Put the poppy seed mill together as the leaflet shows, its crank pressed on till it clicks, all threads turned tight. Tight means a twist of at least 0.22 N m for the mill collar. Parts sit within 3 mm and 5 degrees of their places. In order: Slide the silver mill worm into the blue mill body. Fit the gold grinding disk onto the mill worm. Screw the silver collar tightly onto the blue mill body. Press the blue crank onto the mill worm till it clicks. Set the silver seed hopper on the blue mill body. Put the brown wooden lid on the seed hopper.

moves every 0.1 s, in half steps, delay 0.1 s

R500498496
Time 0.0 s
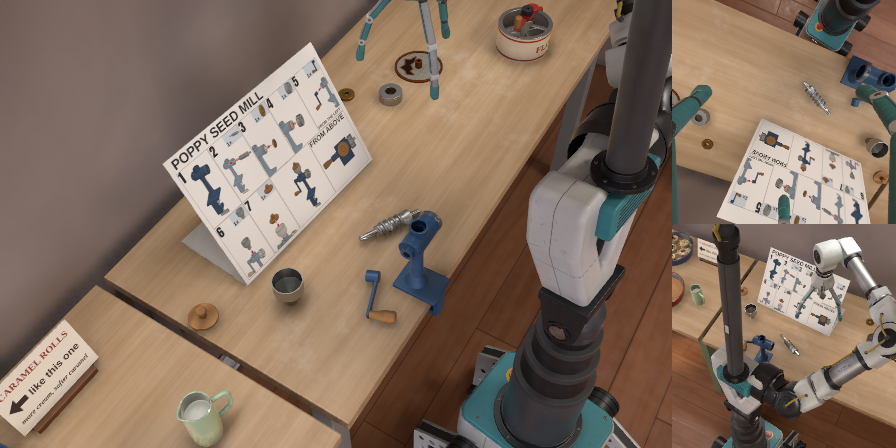C552 R524704505500600500433500426175t500404700i583548700m417548700e606642537

R498508492500494500500t500503501i496498501m504498501
R498524488500488500500t500512504i485491505m515491505
R495538482500480500500t500504500i496498500m504498500
R494546480500476500500t500508502i489494503m511494503
R495548478500474500500t500495498i506503497m494503497
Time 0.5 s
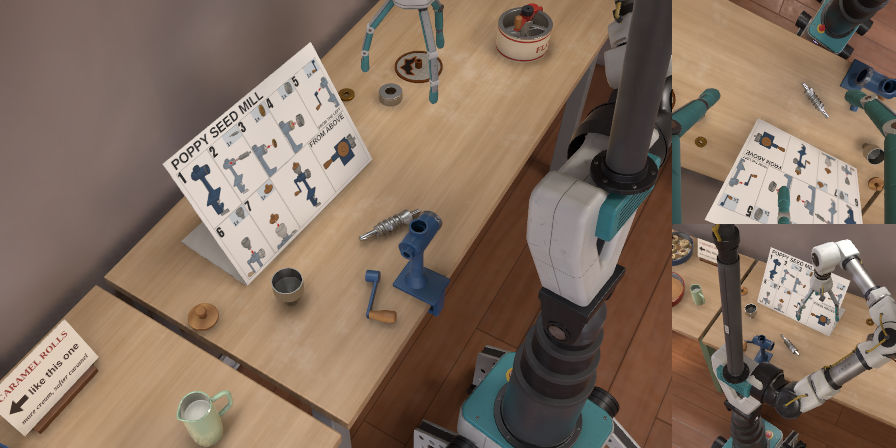C552 R523709503500600500440500420161t500411701i574543702m426543702e604644538

R495548478500476500500t500499498i504502498m496502498
R495548478500476500500t500505501i494496501m506496501
R494546480500476500500t500499499i501501499m499501499
R496548480500474500500t500502499i499500499m501500499
R496546480500474500500i502501497m498501497
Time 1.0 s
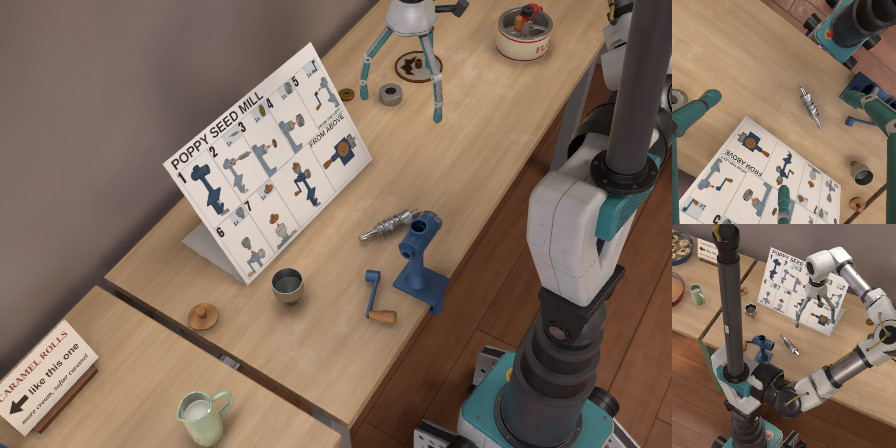C552 R522720499500600500455500411161t500412700i574543701m426543701e600648541

R495548478501474502500t500503500i499499499m501499499
R493548479501476502500t500505500i497498500m503498500
R493548479500476500500i496498500m504498500
R494548480500476500500t500504500i496498500m504498500e480518506
R495548478500474500500t500504500i496498500m504498500
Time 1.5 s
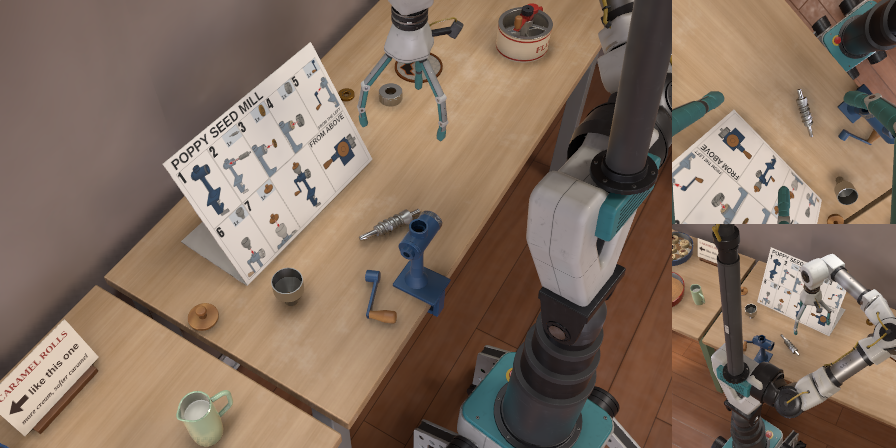C552 R521730495500600500472500404149t500419700i569540700m431540700e596652542

R496548480500474500500t500504500i496498500m504498500
R495548478500474500500t500504500i496498500m504498500
R494548480500476500500t500504500i496498500m504498500
R493548479500476500500t500504500i496498500m504498500
R495546478500476500500t500504500i496498500m504498500
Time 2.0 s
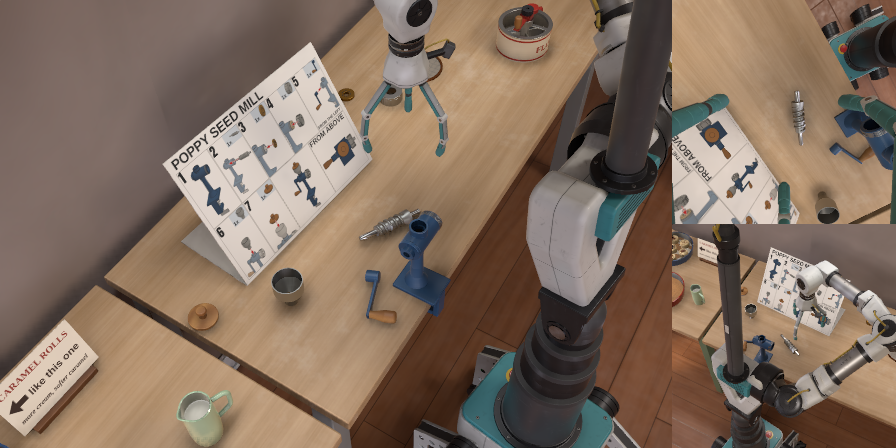C552 R520740492500600500490500401135t500425700i564537700m436537700e591656543

R496546480500474500500t500504500i496498500m504498500
R494548480501474502500t500504500i496497500m504497500
R494548480501474502500t500504500i496497500m504497500
R495548478500476500500t500504500i496497500m504497500
R495548478500476500500t500504500i496498500m504498500
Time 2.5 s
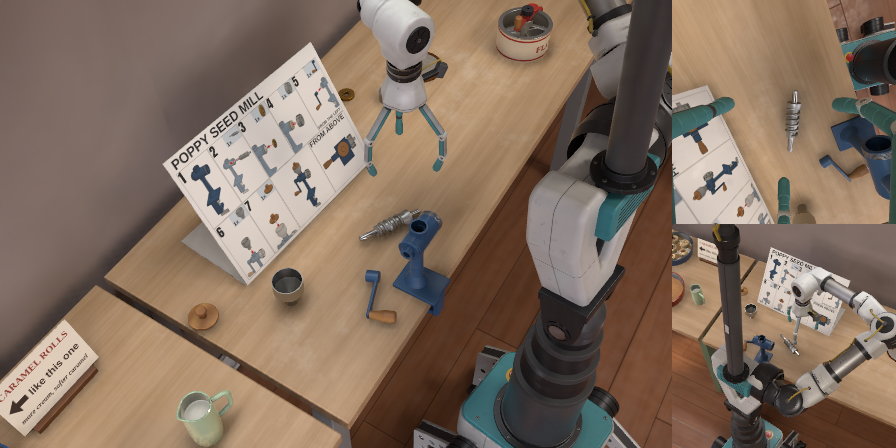C552 R518751488500600500508500400121t500432700i558533700m442533700e585661544

R495548478500476500500t500504500i496498500m504498500
R494548480500474500500t500504500i496498500m504498500
R494548480500474500500t500504500i496498500m504498500
R494548480500476500500t500504500i496498500m504498500e475524500
R496548480500476500500t500505500i497498500m503498500e477520499
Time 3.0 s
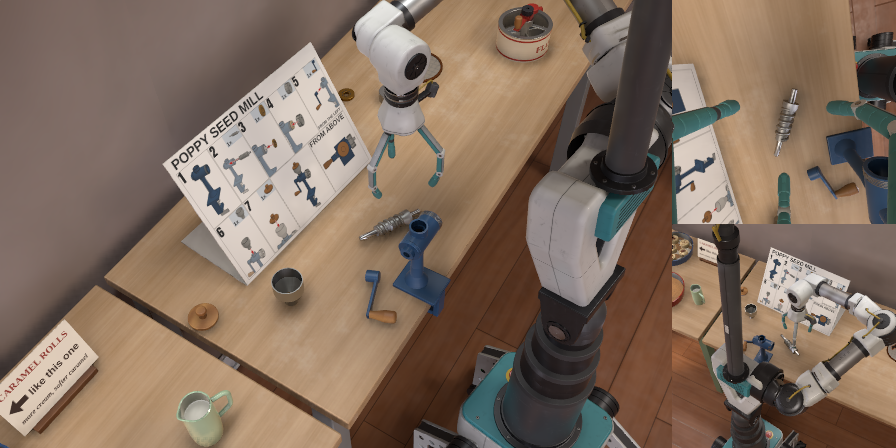C552 R517761484500600500526500403108t500438700i552530700m448530700e579666544

R495548478501476502500t500505500i496498500m504498500e473524496
R495548478501474502500t500505500i497498500m503498500e473526496
R493548479500474500500t500505500i496497500m504497500
R494548480500474500500t500505500i497498500m503498500
R496536484500480500500t500509499i488493499m512493499
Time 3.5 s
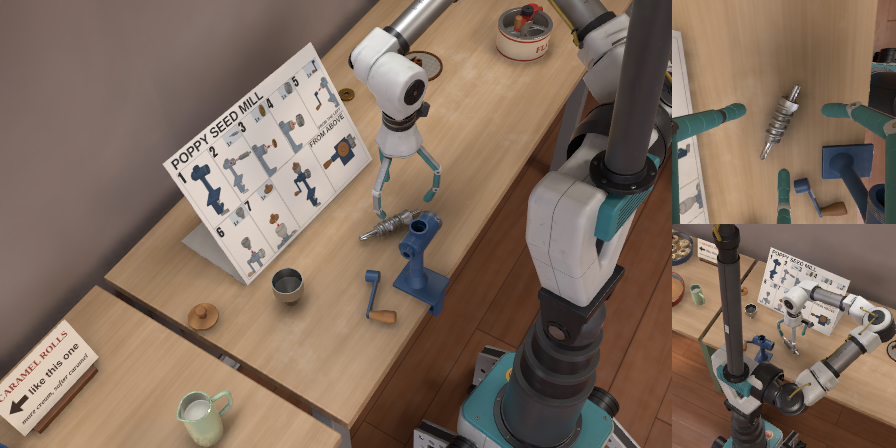C552 R516771480500600500543500410094t500446700i546526699m454526699e572671542

R499522489t500501500i499500500m501500500
hold
hold
hold
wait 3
R500498496
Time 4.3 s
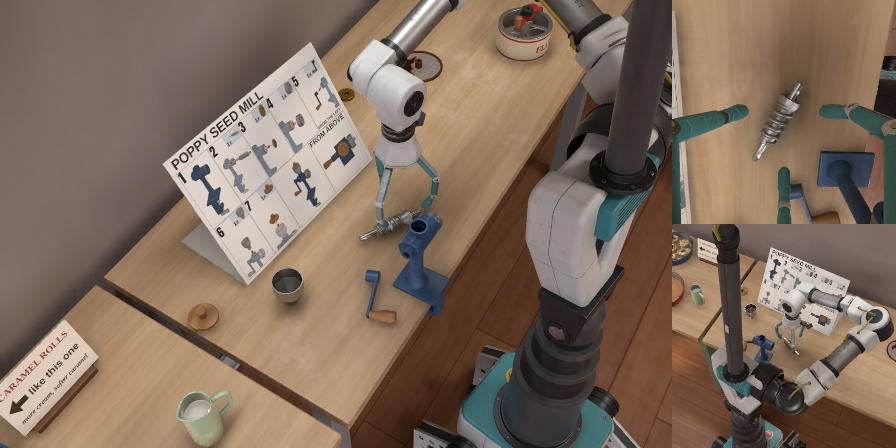C552 R516774479500600500547500412092t500448700i545526699m455526699e571673542

R500496496
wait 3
R501500497
R501510497t500503500i496498500m504498500
R501522497t500510499i487492499m513492499
R501530497t500504500i496498500m504498500
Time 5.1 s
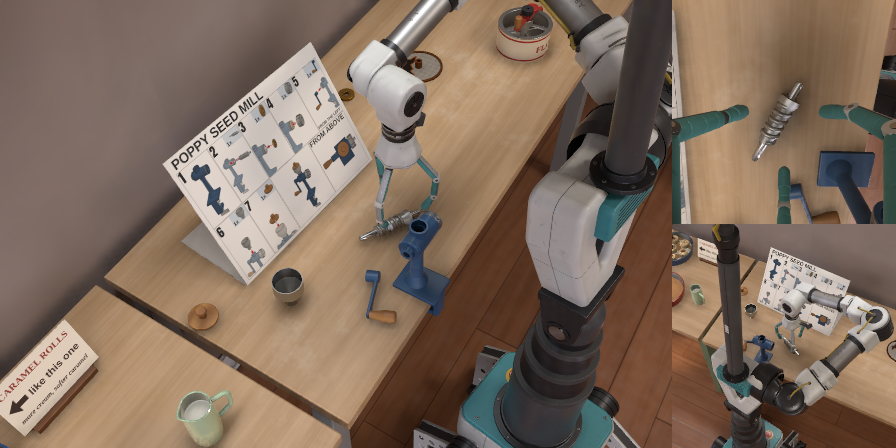C552 R516776479500600500547500412082t500452699i540523699m460523699e570673542

R501534497t500508499i491495499m509495499
R500532496t500500501i503501500m497501500
R500530496t500502500i500499500m500499500
R501528497t500501501i502501501m498501501
R501526497t500503500i497499501m503499501
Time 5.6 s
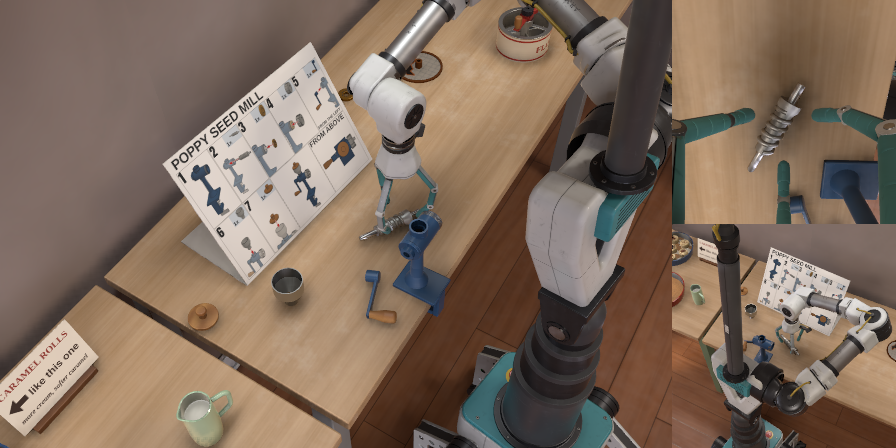C552 R516783479500600500547500412073t500457700i537521699m463521699e568677542

R501524497t500504500i494497500m506497500
R501522497t500513498i483490497m517490497
R501522497t500504500i498499500m502499500
R501520497
R499514498
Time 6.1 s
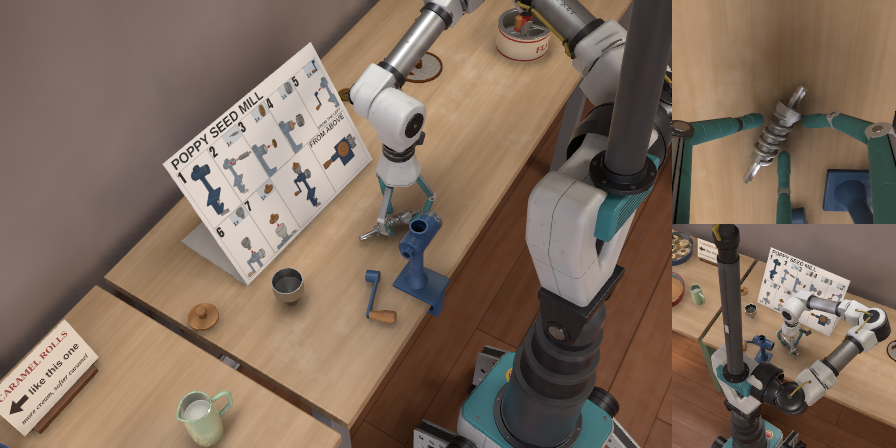C552 R516788479500600500547500412058t500464699i530517699m470517699e567680543

hold
hold
R501498497t500503500i497498500m503498500
Rt500509500i492496500m508496500
Rt500512500i489494500m511494500
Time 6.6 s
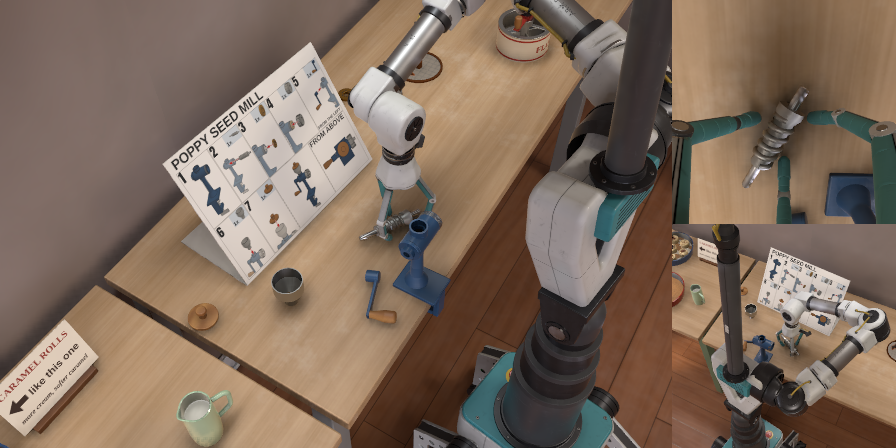C552 R516789479500600500547500412054t500467700i529517700m471517700e567681543

Rt500512500i489494500m511494500
Ri489493500m511493500
Rt500507497i493495497m507495497
Rt500520493i480486491m520486491
Rt500532487i469478483m531478483
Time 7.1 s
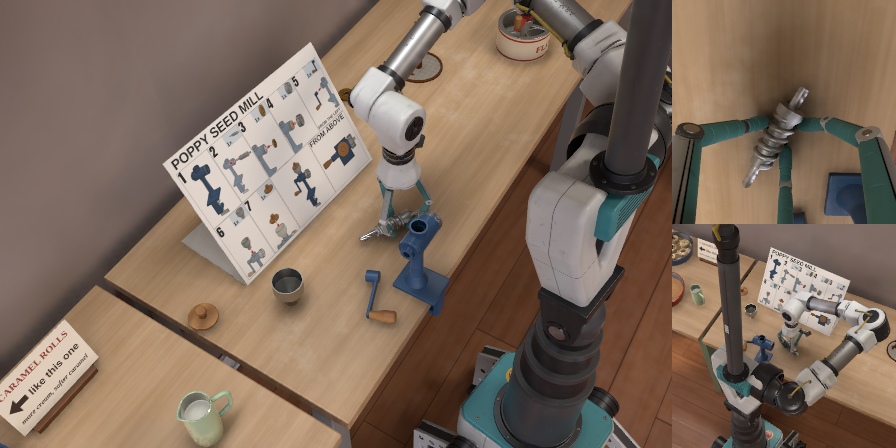C552 R516789479500600500547500412031t500474699i515513698m485513698e567681543

Rt500535486i471476484m529476484
Rt500539485i480475488m520475488
Rt500536487i476478486m524478486
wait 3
R504470498
R512444498500496500500
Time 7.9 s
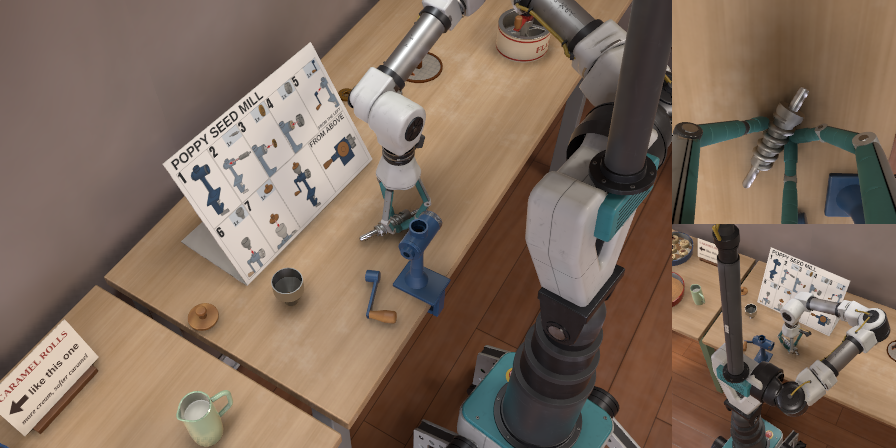C552 R516788479500600500547500412020t500475699i504512694m496512694e567681543

R541414501499482503500e561454520
R574400503497468504500e591448530
R607396508496454505500e626454544
R624400511494448506500e645470545
R629408508494444506500e652482541
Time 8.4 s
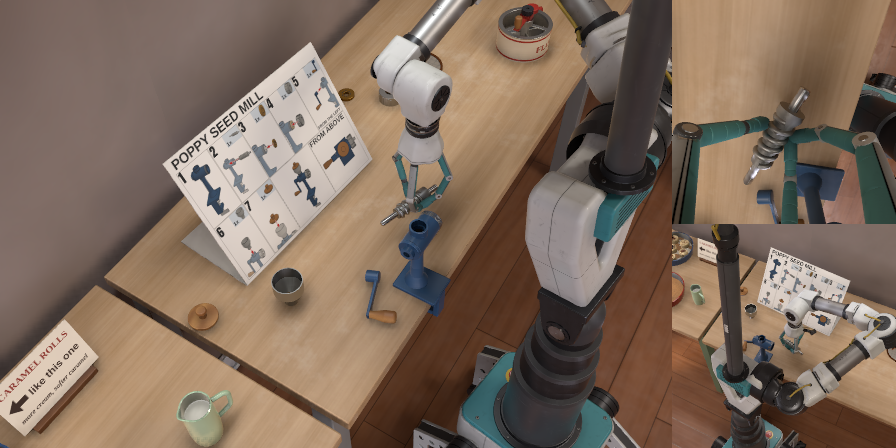C552 R531770480498600498566500424020t500475699i504512694m496512694e585671549

R619416502494448506500e644490531
R579436482497460504500
R534458466498474501500
R503480464
hold
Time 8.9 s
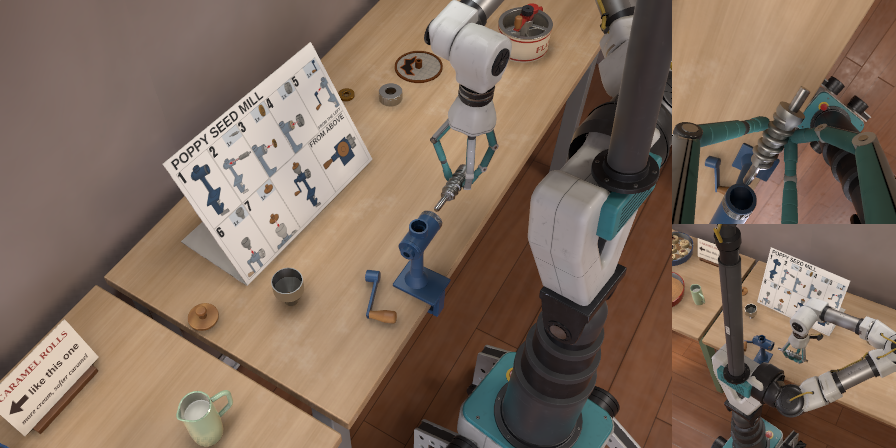C552 R546758478496600494583500445020t500475699i504512694m496512694e600668551

hold
hold
hold
hold
R492496486498500501500
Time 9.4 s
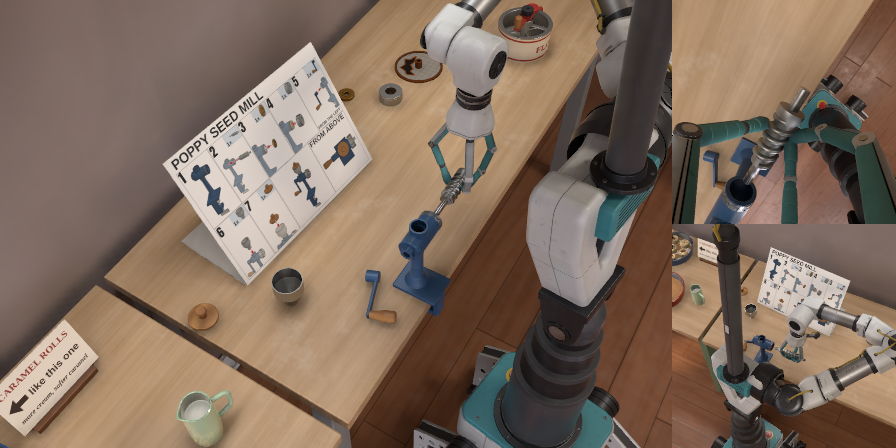C552 R546758477496600494583500445020t500475699i504512694m496512694e599667551

R484496475497500504500
R477496465
R475496461
R476496460498500501500
R476496460
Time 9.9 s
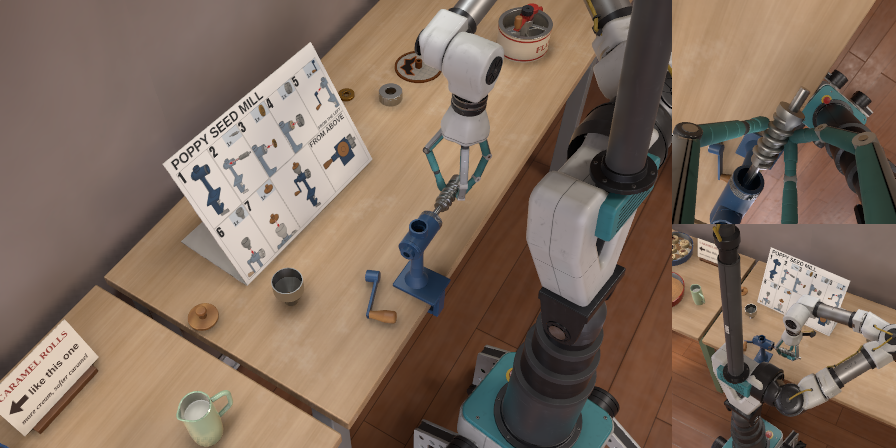C552 R542758471495600493583500445020t500475699i504512694m496512694e591666549

R476496460
R476496460
R476496460e461486478
R476496460
R477496462
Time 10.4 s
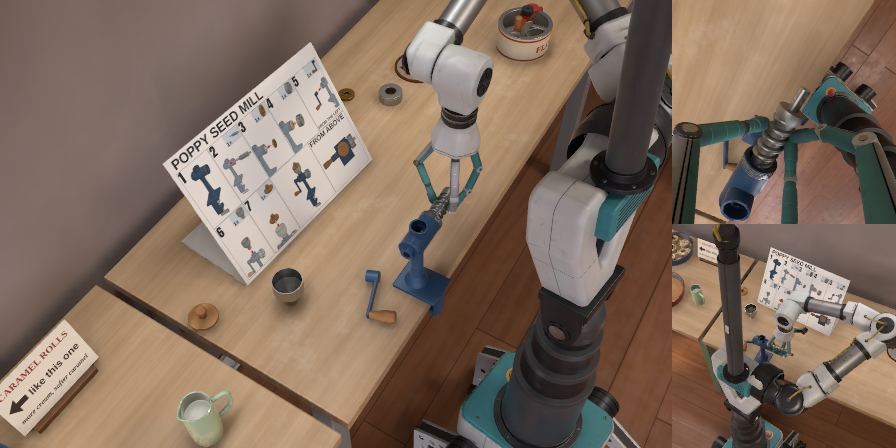C552 R537758463495600492583500445020t500475699i504512694m496512694e581664544

R479496466
R487496475
hold
R499496494
hold
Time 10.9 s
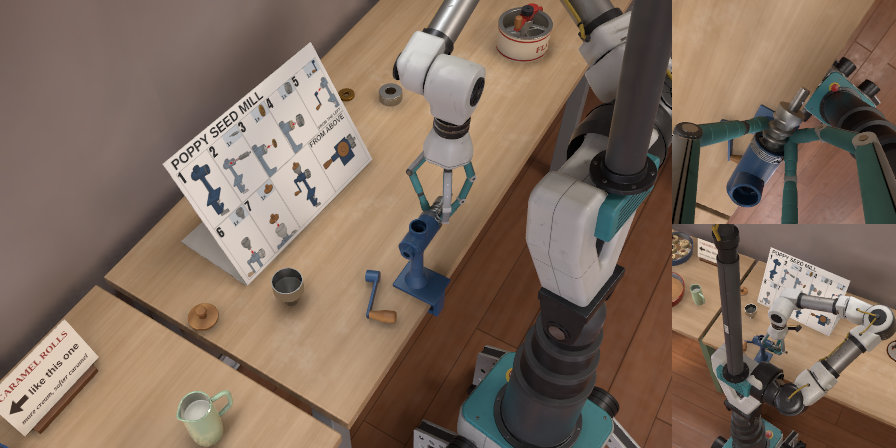C552 R534758459495600492583500445020t500475699i504512694m496512694e576663541

hold
R501498497t500518495i488488495m512488495
Rt500499500i499500500m500500501
Ri501500500m499500500
Rt500499500i501500499m499500499
R498498496t500499499i501500499m498500499
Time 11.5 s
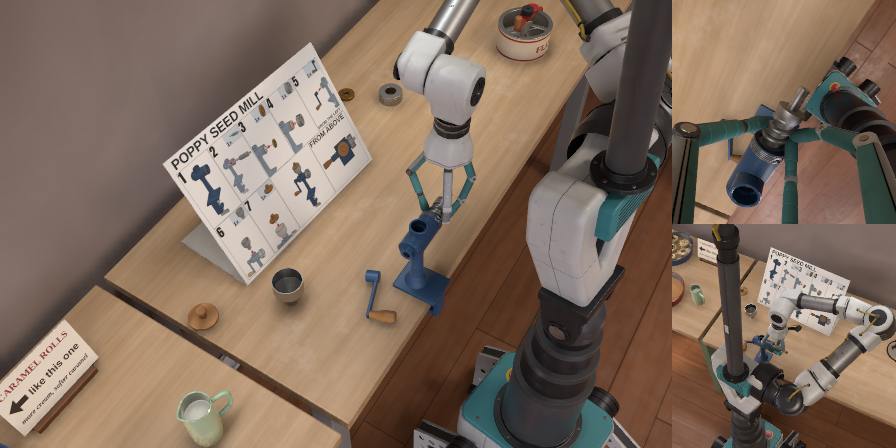C552 R534758459495600492583500445025t500472699i506513695m495513695e576663541

Rt500498500i502501500m498501500
Rt500494500i514503502m486503502
Ri517503504m480504504
Rt500498501i514501504m477505505
Rt500502501i507500503m478503505
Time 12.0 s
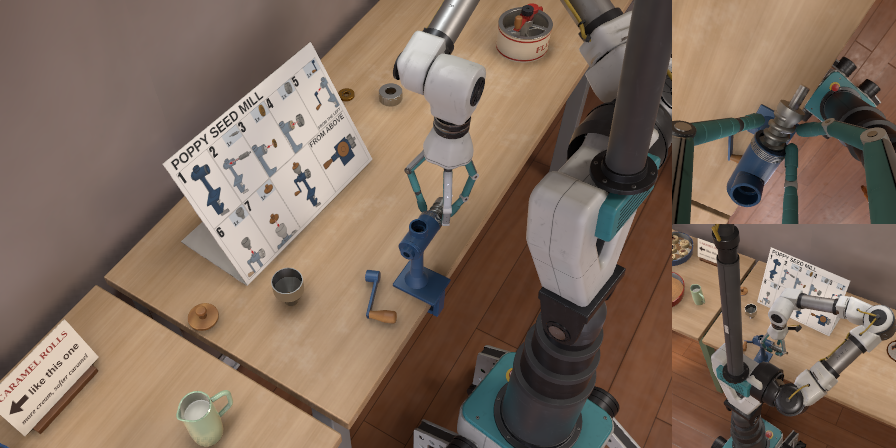C552 R534758459495600492584500445041t500466699i521516698m487517696e577663541

R504500503502500499500t500502500i504500501m475503505
R515500519505500497500i503500500m482498502
R529498541509500495500t500498500i504501500m489497500
R540498558511500494500m495496500
R547498559511500494500t500498500i503501500m501497499
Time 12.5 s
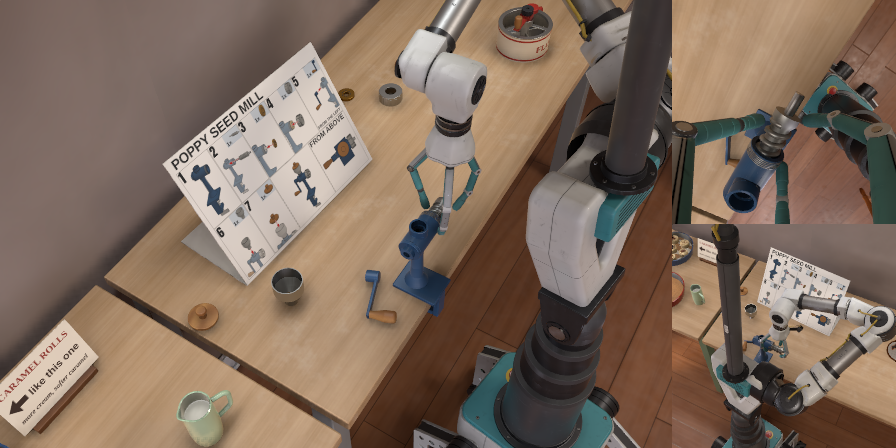C552 R537758463496600495584500445062t500467699i528516699m457520701e581663543

R553498548510500493500m506496499
R553498522t500499500m510499499
R544498492m510500499
R526498472504500498500m508500500e492480489
R507498462m504500500e473482483
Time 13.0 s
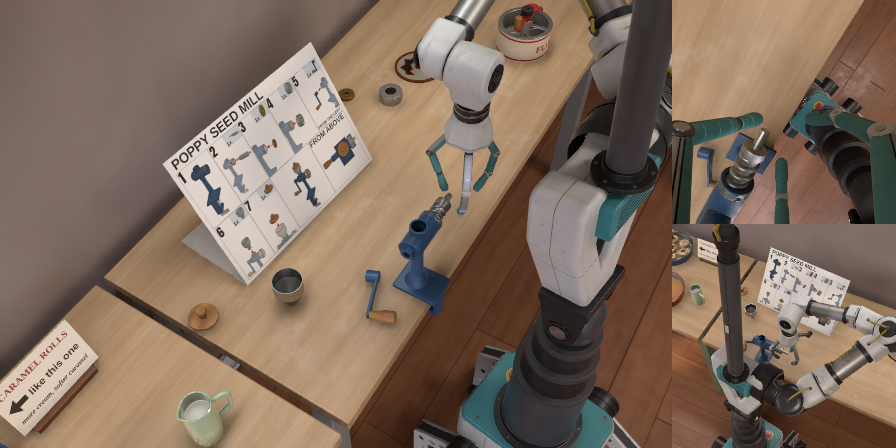C552 R547758470500600499584500445058t500466700i530517699m467517699e587662545

R491498462e464486479
R481498460e460494481
R477498462e462494480
R474498460e463496481
R470496453e464494479
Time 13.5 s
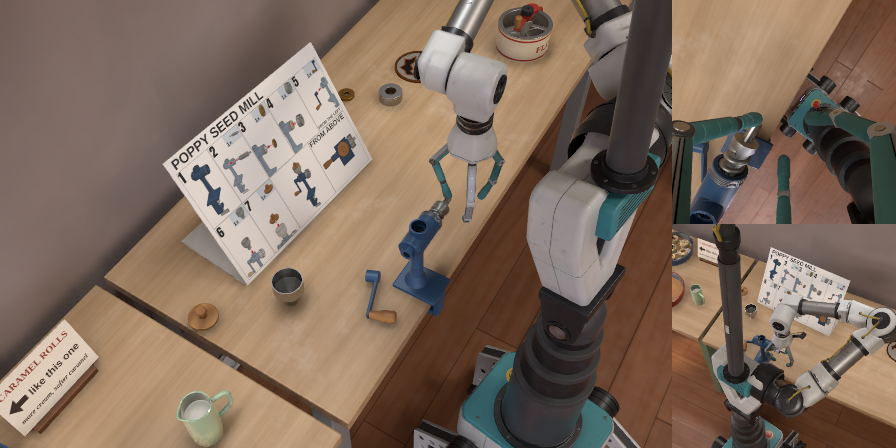C552 R547758466501600502583500444057t500465700i530517699m470517700e579659540

R463496445t500501500
R462496443
hold
Rt500503500
Rt500504499
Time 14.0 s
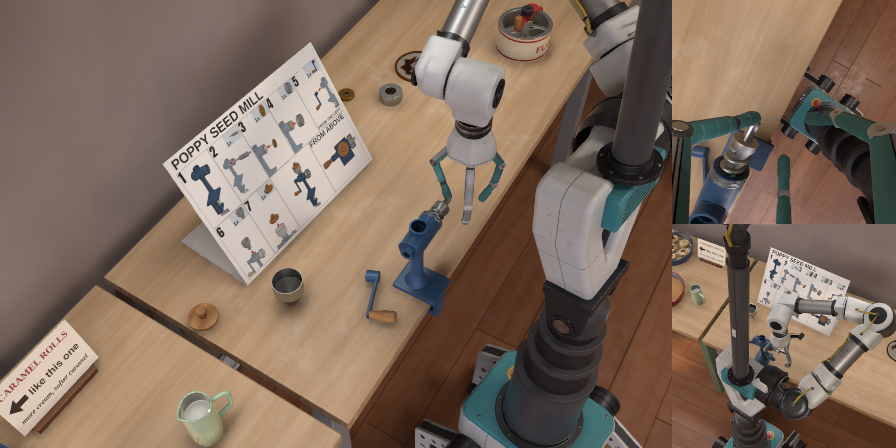C552 R547758465502600504580500440058t500462700i530517699m470517700e573656535

R461496448t500505499
R491498484502500499500t500505499i501501500m499501500
hold
Rt500505499
Rt500506499
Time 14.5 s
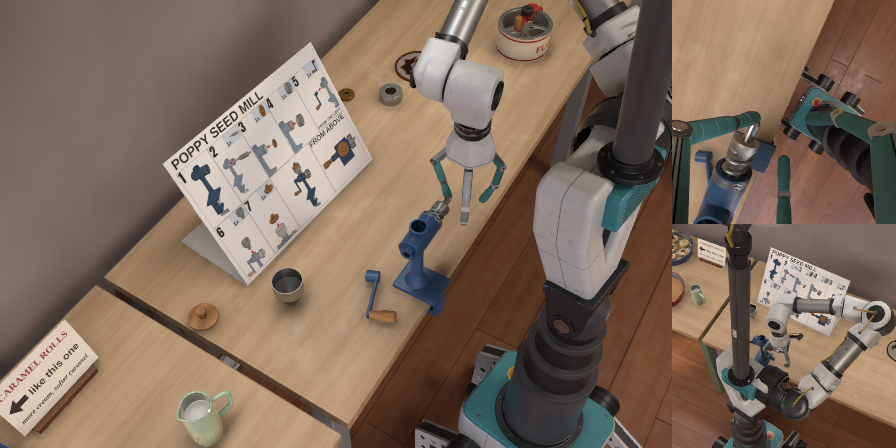C552 R547758464504600506576501435060t500462700i531518699m469518700e572655533

hold
R490496485t500507499
R493496488
Rt500506499
R495496491
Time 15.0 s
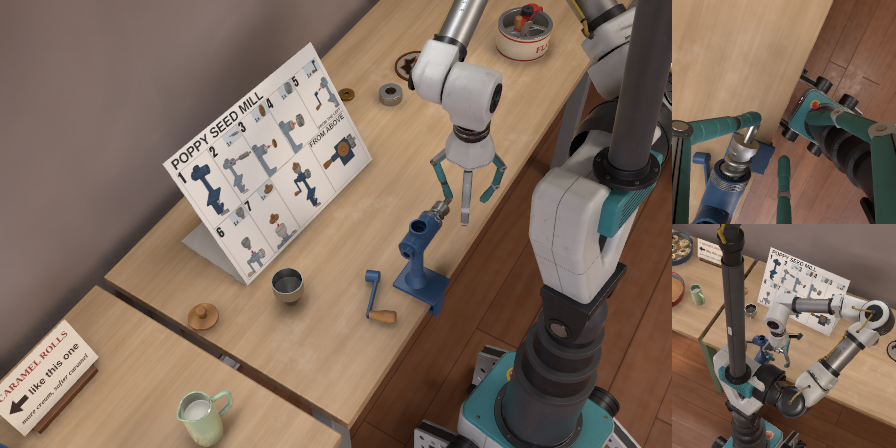C552 R547758464504600506577501436059t500464699i531518699m469518700e575656536

R496498493
R497498495
R499498494
R500496496
R500496496t500504500
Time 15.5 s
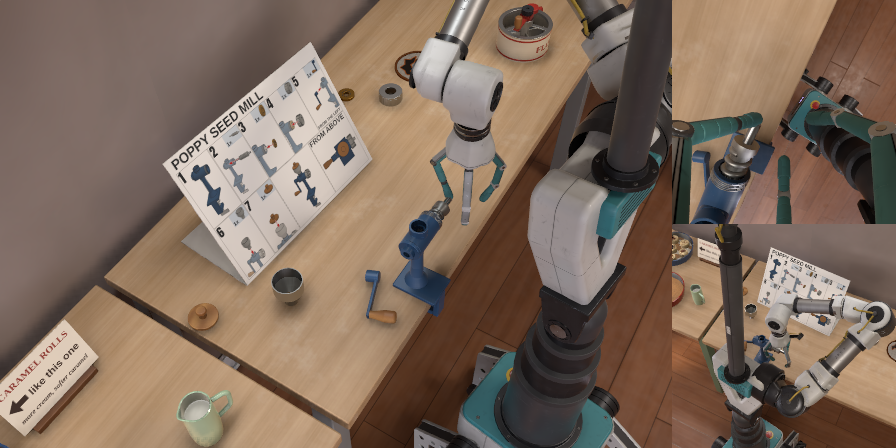C552 R547758465503600505578501438058t500465699i531518699m469518700e576656537

R501498497
R499498498t500503500
R496496497
R496494497t500502500
R495492498t500501500
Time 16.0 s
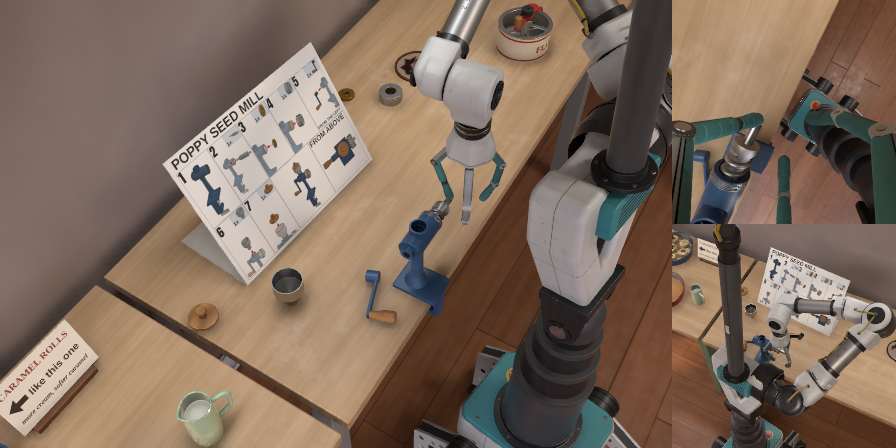C552 R547758465503600505579500438057t500467700i531518699m469518700e577657538

R494492497
R492494493t500499499
R491496491
R489496488t500498500
R493498488500498500500
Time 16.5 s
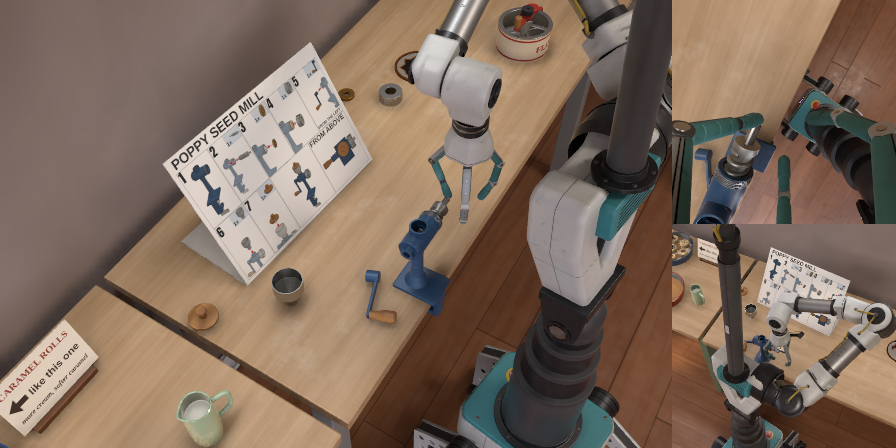C552 R545757465503600505579500439057t500467699i531518699m469518700e577657538

R495498487498496501500t500498500
R495498487t500498500
R494498485496494502500
R494498485496494502500
R494500485496494502500
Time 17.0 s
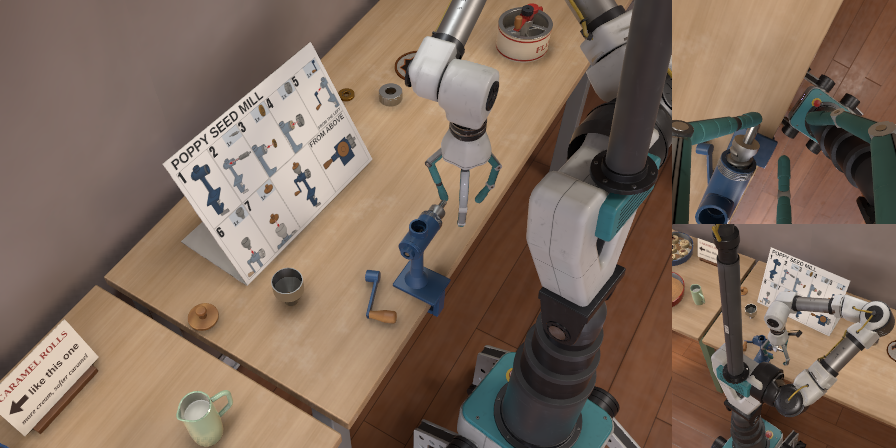C552 R544757463503600503580500440058t500465699i531518699m469518700e576657537

R494500485496494502500
R494500485497494504500
R494500485497494504500
R494500485496494502500t500499501
R494500485
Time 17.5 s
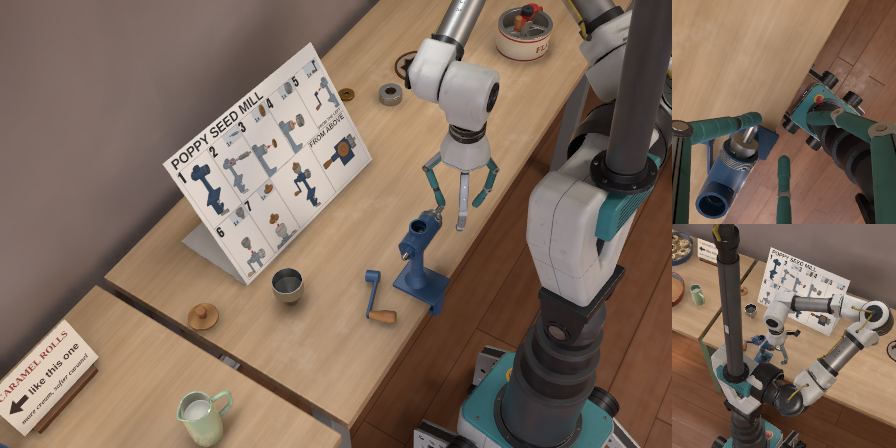C552 R543757460500600501583500444059t500464699i531518699m469518700e574658537

R494500485498494501500
R495498487
R497498490498496501500
hold
Rt500501499
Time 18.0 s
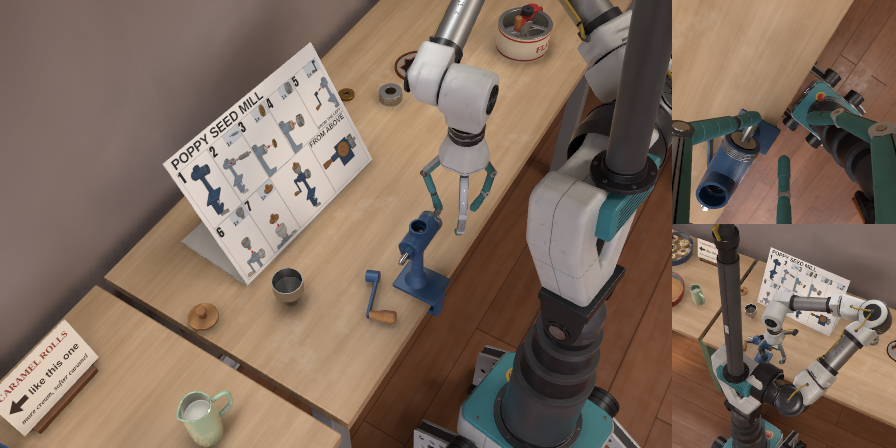C552 R542757458500600500584500446059t500463700i531518699m469518700e573659537

hold
hold
R510492515t500501500
R518486538
R509482575
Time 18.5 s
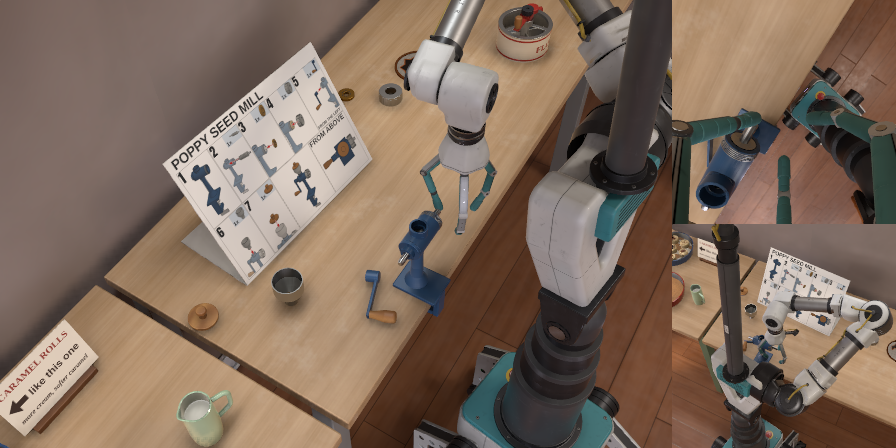C552 R543756460500600499584500446059t500464699i531518699m469518700e576659539

R488486604
R463490625e599544558
R447496633m501500500e587544548
R441496634503498501500e574536535
R438498633e559538530
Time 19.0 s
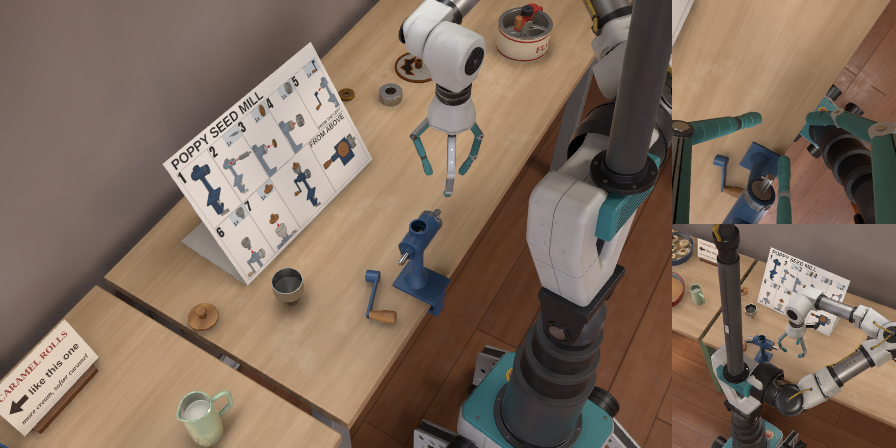C552 R536755485500600499585499447058t500465699i531518699m470518700e595667550

R436498634e545532521
R436498634
R436498634
R436498634
R436500634
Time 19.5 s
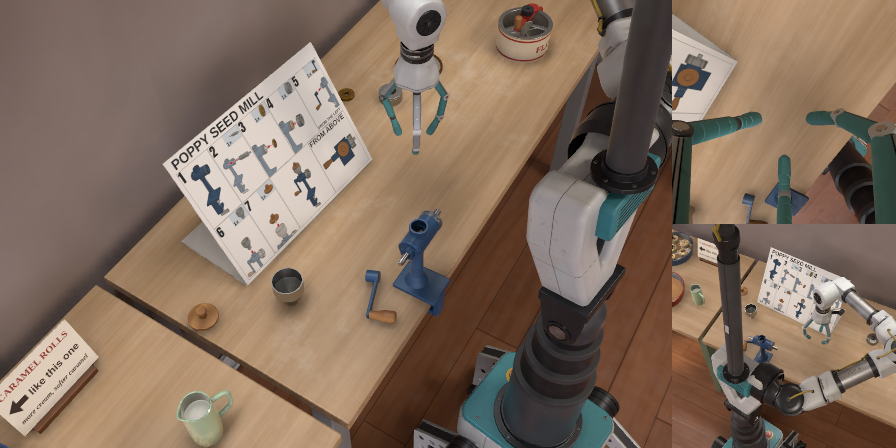C552 R523755513500600499585499447058t500465699i531518699m470518700e602673554

R436504634503498501500e494520506
R435508633
R437514632t500501500i499499500m501499500
R437520632i499500500m500499500
R437528632
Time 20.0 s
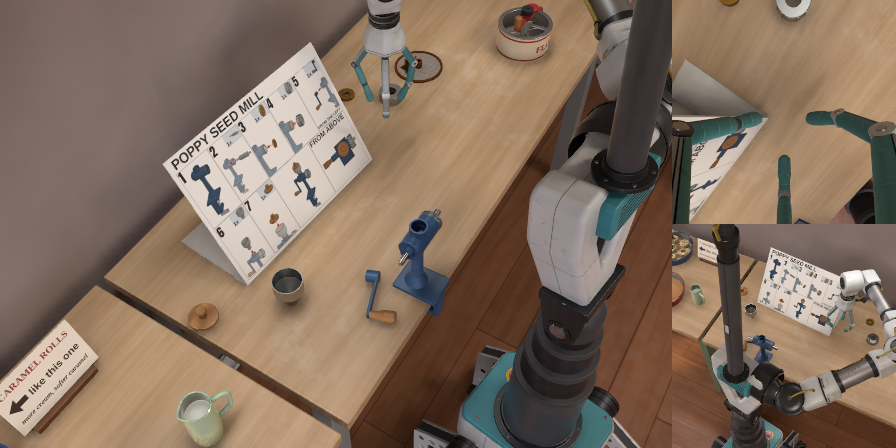C552 R510757541500600499585499448057t500465699i530517699m470517700e598678554

R438534629
R440542625
R441552623503498501500
R444560619
R448568610
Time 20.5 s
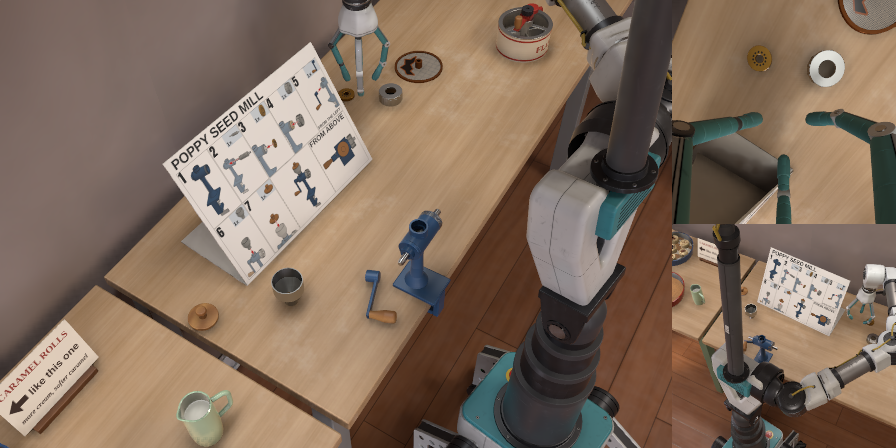C552 R497767568501600499586499449057t500465699i530518699m470517700e585687553

R454570595
R464560572
R475546550
R485526526
hold
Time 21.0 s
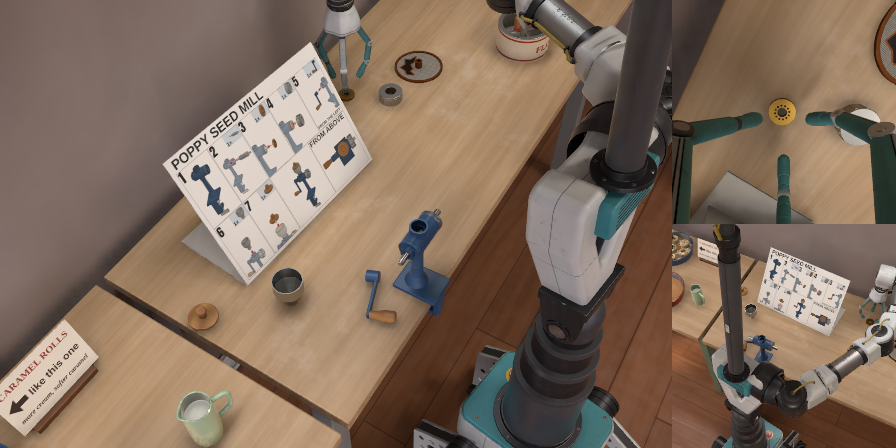C552 R490779584500600499586499449057t500465699i530518699m470517700e572697548

hold
R501498497
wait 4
R503496496
hold
hold
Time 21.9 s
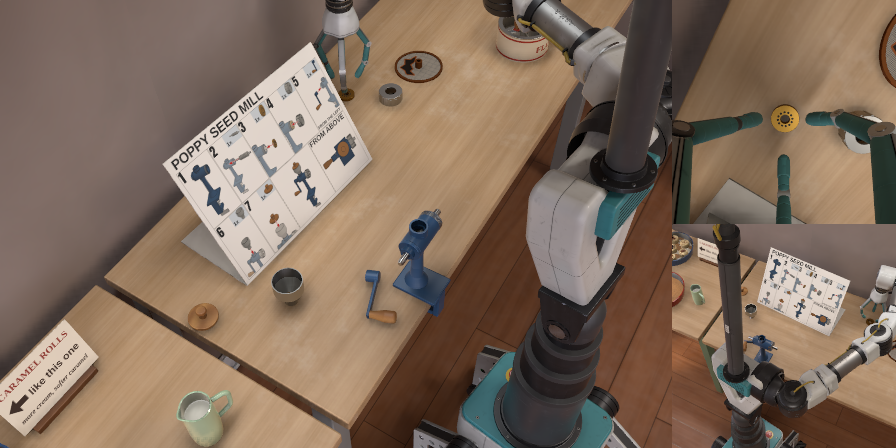C552 R490779584500600500586500449057t500465699i530518699m470517700e572697548

R501496497
hold
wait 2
R503512496
R504528498t500501500i499499500m501500500
R504546498
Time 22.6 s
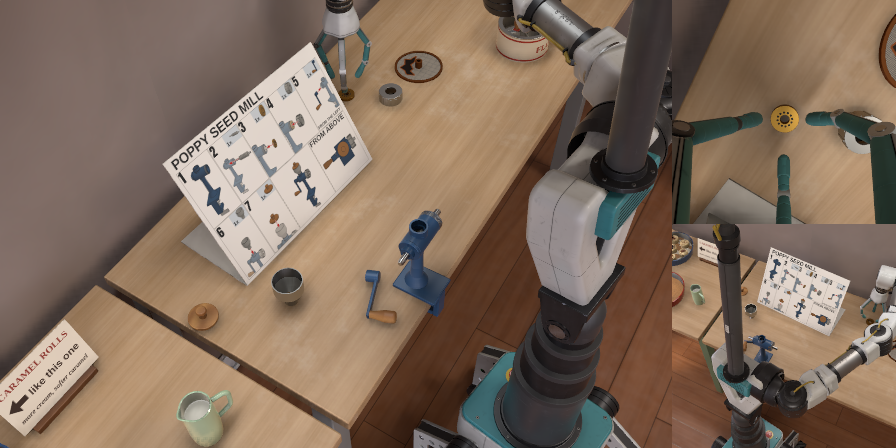C552 R490781584500600500586500449056t500466699i530518699m470517700e572698548

R502552499t500502500i499499500m502499500
R501548497t500504499i495497499m506497499
R501538497t500501500i499499500m501500500
R501522497
hold
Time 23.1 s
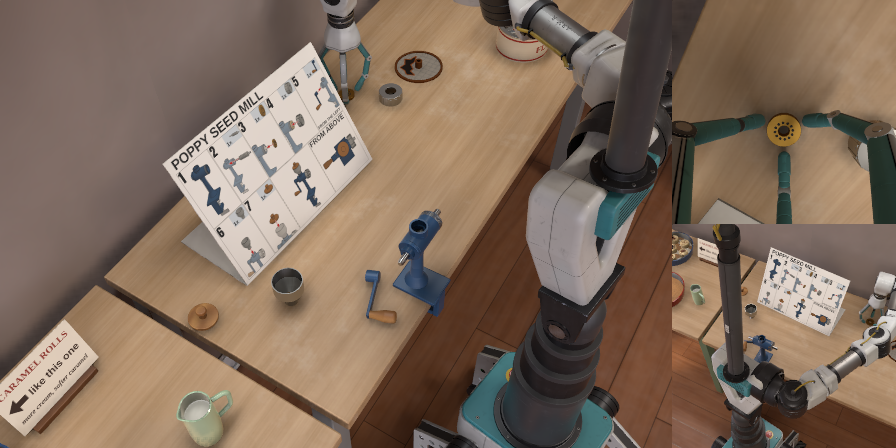C552 R490790585500600500586500449051t500468699i527516699m473516699e571703548

Rt500499500i501501500
R501500497t500503500i498499500m502498500
Rt500508500i493496500m507495500
Rt500512500i490494500m509494500
Rt500507498i490494497m510494497
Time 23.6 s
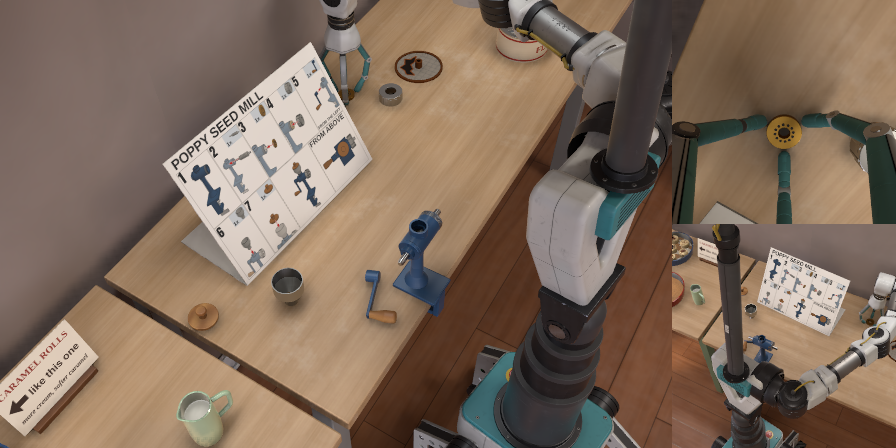C552 R490790585500600500586500449039t500475700i523513699m478513699e571703548

Rt500517494i477487492m523487492
Rt500528489i463479483m536479483
Rt500531488i461478482m538478482
Rt500529489
Rt500528490i462477482
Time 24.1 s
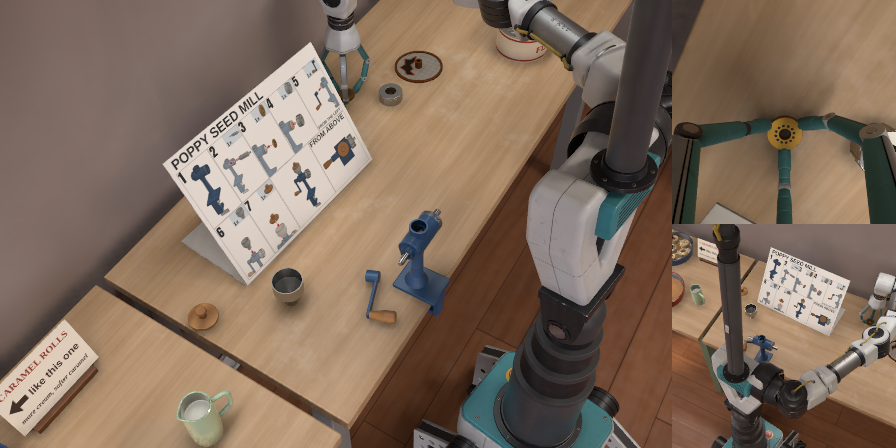C552 R490791585500600500586500449034t500478697i521512698m480512698e571703548

hold
Ri461477482
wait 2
R503474494
R508450485497500504500
R524434455485500510500e561466529
R544434422474500519500e602470545
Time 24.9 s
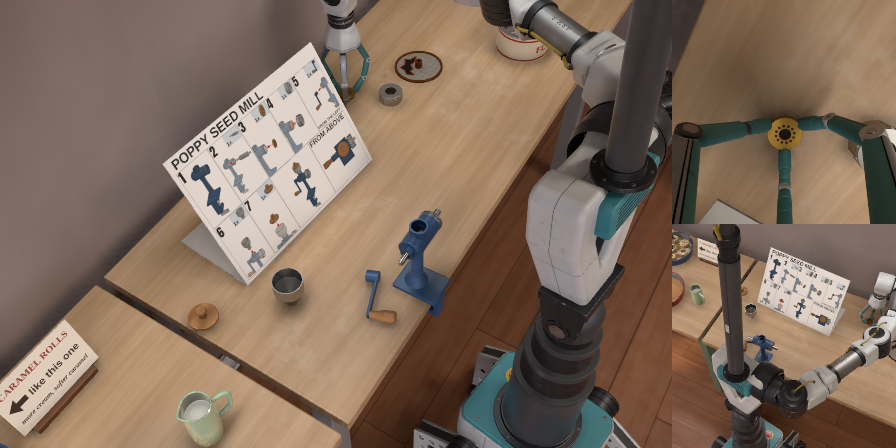C552 R490787584499600499586500449033t500478697i521512698m480512698e575700550

R563448393461500525500
R571458378454500529500
R575466369451498531500
R573470365449498532500
R572474364449498532500
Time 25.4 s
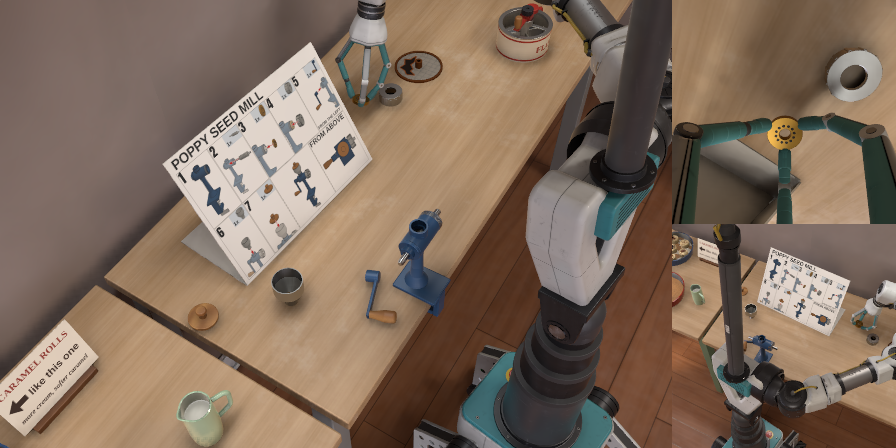C552 R502777560481594473586502449033t500478697i521512698m480512698e605701559

R572474364449500532500
R572476364449500532500e638548494
R572476364449500532500
R572476364449500532500
R572478364449498532500
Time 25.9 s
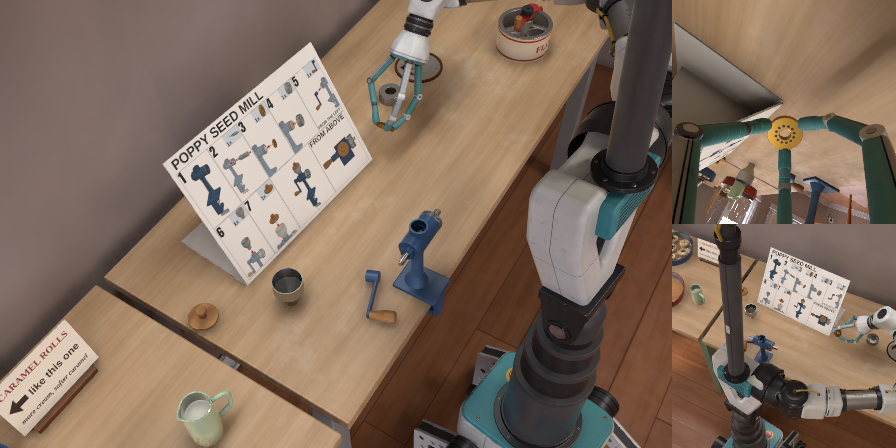C552 R515771531462573443585504448033t500478697i521512698m480512698e634711558

R572480364449498532500
R569480363451498531500
R569480363451500531500
R568480361451500531500t500527491i461477481m538477481
R568482361451500531500
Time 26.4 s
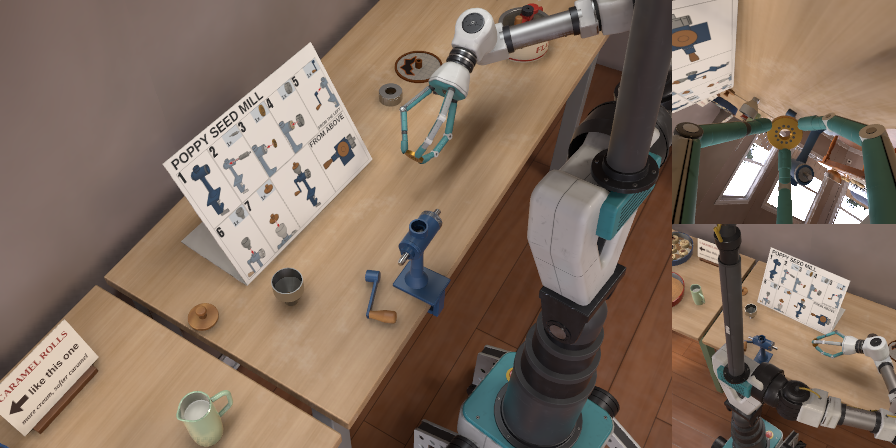C552 R529765501450539423585505447033t500478697i521512698m480512698e655719551

R564482361451500531500e555522468
R547484368458500527500
R527488377467500522500
R502492399478500514500
R489496424
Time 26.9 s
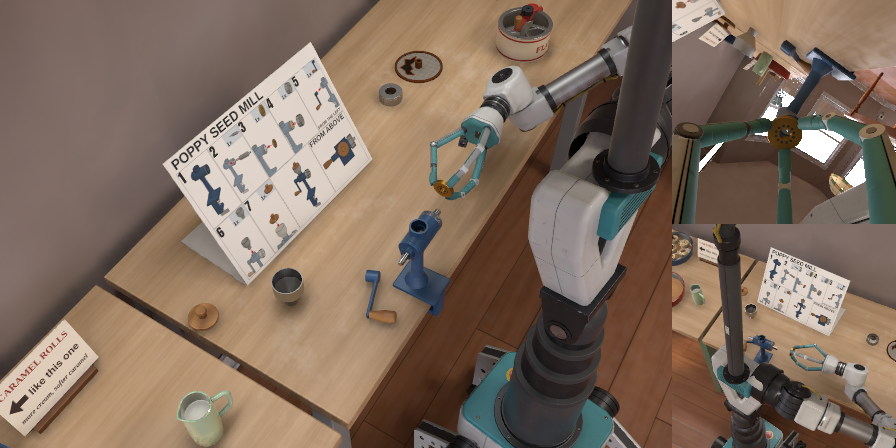C552 R539760474445504416584505446033t500478697i521512698m481512698e661725546

R487496455
hold
hold
hold
hold
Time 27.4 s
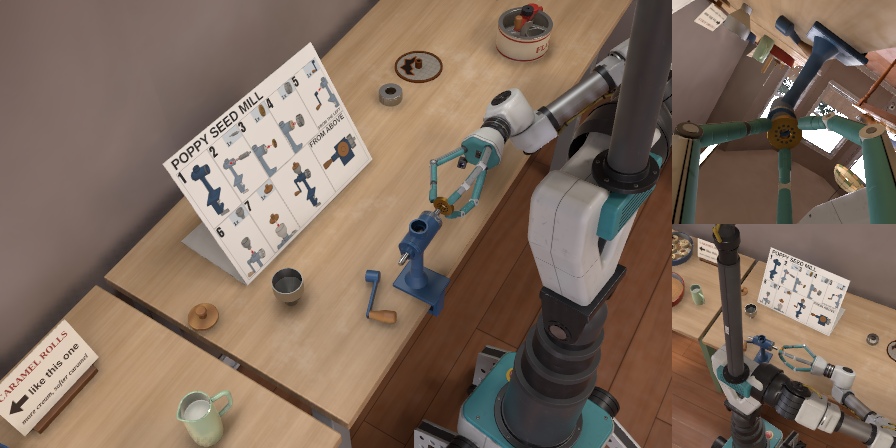C552 R537759466445501416584505446033t500478697i521512698m481512698e659728546

hold
Ri460478481m537476482
R498500496
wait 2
R499500498
hold
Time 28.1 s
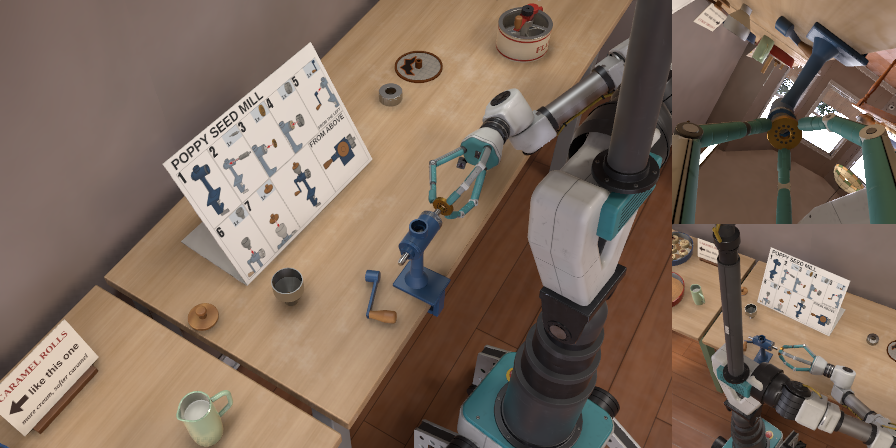C552 R537760467445501416584505446033t500478697i520513698m480512698e659728547

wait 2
R498496496t500526491m538477481
R496494493
R495494491
R494494489499498503500
R494494489
R493494490
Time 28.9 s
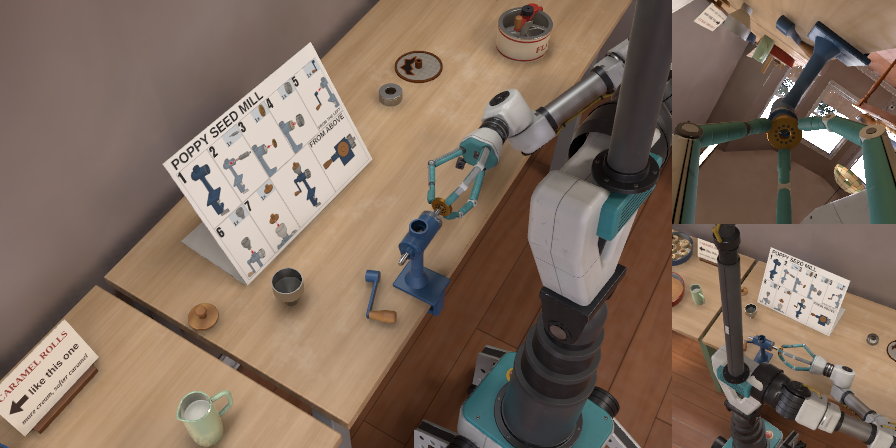C552 R536759466446500416584505446033t500478697i520513698m480512698e658729547

R493494490
R492496489
R492496486
R491498484498498501500i461476480m539478481
R491498484
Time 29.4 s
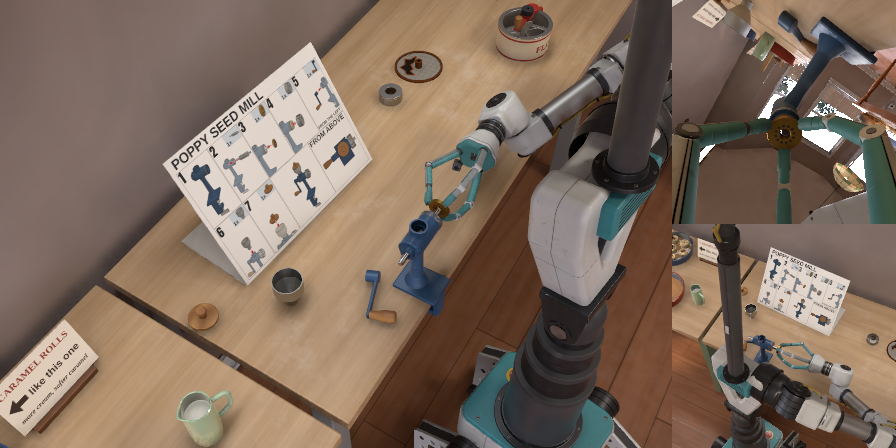C552 R535759464446500416584505446033t500478697i520513698m480512698e656731547

R491498484
R492498486
R492498486
R492498486498500501500t500526492i459478480m537477482
R492498486
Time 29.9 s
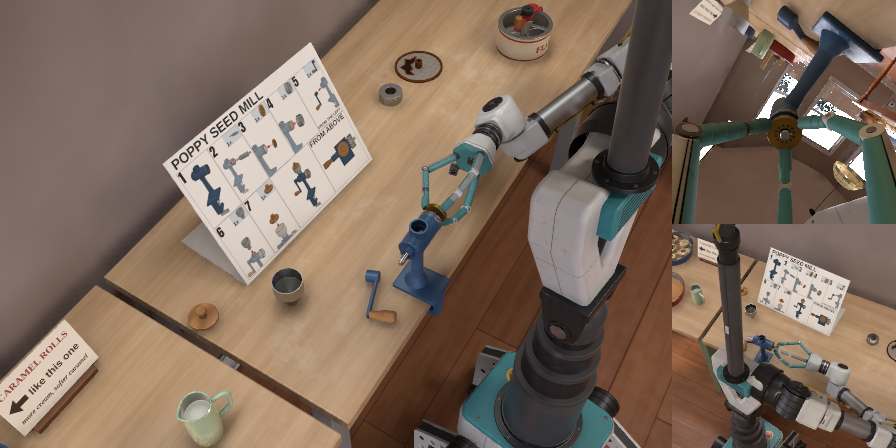C552 R533759461447499415585505447033t500478697i521511698m481513698e653733548

R491500484498498501500
R491500484
R492498486
R495498491
hold
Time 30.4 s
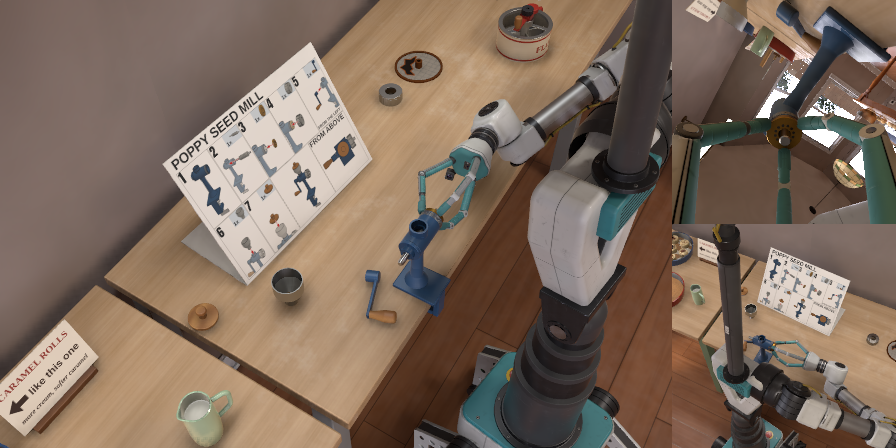C552 R531759459448497415585505448033t500477698i520512698m480512698e651735548

hold
Rt500514496i479488492m520488492
Rt500499500i500500501m500500501
Ri501500500m499500500
Rt500499500i501501500m499501500
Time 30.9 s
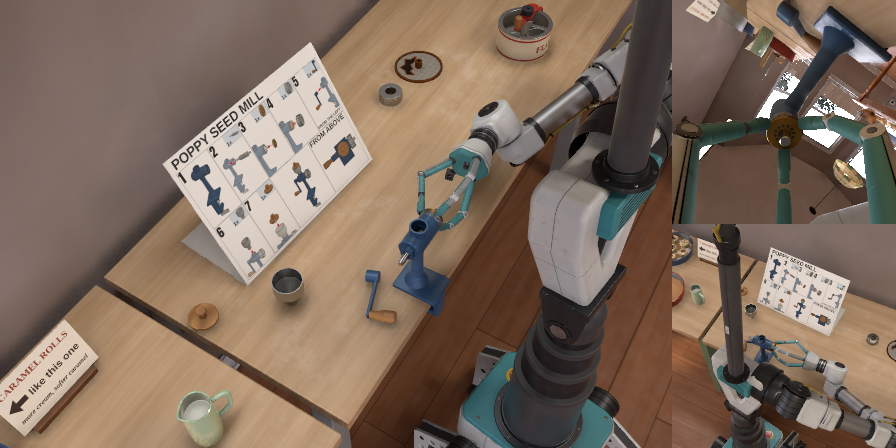C552 R531759459448498415585505448037t500475698i522513699m479513699e651735548

Rt500499500i501501499m499501499
Rt500498500i501501500m498501500
Rt500498500
Rt500499500m499500500
R505498504t500497500i503501500m496502500
R514498517t500496501i503502501
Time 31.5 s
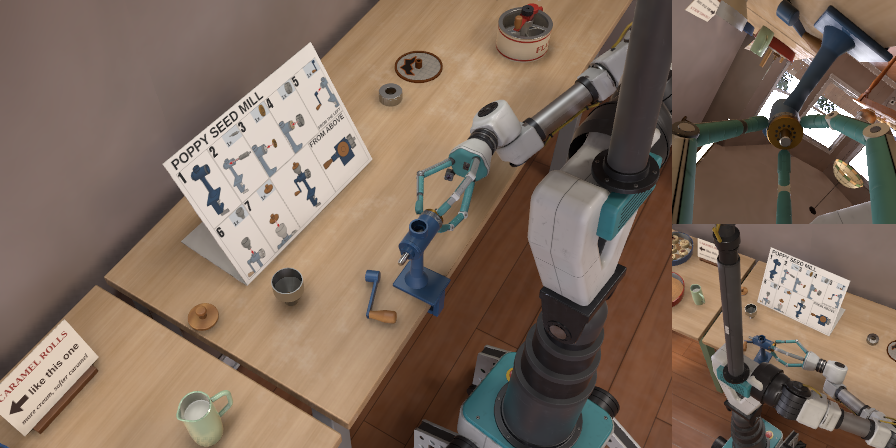C552 R531758459448497415585505448043t500472698i524514699m476514699e651735548

R520500533t500493501i506503501m494503501
R525500541503500501500
R520500555511500503500t500494501i505503500m495503501
R517500570521500505500
R506502595539498509500t500497500i503502500m497502500e522442507
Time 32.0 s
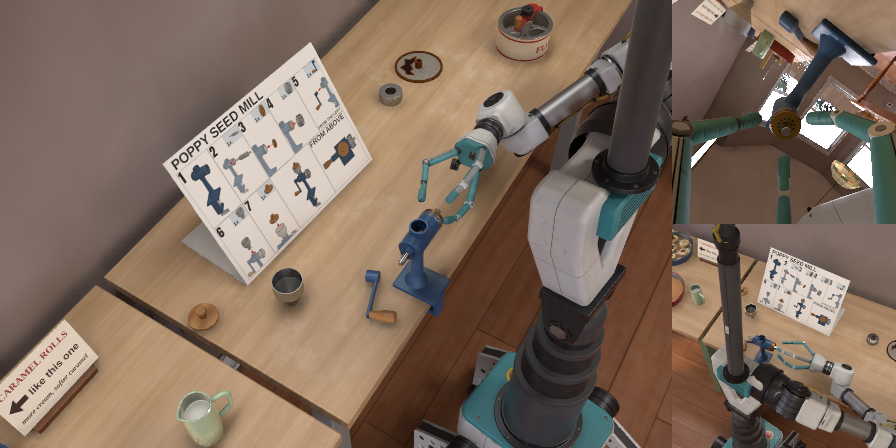C552 R535759468448501415585509448060t500463700i532518699m469518700e657729547

R491506618558494510500t500498500e509438513
R479508634571490514500t500498500m498501500e493444517
R472510642578486515500e476456520
R469510644581482515500t500499500i501501500e462462523
R468510642582476513500t500499500
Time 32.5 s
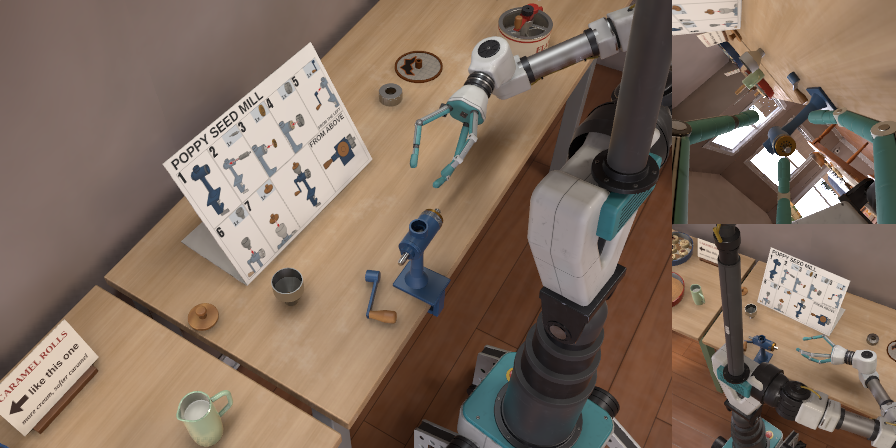C552 R532764496452535420586538465065t500461700i533519699m466519700e655719551

R466510643581472511500t500499500i502501500m499501500
R467510641580468509500t500499500
R467512641578464506500t500498500m498501500
R467512641576460502500t500499500
R466514639574456499500t500499500i501501500e409464524
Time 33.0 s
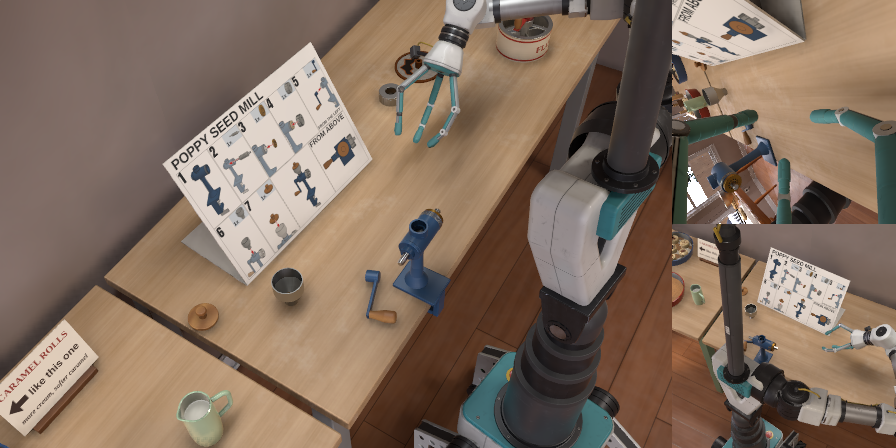C552 R526769527464572441585551512069t500459700i535520699m465520700e640713556

R466514639572454495500t500499500e402460521
R465514637571450493500i502501500m499501500e402458516
R465514637569448488500t500499500
R466516634565446486500t500499500m498501500
R465516630560446481500t500499500
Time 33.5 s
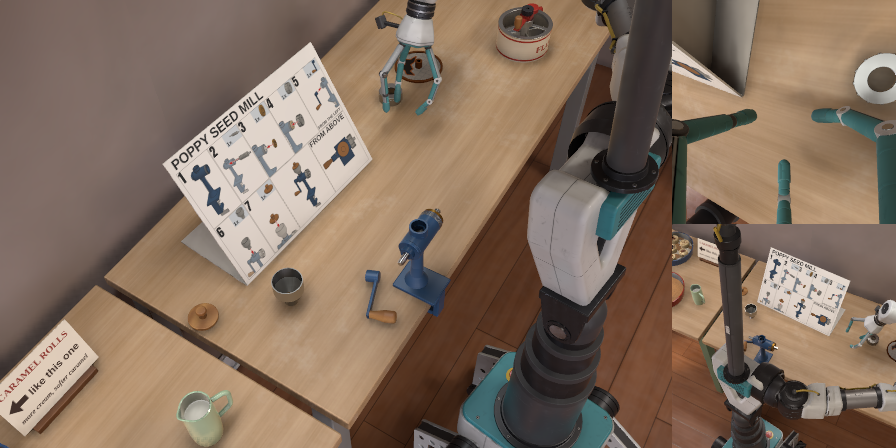C552 R520774559484595473573529561072t500458700i537521699m464521700e619705560

R471516615553450480500
R476514595544458481500
R483508566531472486500
R491504534
R498498513508494498500
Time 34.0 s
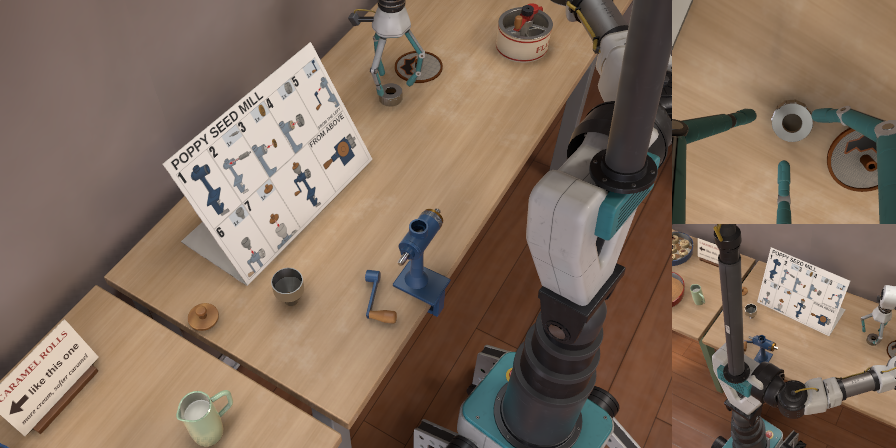C552 R517778579500600499555501584073t500457700i537521699m463521700e604701559

R500498500
hold
hold
hold
R501514497
R501528497m501500500
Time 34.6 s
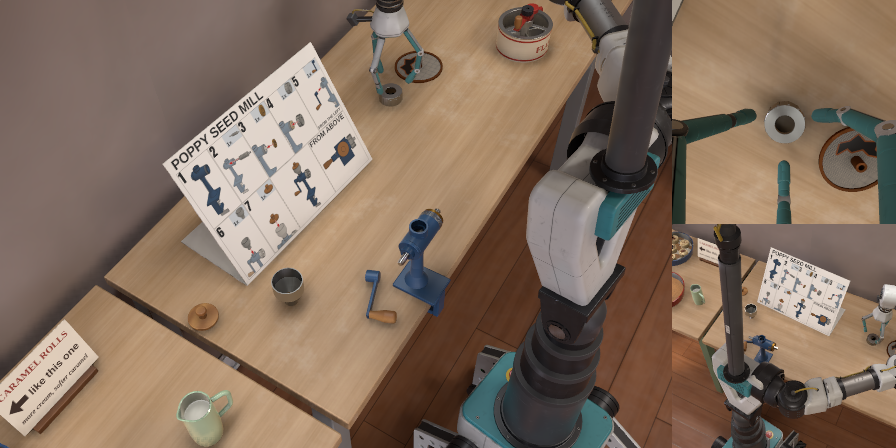C552 R517778580499600500554500584073t500457700i537521699m463521700e604701559

R504546498
R502550499502500499500t500501500
R504548498t500505499i494496499m506496499
R501538497t500501500i499500500m500499500
R501522497m499500500
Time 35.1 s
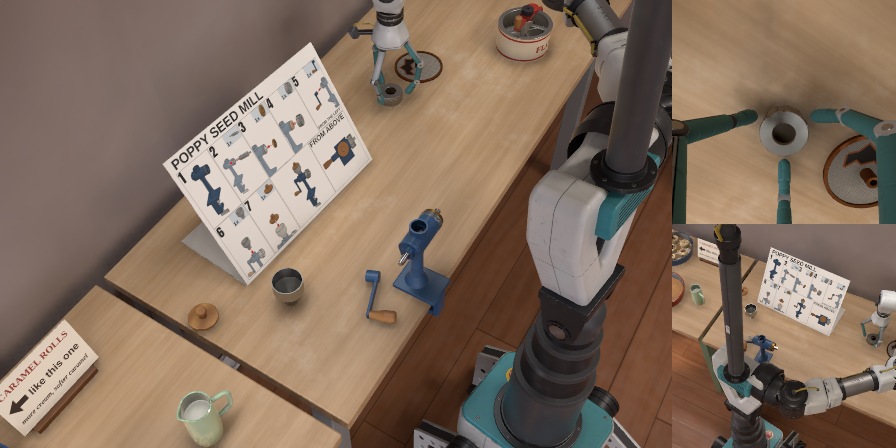C552 R517788580500600500554500584065t500461699i533519699m467519699e604705559

R500508496500500500500i502501501
hold
Rt500503500i498498500m503499500
Rt500509500i493496500m508496500
Rt500512500i489494500m510494500
Rt500501500i499499500m501499500
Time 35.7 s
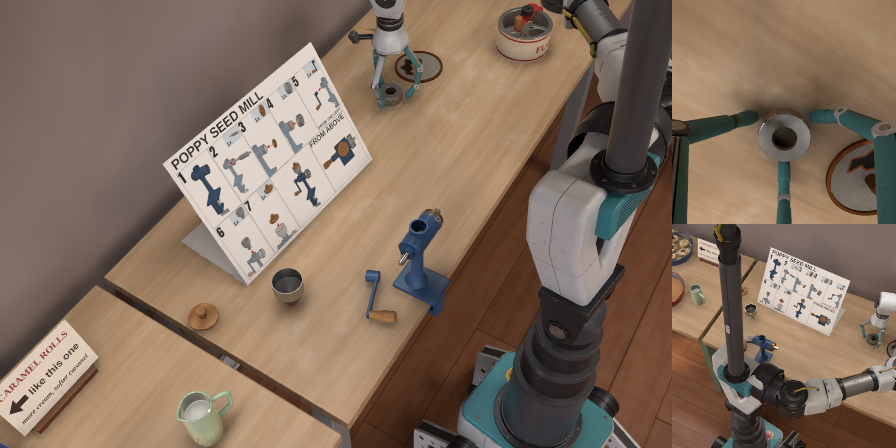C552 R517789580500600500554500584059t500465700i531518700m469518699e603706559

Rt500508498i489493497m511494497
Rt500521494i474485491m526485492
Rt500533489i459477483m540477484
Rt500533489i458477483m541477483
Rt500531490
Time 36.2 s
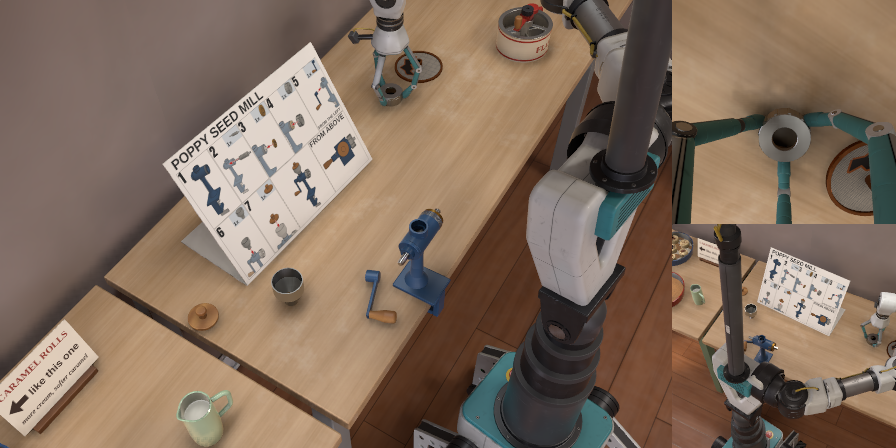C552 R517789580500600500554500584049t500471698i527516699m473516699e603706559

Ri458476483m541476483
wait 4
R501496497
hold
hold
R503470494498500501500
R505446484495498503500
R515430451483494511500e541482505
R526432413470490521500e574496506
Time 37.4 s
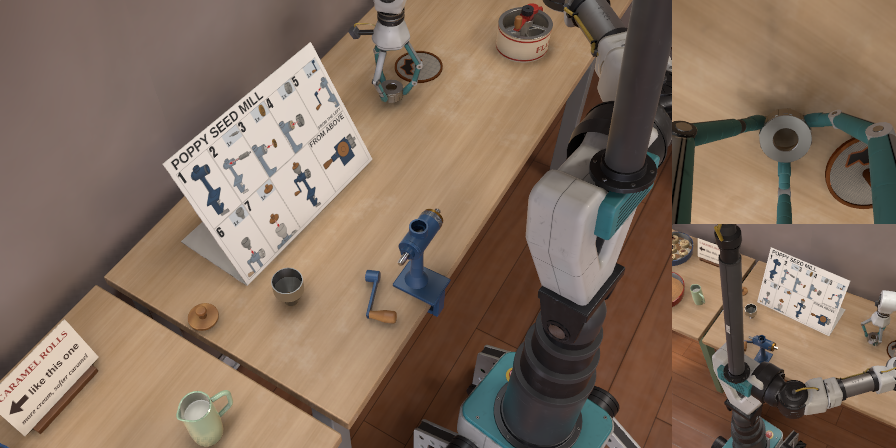C552 R517783578498600497553503585049t500471698i527516699m473516699e606703559

R535446384458486532500e605514505
R539456365452484537500
R541466357448482539500
R541468353449482541500
R541470353450482543500t500529491i458477482m542477482
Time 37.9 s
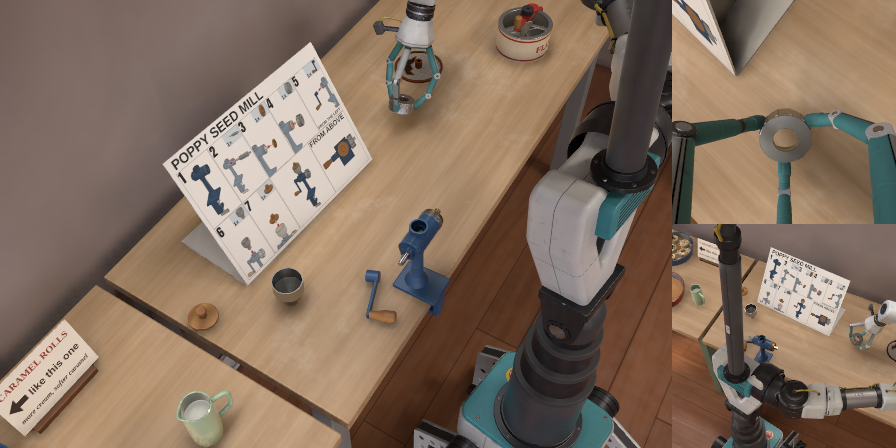C552 R524774549477591465538541583049t500471698i527516699m473516699e629708559

R541472353450484543500
R540474351449486545500
R538476352449486545500e600532467
R538476350450488547500e592528464
R538476350453490548500e585522463
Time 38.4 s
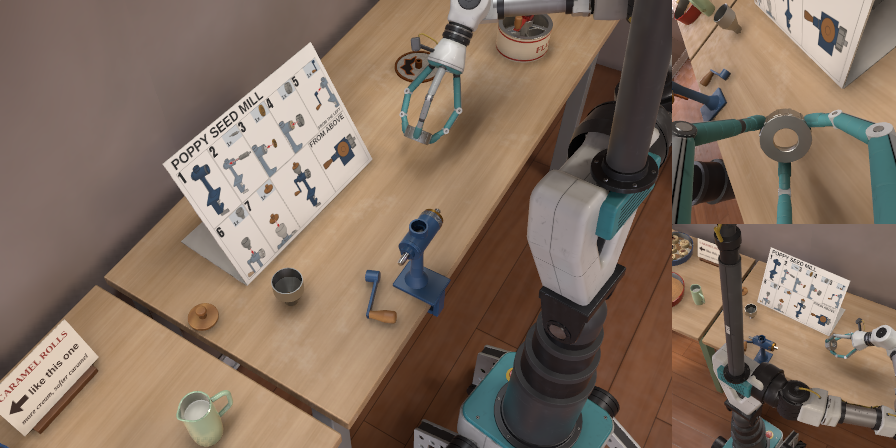C552 R531767517457563435511575565049t500471698i527516699m473516699e650716553

R537478349454492550500e578522463
R537480349454492550500
R537480349454494550500
R533480350456496549500
R521482357462498543500
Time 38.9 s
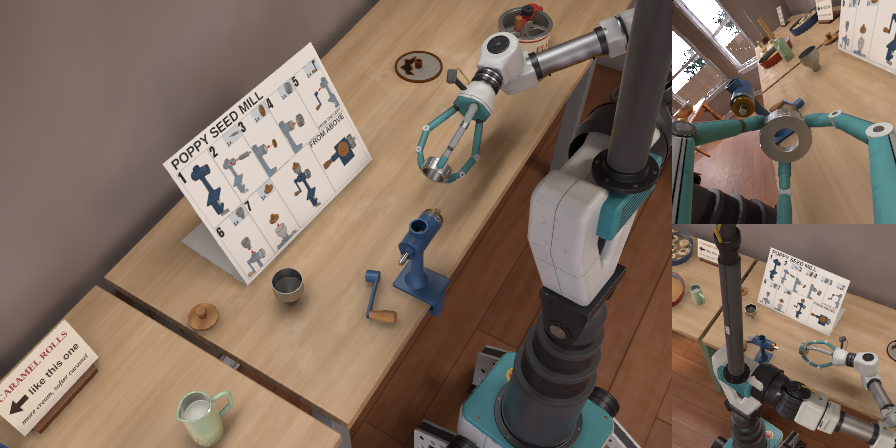C552 R537761485446521418478590538049t500471698i527516699m473516699e663721546

R505486370471498534500
R489490395483498523500
R481494422491500512500
R483496452
hold
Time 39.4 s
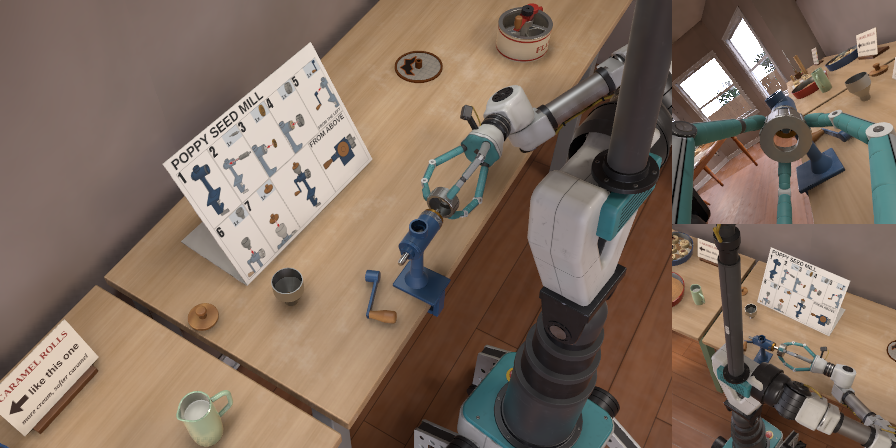C552 R536758465445501417464590525049t500472698i527516699m473516699e660732545

hold
R499498498
hold
Rt500528492i457477482m543478482
hold
hold
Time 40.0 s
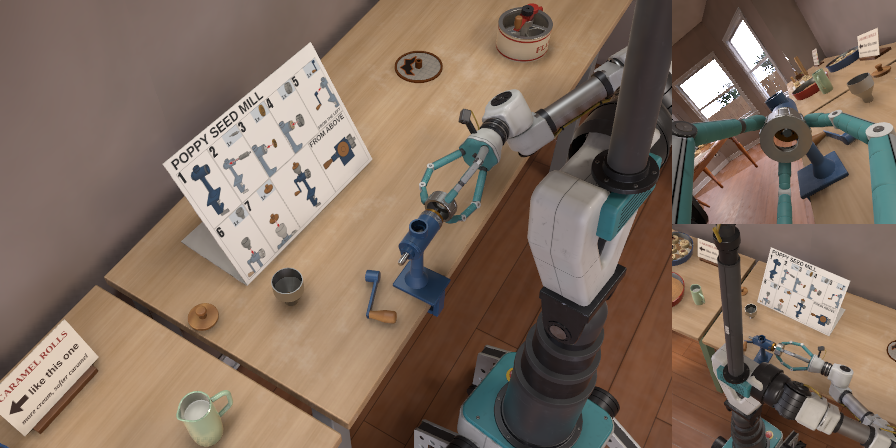C552 R536758464445501417464590525049t500472698i527516699m473517699e660732545

R498498496
R498500496
hold
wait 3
R499498494
R498498492i457478482
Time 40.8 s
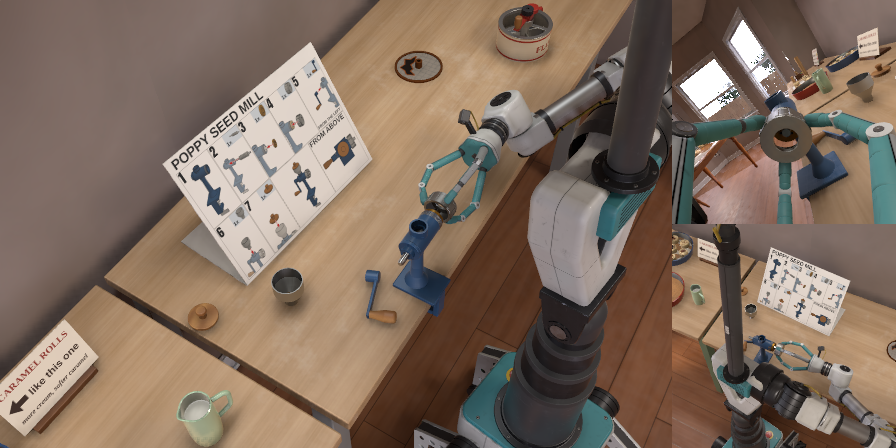C552 R535758464445501417464590525049t500472698i527516699m473517699e659733545

R496498488
R496498488
R495498487
R495498487502500499500
R493498488e494494506
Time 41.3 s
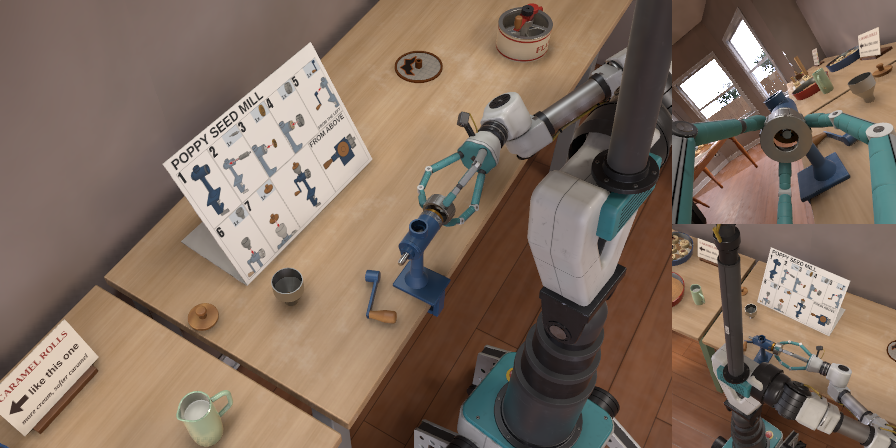C552 R534758462445501417464590525049t500472698i527517699m473517699e658734545

R493496488e493496504
R492496486
R492496486502500499500
R492496486
R492498486
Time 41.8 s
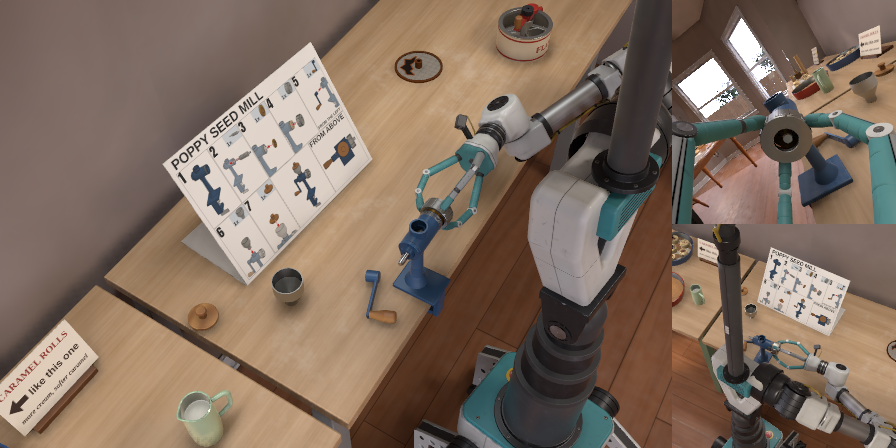C552 R533758460445502417464590526049t500472698i527517699m473517699e656735546

R492498486502500499500
R494498485
hold
hold
hold
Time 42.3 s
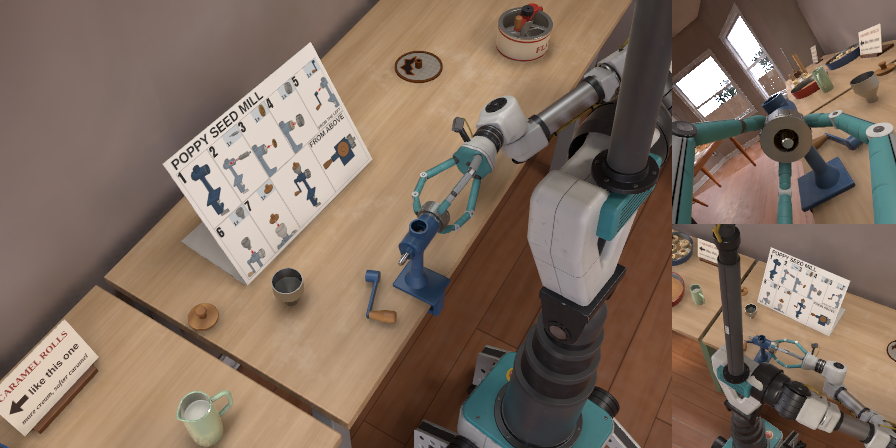C552 R532758458445503417465590526049t500472698i527517699m473517699e655736546

hold
R498496496476500463500
R498496496450500425500
R496496497431500392500t500527492i456479482e484470517
R496498497423500382500
R496498497421500379500
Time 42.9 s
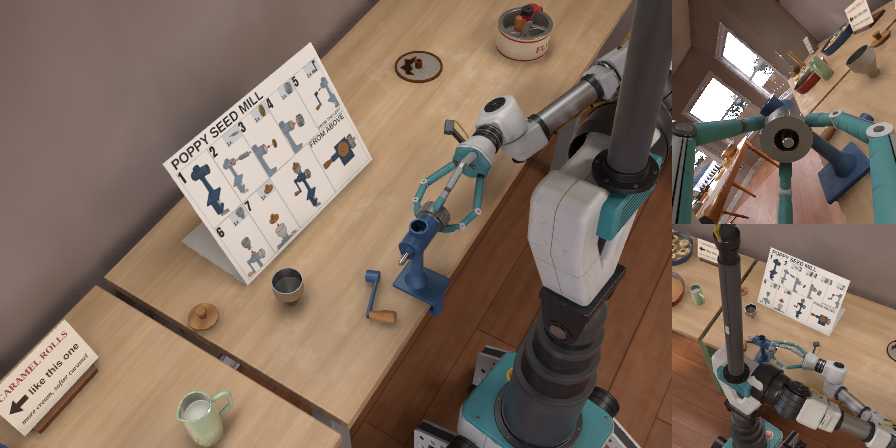C552 R531758458446502416504600500049t500472698i527517699m474517699e652732548

R498498496420500377500e483472516
R498498496420500377500
R498498496421500379500
R498500496421500379500e483472514
R498500496421500379500
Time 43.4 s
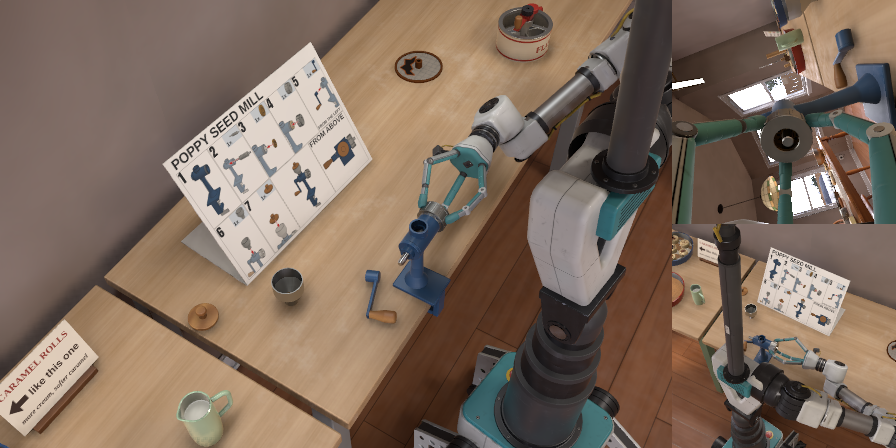C552 R531758459447501415575548454049t500472698i528517699m474517699e649728551

R499500494421500379500
R499500494421500379500e486472512
R500500496421500379500t500527493i455480482m543477481
R500500496421500379500
R502500495421500379500e501490502
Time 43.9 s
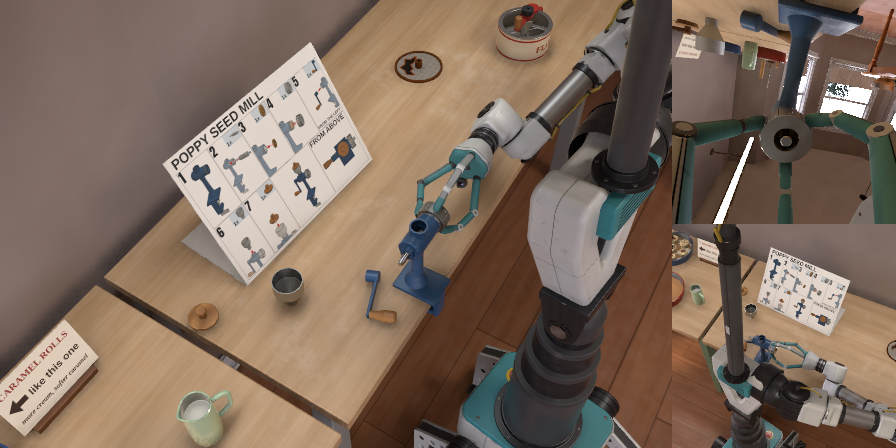C552 R531759458447499415573449455049t500472698i528517699m474517699e645723554

R501498493421500379500
R501498493421500379500e512502496
R501498493421502379500e513502495
R502498495420502377500e517504493
R502498495418502378500e513502495
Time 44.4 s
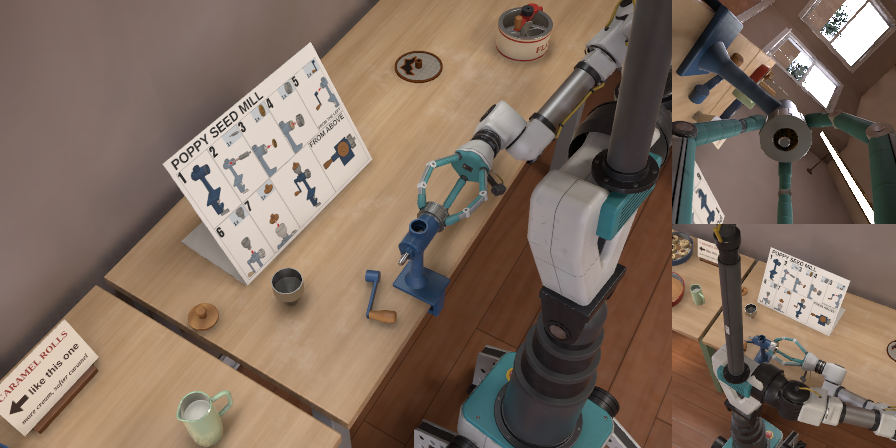C552 R531759458445498417501400501049t500471698i527516699m474517698e646722553

R501496493418500378500e512500496
R501496493419500380500e512500496
R501496493421500379500e510496497
R501496493421502379500e510494497
R500494496421502379500e508494498
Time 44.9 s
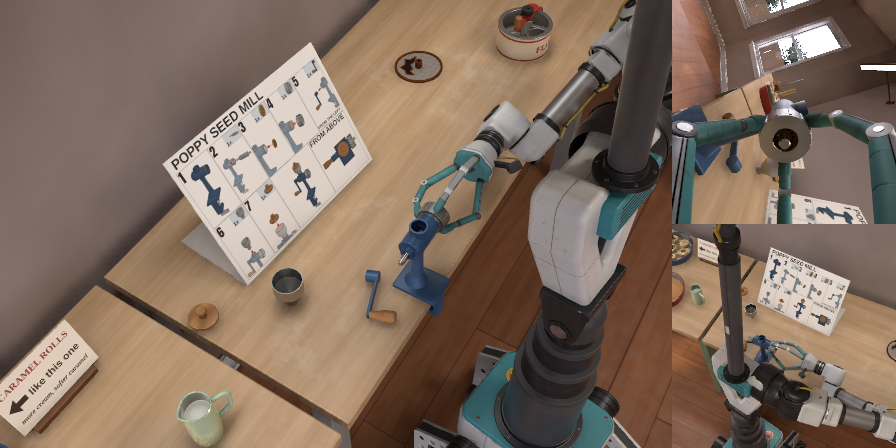C552 R532759458443500418429449549049t500471698i527517699m473517698e647722553

R500494496421502379500e506492499
R500494496421500379500
R498494496424500384500i455480481m543479481
R497496495446500416500
hold
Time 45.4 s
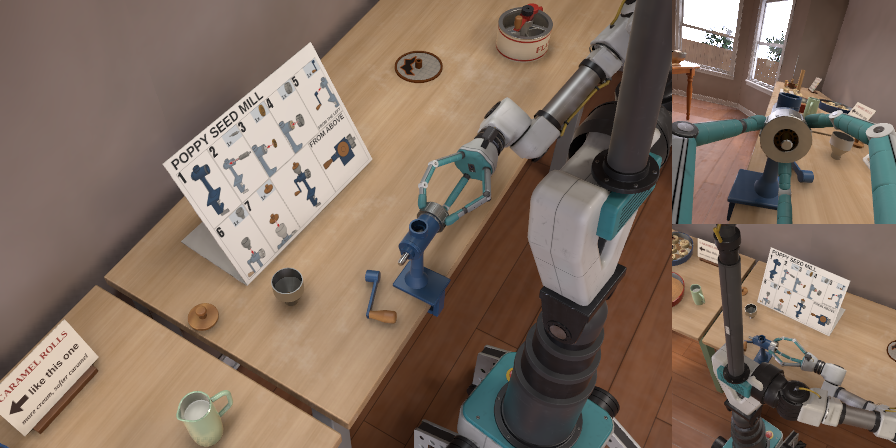C552 R532758458444502417427546551049t500472698i526518699m473517698e646719554

hold
Rt500526493i457479482
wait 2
R500500496t500513497i477489493m523489493
Rt500500499i500500501m500500501
Rt500499500i501500500m499500500
Rt500498500i501501500m499500500
R498500496500500500500t500498500i501501499m499500499
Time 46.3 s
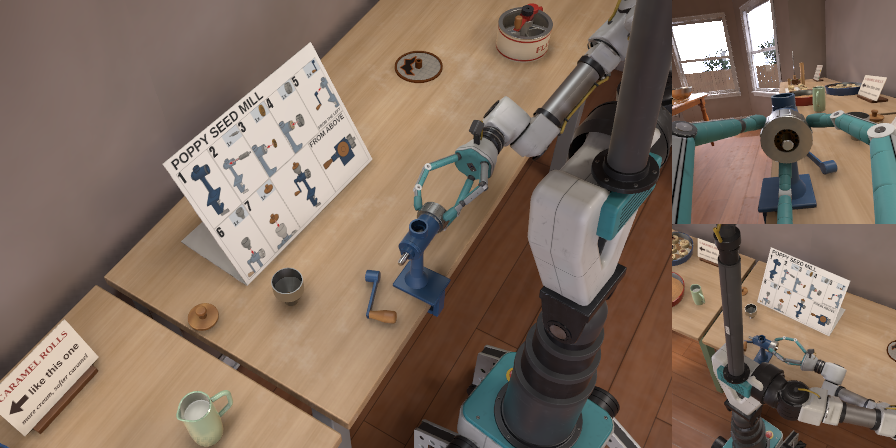C552 R532758458444502417434559546054t500470698i529519699m471518699e646718554

Rt500498500m499501500
R498500496513500520500t500494500i503502500m496502500
R501498497538500557500t500494501i504501501
R501500497561500592500t500495501i503500501m498500501
R501500497574500612500
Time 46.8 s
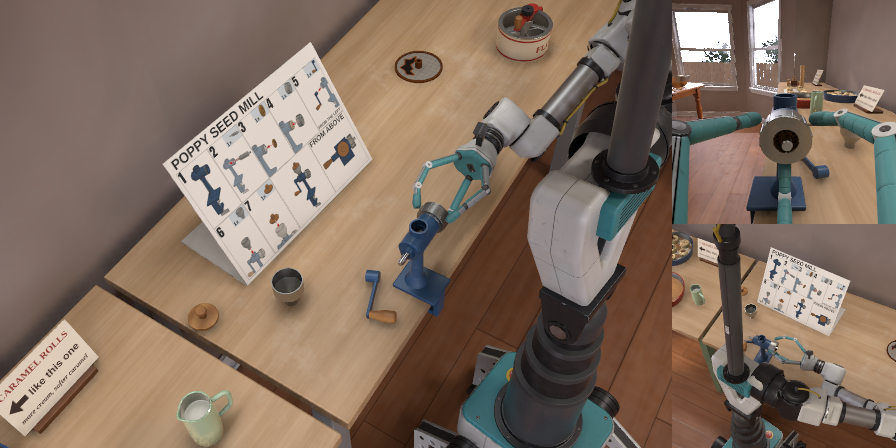C552 R532758457444502417422533554064t500463699i533521699m467520699e647721553

R499500498581500620500i500499500
R499500498581500620500t500499500
R499500498582500622500
R501500497579500621500
R499498498579498621500
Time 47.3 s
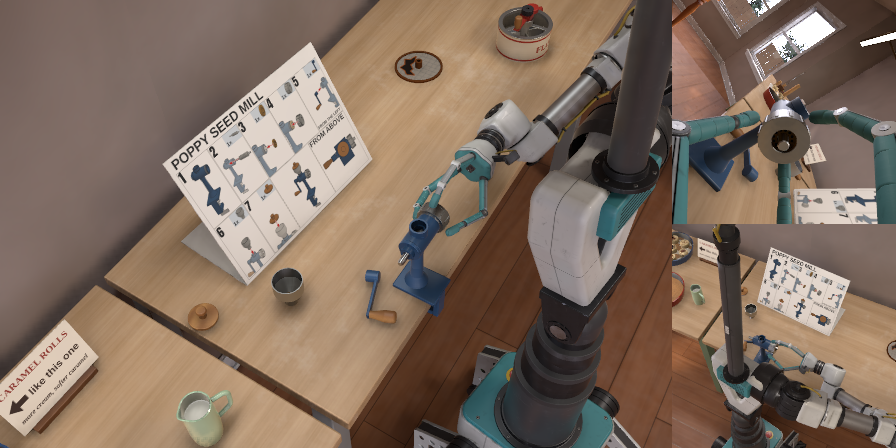C552 R531758458443500418437436544064t500462699i533520699m467519700e651728550

R499498498581498620500e511524487
R499498498581500620500
R499500498581500620500
R501500497579500621500
R499500498582500622500
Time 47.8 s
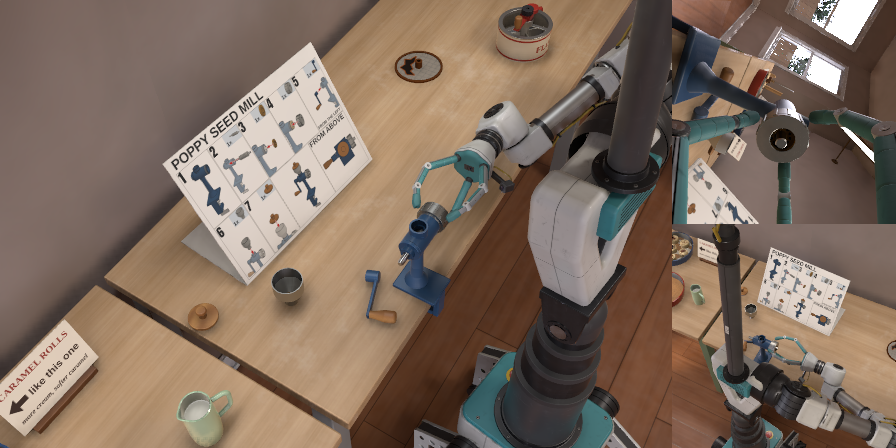C552 R531758458444499417514401493064t500462699i533520699m467519700e653734547

R499498498582500622500e511522487
R498498496581500620500
R499498498581498620500
R499498498581498620500
R501498497581500620500
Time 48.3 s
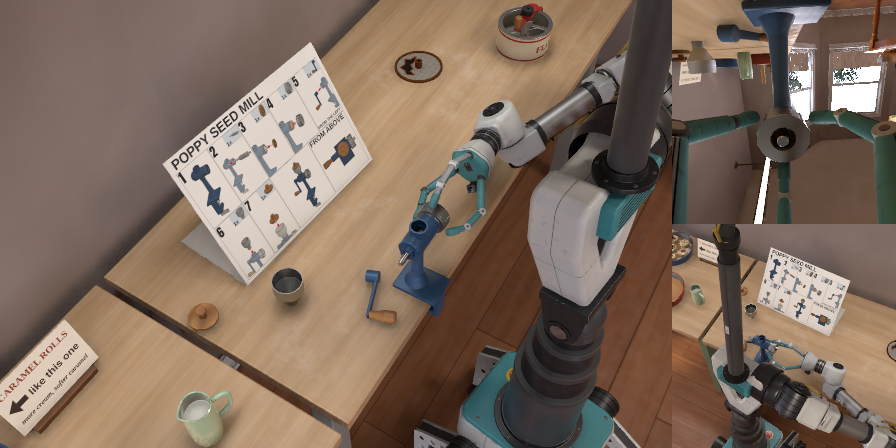C552 R531758458446500416578463450064t500462699i533520699m467519700e654740544

R500498496579500621500
R500498496579500621500e514528479
R499498498579500621500
R499498498581500620500
R499498498581500620500
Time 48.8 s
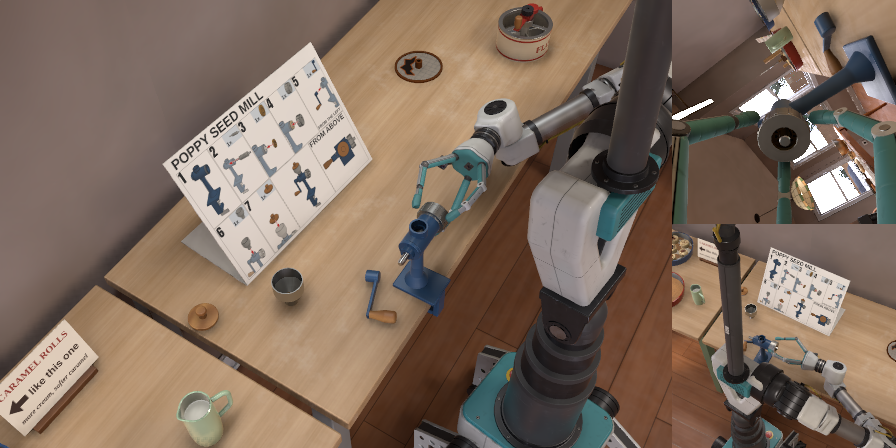C552 R531758458446501416567561458064t500462699i533520699m467519700e657747540

R501498497581500620500
R499500498579500621500e515534469
R501500497579498621500t500501501i499499500m502499500
R498500496580498623500t500507499i490494498m510494498
R499498498566500601500t500502500i498499500m501499500
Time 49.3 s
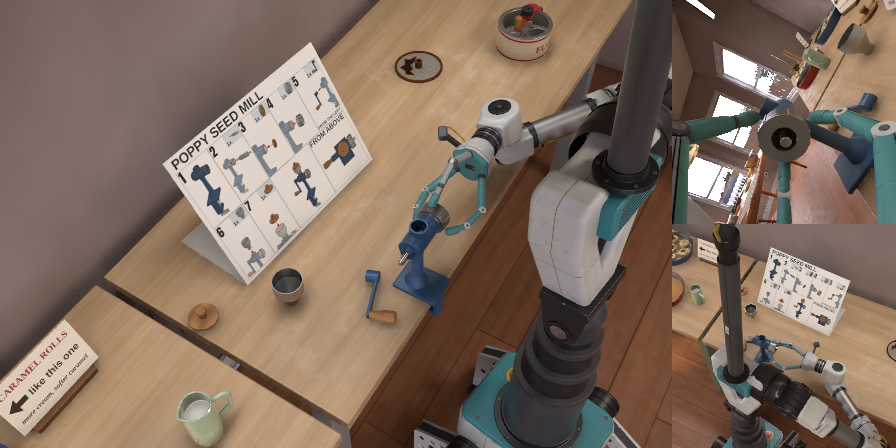C552 R531758458445502416491599508058t500464699i531518699m470517699e659755534

R499498498541500564500
R501498497520500528500
Ri501500500
Rt500504500i496497500m505498500
hold
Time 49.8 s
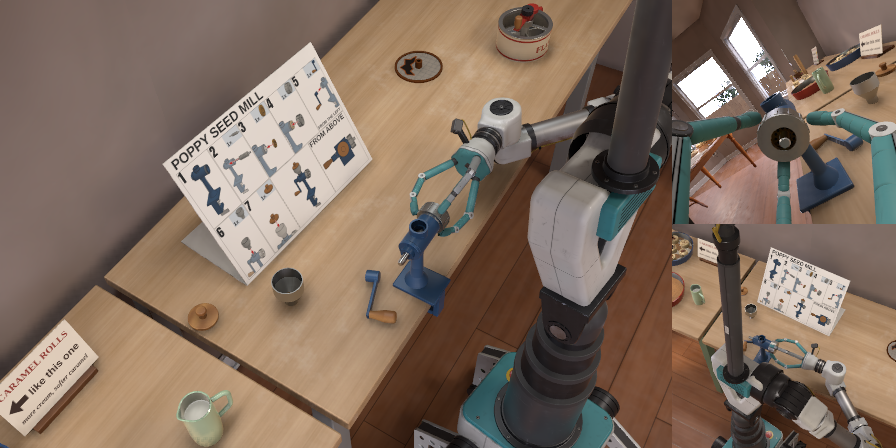C552 R531759458445502417464590526057t500465699i530518699m470517700e660758531

Rt500505500m505497500
Rt500501500m502499500
Rt500513497i483490495m517490495
Rt500525492i468481488m532481488
Rt500534489i458476482m542476482
Rm541476482
Rt500532490i460475483
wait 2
R499498498475500461500
R499498498449500423500e497466529
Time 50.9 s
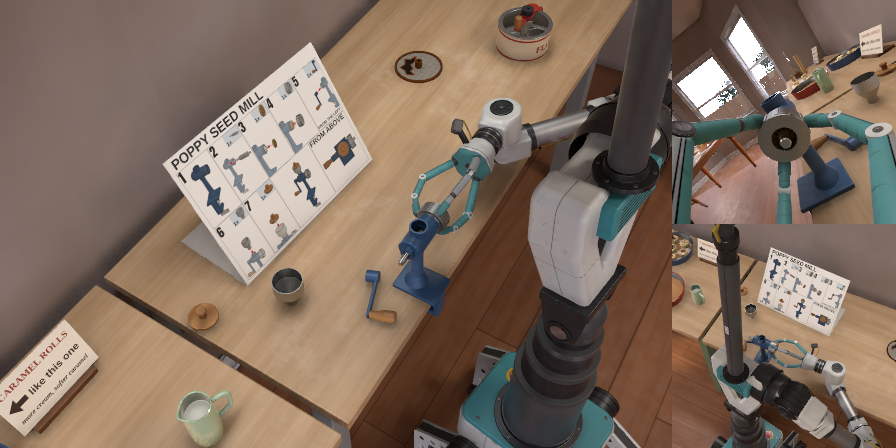C552 R531758458445502417464590525049t500469698i527516699m474516699e659758531

R499498498429500393500
R499498498423500382500
R499498498421500379500
R499496498421500379500
R499496498421500379500e491458530
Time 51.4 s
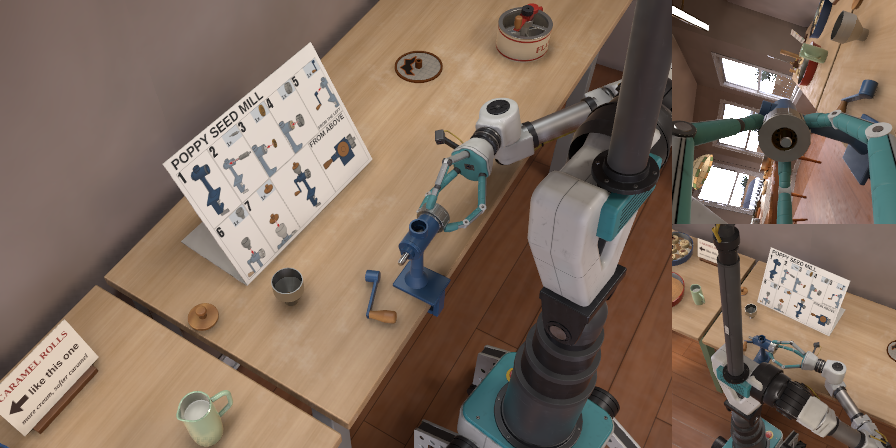C552 R531758458446501416537590478049t500470698i527516699m474516699e657750538

R499496498421500379500
R499498498420500377500
R499498498420500377500
R499498498421500379500
R499498498421500379500e493464520
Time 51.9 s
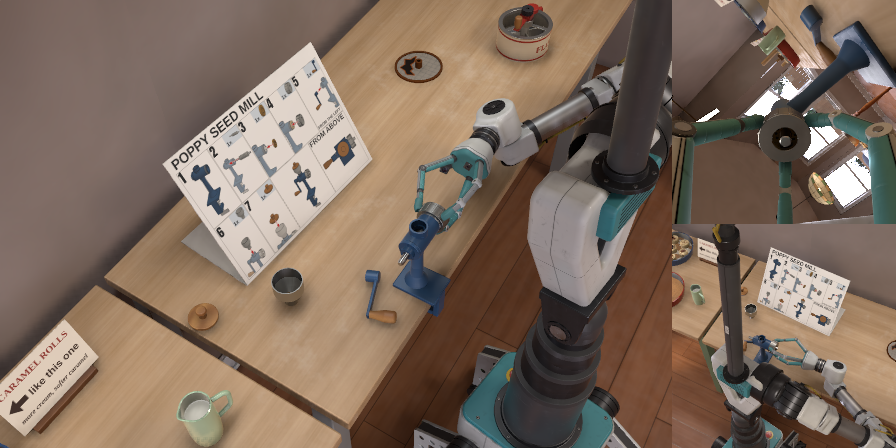C552 R531758458447500415584508447049t500470698i527516699m475516699e655743543

R499498498421502379500
R499498498421502379500
R499498498421500379500m538474483
R499498498421500379500
R499498498421500379500
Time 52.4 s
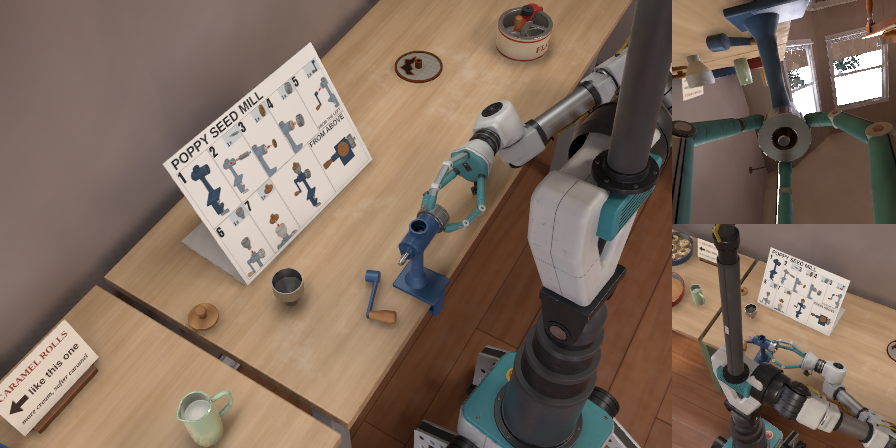C552 R531758458446499416550419469049t500469698i528515699m475516699e653737546

R499500498421500379500t500531490i458477482e492466515
R499500498421500379500
R499500498421500379500
R499498498421500379500
R499498498421500379500
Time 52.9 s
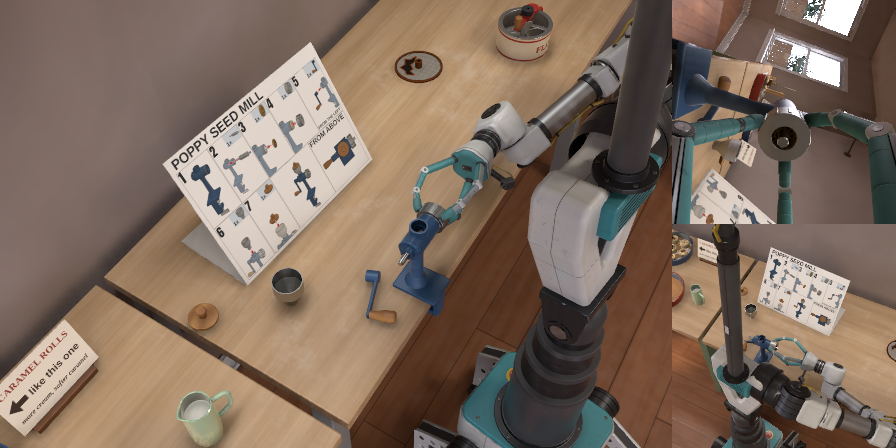C552 R531758458444499417467408523049t500469698i527516699m475515699e650731550

R499498498420500377500
R501498497420500377500e488462516
R501498497421500379500
R501498497421500379500
R501498497421500379500
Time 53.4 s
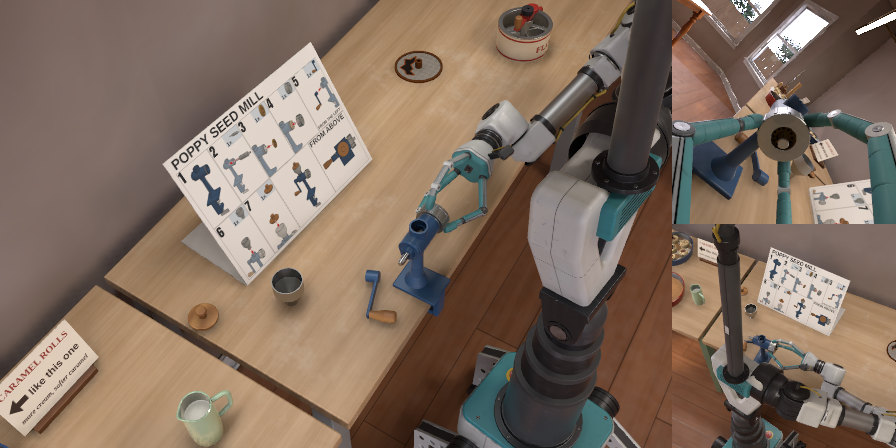C552 R531759458444500417418488556049t500468698i527515699m474515699e647724553

R501498497425500386500
R499498498447500418500
R499498498471500454500
hold
hold
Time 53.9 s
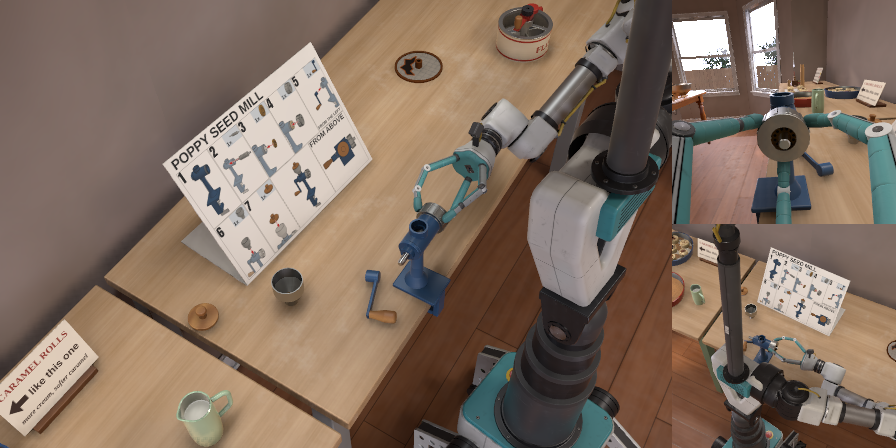C552 R531759457444501417433558546049t500469698i526516699m474514699e645720554

Ri460476483m540477482
hold
Rt500516496i479487493m521488493
Rt500499500i499500500m500500501
Ri501501500m499500500
Rt500499500i501501500m499501500
Rt500499500i501501500m499501500
hold
R501498497513500520500t500497500i503502500m498502500
R500498496538500557500
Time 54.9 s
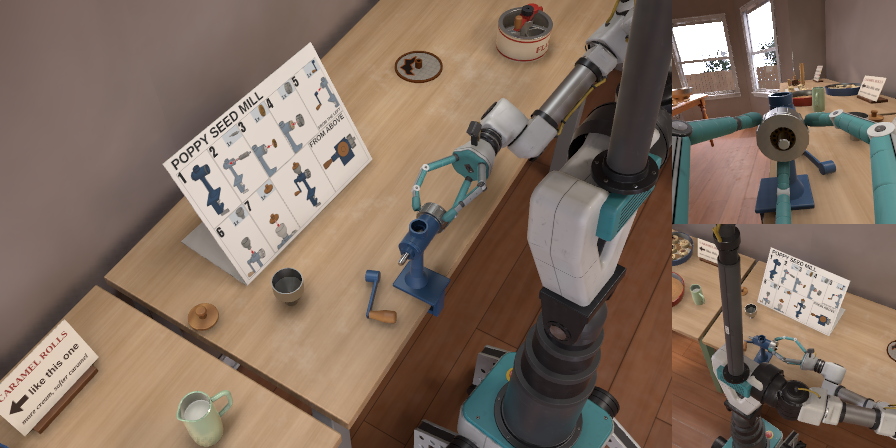C552 R531759458444501417433558546055t500465698i529517699m471516700e645720554

R501498497561500592500m497502500e521522489
R501498497574500612500i502501501m497502500
R501500497578500619500t500500501
R500500496579500621500t500499501i502500500
R500500496580500623500i501500500
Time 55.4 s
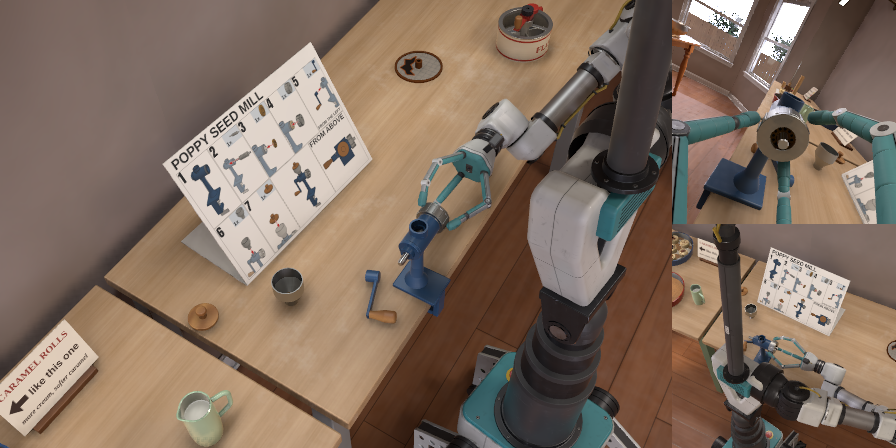C552 R531758458444500417419483555063t500462699i532519700m467519700e649726552

R501498497580500623500
R501498497581500620500e516524487
R501498497581500620500
R499498498581500620500
R499498498579500621500
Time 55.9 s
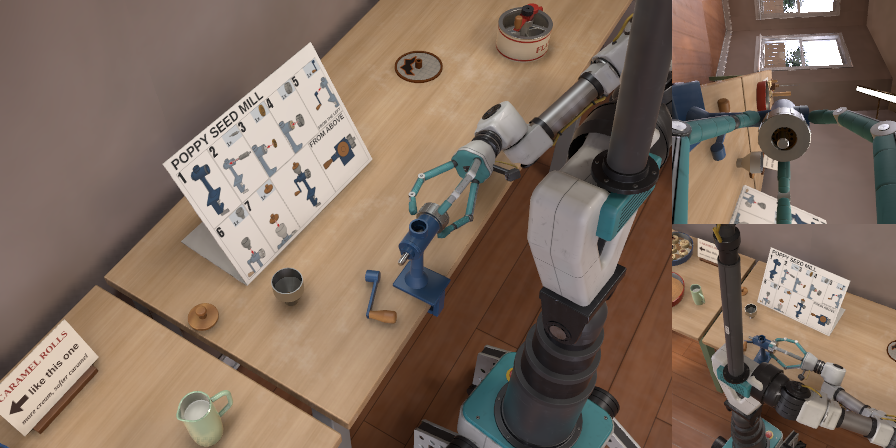C552 R531758458444499417471406521064t500462699i533519700m467519700e651732549

R499498498579500621500
R501498497579500621500
R501498497582500622500e512522484
R501498497581502620500
R499498498579502621500
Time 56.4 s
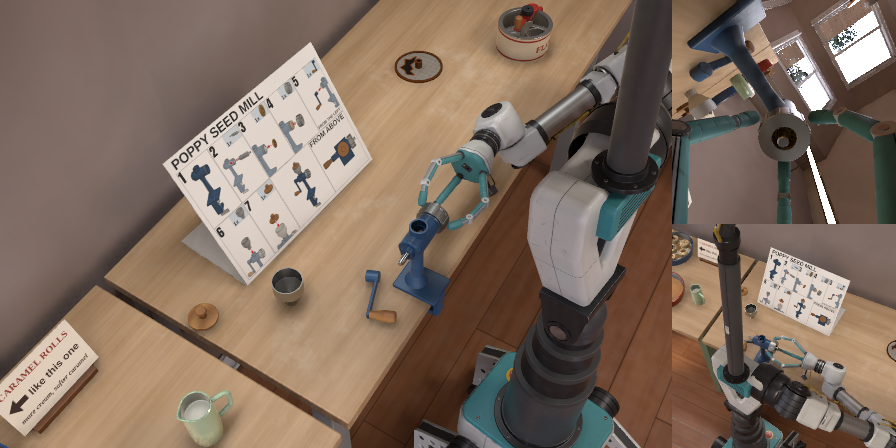C552 R531758458446499416553422467064t500462699i533519700m467519700e653738546

R501498497579500621500
R499498498579500621500e513526482
R499498498581500620500
R498498496581502620500
R501498497579502621500
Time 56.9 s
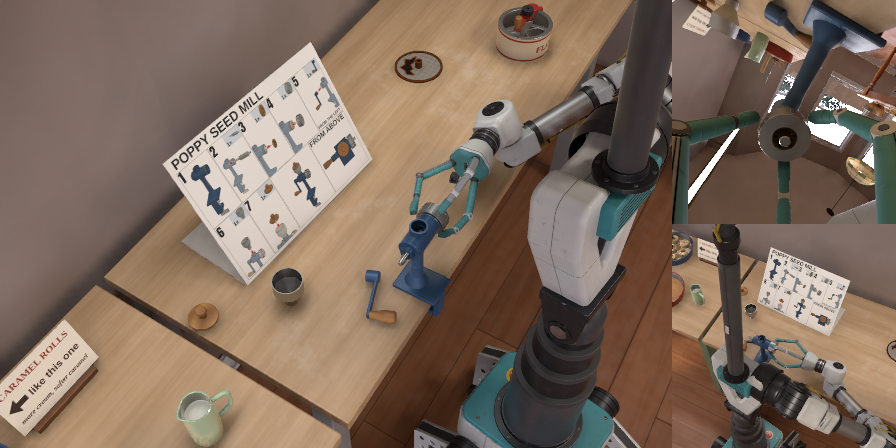C552 R531758458446500416583514447064t500462699i533519700m467519700e655744542

R501498497579500621500
R501498497579500621500e514532475
R501498497582500622500
R500498496580500623500
R500498496579500621500t500502500i497498500m503498500
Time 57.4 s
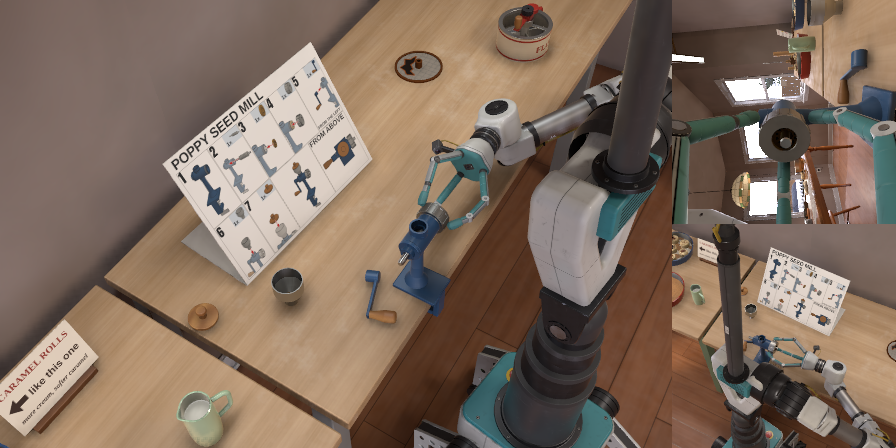C552 R531758458446501416533592480064t500462699i533519700m467519700e658752536

R499498498579500621500t500510498i488493497m512493497e514542463
R499498498566500601500t500503499i497498499m503498499
R499498498541500564500t500499501i502501501m498501501
Rt500496501i504502501m498503501
Rt500498501i502501501
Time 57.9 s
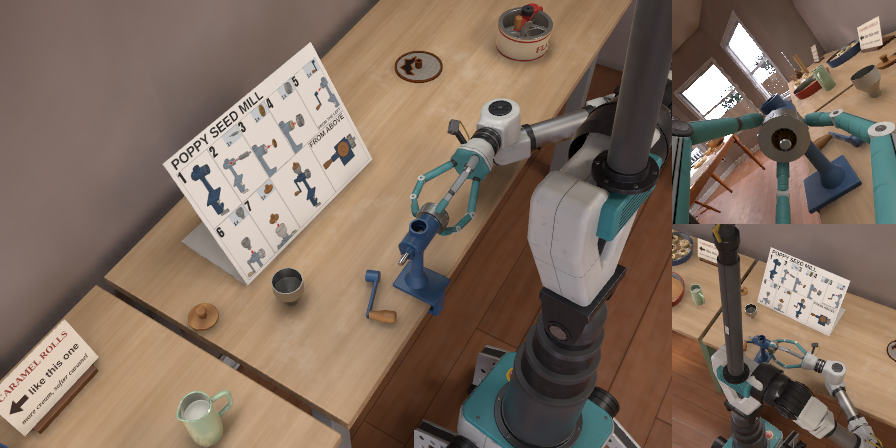C552 R531758458445500416465590524058t500465699i530517699m469517699e659759530

Rt500505500i496498500m505498500
Rt500505500
Rt500505500i495497500
Rt500500499i495497500m500500499
Rt500512497i485491496m516490496
Rt500525493i470483489m532481489
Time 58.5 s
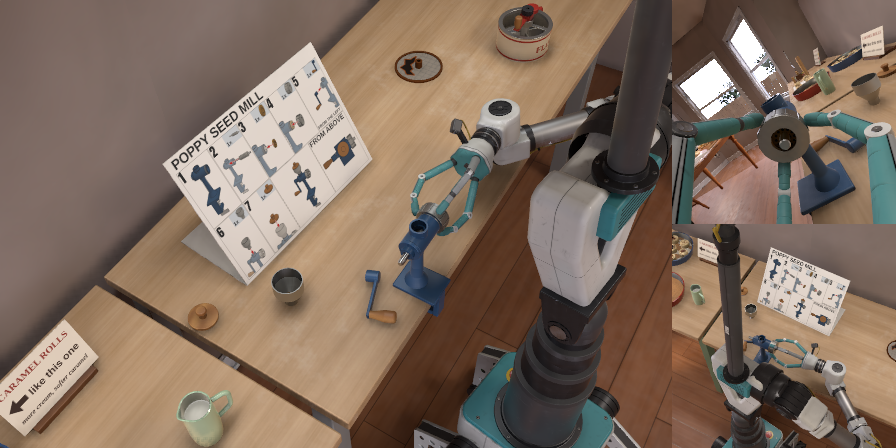C552 R531758458445500416463590524051t500469699i526515700m471517699e659759530

Rt500535489i459477482m543474482
hold
Rt500533489
R501500497
Ri460477482
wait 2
R501500497476500463500
R501500497450500425500
R501500497431500392500t500532490i459478482m540473482e499452537
R501500497422500381500
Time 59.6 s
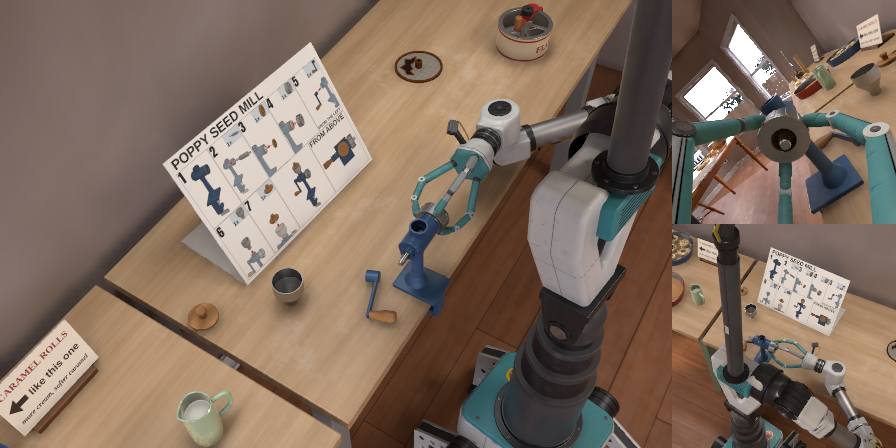C552 R531758458445500416486599509049t500470698i526514699m473518699e658755533

R501500497421500379500
R501500497420502377500
R501500497420500377500
R501498497420500377500i459479482m540472482
R501498497421500379500e493456529
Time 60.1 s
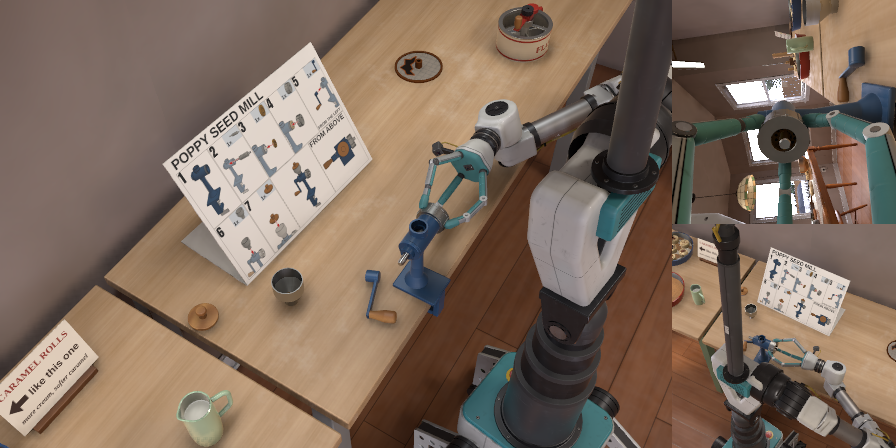C552 R531759458445500416564565459049t500470698i526515699m473517699e657747540

R503498496421502379500
R503498496421502379500
R503498496421502379500
R501498497421500379500
R501496497421500379500
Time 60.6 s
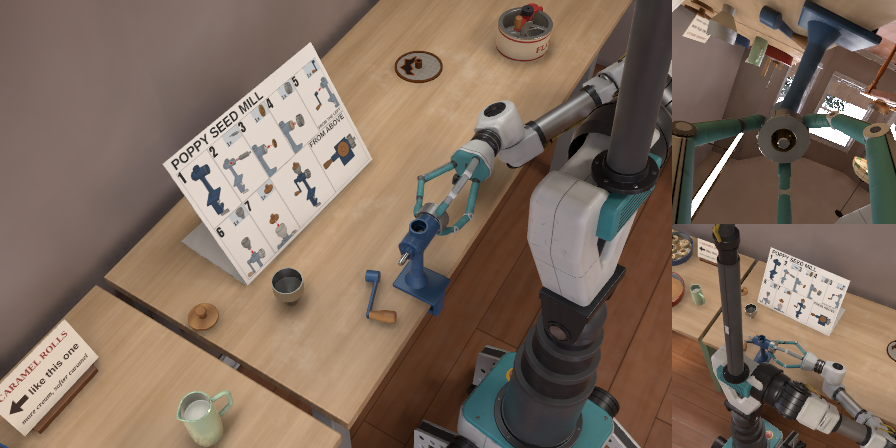C552 R531759457445500417579468448049t500470698i525515699m472517699e655740544

R501496497421500379500
R501496497421500379500e492464518
R501496497421502379500
R499496498420502377500
R499496498420500377500
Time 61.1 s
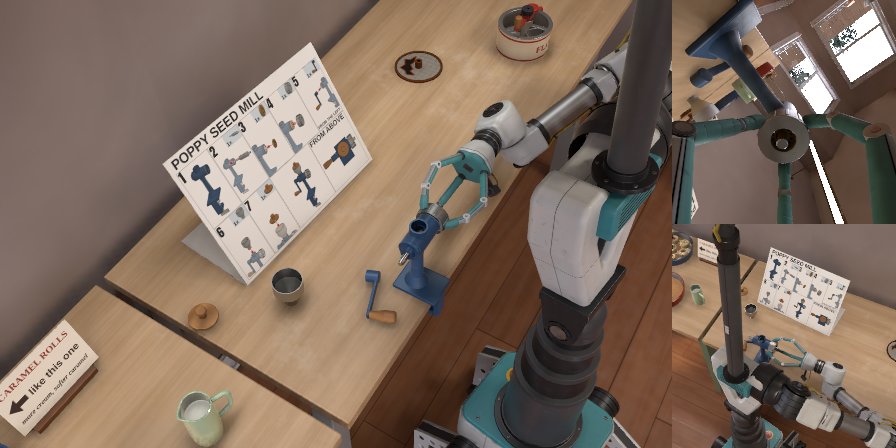C552 R531759457445500417517402488049t500470698i525515699m472517699e652734548

R499498498419500380500
R499498498421500379500e486464517
R499498498421500379500
R497498499421500379500
R499498498421500379500
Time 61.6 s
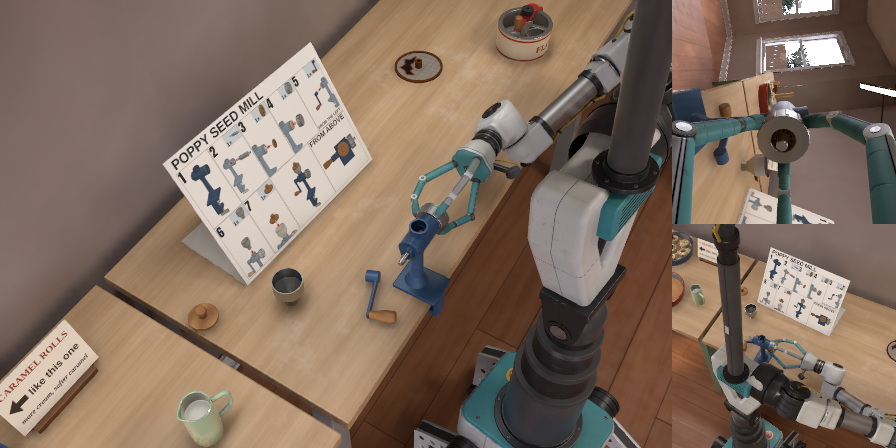C552 R531758457445500417439432540049t500470698i525515699m472517699e649727551

R499498498421500379500m540472483
R499500498420500377500
R499500498420500377500e483464514
R499500498424500384500
R499500498447500418500
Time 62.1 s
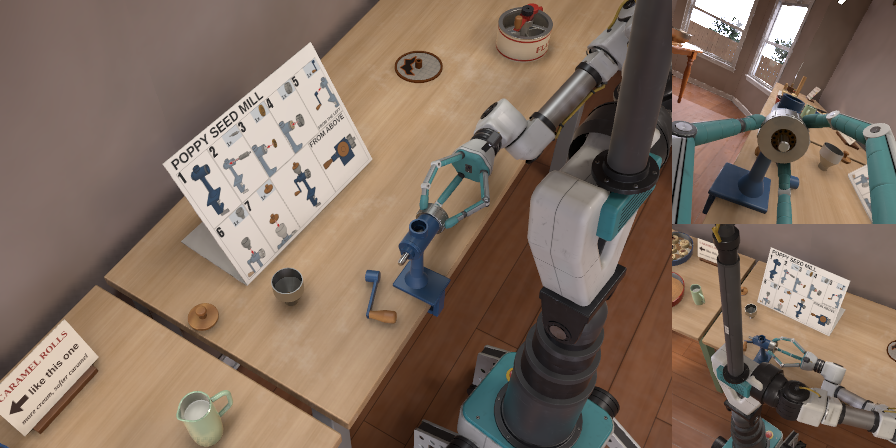C552 R531758457445500416420529553049t500470698i525515699m472517699e645721554

R501500497471500454500
hold
hold
hold
hold
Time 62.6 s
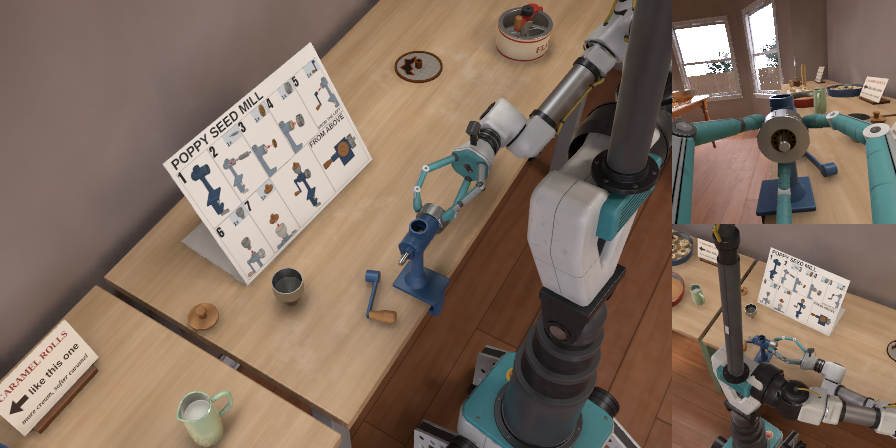C552 R531758457445501416433559545050t500469698i526515699m471517699e644719555

Rt500516496i479488493m521485493
Rt500499500i500500501m500500501
Ri501500500m499500500
Rt500499500i501501500m499501500
Rt500499500i501501500m499501500
Rt500498500i501501500m498501500
hold
Rm499500500
R499498498513500520500t500497500i504502499m498501499
R499498498538500557500i504502500m498501500
R501498497560500590500t500497501
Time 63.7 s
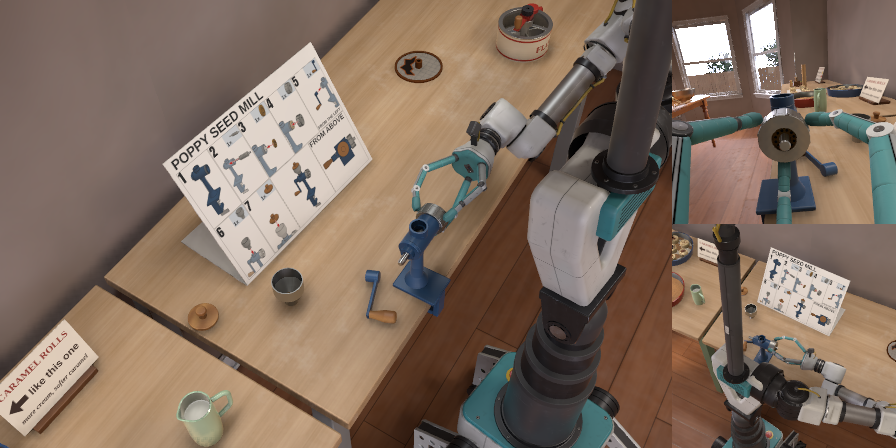C552 R531758457445500416430554546060t500464699i531518699m468519699e645720554

R501500497573500611500
R501500497577500618500i501500500e523526488
R501500497578500619500
R500498496578500619500
R500498496578500619500
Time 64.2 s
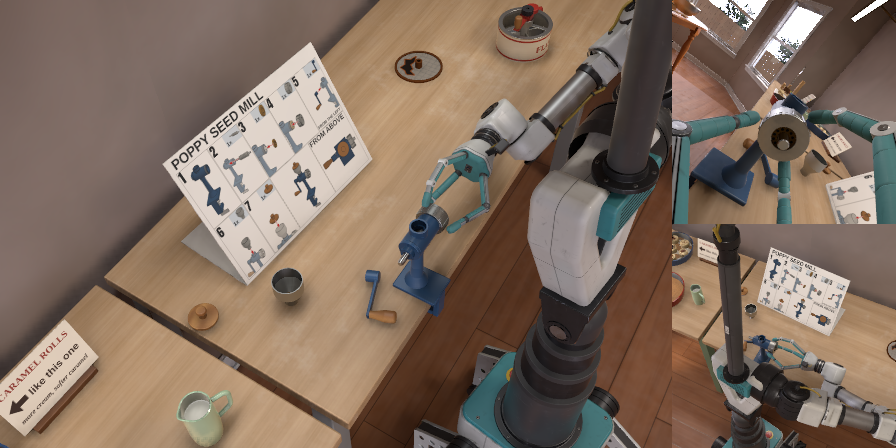C552 R531758457445500417422464552064t500462700i533519700m467520700e648726552

R500498496580500618500
R499500498580500618500
R501500497580500618500
R501500497578500619500e515522485
R501498497578500619500
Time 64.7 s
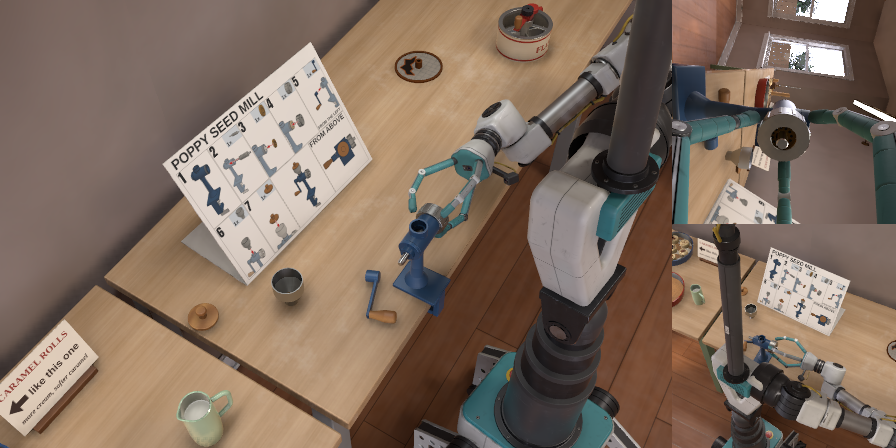C552 R531758457445500417484402510064t500462700i533519700m467520700e652733548

R499498498578500619500
R499498498580500618500
R501500497580500618500
R501500497580500618500t500502500i497498500m503498500
R501500497579500617500t500509498i488493497m512493497
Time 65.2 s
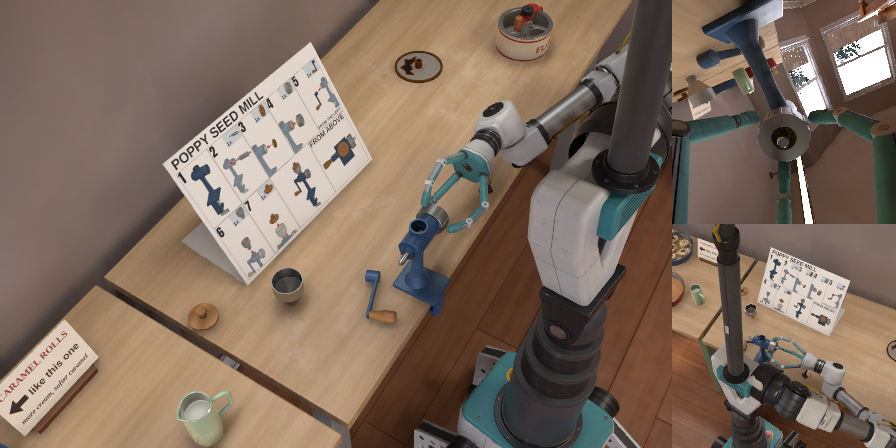C552 R531758457445500417562433459064t500462700i533519700m467520700e654739545

R499498498564500597500t500503499i497498499m503498499
R498498496540500562500t500499500i502501500m498501500
Rt500497501i504502501m497503501
hold
R501498497t500504501i496498501m504498501
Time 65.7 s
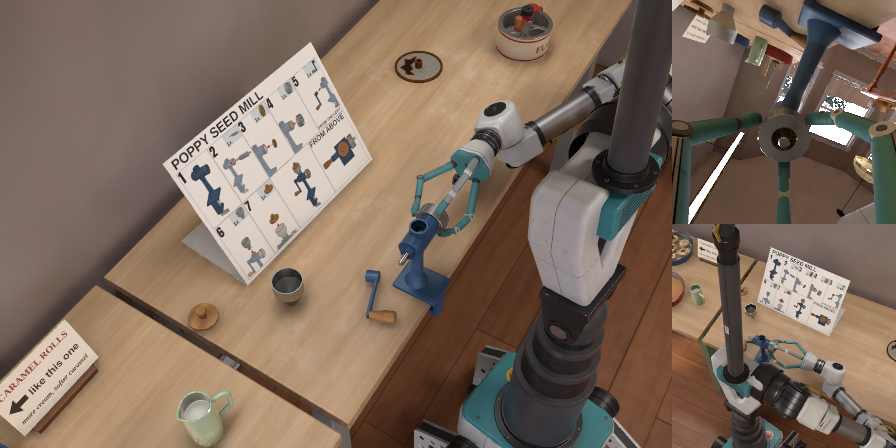C552 R531759457445500417583489445059t500464699i531518699m469518699e655743543

Ri496498500
Rt500505500i495498500
Rt500502499i499499499m501499499
Rt500514496i484491495m517490495
Rt500526492i468482489m532481488
Rt500535488i458476482m543475482
hold
Rt500533489
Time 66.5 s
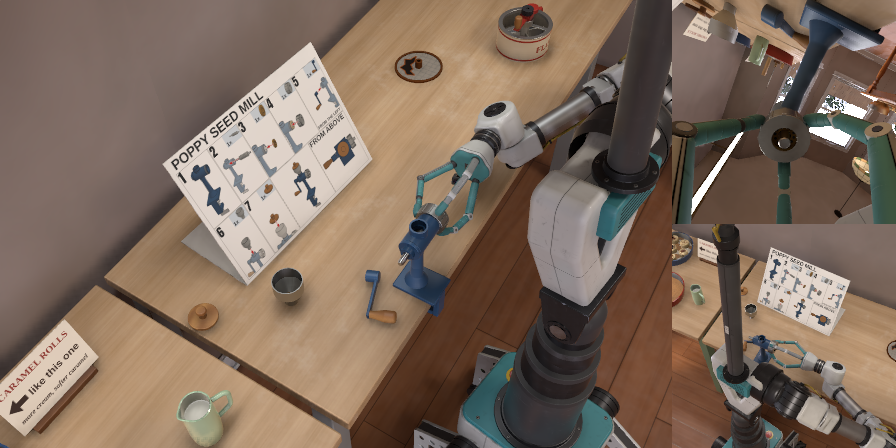C552 R531758457445500417583489445049t500470698i527515699m472516699e655743543

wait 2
R503498496481500469500
R503498496461500439500e497474515
R503498496444500412500
R503498496437500404500
R503498496436500403500
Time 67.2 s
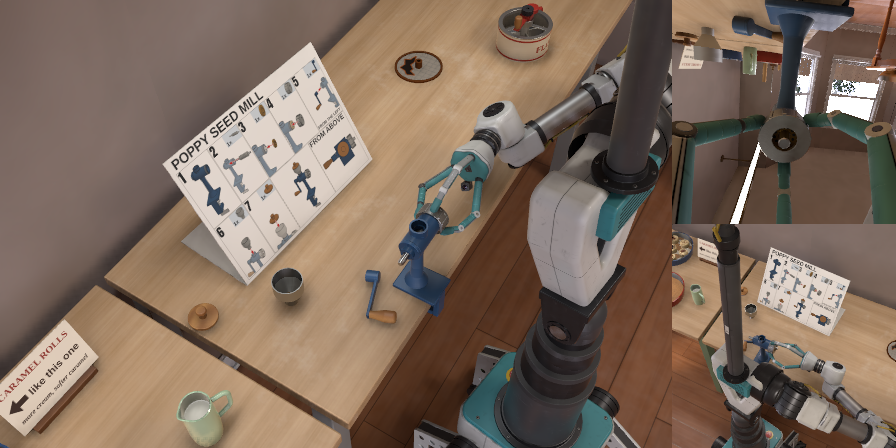C552 R531759457445500417570445454049t500470698i527515699m473516699e654739545

R503498496436500403500
R503496496436500403500
R503496496435500401500
R503496496435500401500
R503496496437500404500t500532490i458478483m542476482
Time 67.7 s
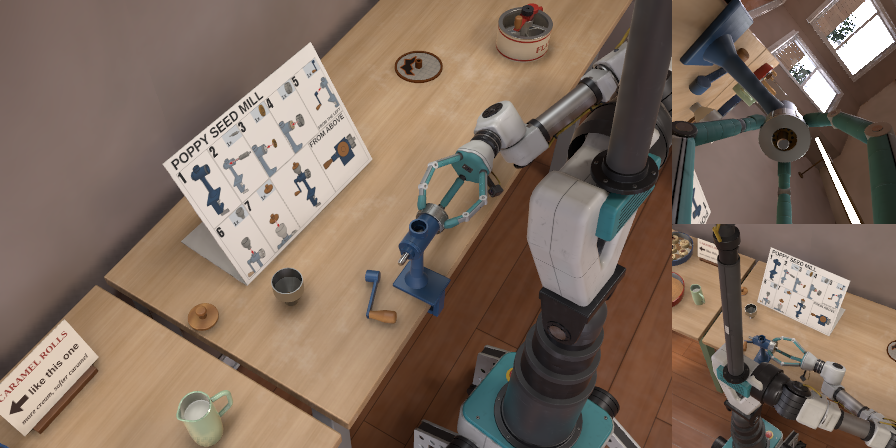C552 R531759457445500417513401492049t500470698i527515699m473516699e652734548

R503496496445500414500
R503496496454500427500
R503496496459500436500e494474510
R501496497462500441500
R501496497462500441500
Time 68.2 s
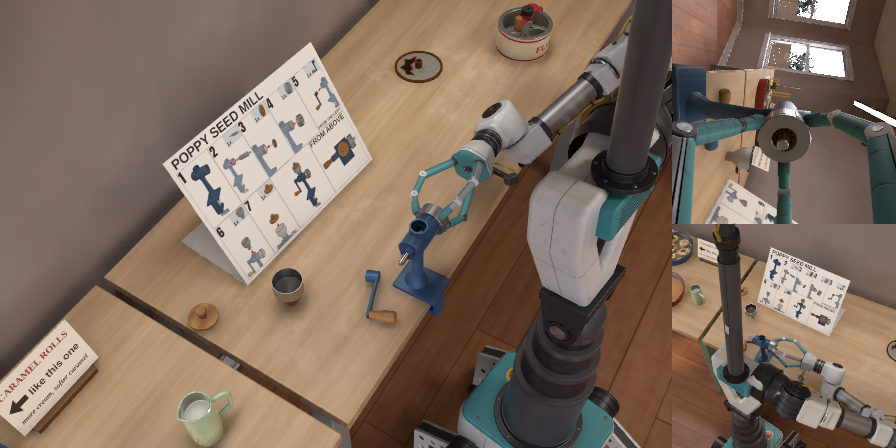C552 R531759457445500417461412526049t500470698i527514699m473517699e650730550

R501494497462500441500
R503494496462500441500i456481483m540474482
R501496497462500443500
R501496497471500454500
R501496497478500467500
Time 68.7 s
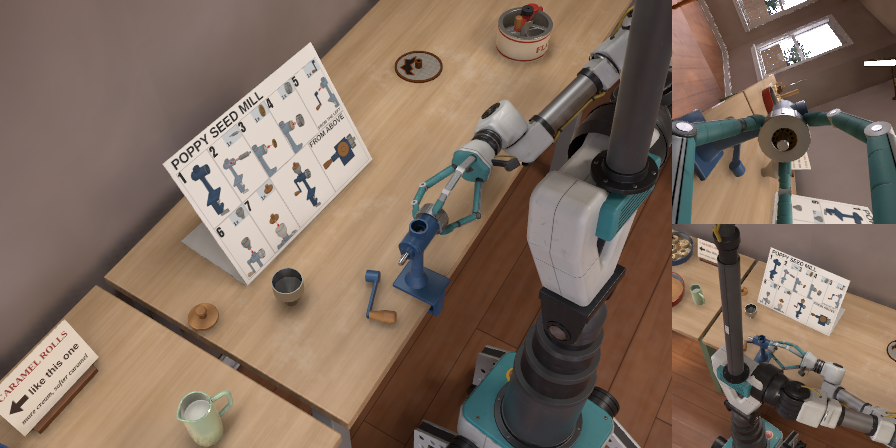C552 R531758457445501417431443545049t500470698i528514699m474517699e649727551

R501494497484500475500
R501498497501500502500i455483482m539472482
Ri454485482m538471482
hold
hold
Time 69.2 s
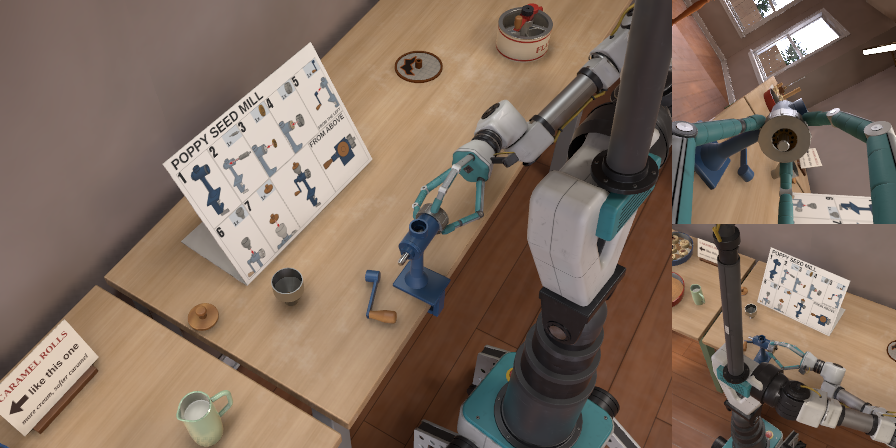C552 R531758457445500417430446546049t500471698i527514699m473518699e649727551

hold
Rt500527492i462484486m534475486
Rt500511497i483494496m515489496
Rt500499500i500500501m499500500
Rt500499500i501501500m499501500
Rt500499500i501501500m499501500
Rt500499500i501501499m499500500
Rt500496500i503503500m496501500
Rt500494500i504504500m496501500
Rt500495501m497500500
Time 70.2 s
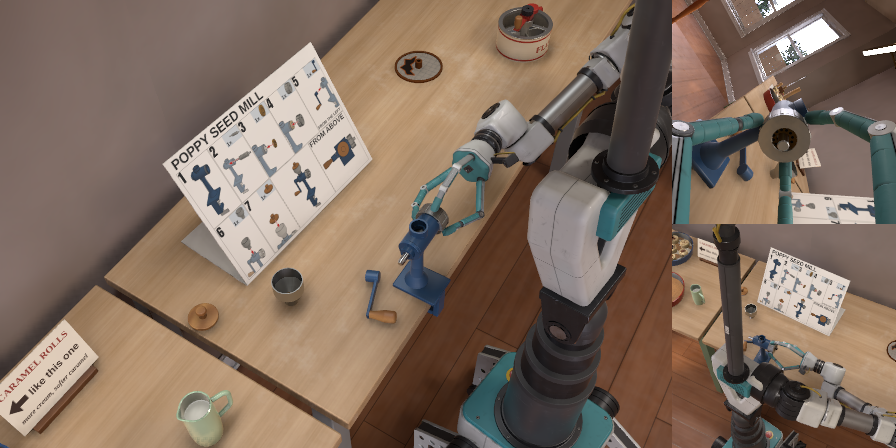C552 R531758457445500417430446547060t500464699i532517699m468520699e649727551

Ri501502500
Ri500501500m499500500
R509496513m499500500
R522492533504500503500
R530484556521498509500
R533476569542496518500t500501500i499499500m501499500
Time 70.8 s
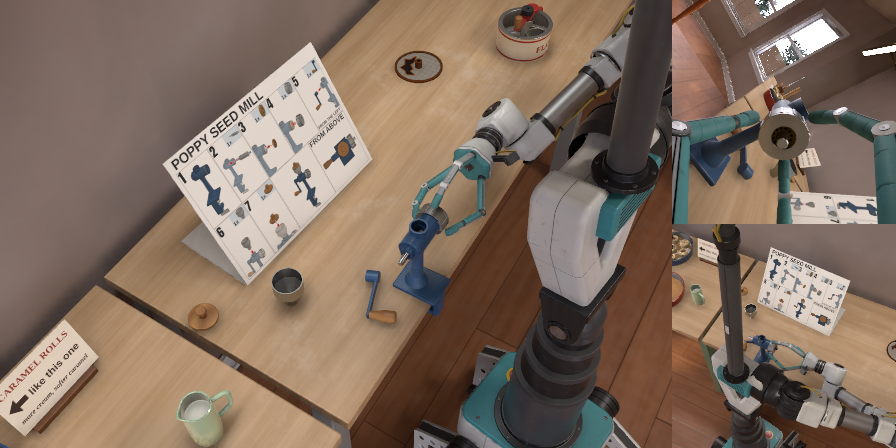C552 R533758460445501417430446546064t500462700i533519699m467519699e653724550

R523472565561492529500t500504499i495497499m505497499
R512472552568488534500t500501500i499500500m501499500
R501472540572482536500t500503500i497498500m503498500
R494472535574478535500t500501501i500500501m500500501
R492472532574474535500t500504500i496497500m505497500
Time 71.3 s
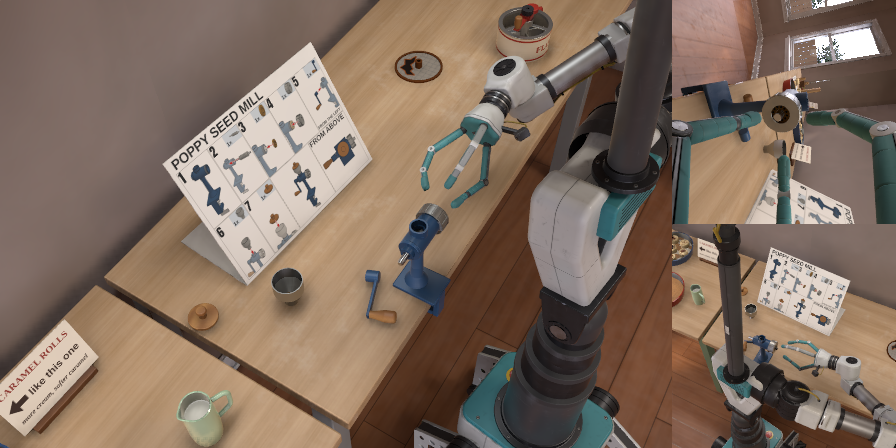C552 R537754473448525419442419512057t500465699i530518699m470517699e659713550

R494472531573470534500t500501500i500500501m501500500
R496472530572466532500
R494472531571462530500t500501500i500500501m499501500
R493472529570458528500t500501500i499500500e459456517
R493472529566454526500i498499499m501499500
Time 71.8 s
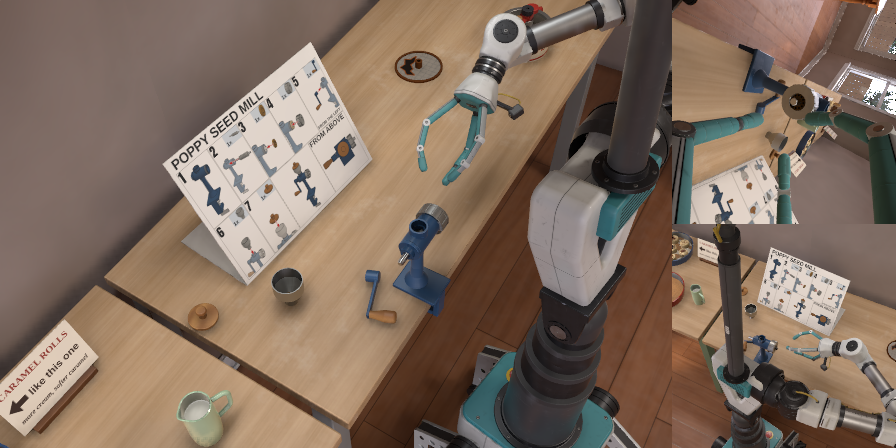C552 R536751480456554428467416457054t500467699i529517700m471517699e653705553

R493474529565450524500t500504499i494497498m505497499
R493474529563446520500t500502500i498499500m501499500
R492474527561442517500t500503500i496498500m503498500
R490474528559440516500t500500501i501500501m500500501
R492474527557438513500t500503499i496498499m504498499e429446511
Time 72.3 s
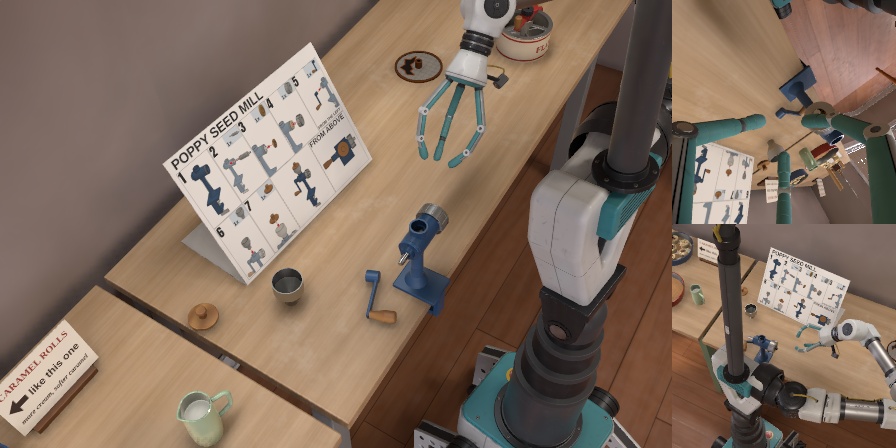C552 R535748488469577444503443418046t500471699i524514699m474515699e640696557

R492476527553436510500t500501500i501500500m501500500
R492474527551432507500
R491476525549430503500t500500501i500500501m500500501
R491476525546428500500t500503499i496498499m504497499
R491478525544428497500t500501500i499500500m500499500
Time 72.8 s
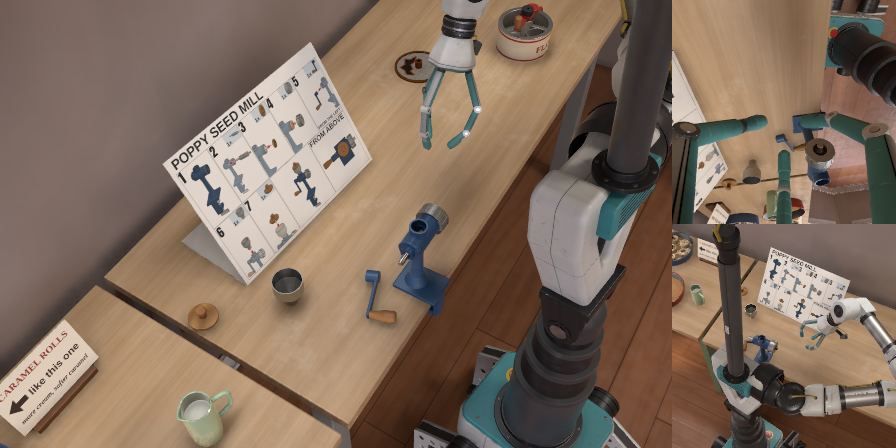C552 R535744496486593466547476415043t500472700i524514700m476514699e623685558

R491478525541426492500t500503499i496498499m503498499
R491478525539424488500t500508499i491495498m509495498e421454488
R491480525535424486500t500499500i500500501m500500501e420456482
R493480524532426483500t500505499i494496499m507496499e429460482
R493482522526434481500t500497501i504502501m496502501e435466480
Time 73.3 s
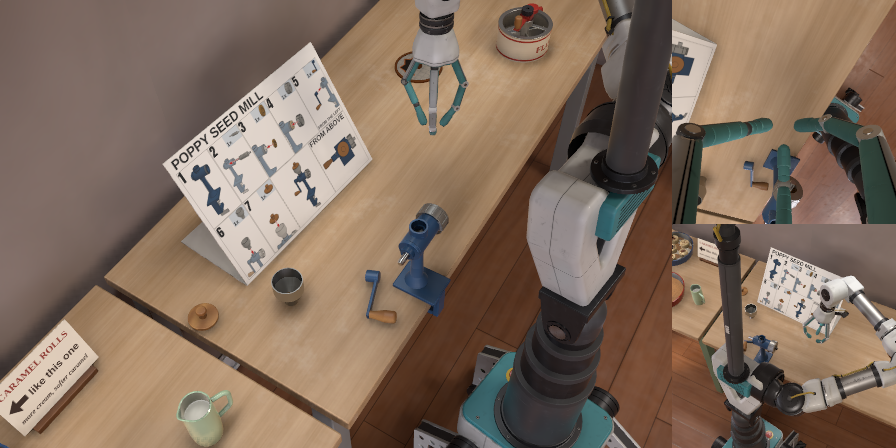C552 R534740503504599490585491447032t500476699i518511699m481511699e605676555

R494484519521444484500e448476483
R497490511514464488500t500497501m495503501
Ri502501501
R500496500504494498500
hold
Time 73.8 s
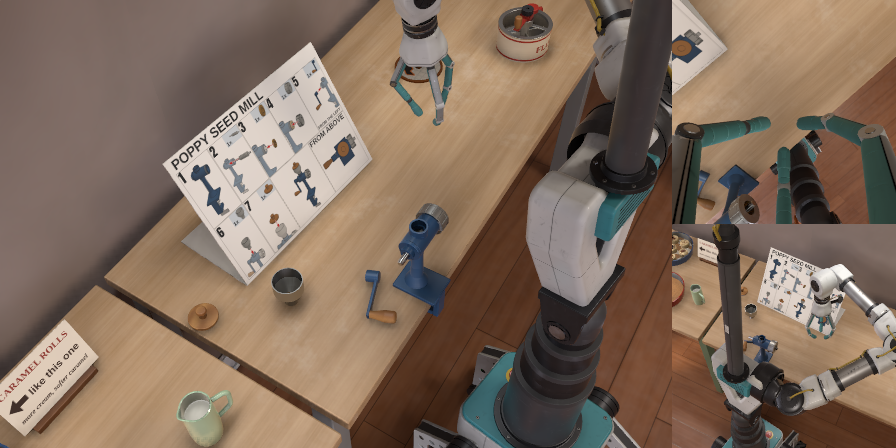C552 R534738508514599504596487474036t500476699i521512699m479512699e598672552

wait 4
R500498496
R499498494
hold
hold
hold
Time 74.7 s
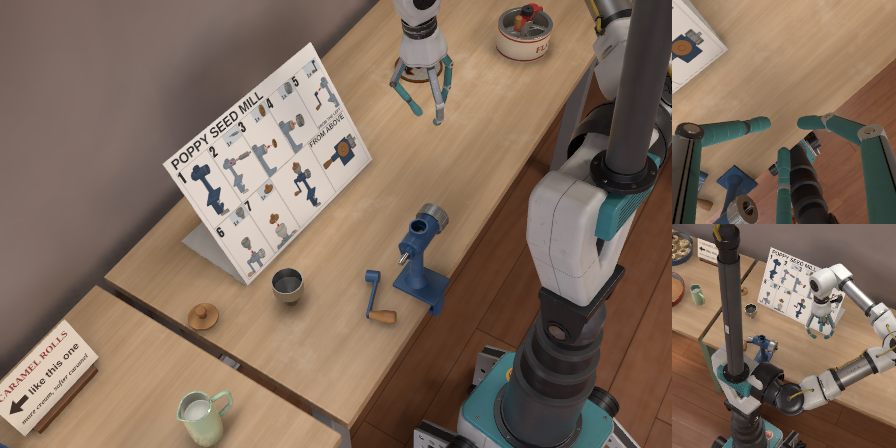C552 R534738507514599505596487475036t500476699i521512700m479512699e597672552

R501498497
hold
B500502500
B498508500
B494519500
B490532500
B487544500
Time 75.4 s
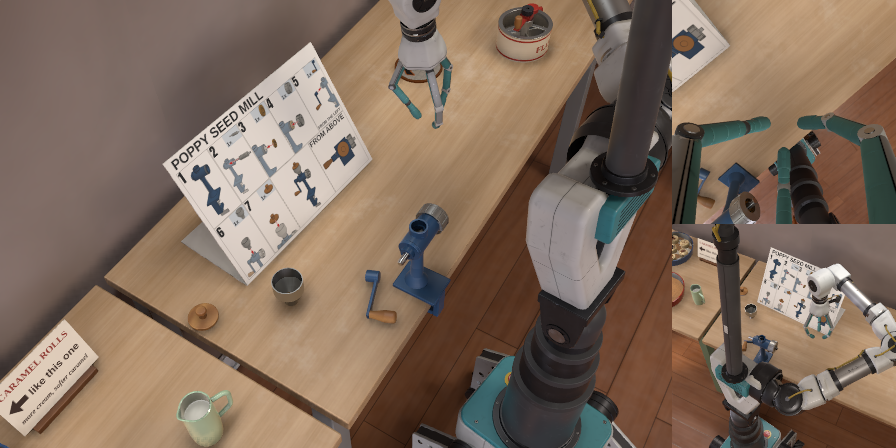C552 R532738502514599504596488475036t500476699i521512700m479512699e593671546

B485553500
B483559500
B482563500
B481565500
B481565500
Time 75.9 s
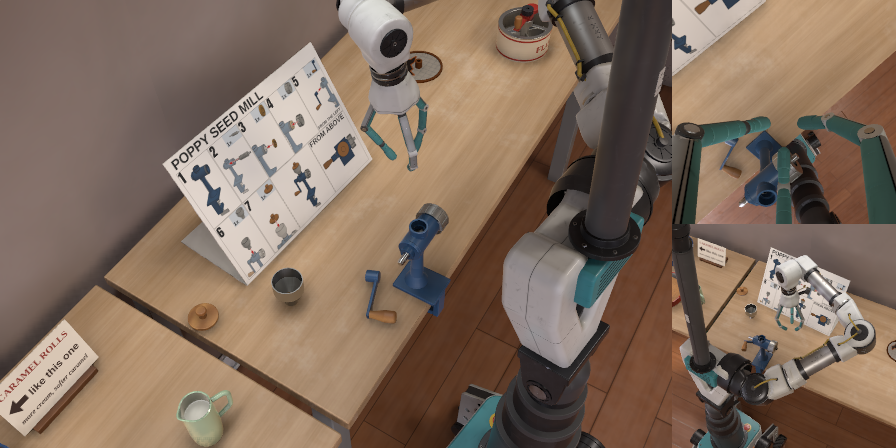C552 R516738472514599505596487475036t500476699i521512700m479512699e579671517

B481563500
B482559500
B484553500
B487545500
B490535500
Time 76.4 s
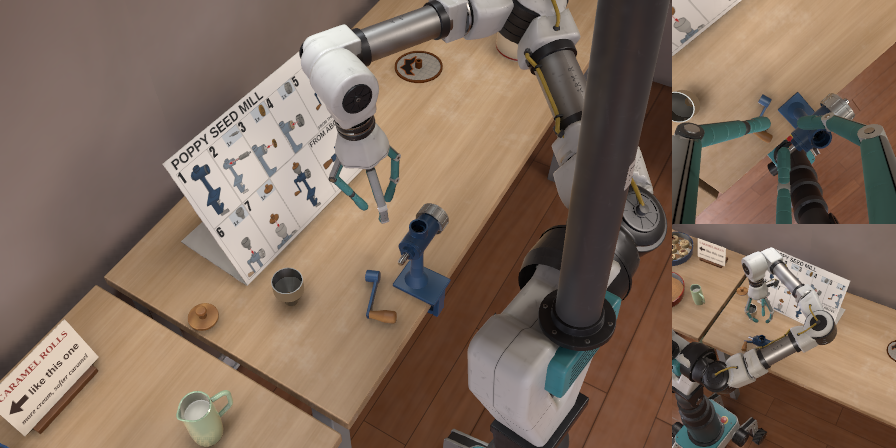C552 R503738444514599505596487475036t500476699i521512700m479512699e568672490

B493524500
B496512500
hold
hold
hold
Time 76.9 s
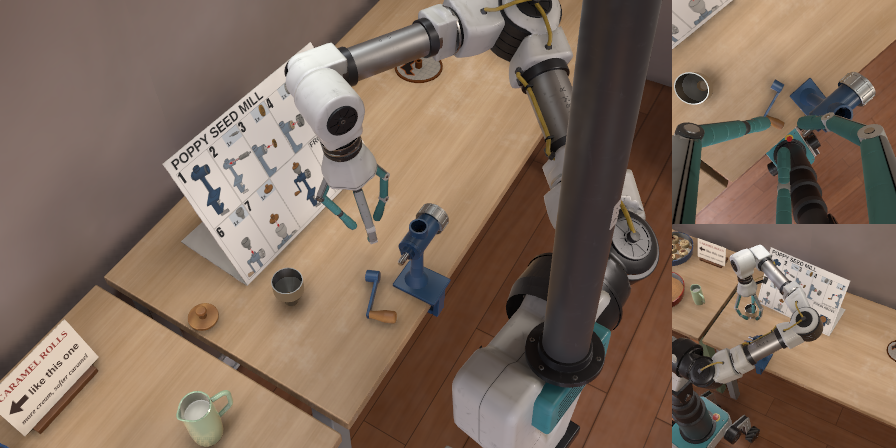C552 R501738439514599505596487475036t500476699i521512700m479512699e566672484

hold
hold
hold
hold
hold
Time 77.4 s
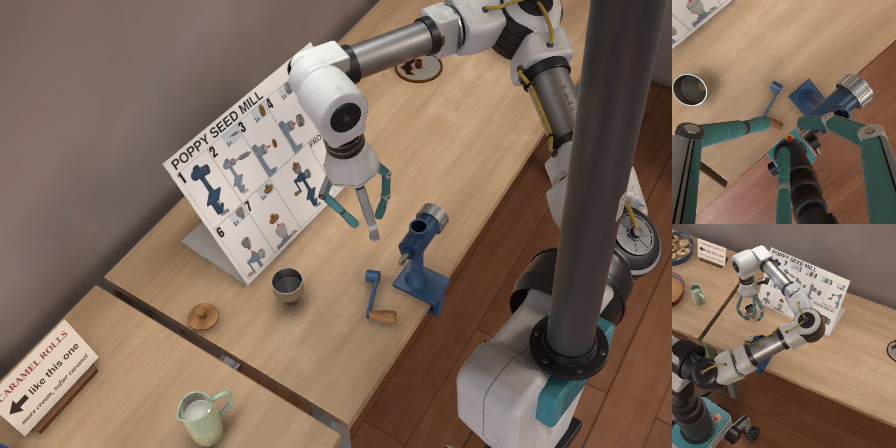C552 R501738439514599505596487475036t500476699i521512700m479512699e564672484

hold
R501514497
R501534497
R501568497
R502594499
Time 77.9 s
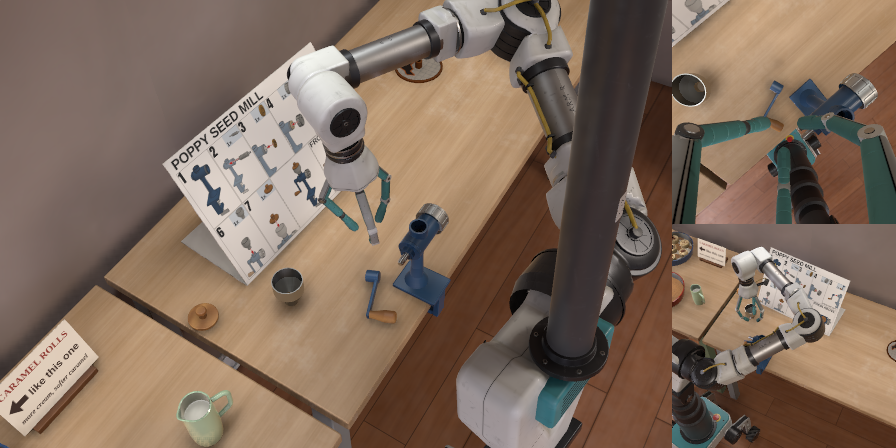C552 R501743439514599505596487475036t500476699i521512700m479512699e564674485

R504618498
R504628498e497562515
R504628498e499560514
R504620498e497554511
R501598497
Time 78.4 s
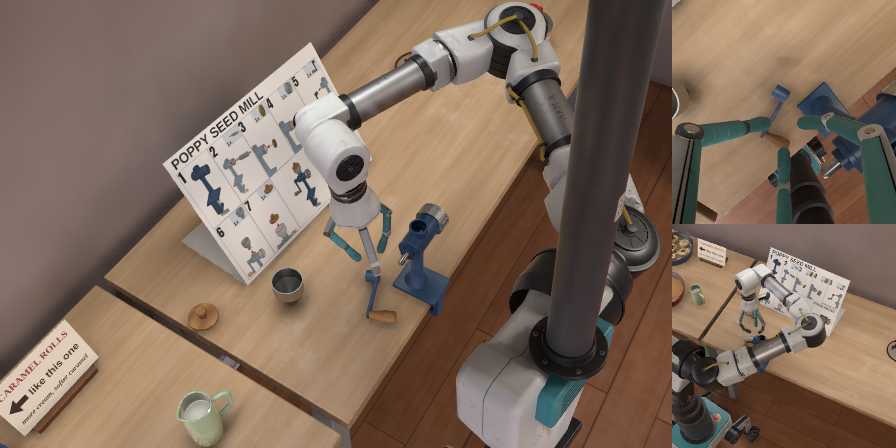C552 R501768440515599505596487474036t500476699i521512700m479512699e562686487

R501572497
R501540497
R501518497
R501504497501500502500
hold
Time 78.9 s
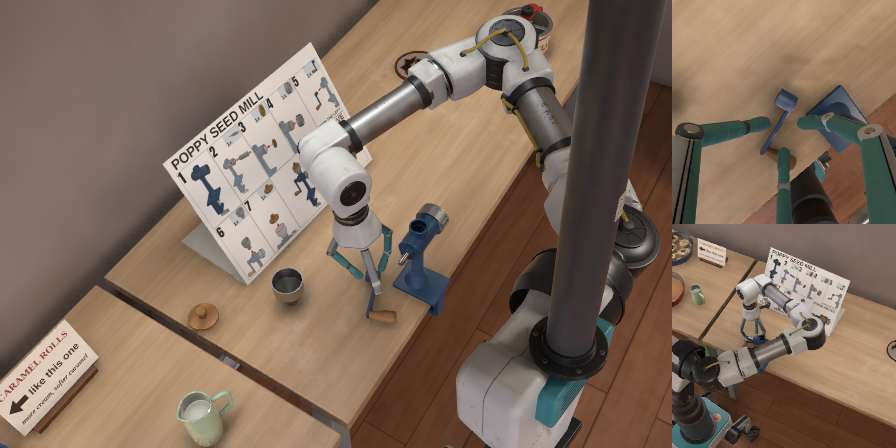C552 R502778439514599505596487475036t500476699i521512700m479512699e561690488

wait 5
R498496496
hold
hold
R503512496
R505528497t500502500i499499500m501499500
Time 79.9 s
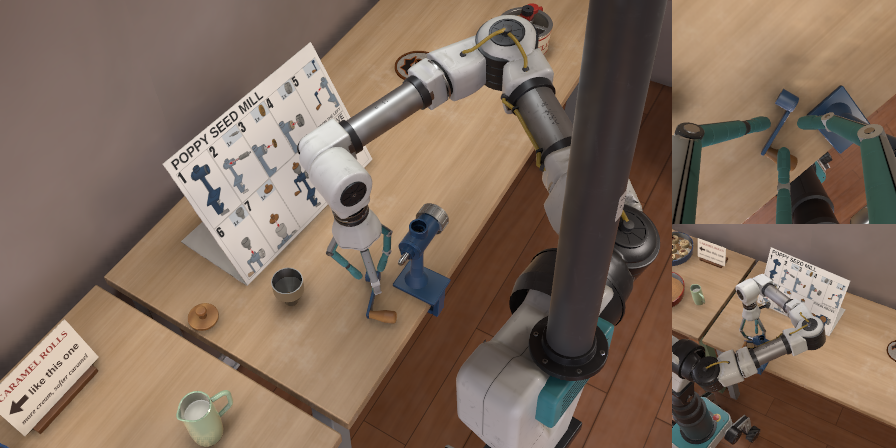C552 R501778439514599505596488475036t500476699i521512700m479512699e561690488

R508544498t500504499i493496498m506497499
R508550498t500501500i498499500m501499500
R506546499t500504500i495497499m505498499
R506536499t500511497i487493496m513493496
R504522498t500501500i498499500m502499500
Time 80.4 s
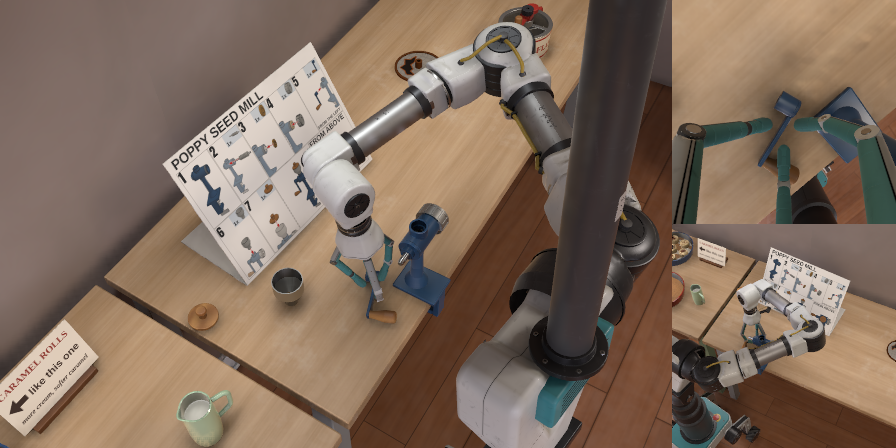C552 R503787439514599505596488475026t500480699i516509699m483510698e561695488

Rt500496501i506503502m495503502
Ri510505503
Rt500501501i499499501m501499501
Rt500504500i496498500
Rt500505500i495498500
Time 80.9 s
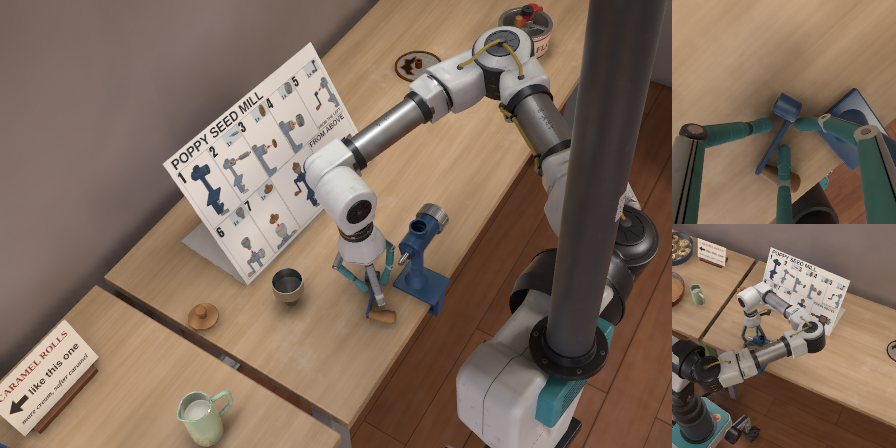C552 R503789440514599505596488475025t500481699i516509700m484509699e561696488

Rt500505500i495498500m504498500
Rt500504500i496498500m504498500
Rt500504500i496497500m504498500
Rt500505500i496497500m504498500
Ri496497500m504498500
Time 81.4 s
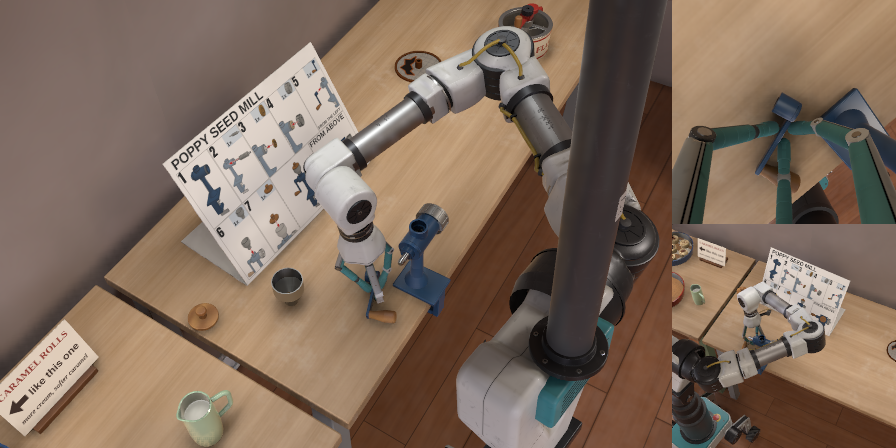C552 R503789440514599505596488475010t500488699i509505700m490506699e561696488

Rt500499500i499500500m504497500
Rm504497500
Rm505496500
Rt500506498i493495497m506496497
Rt500519493i478487489m520488489
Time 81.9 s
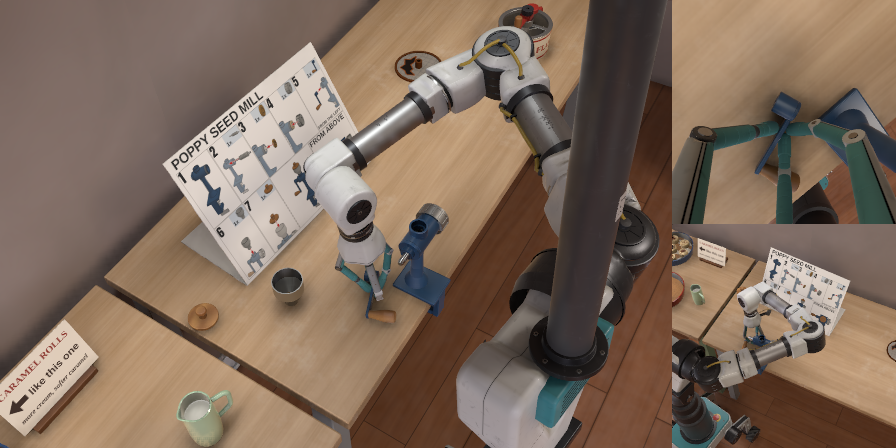C552 R503789440514599505596488475005t500487700i507504699m496503700e561696488

Rt500530487i465480480m533480479
Rt500532485i462478477m537478476
hold
Ri464478477
hold
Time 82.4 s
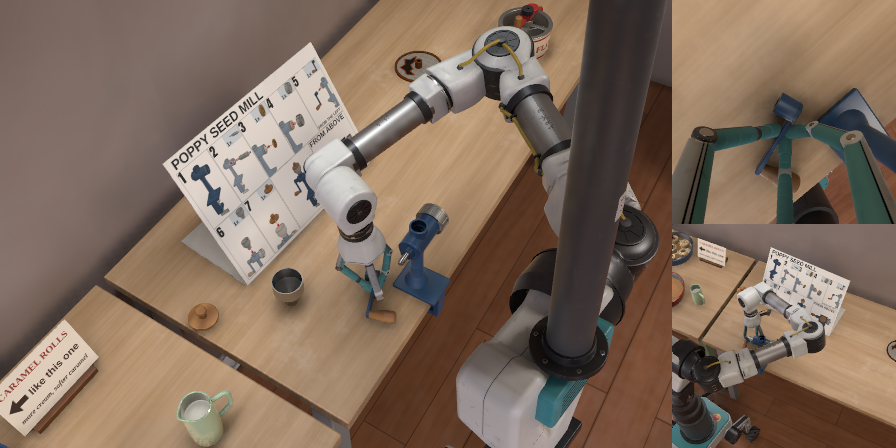C552 R503789440514599505596488475000t500491698i504503698m497503699e561696488

hold
R499474498
R494446497
R476412490501504502500e497454495
R461394482501510502500e483444489
R459404479502532504500
R471428479506556506500
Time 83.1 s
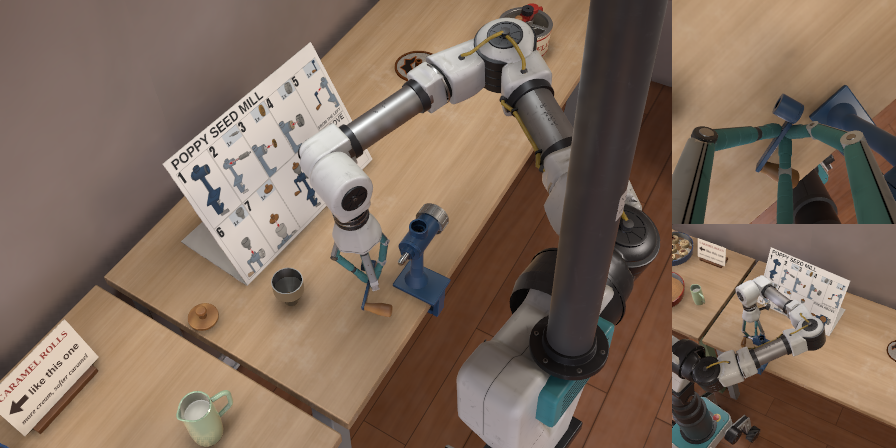C552 R499776438513599505595489472000t500491698i504504698m497504699e559688487

R486454483507574508500
R499470482506582511500
R504480482505584509500
R508486482503584510500e522486502
R508486482502586508500
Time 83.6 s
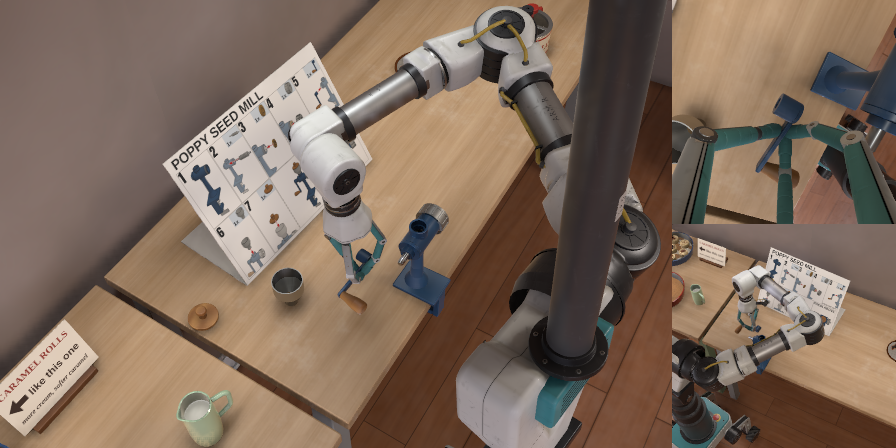C552 R496768435509600503568496427000t500491698i504504698m497504699e560684486

R510486481502586508500
R510486481502586508500
R507486480500584509500
R507488480499584507500
R509488479498586505500
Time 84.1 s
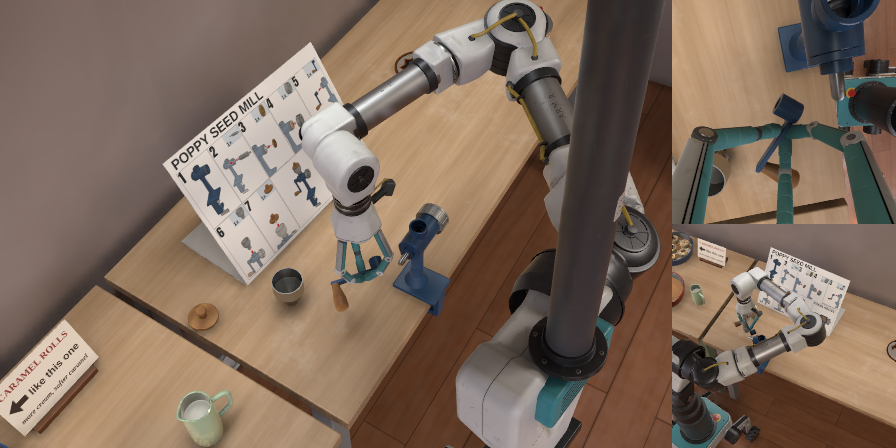C552 R498765431504600500514500401000t500491698i504504698m497504699e564681487

R509488479498586505500e521486500
R509484479496584505500e525482500
R510470472496576505500e521476498
R512458468496564505500
R519460485499542503500
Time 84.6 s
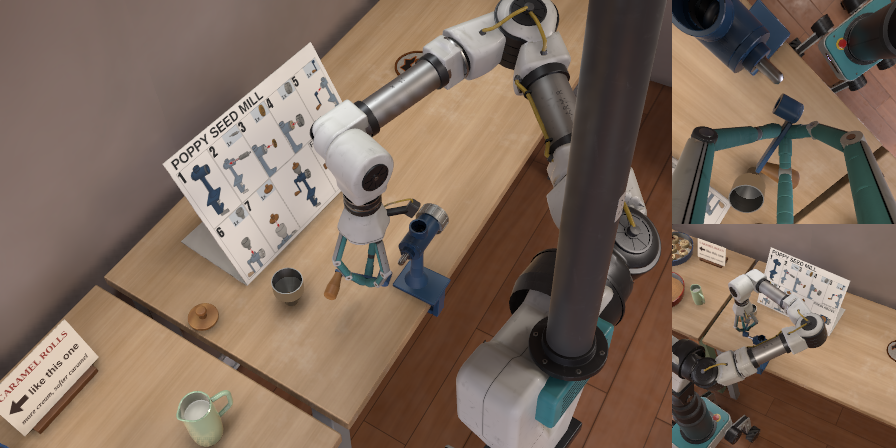C552 R500762427499600497457497410000t500491698i504504698m497504699e567677486

R526472506498522501500
R520486516
hold
R504496503
hold
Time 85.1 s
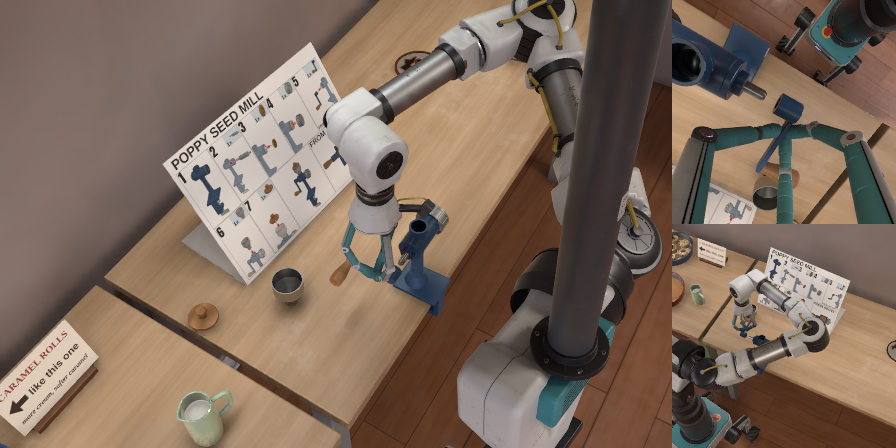C552 R503758428498600496445495417000t500491698i504504698m497504699e572676487

hold
R506498506499500503500
R509500513496500505500
R513500520
R516500521496500505500
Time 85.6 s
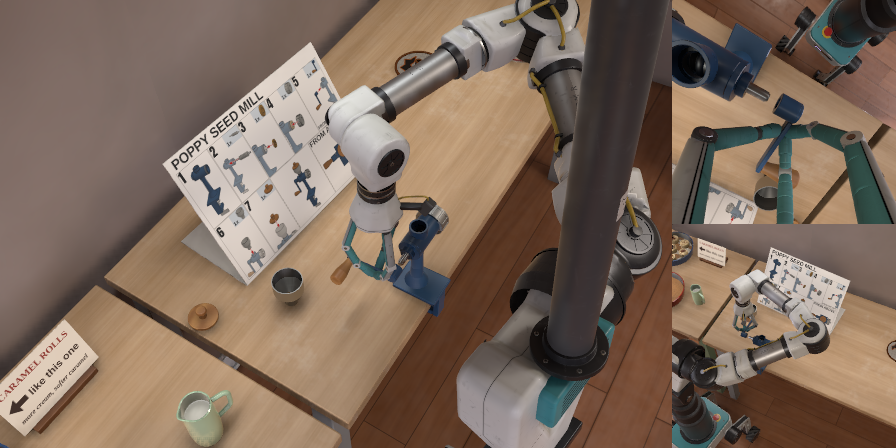C552 R504758429497600495445494417000t500491698i504504698m497504699e576678488

R514498522
R515498519
R515496519
R515496519
R515496519
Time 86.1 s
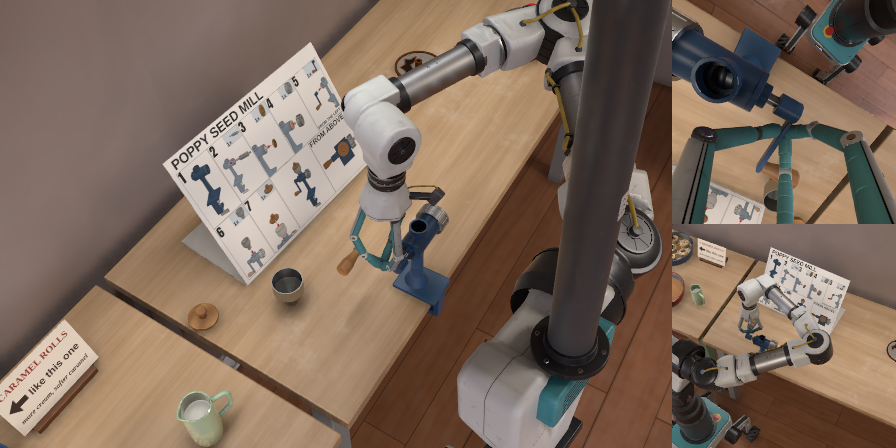C552 R507758434495600493445492417000t500491698i504504698m497504699e584680489

R514498517
R511498512
hold
Rt500526488
Rt500526488
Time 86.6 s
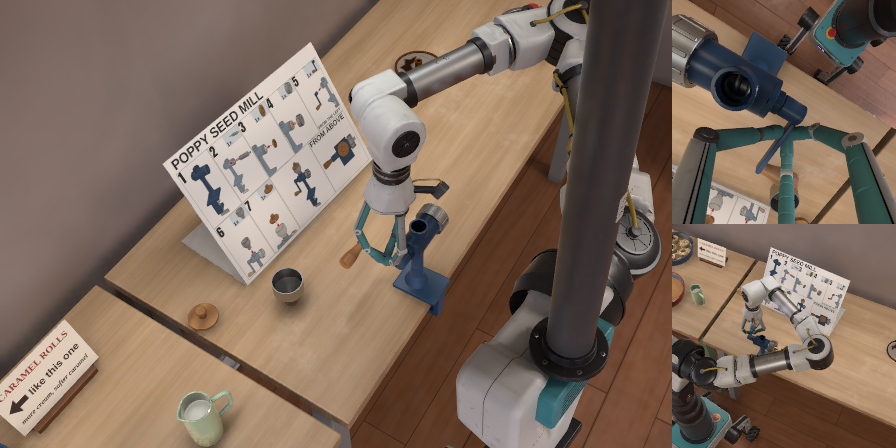C552 R508758436495600493446491417001t500494697i503507698m496506699e587681489

hold
hold
R504498498
R499498494
R496498488
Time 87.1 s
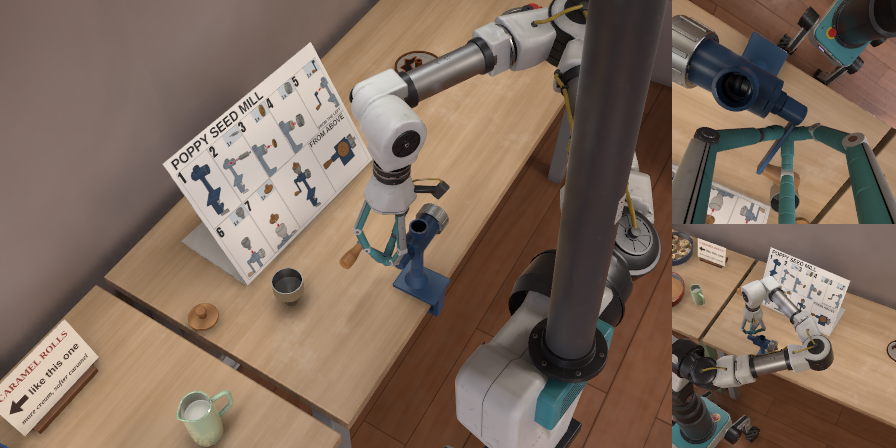C552 R508758436495600493445491417001t500494697i503507698m496506699e587681489

R494496485
R494496485
hold
hold
hold
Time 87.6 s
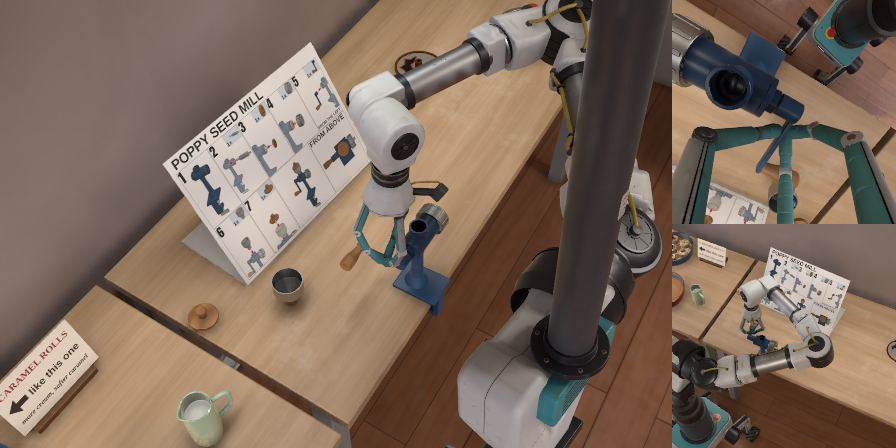C552 R508758435495600493445492417000t500491698i504504698m497504699e584681489

hold
R496498493t500515494i481488490m519488490
Rt500501500i499500500m500501500
Rt500499500i501501500m499501500
Rm499501500
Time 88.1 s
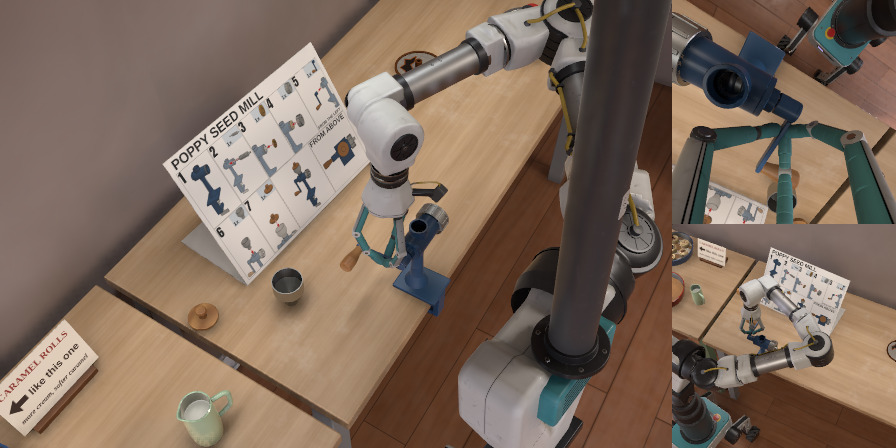C552 R507758435495600494445492417003t500488698i505504699m496504699e584680489

Rt500500499i501501500m499501500
Rt500500499i502501500m498502500
Rt500494500i508504500m491505500
Rt500492501i508504501m491504500
Rt500492501i507503501
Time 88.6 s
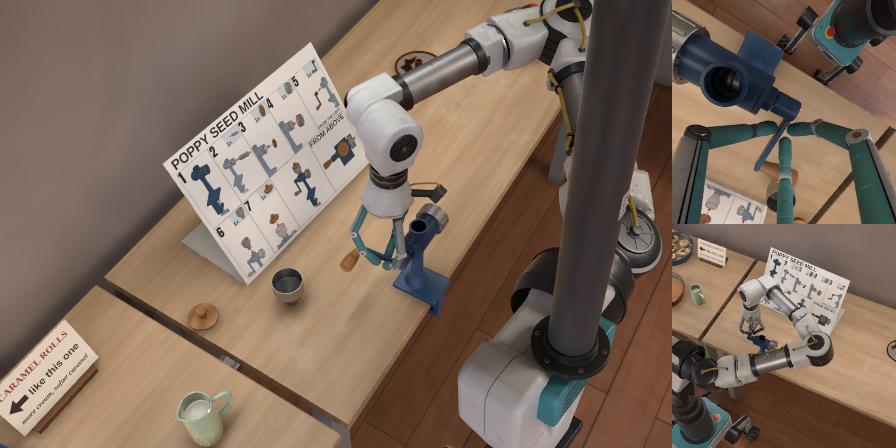C552 R507758434495600493445492417020t500481698i512508699m487508699e583680489

Rt500498501m497501500
R497486499500498500500t500501500i503501500m498501500
R490466499502494499500t500503500
R461458503504482498500
R418468508506466499500e425476488
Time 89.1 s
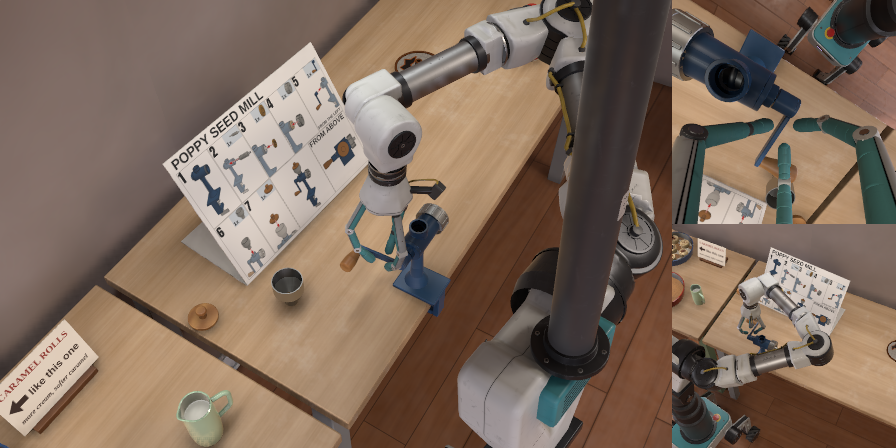C552 R505755435495600494448492415026t500481699i517510699m484510699e582679488

R392492510508452498500
R390518511510444497500
R422544503510446497500
R464566497508450498500
R501582486506460499500
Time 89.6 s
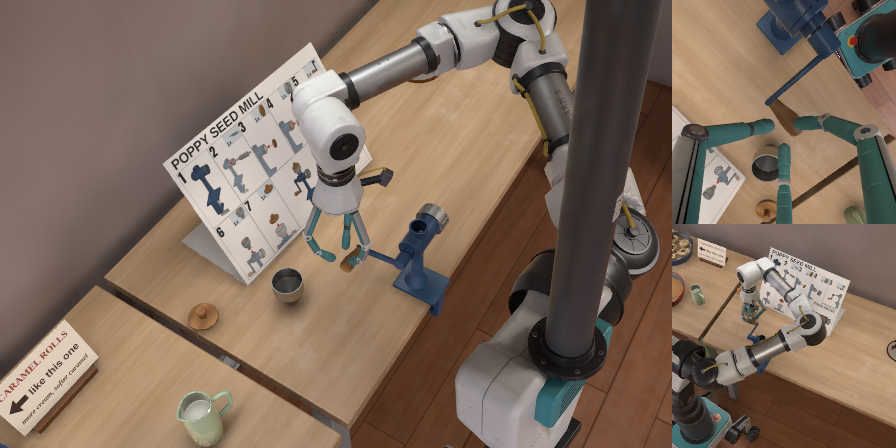C552 R488758437500600498481498402029t500481699i522509700m484510699e562678486

R525588480504472500500i494501499
R541580471503484501500i494499499
R554562462i499500500
R556548461500498500500e517514507
R550532466e516512505
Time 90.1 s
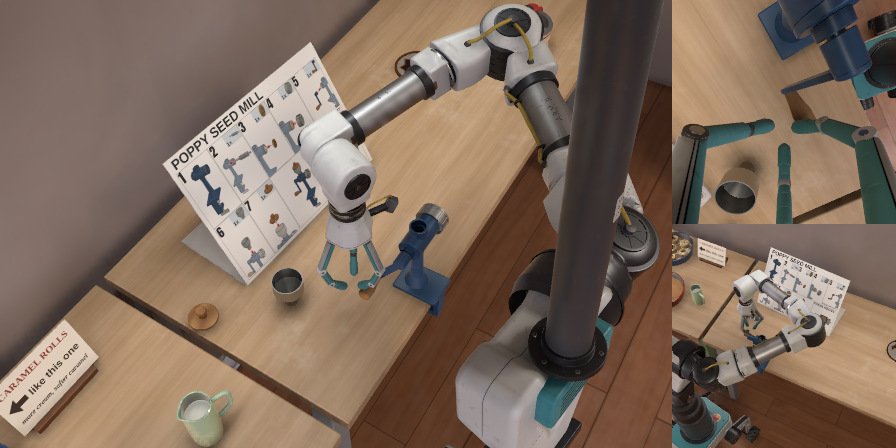C552 R495774432500600500494500400025t500481699i515510699m484510699e562685487

R534516475e513502502
Ri504502502e512510505
R510504493i507504503
Ri506503502
Ri502501500
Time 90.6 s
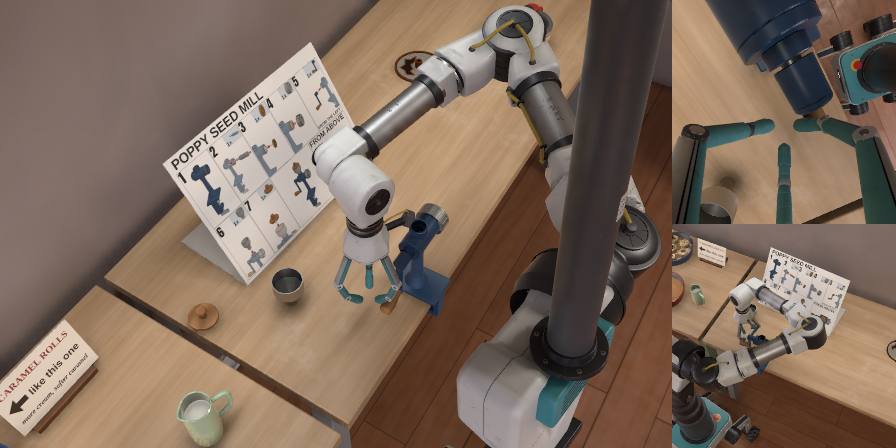C552 R500777429500600500494500400027t500481699i518510700m484510699e563686488

Ri499499499
hold
hold
R490476503
R481456508t500497500i502501500m497501500
R465442512
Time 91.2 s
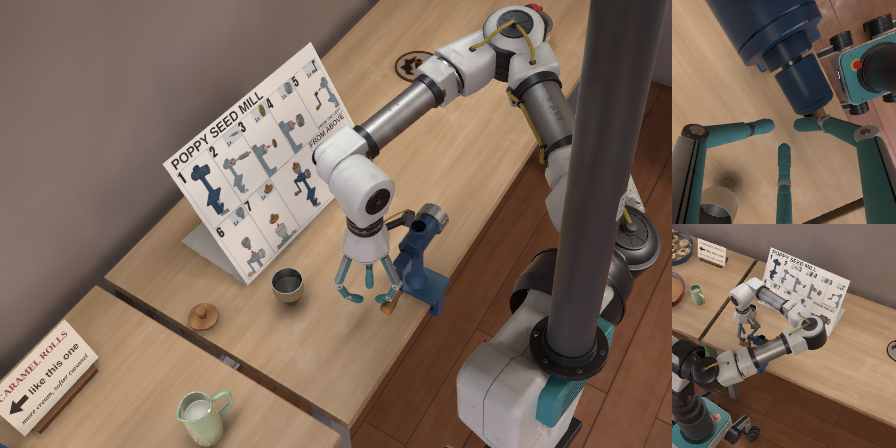C552 R499775429500600500494500400026t500481699i517510699m483510699e563685487

R457444514t500497500i503502500m497501500
R452458512500502500500t500497500i503502500m497502500
R454472511t500497500i503502500
R455484506t500496500i503502500m497502500
R459492504501502502500m497501500
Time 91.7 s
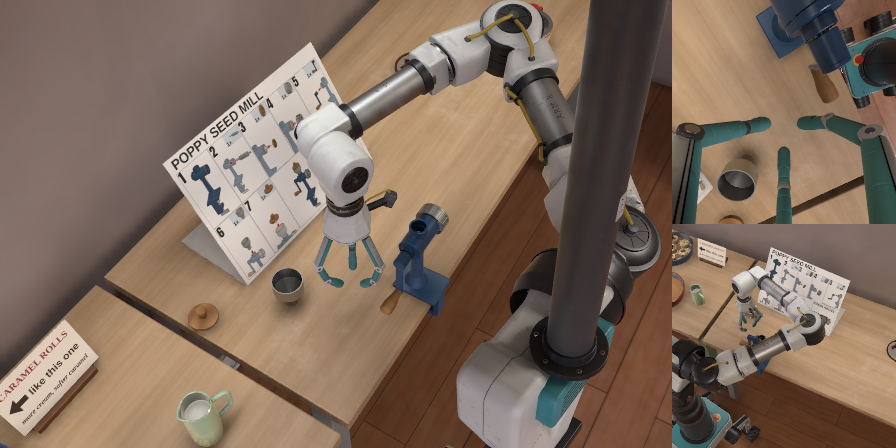C552 R491766432501600500493500400037t500475699i522512699m479512699e559682486

R461496503t500496500i504502500m496502500e477494492
R463498504
R463498504500504500500t500495500i504502500m496503500
R462500502t500497500m498502500
R462500502t500495500i504502500m496503500
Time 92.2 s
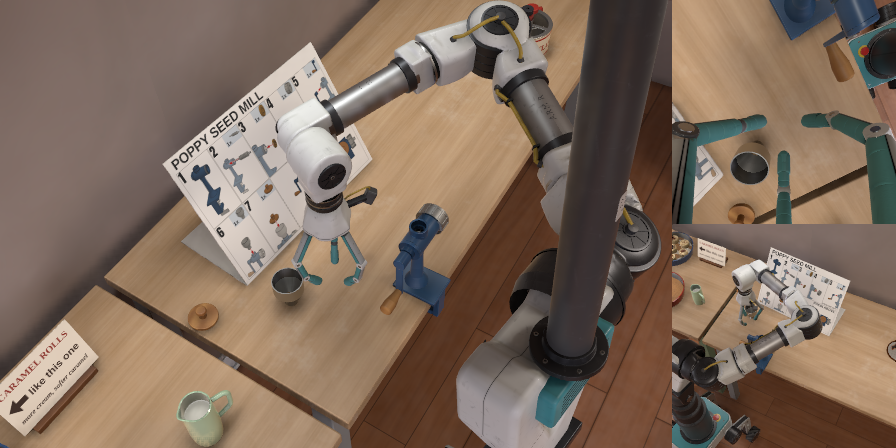C552 R483766434500600500492500400049t500469699i527515699m473515700e554681484

R462500502501502502500t500497500m497501500
R462500502t500495500i504503500m495502500
R462500502501502502500t500498500m497501500
R462500505t500495500i504503500m496503500
R462500502500502500500t500497500i503501500m498502500
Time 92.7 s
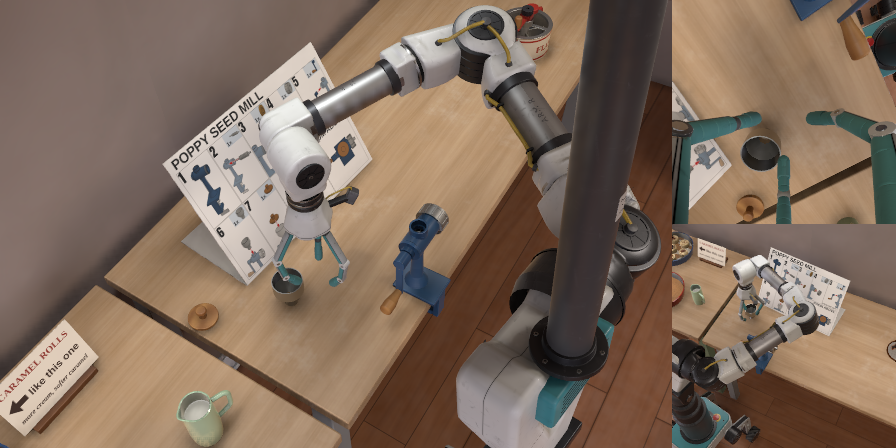C552 R475766435500600500490500400060t500463699i531518699m468518700e548682482

R463500504500504500500t500495500i505502500m496503500
R462500502t500498500i503501500m497501500
R462498502t500495500i505503500m495503500
R461498503503502501500t500497500i502502500m497501500
R462498502t500495500i505503500m495503500
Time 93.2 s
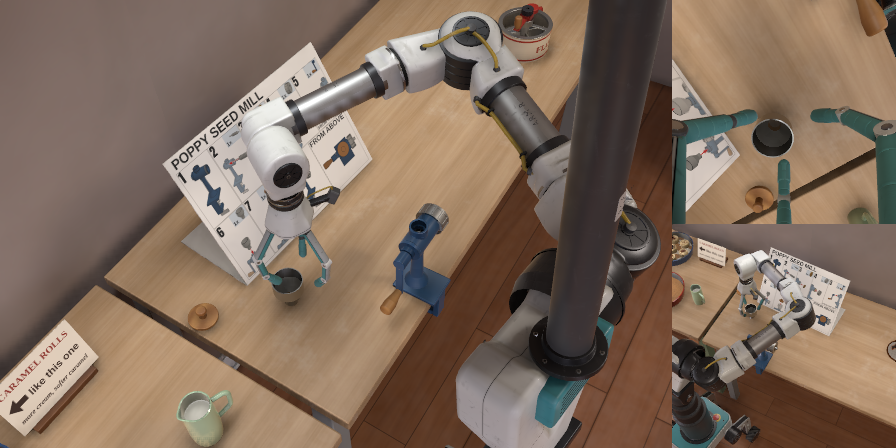C552 R467766436500600499489500401074t500457699i537521699m463522700e542683479

R465500503501502502500i503502500
R478500501
hold
hold
hold
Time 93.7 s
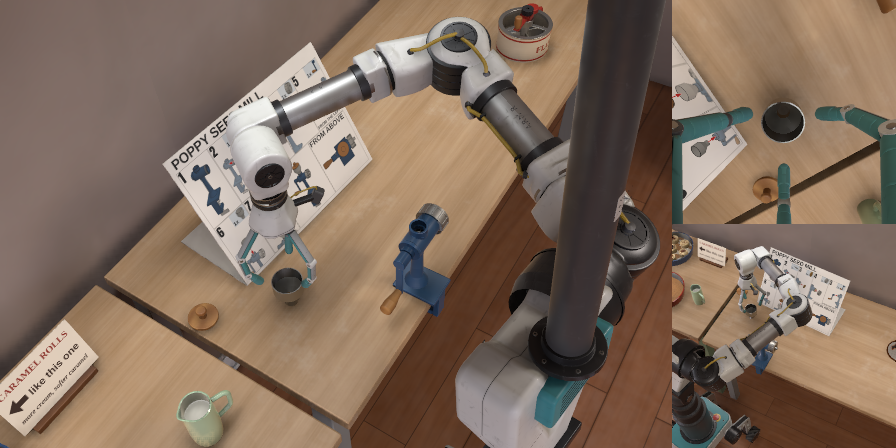C552 R461767437500600500488500401081t500453699i541524699m459524699e540683478

R499512498
R499528498t500501500i499499500m501499500
R500546500i499500500
R500552500502500499500t500502500i498499500m502499500
R500548500t500504500i495497500m506497500
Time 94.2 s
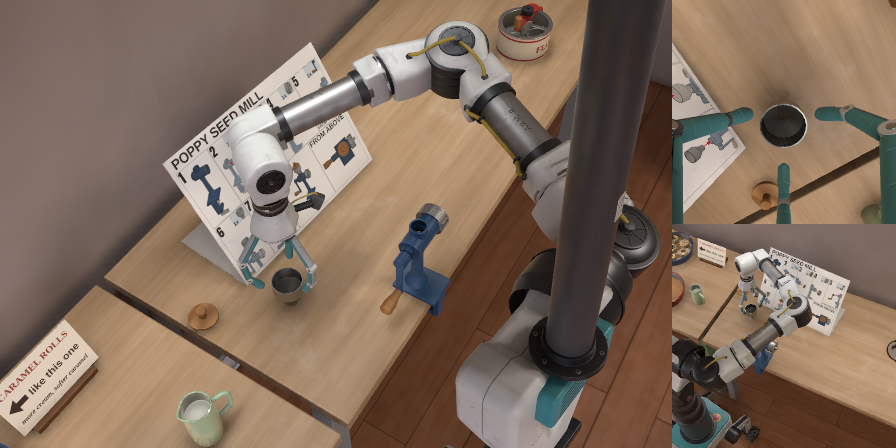C552 R461773437500600500488500401079t500454699i540523699m460523700e539686478

R501538497t500501500i499499500m501500500
R499522498
R501510497500500500500m498501500
hold
Rt500503500i498499500m502498500
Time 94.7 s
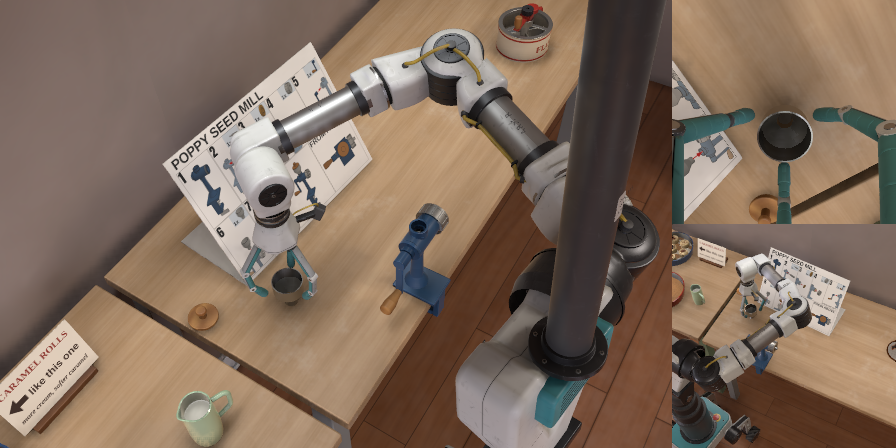C552 R461778437500600500488500401076t500456699i538522699m461522699e538689479

Rt500508500i493496500m507496500
Rt500512500i490494500m510494500
Rt500501500i498499500m502499500
Rt500507499i491495498m509495498
Rt500513497i483490496m516491496
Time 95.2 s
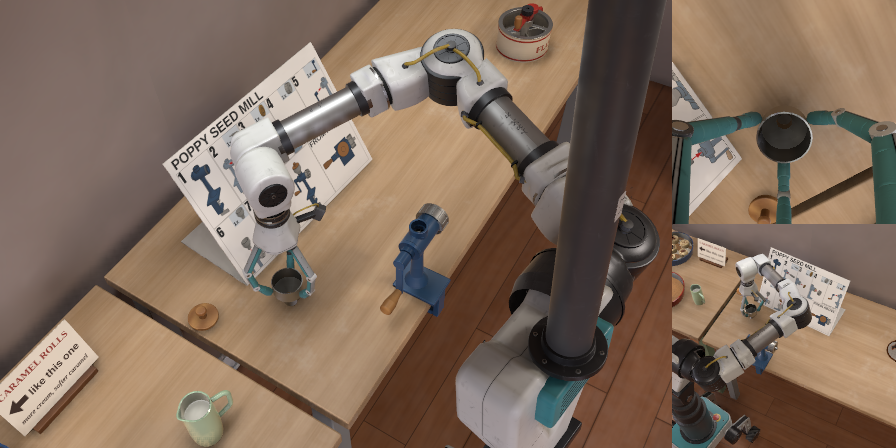C552 R461778437500600500488500401059t500464699i531518699m469518699e538689479

Rt500518496i478487494m522488494
hold
hold
R501474497m520488495
R504446498
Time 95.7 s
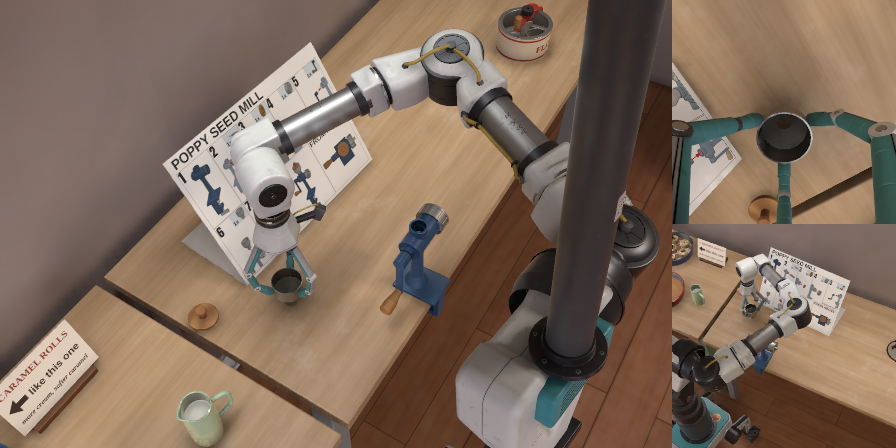C552 R461778437500600500488500401055t500467698i529517699m471517699e538689479

R513412500498500501500
R529392503e541448509
R553380506495500503500e567446519
R574378510493500504500
R589378513491500505500
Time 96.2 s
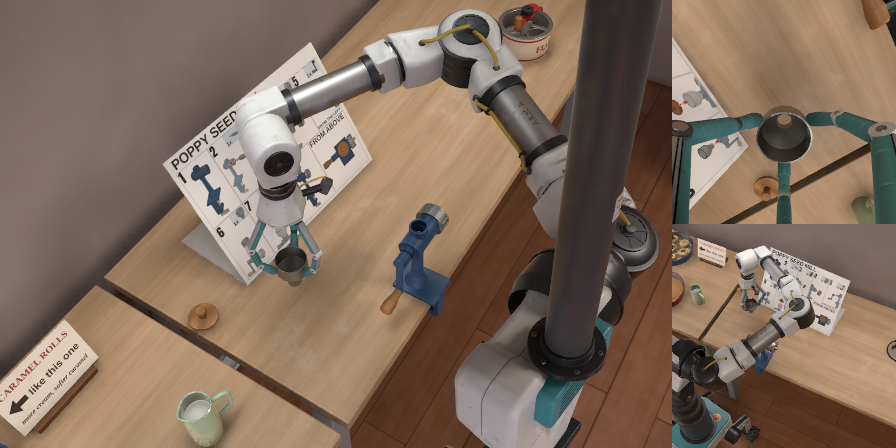C552 R468757438499600498488498401055t500467698i529517699m471517699e548679481

R596380514491500505500
R602386516491500505500
R606392516491500505500
R616404517491500505500
R626418519491500505500
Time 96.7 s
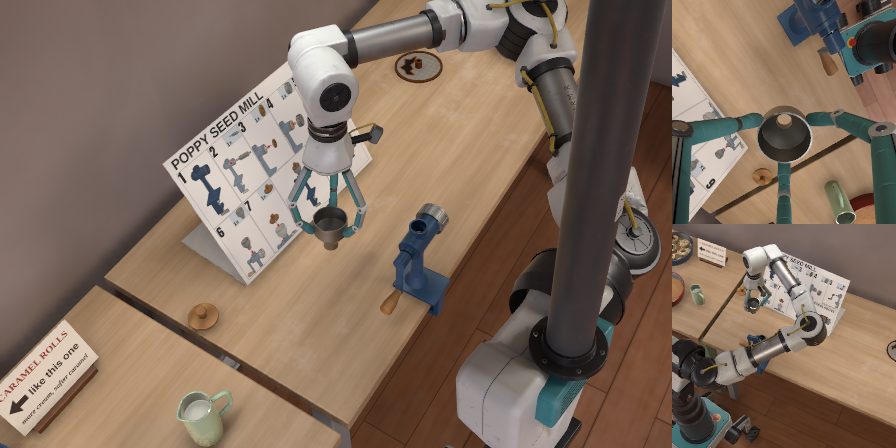C552 R489734442494599492488491401055t500467698i529517699m471517699e573673486

R636440520491500505500e654516508
R641462522491500505500
R640486520490500503500
R629504519492500502500
R593522513494500501500
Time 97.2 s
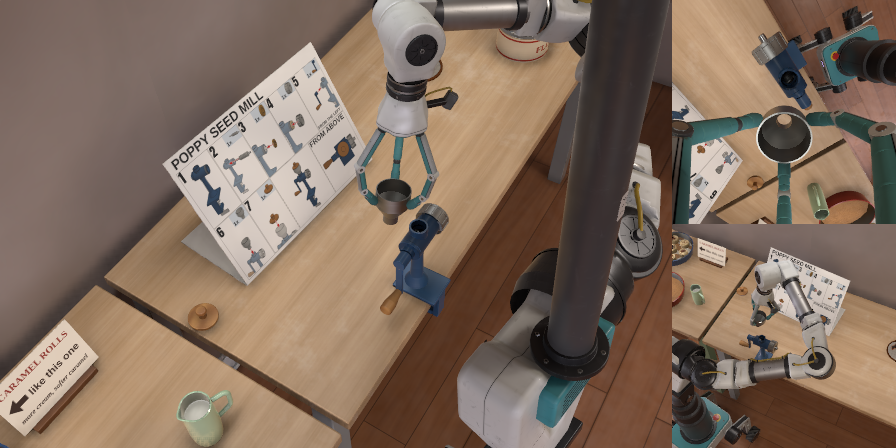C552 R517727446490598485488484402055t500467698i529517699m471517699e605680486

R556532506
R522528499
hold
hold
hold
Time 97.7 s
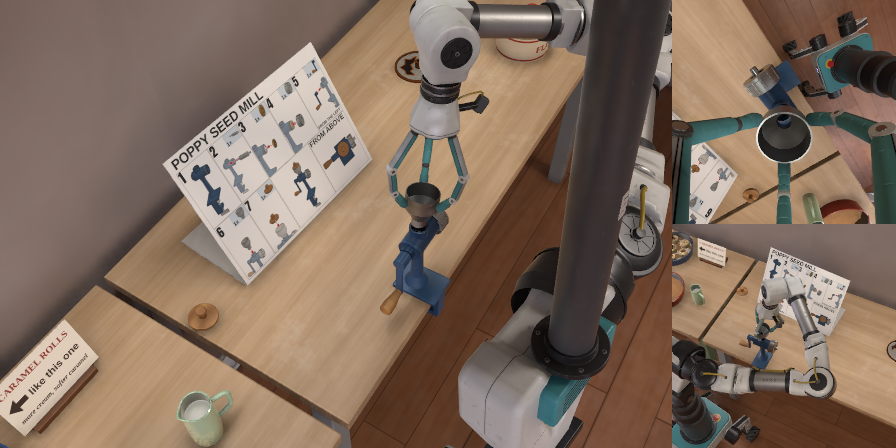C552 R524732447489598484488482402055t500467698i529517699m471517699e613685485

hold
R499498498
R500502500501498502500
R500506500499494503500
R501510502500484504500
R501510502502476504500
R501508502503468505500
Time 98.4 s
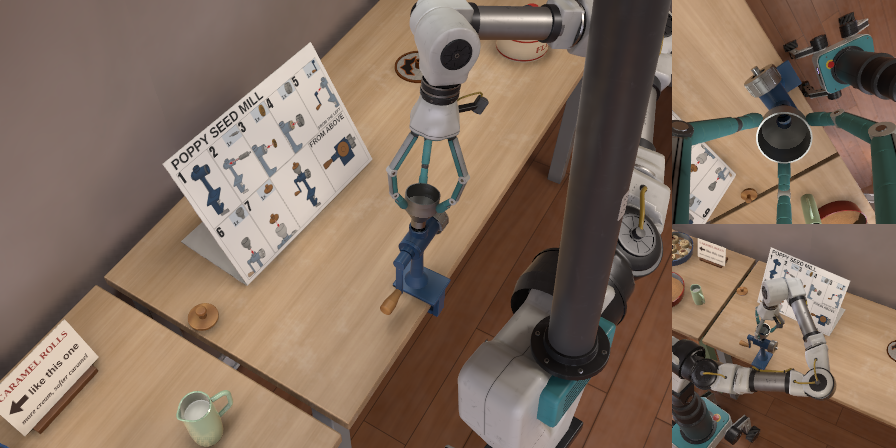C552 R524733448489598483493482402055t500467698i529517699m471517699e614686485

R502508499506464506500
R502506499506462506500
R501506497507462505500
R496504493509472500500
R493504488513484495500e477482503
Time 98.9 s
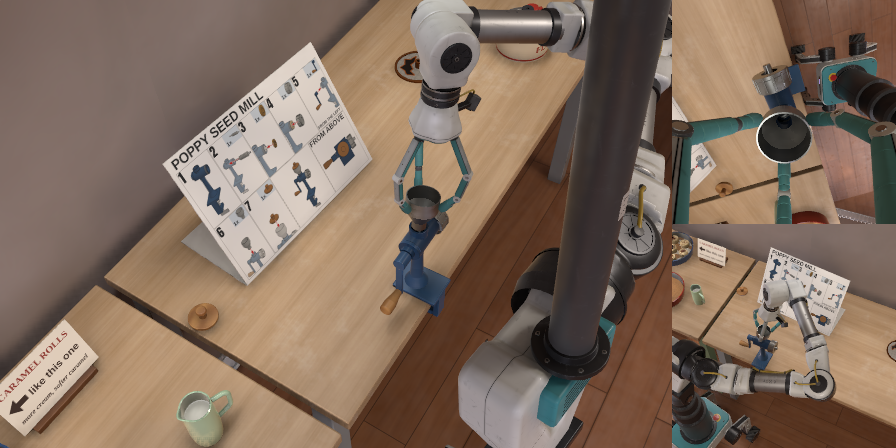C552 R525735448490598484519486403055t500467698i529517699m471517699e613687486

R491504484518494491500
R491506484519498490500
R491506484519500490500
R491508484518500491500
R493506488514500492500
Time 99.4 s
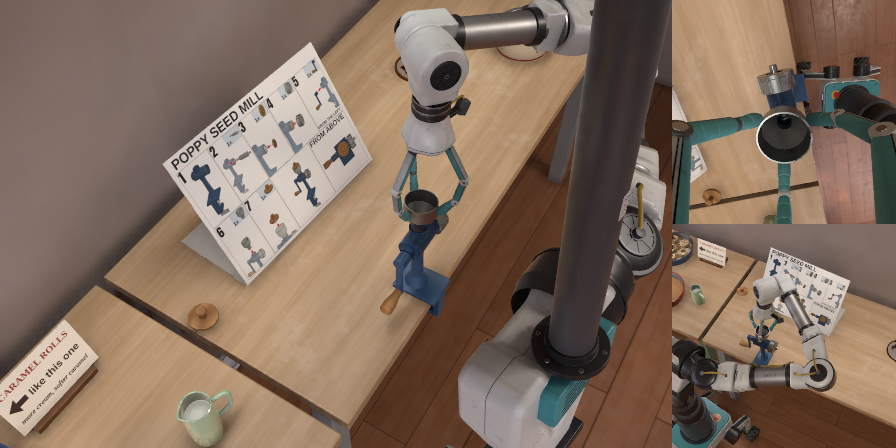C552 R523737447496600495523496403055t500467698i529518699m471517699e603681487

hold
hold
R500498496502500499500
hold
hold
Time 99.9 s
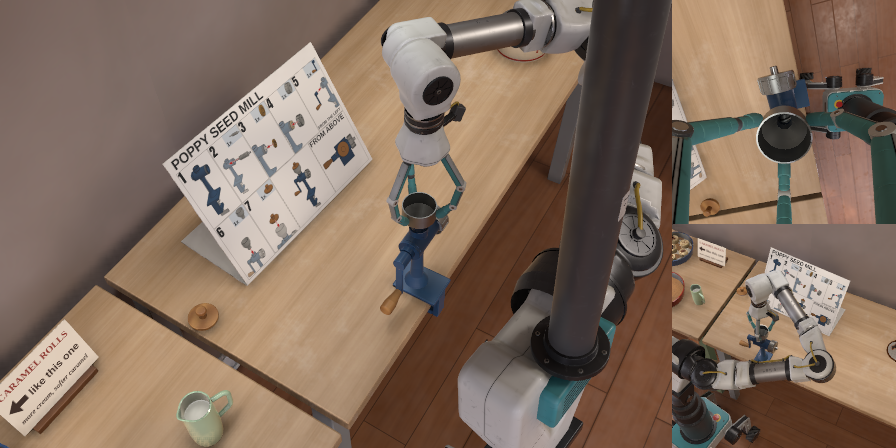C552 R523738446499600500523500403055t500467698i529517699m471517699e600680487

Rt500511498i484490496m516492496
Rt500504499i495497499m505497499
Rt500499500i501500500m499500500
Rt500499500i501501500m499500500
Rt500498500i501501500m498501500
Rt500498500i502501500m498501500
Rt500495500i504502500m496503500
Rm496502500
Rt500497501
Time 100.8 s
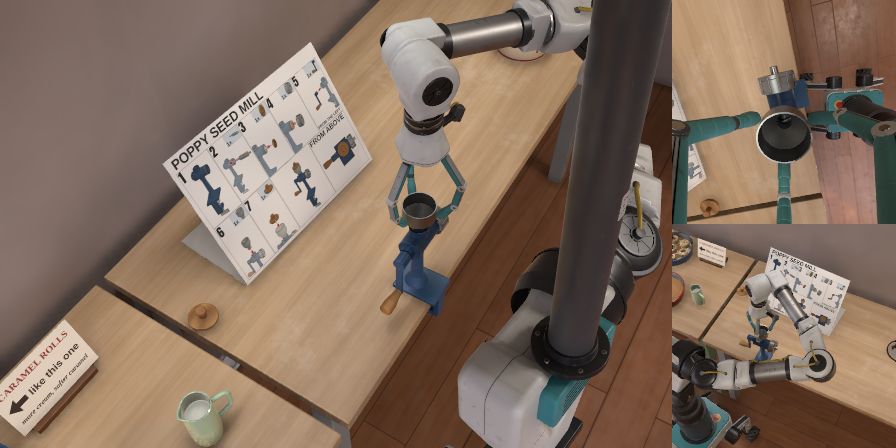C552 R523738446499600500523500403065t500461698i534520699m467520699e600680487

hold
R499494498t500498501i503501501m497501501
R498474496t500498500
R488448495500502500500i501501500m499501500
R460424490500506500500
R423418483499512498500t500502500i498499500m502499500
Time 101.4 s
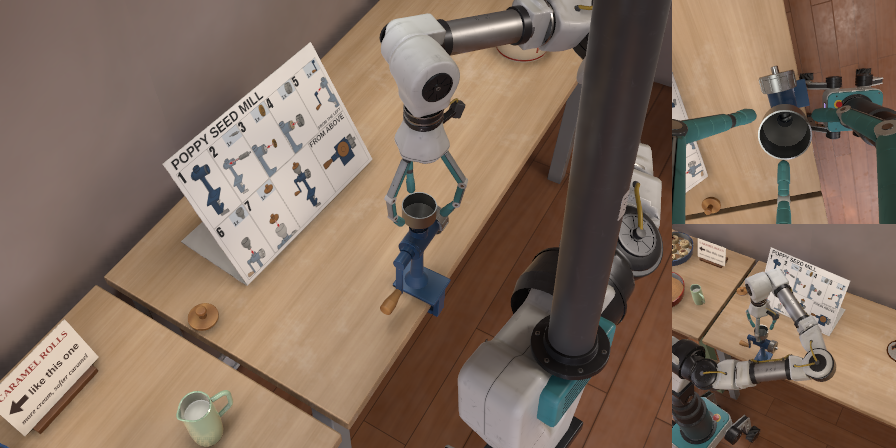C552 R522733446499600500523500403073t500457699i537521699m463521699e597677487

R386440478499518498500t500505499i494496499m506496499e390444489
R362474472500522500500t500502500i499499500m502499500
R354514470500524500500t500502500i497498500m503498500
R354540470501524502500t500507500i491495499m509495499
R358562472500524500500t500504500i498499500m502499500
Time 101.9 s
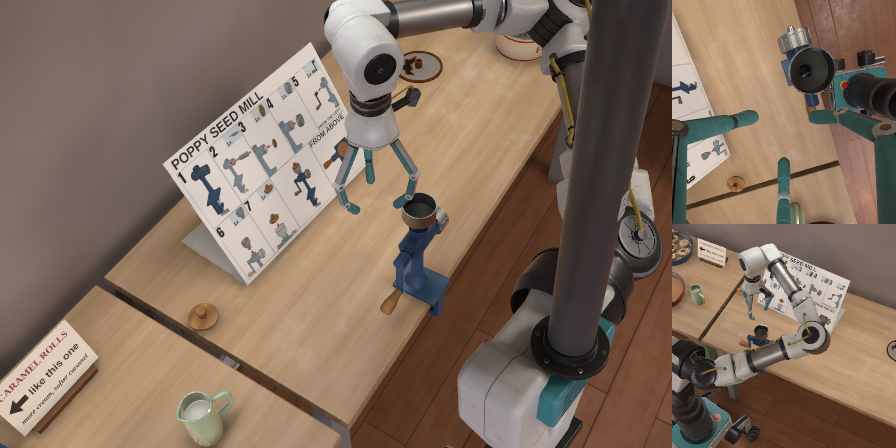C552 R498726441501600499509499400064t500461699i533519699m467519699e571668484

R361572475501524502500t500505499i495497499m506497499
R364580476501524502500t500500501i502501501m498501501
R366584475501524502500t500501501i499499501m501500501
R369586475501524502500t500502500i498499500m502499500
R370588474501524502500t500508498i490494498m510494498e390538457
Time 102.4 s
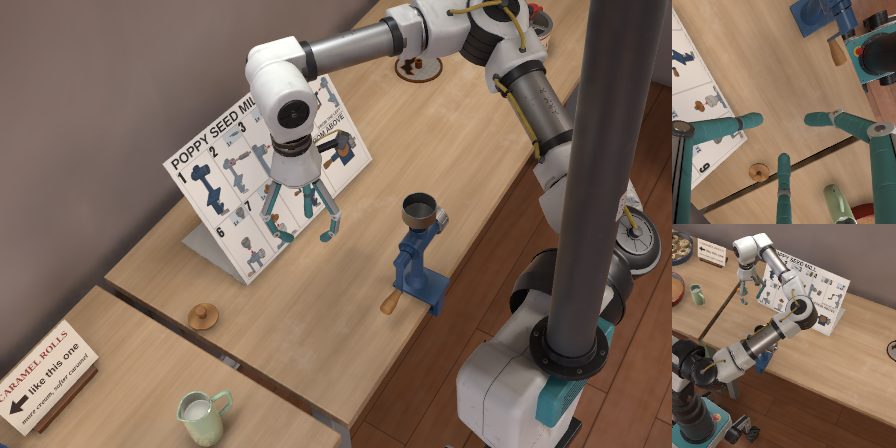C552 R469742437501600499492499400054t500466700i529516699m472517699e544673477

R370588474502522504500t500501500i499500500m500499500e392542451
R372590473502522504500t500505499i495497499m505497499e390546443
R370588474501522502500t500500501i502501501m498501501
R371590476501522502500t500502500i497498500m503498500
R374586477501522502500t500506499i491495498m509495498
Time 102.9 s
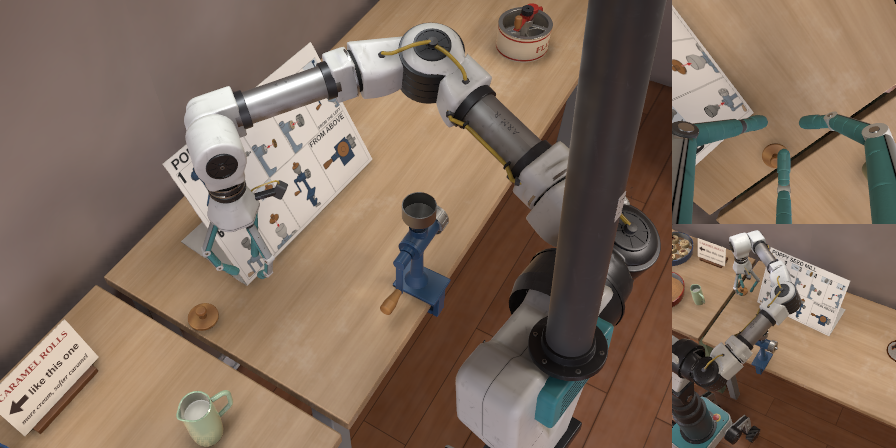C552 R442760432502600499476500403041t500472699i523513699m477513699e521682465

R383582477502520504500t500503501i499499501m501500501
R403566480502518504500t500503500i497498500m503498500
R428550484502514504500t500498501i505503502m495503502
R457528491
R481512494i503502501
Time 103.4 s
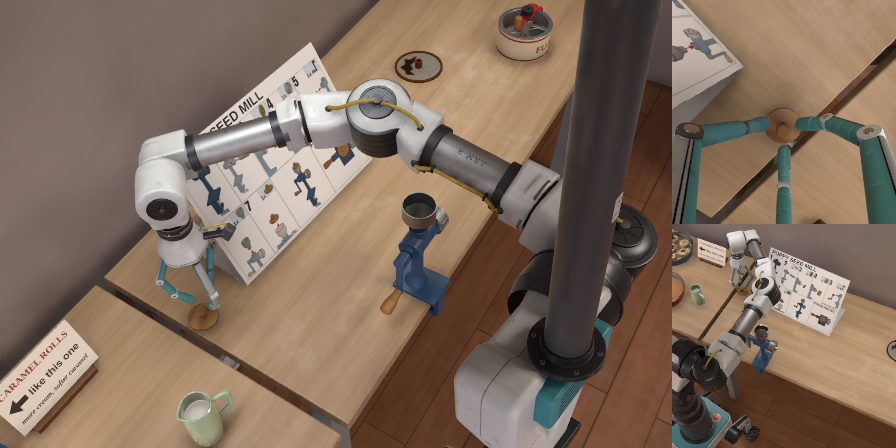C552 R421775428501600500464500407035t500475699i520512699m480511699e506693451

hold
hold
hold
hold
R501520497i498499500m501499500
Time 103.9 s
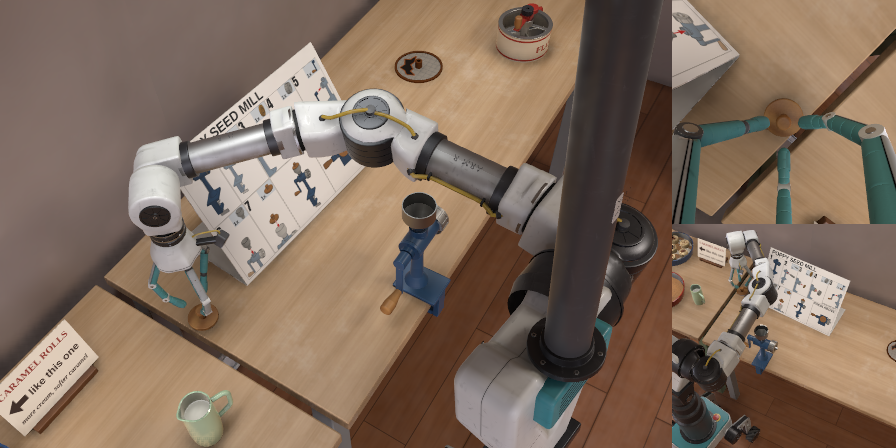C552 R419776428500600500463500407038t500474699i522513700m478513700e506693450

R501544497t500502500m502499500
R502560499t500504499i494497498m506497498
R499558498t500501500i499500500m501500500
R501536497i501500500
R503518496t500499501
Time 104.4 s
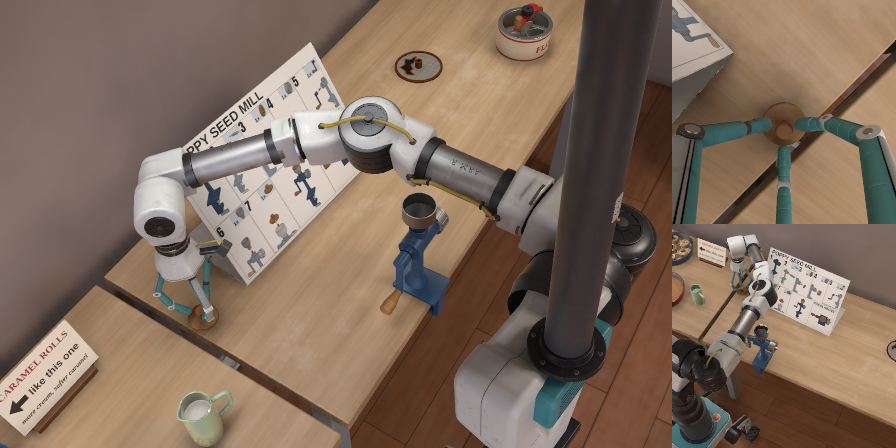C552 R419785428500600500463500407032t500477699i518511699m481511699e505699450

R501504497
Rt500502500i498499500m502498500
Rt500508500i493496500m507496500
Rt500512500i490494500m510494500
Rt500501500i499499500m502499500
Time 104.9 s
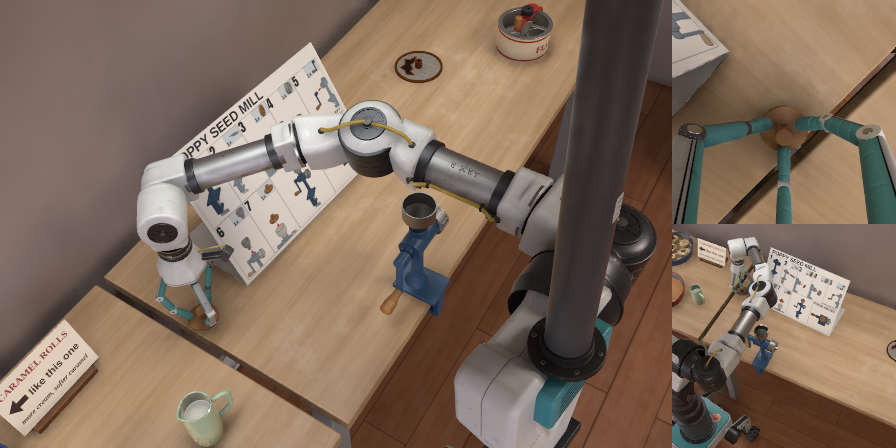C552 R419787428500600500463500407024t500481700i516509699m484509700e505699450

Rt500506498i492496497m508495497
Rt500512496i485492494m515491494
Rt500519494i478488491m522487491
hold
hold
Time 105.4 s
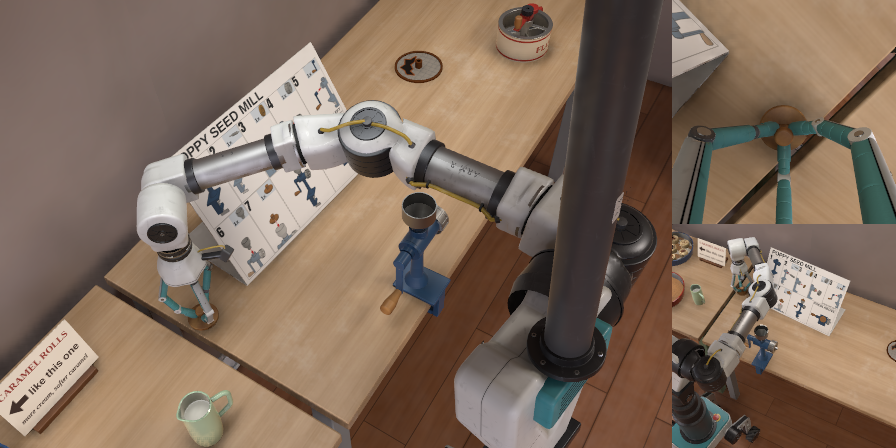C552 R419787428500600500463500407011t500488698i510506698m491506698e505699450

hold
R502472499
R506444499
R519408501
R539390501
R566380508
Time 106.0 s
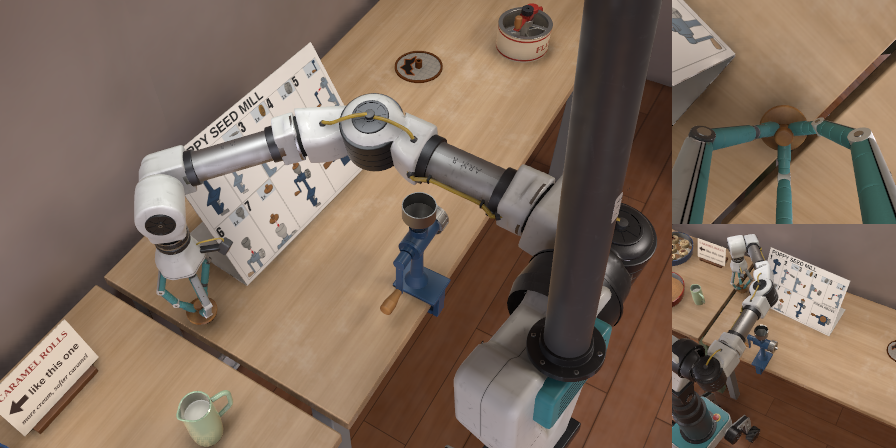C552 R421778429500600500463500407011t500488698i510506698m491506698e508692453

R586380513
R602382516
R608382515
R611384515
R612386514
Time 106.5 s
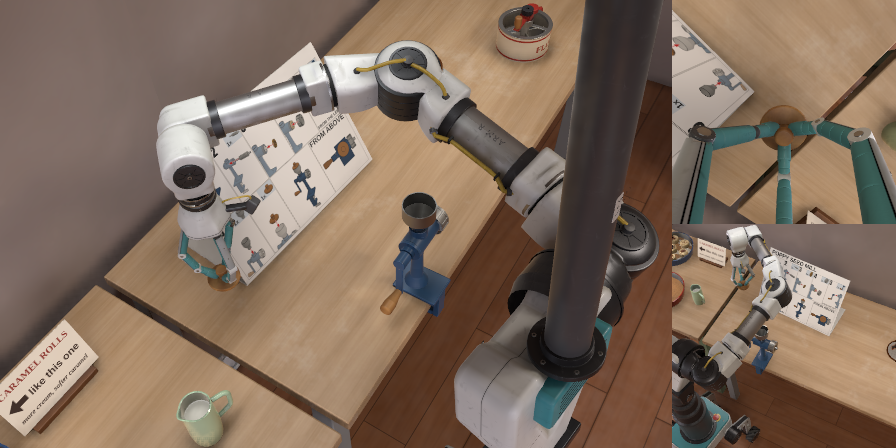C552 R439754432499600500463500407011t500488698i510506698m491506698e525677466

R615390515e596438544
R618394516
R623402518
R630410518i482488493
R637422519
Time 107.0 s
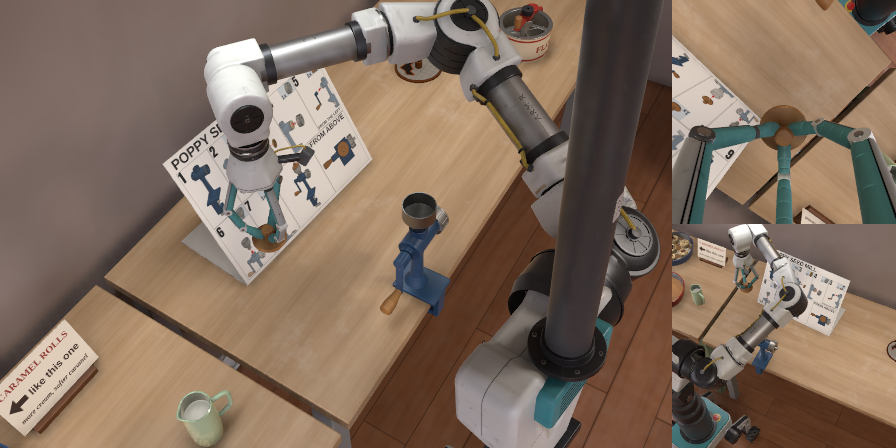C552 R463732436499600500463500407011t500488698i510506698m491506698e546665475

R642434519
R647450521
R651466523
R653480522
R655492521i481488492
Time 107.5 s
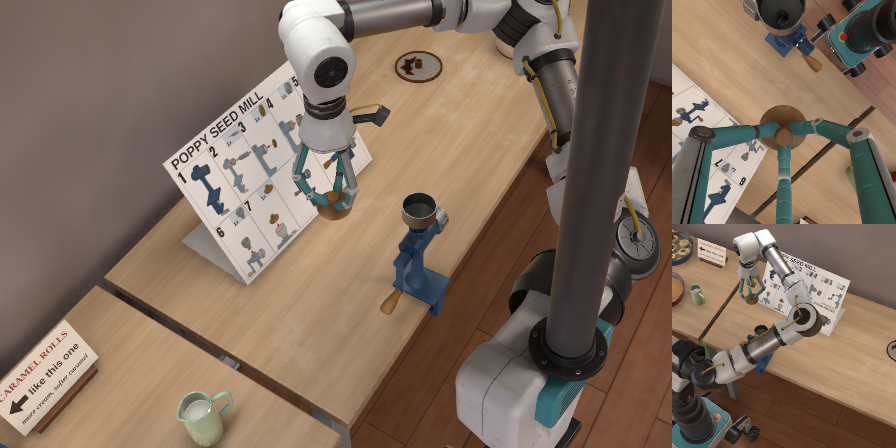C552 R493721441499600500463500407010t500488698i510506699m491506698e574664483

R650500521e645534515
R637508519
R600522512
R560534506
R523530501
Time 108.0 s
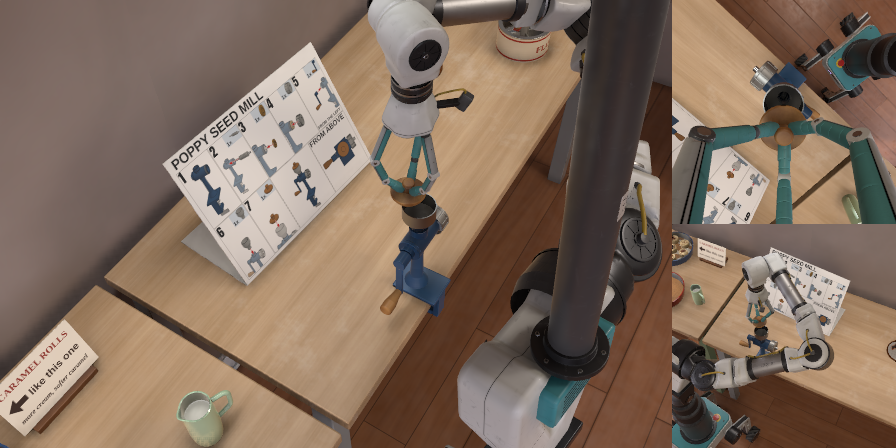C552 R521722445499600500463500407010t500488698i510506699m491506698e598672485

hold
hold
hold
hold
hold
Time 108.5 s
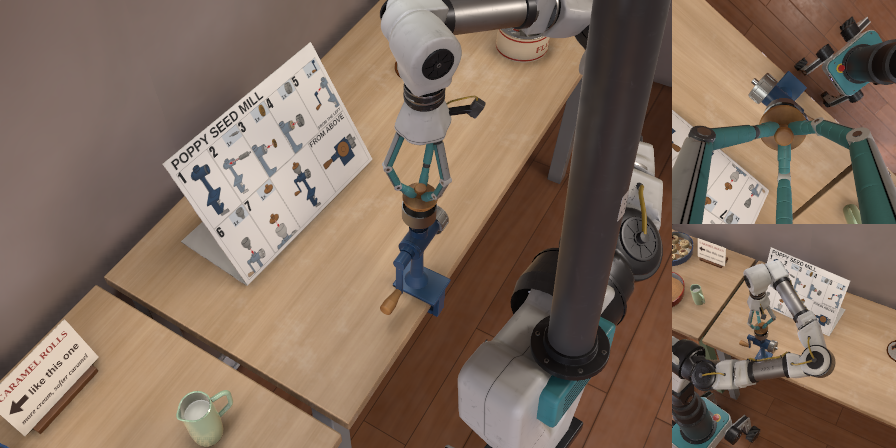C552 R523726446500600500463500407010t500488698i510506699m491506698e599673485

R500502496t500515495i480489491
R498504496499500498500
R499508498
R499508498497500499500
R499510498
R501510497496500502500
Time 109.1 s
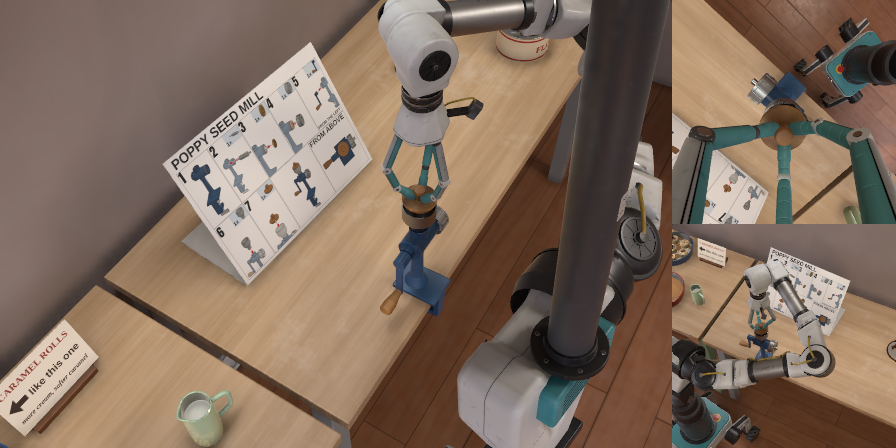C552 R523727446501600499463499407010t500488698i510506699m491506698e599674485

R501512497
R501512497497500499500
R499512498497500499500
R499510498497500499500
R499508498
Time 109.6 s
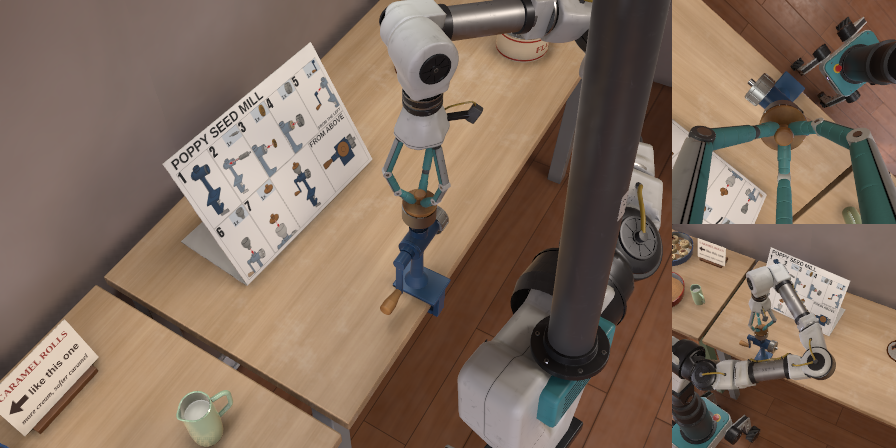C552 R523730446501600497463497407010t500488698i510506699m491506698e600676486

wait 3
Rt500507498i490494496m510494496
Rt500501500i500500501m500500501
Rt500499500i501500500m499500500
Rt500498500i501501500m499501500
Ri501501499m499501499
Rt500498500i502501500m498501500
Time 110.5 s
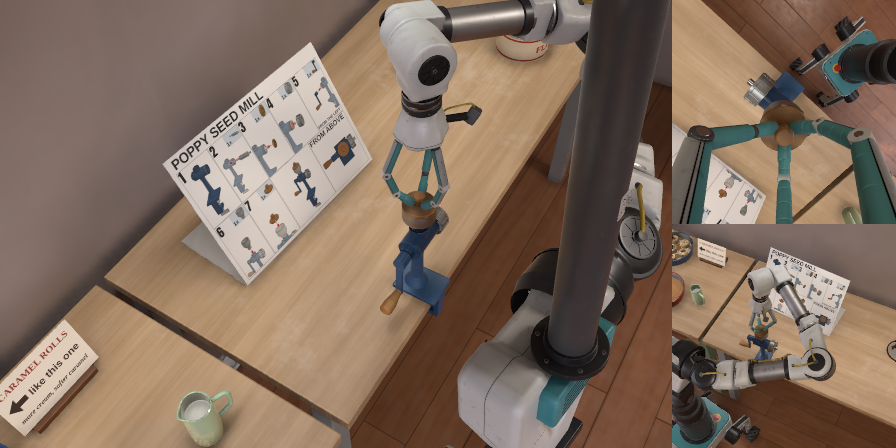C552 R523731446501600496463497407015t500485699i512507699m489507699e600676486

Rt500493500i506503500m494503500
Rt500492501m494503501
Rt500492501
Rm497501501
R501488497t500494500i503502500m495503500
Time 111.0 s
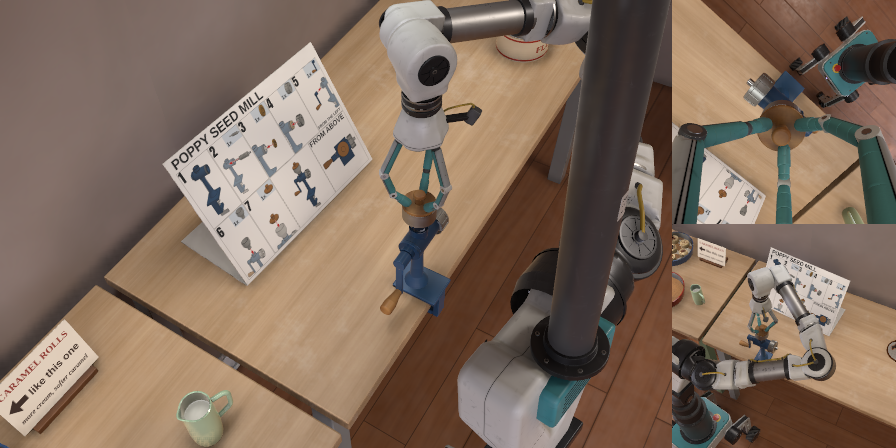C552 R523731446501600496463497407030t500477699i518510699m483510699e600676486

R501472497m495503500
R500454500i504502500m495503500
R501444506t500501500
R505442518t500499500i504502500m497502500
R510444535
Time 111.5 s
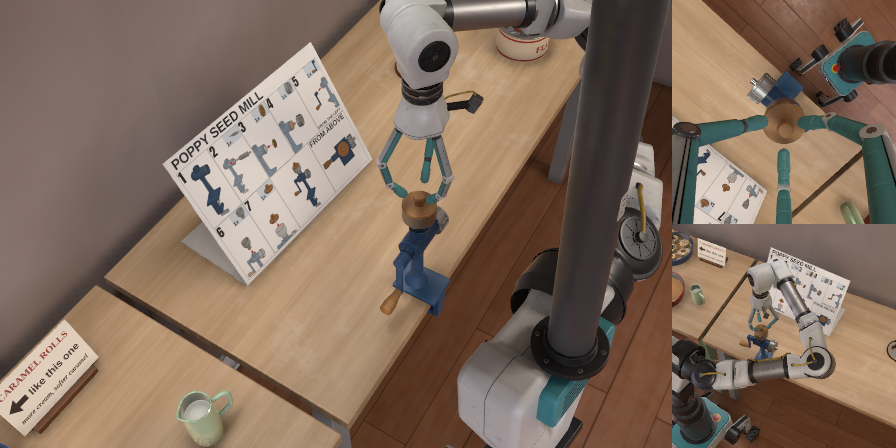C552 R523723447501600496463497407041t500473699i523513699m477513699e600674485

R516448555t500496500i504503500m497502500e535498493
R518450572
R519456574t500497500i503502500m497502500
R516466564500500500500
R512476543
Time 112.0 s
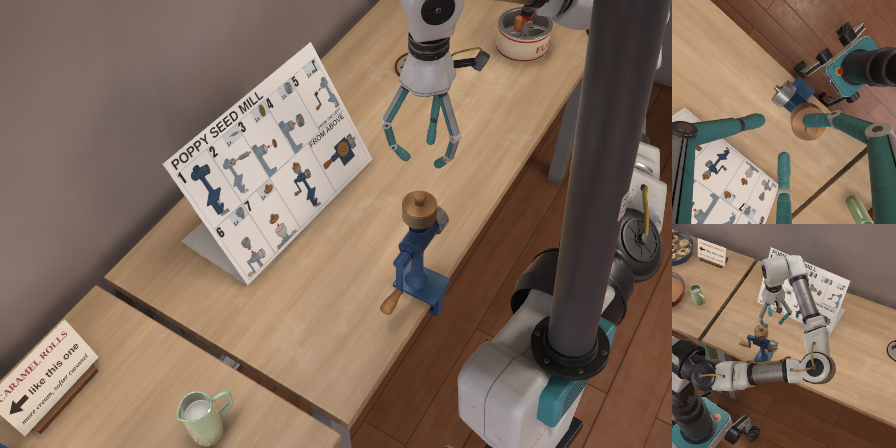C552 R526714461500600495463496407051t500468699i527516699m472516699e606674484

R507486521
R503492505
hold
hold
hold
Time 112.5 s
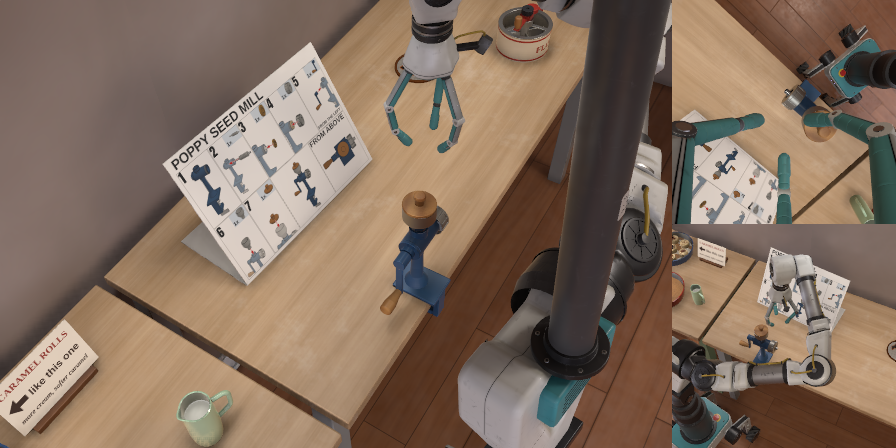C552 R527712464500600496463496407052t500468699i528516699m472516699e606674484

hold
hold
hold
hold
hold
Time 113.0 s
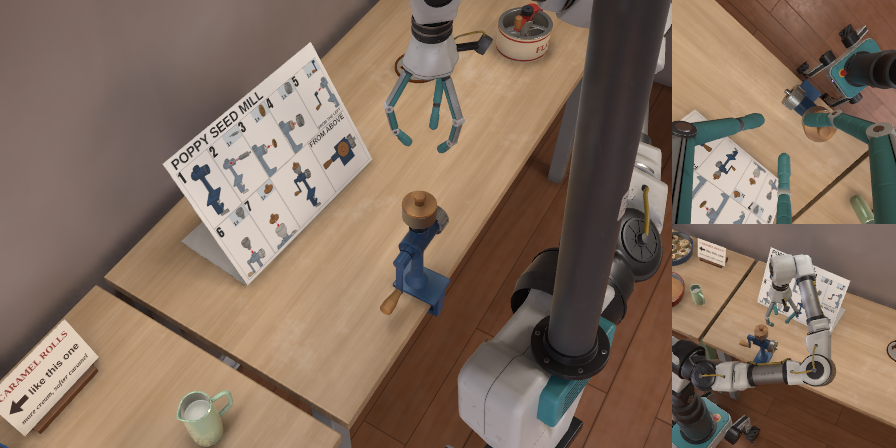C552 R527712464500600496463496407052t500468699i528516699m472516699e606674484

done
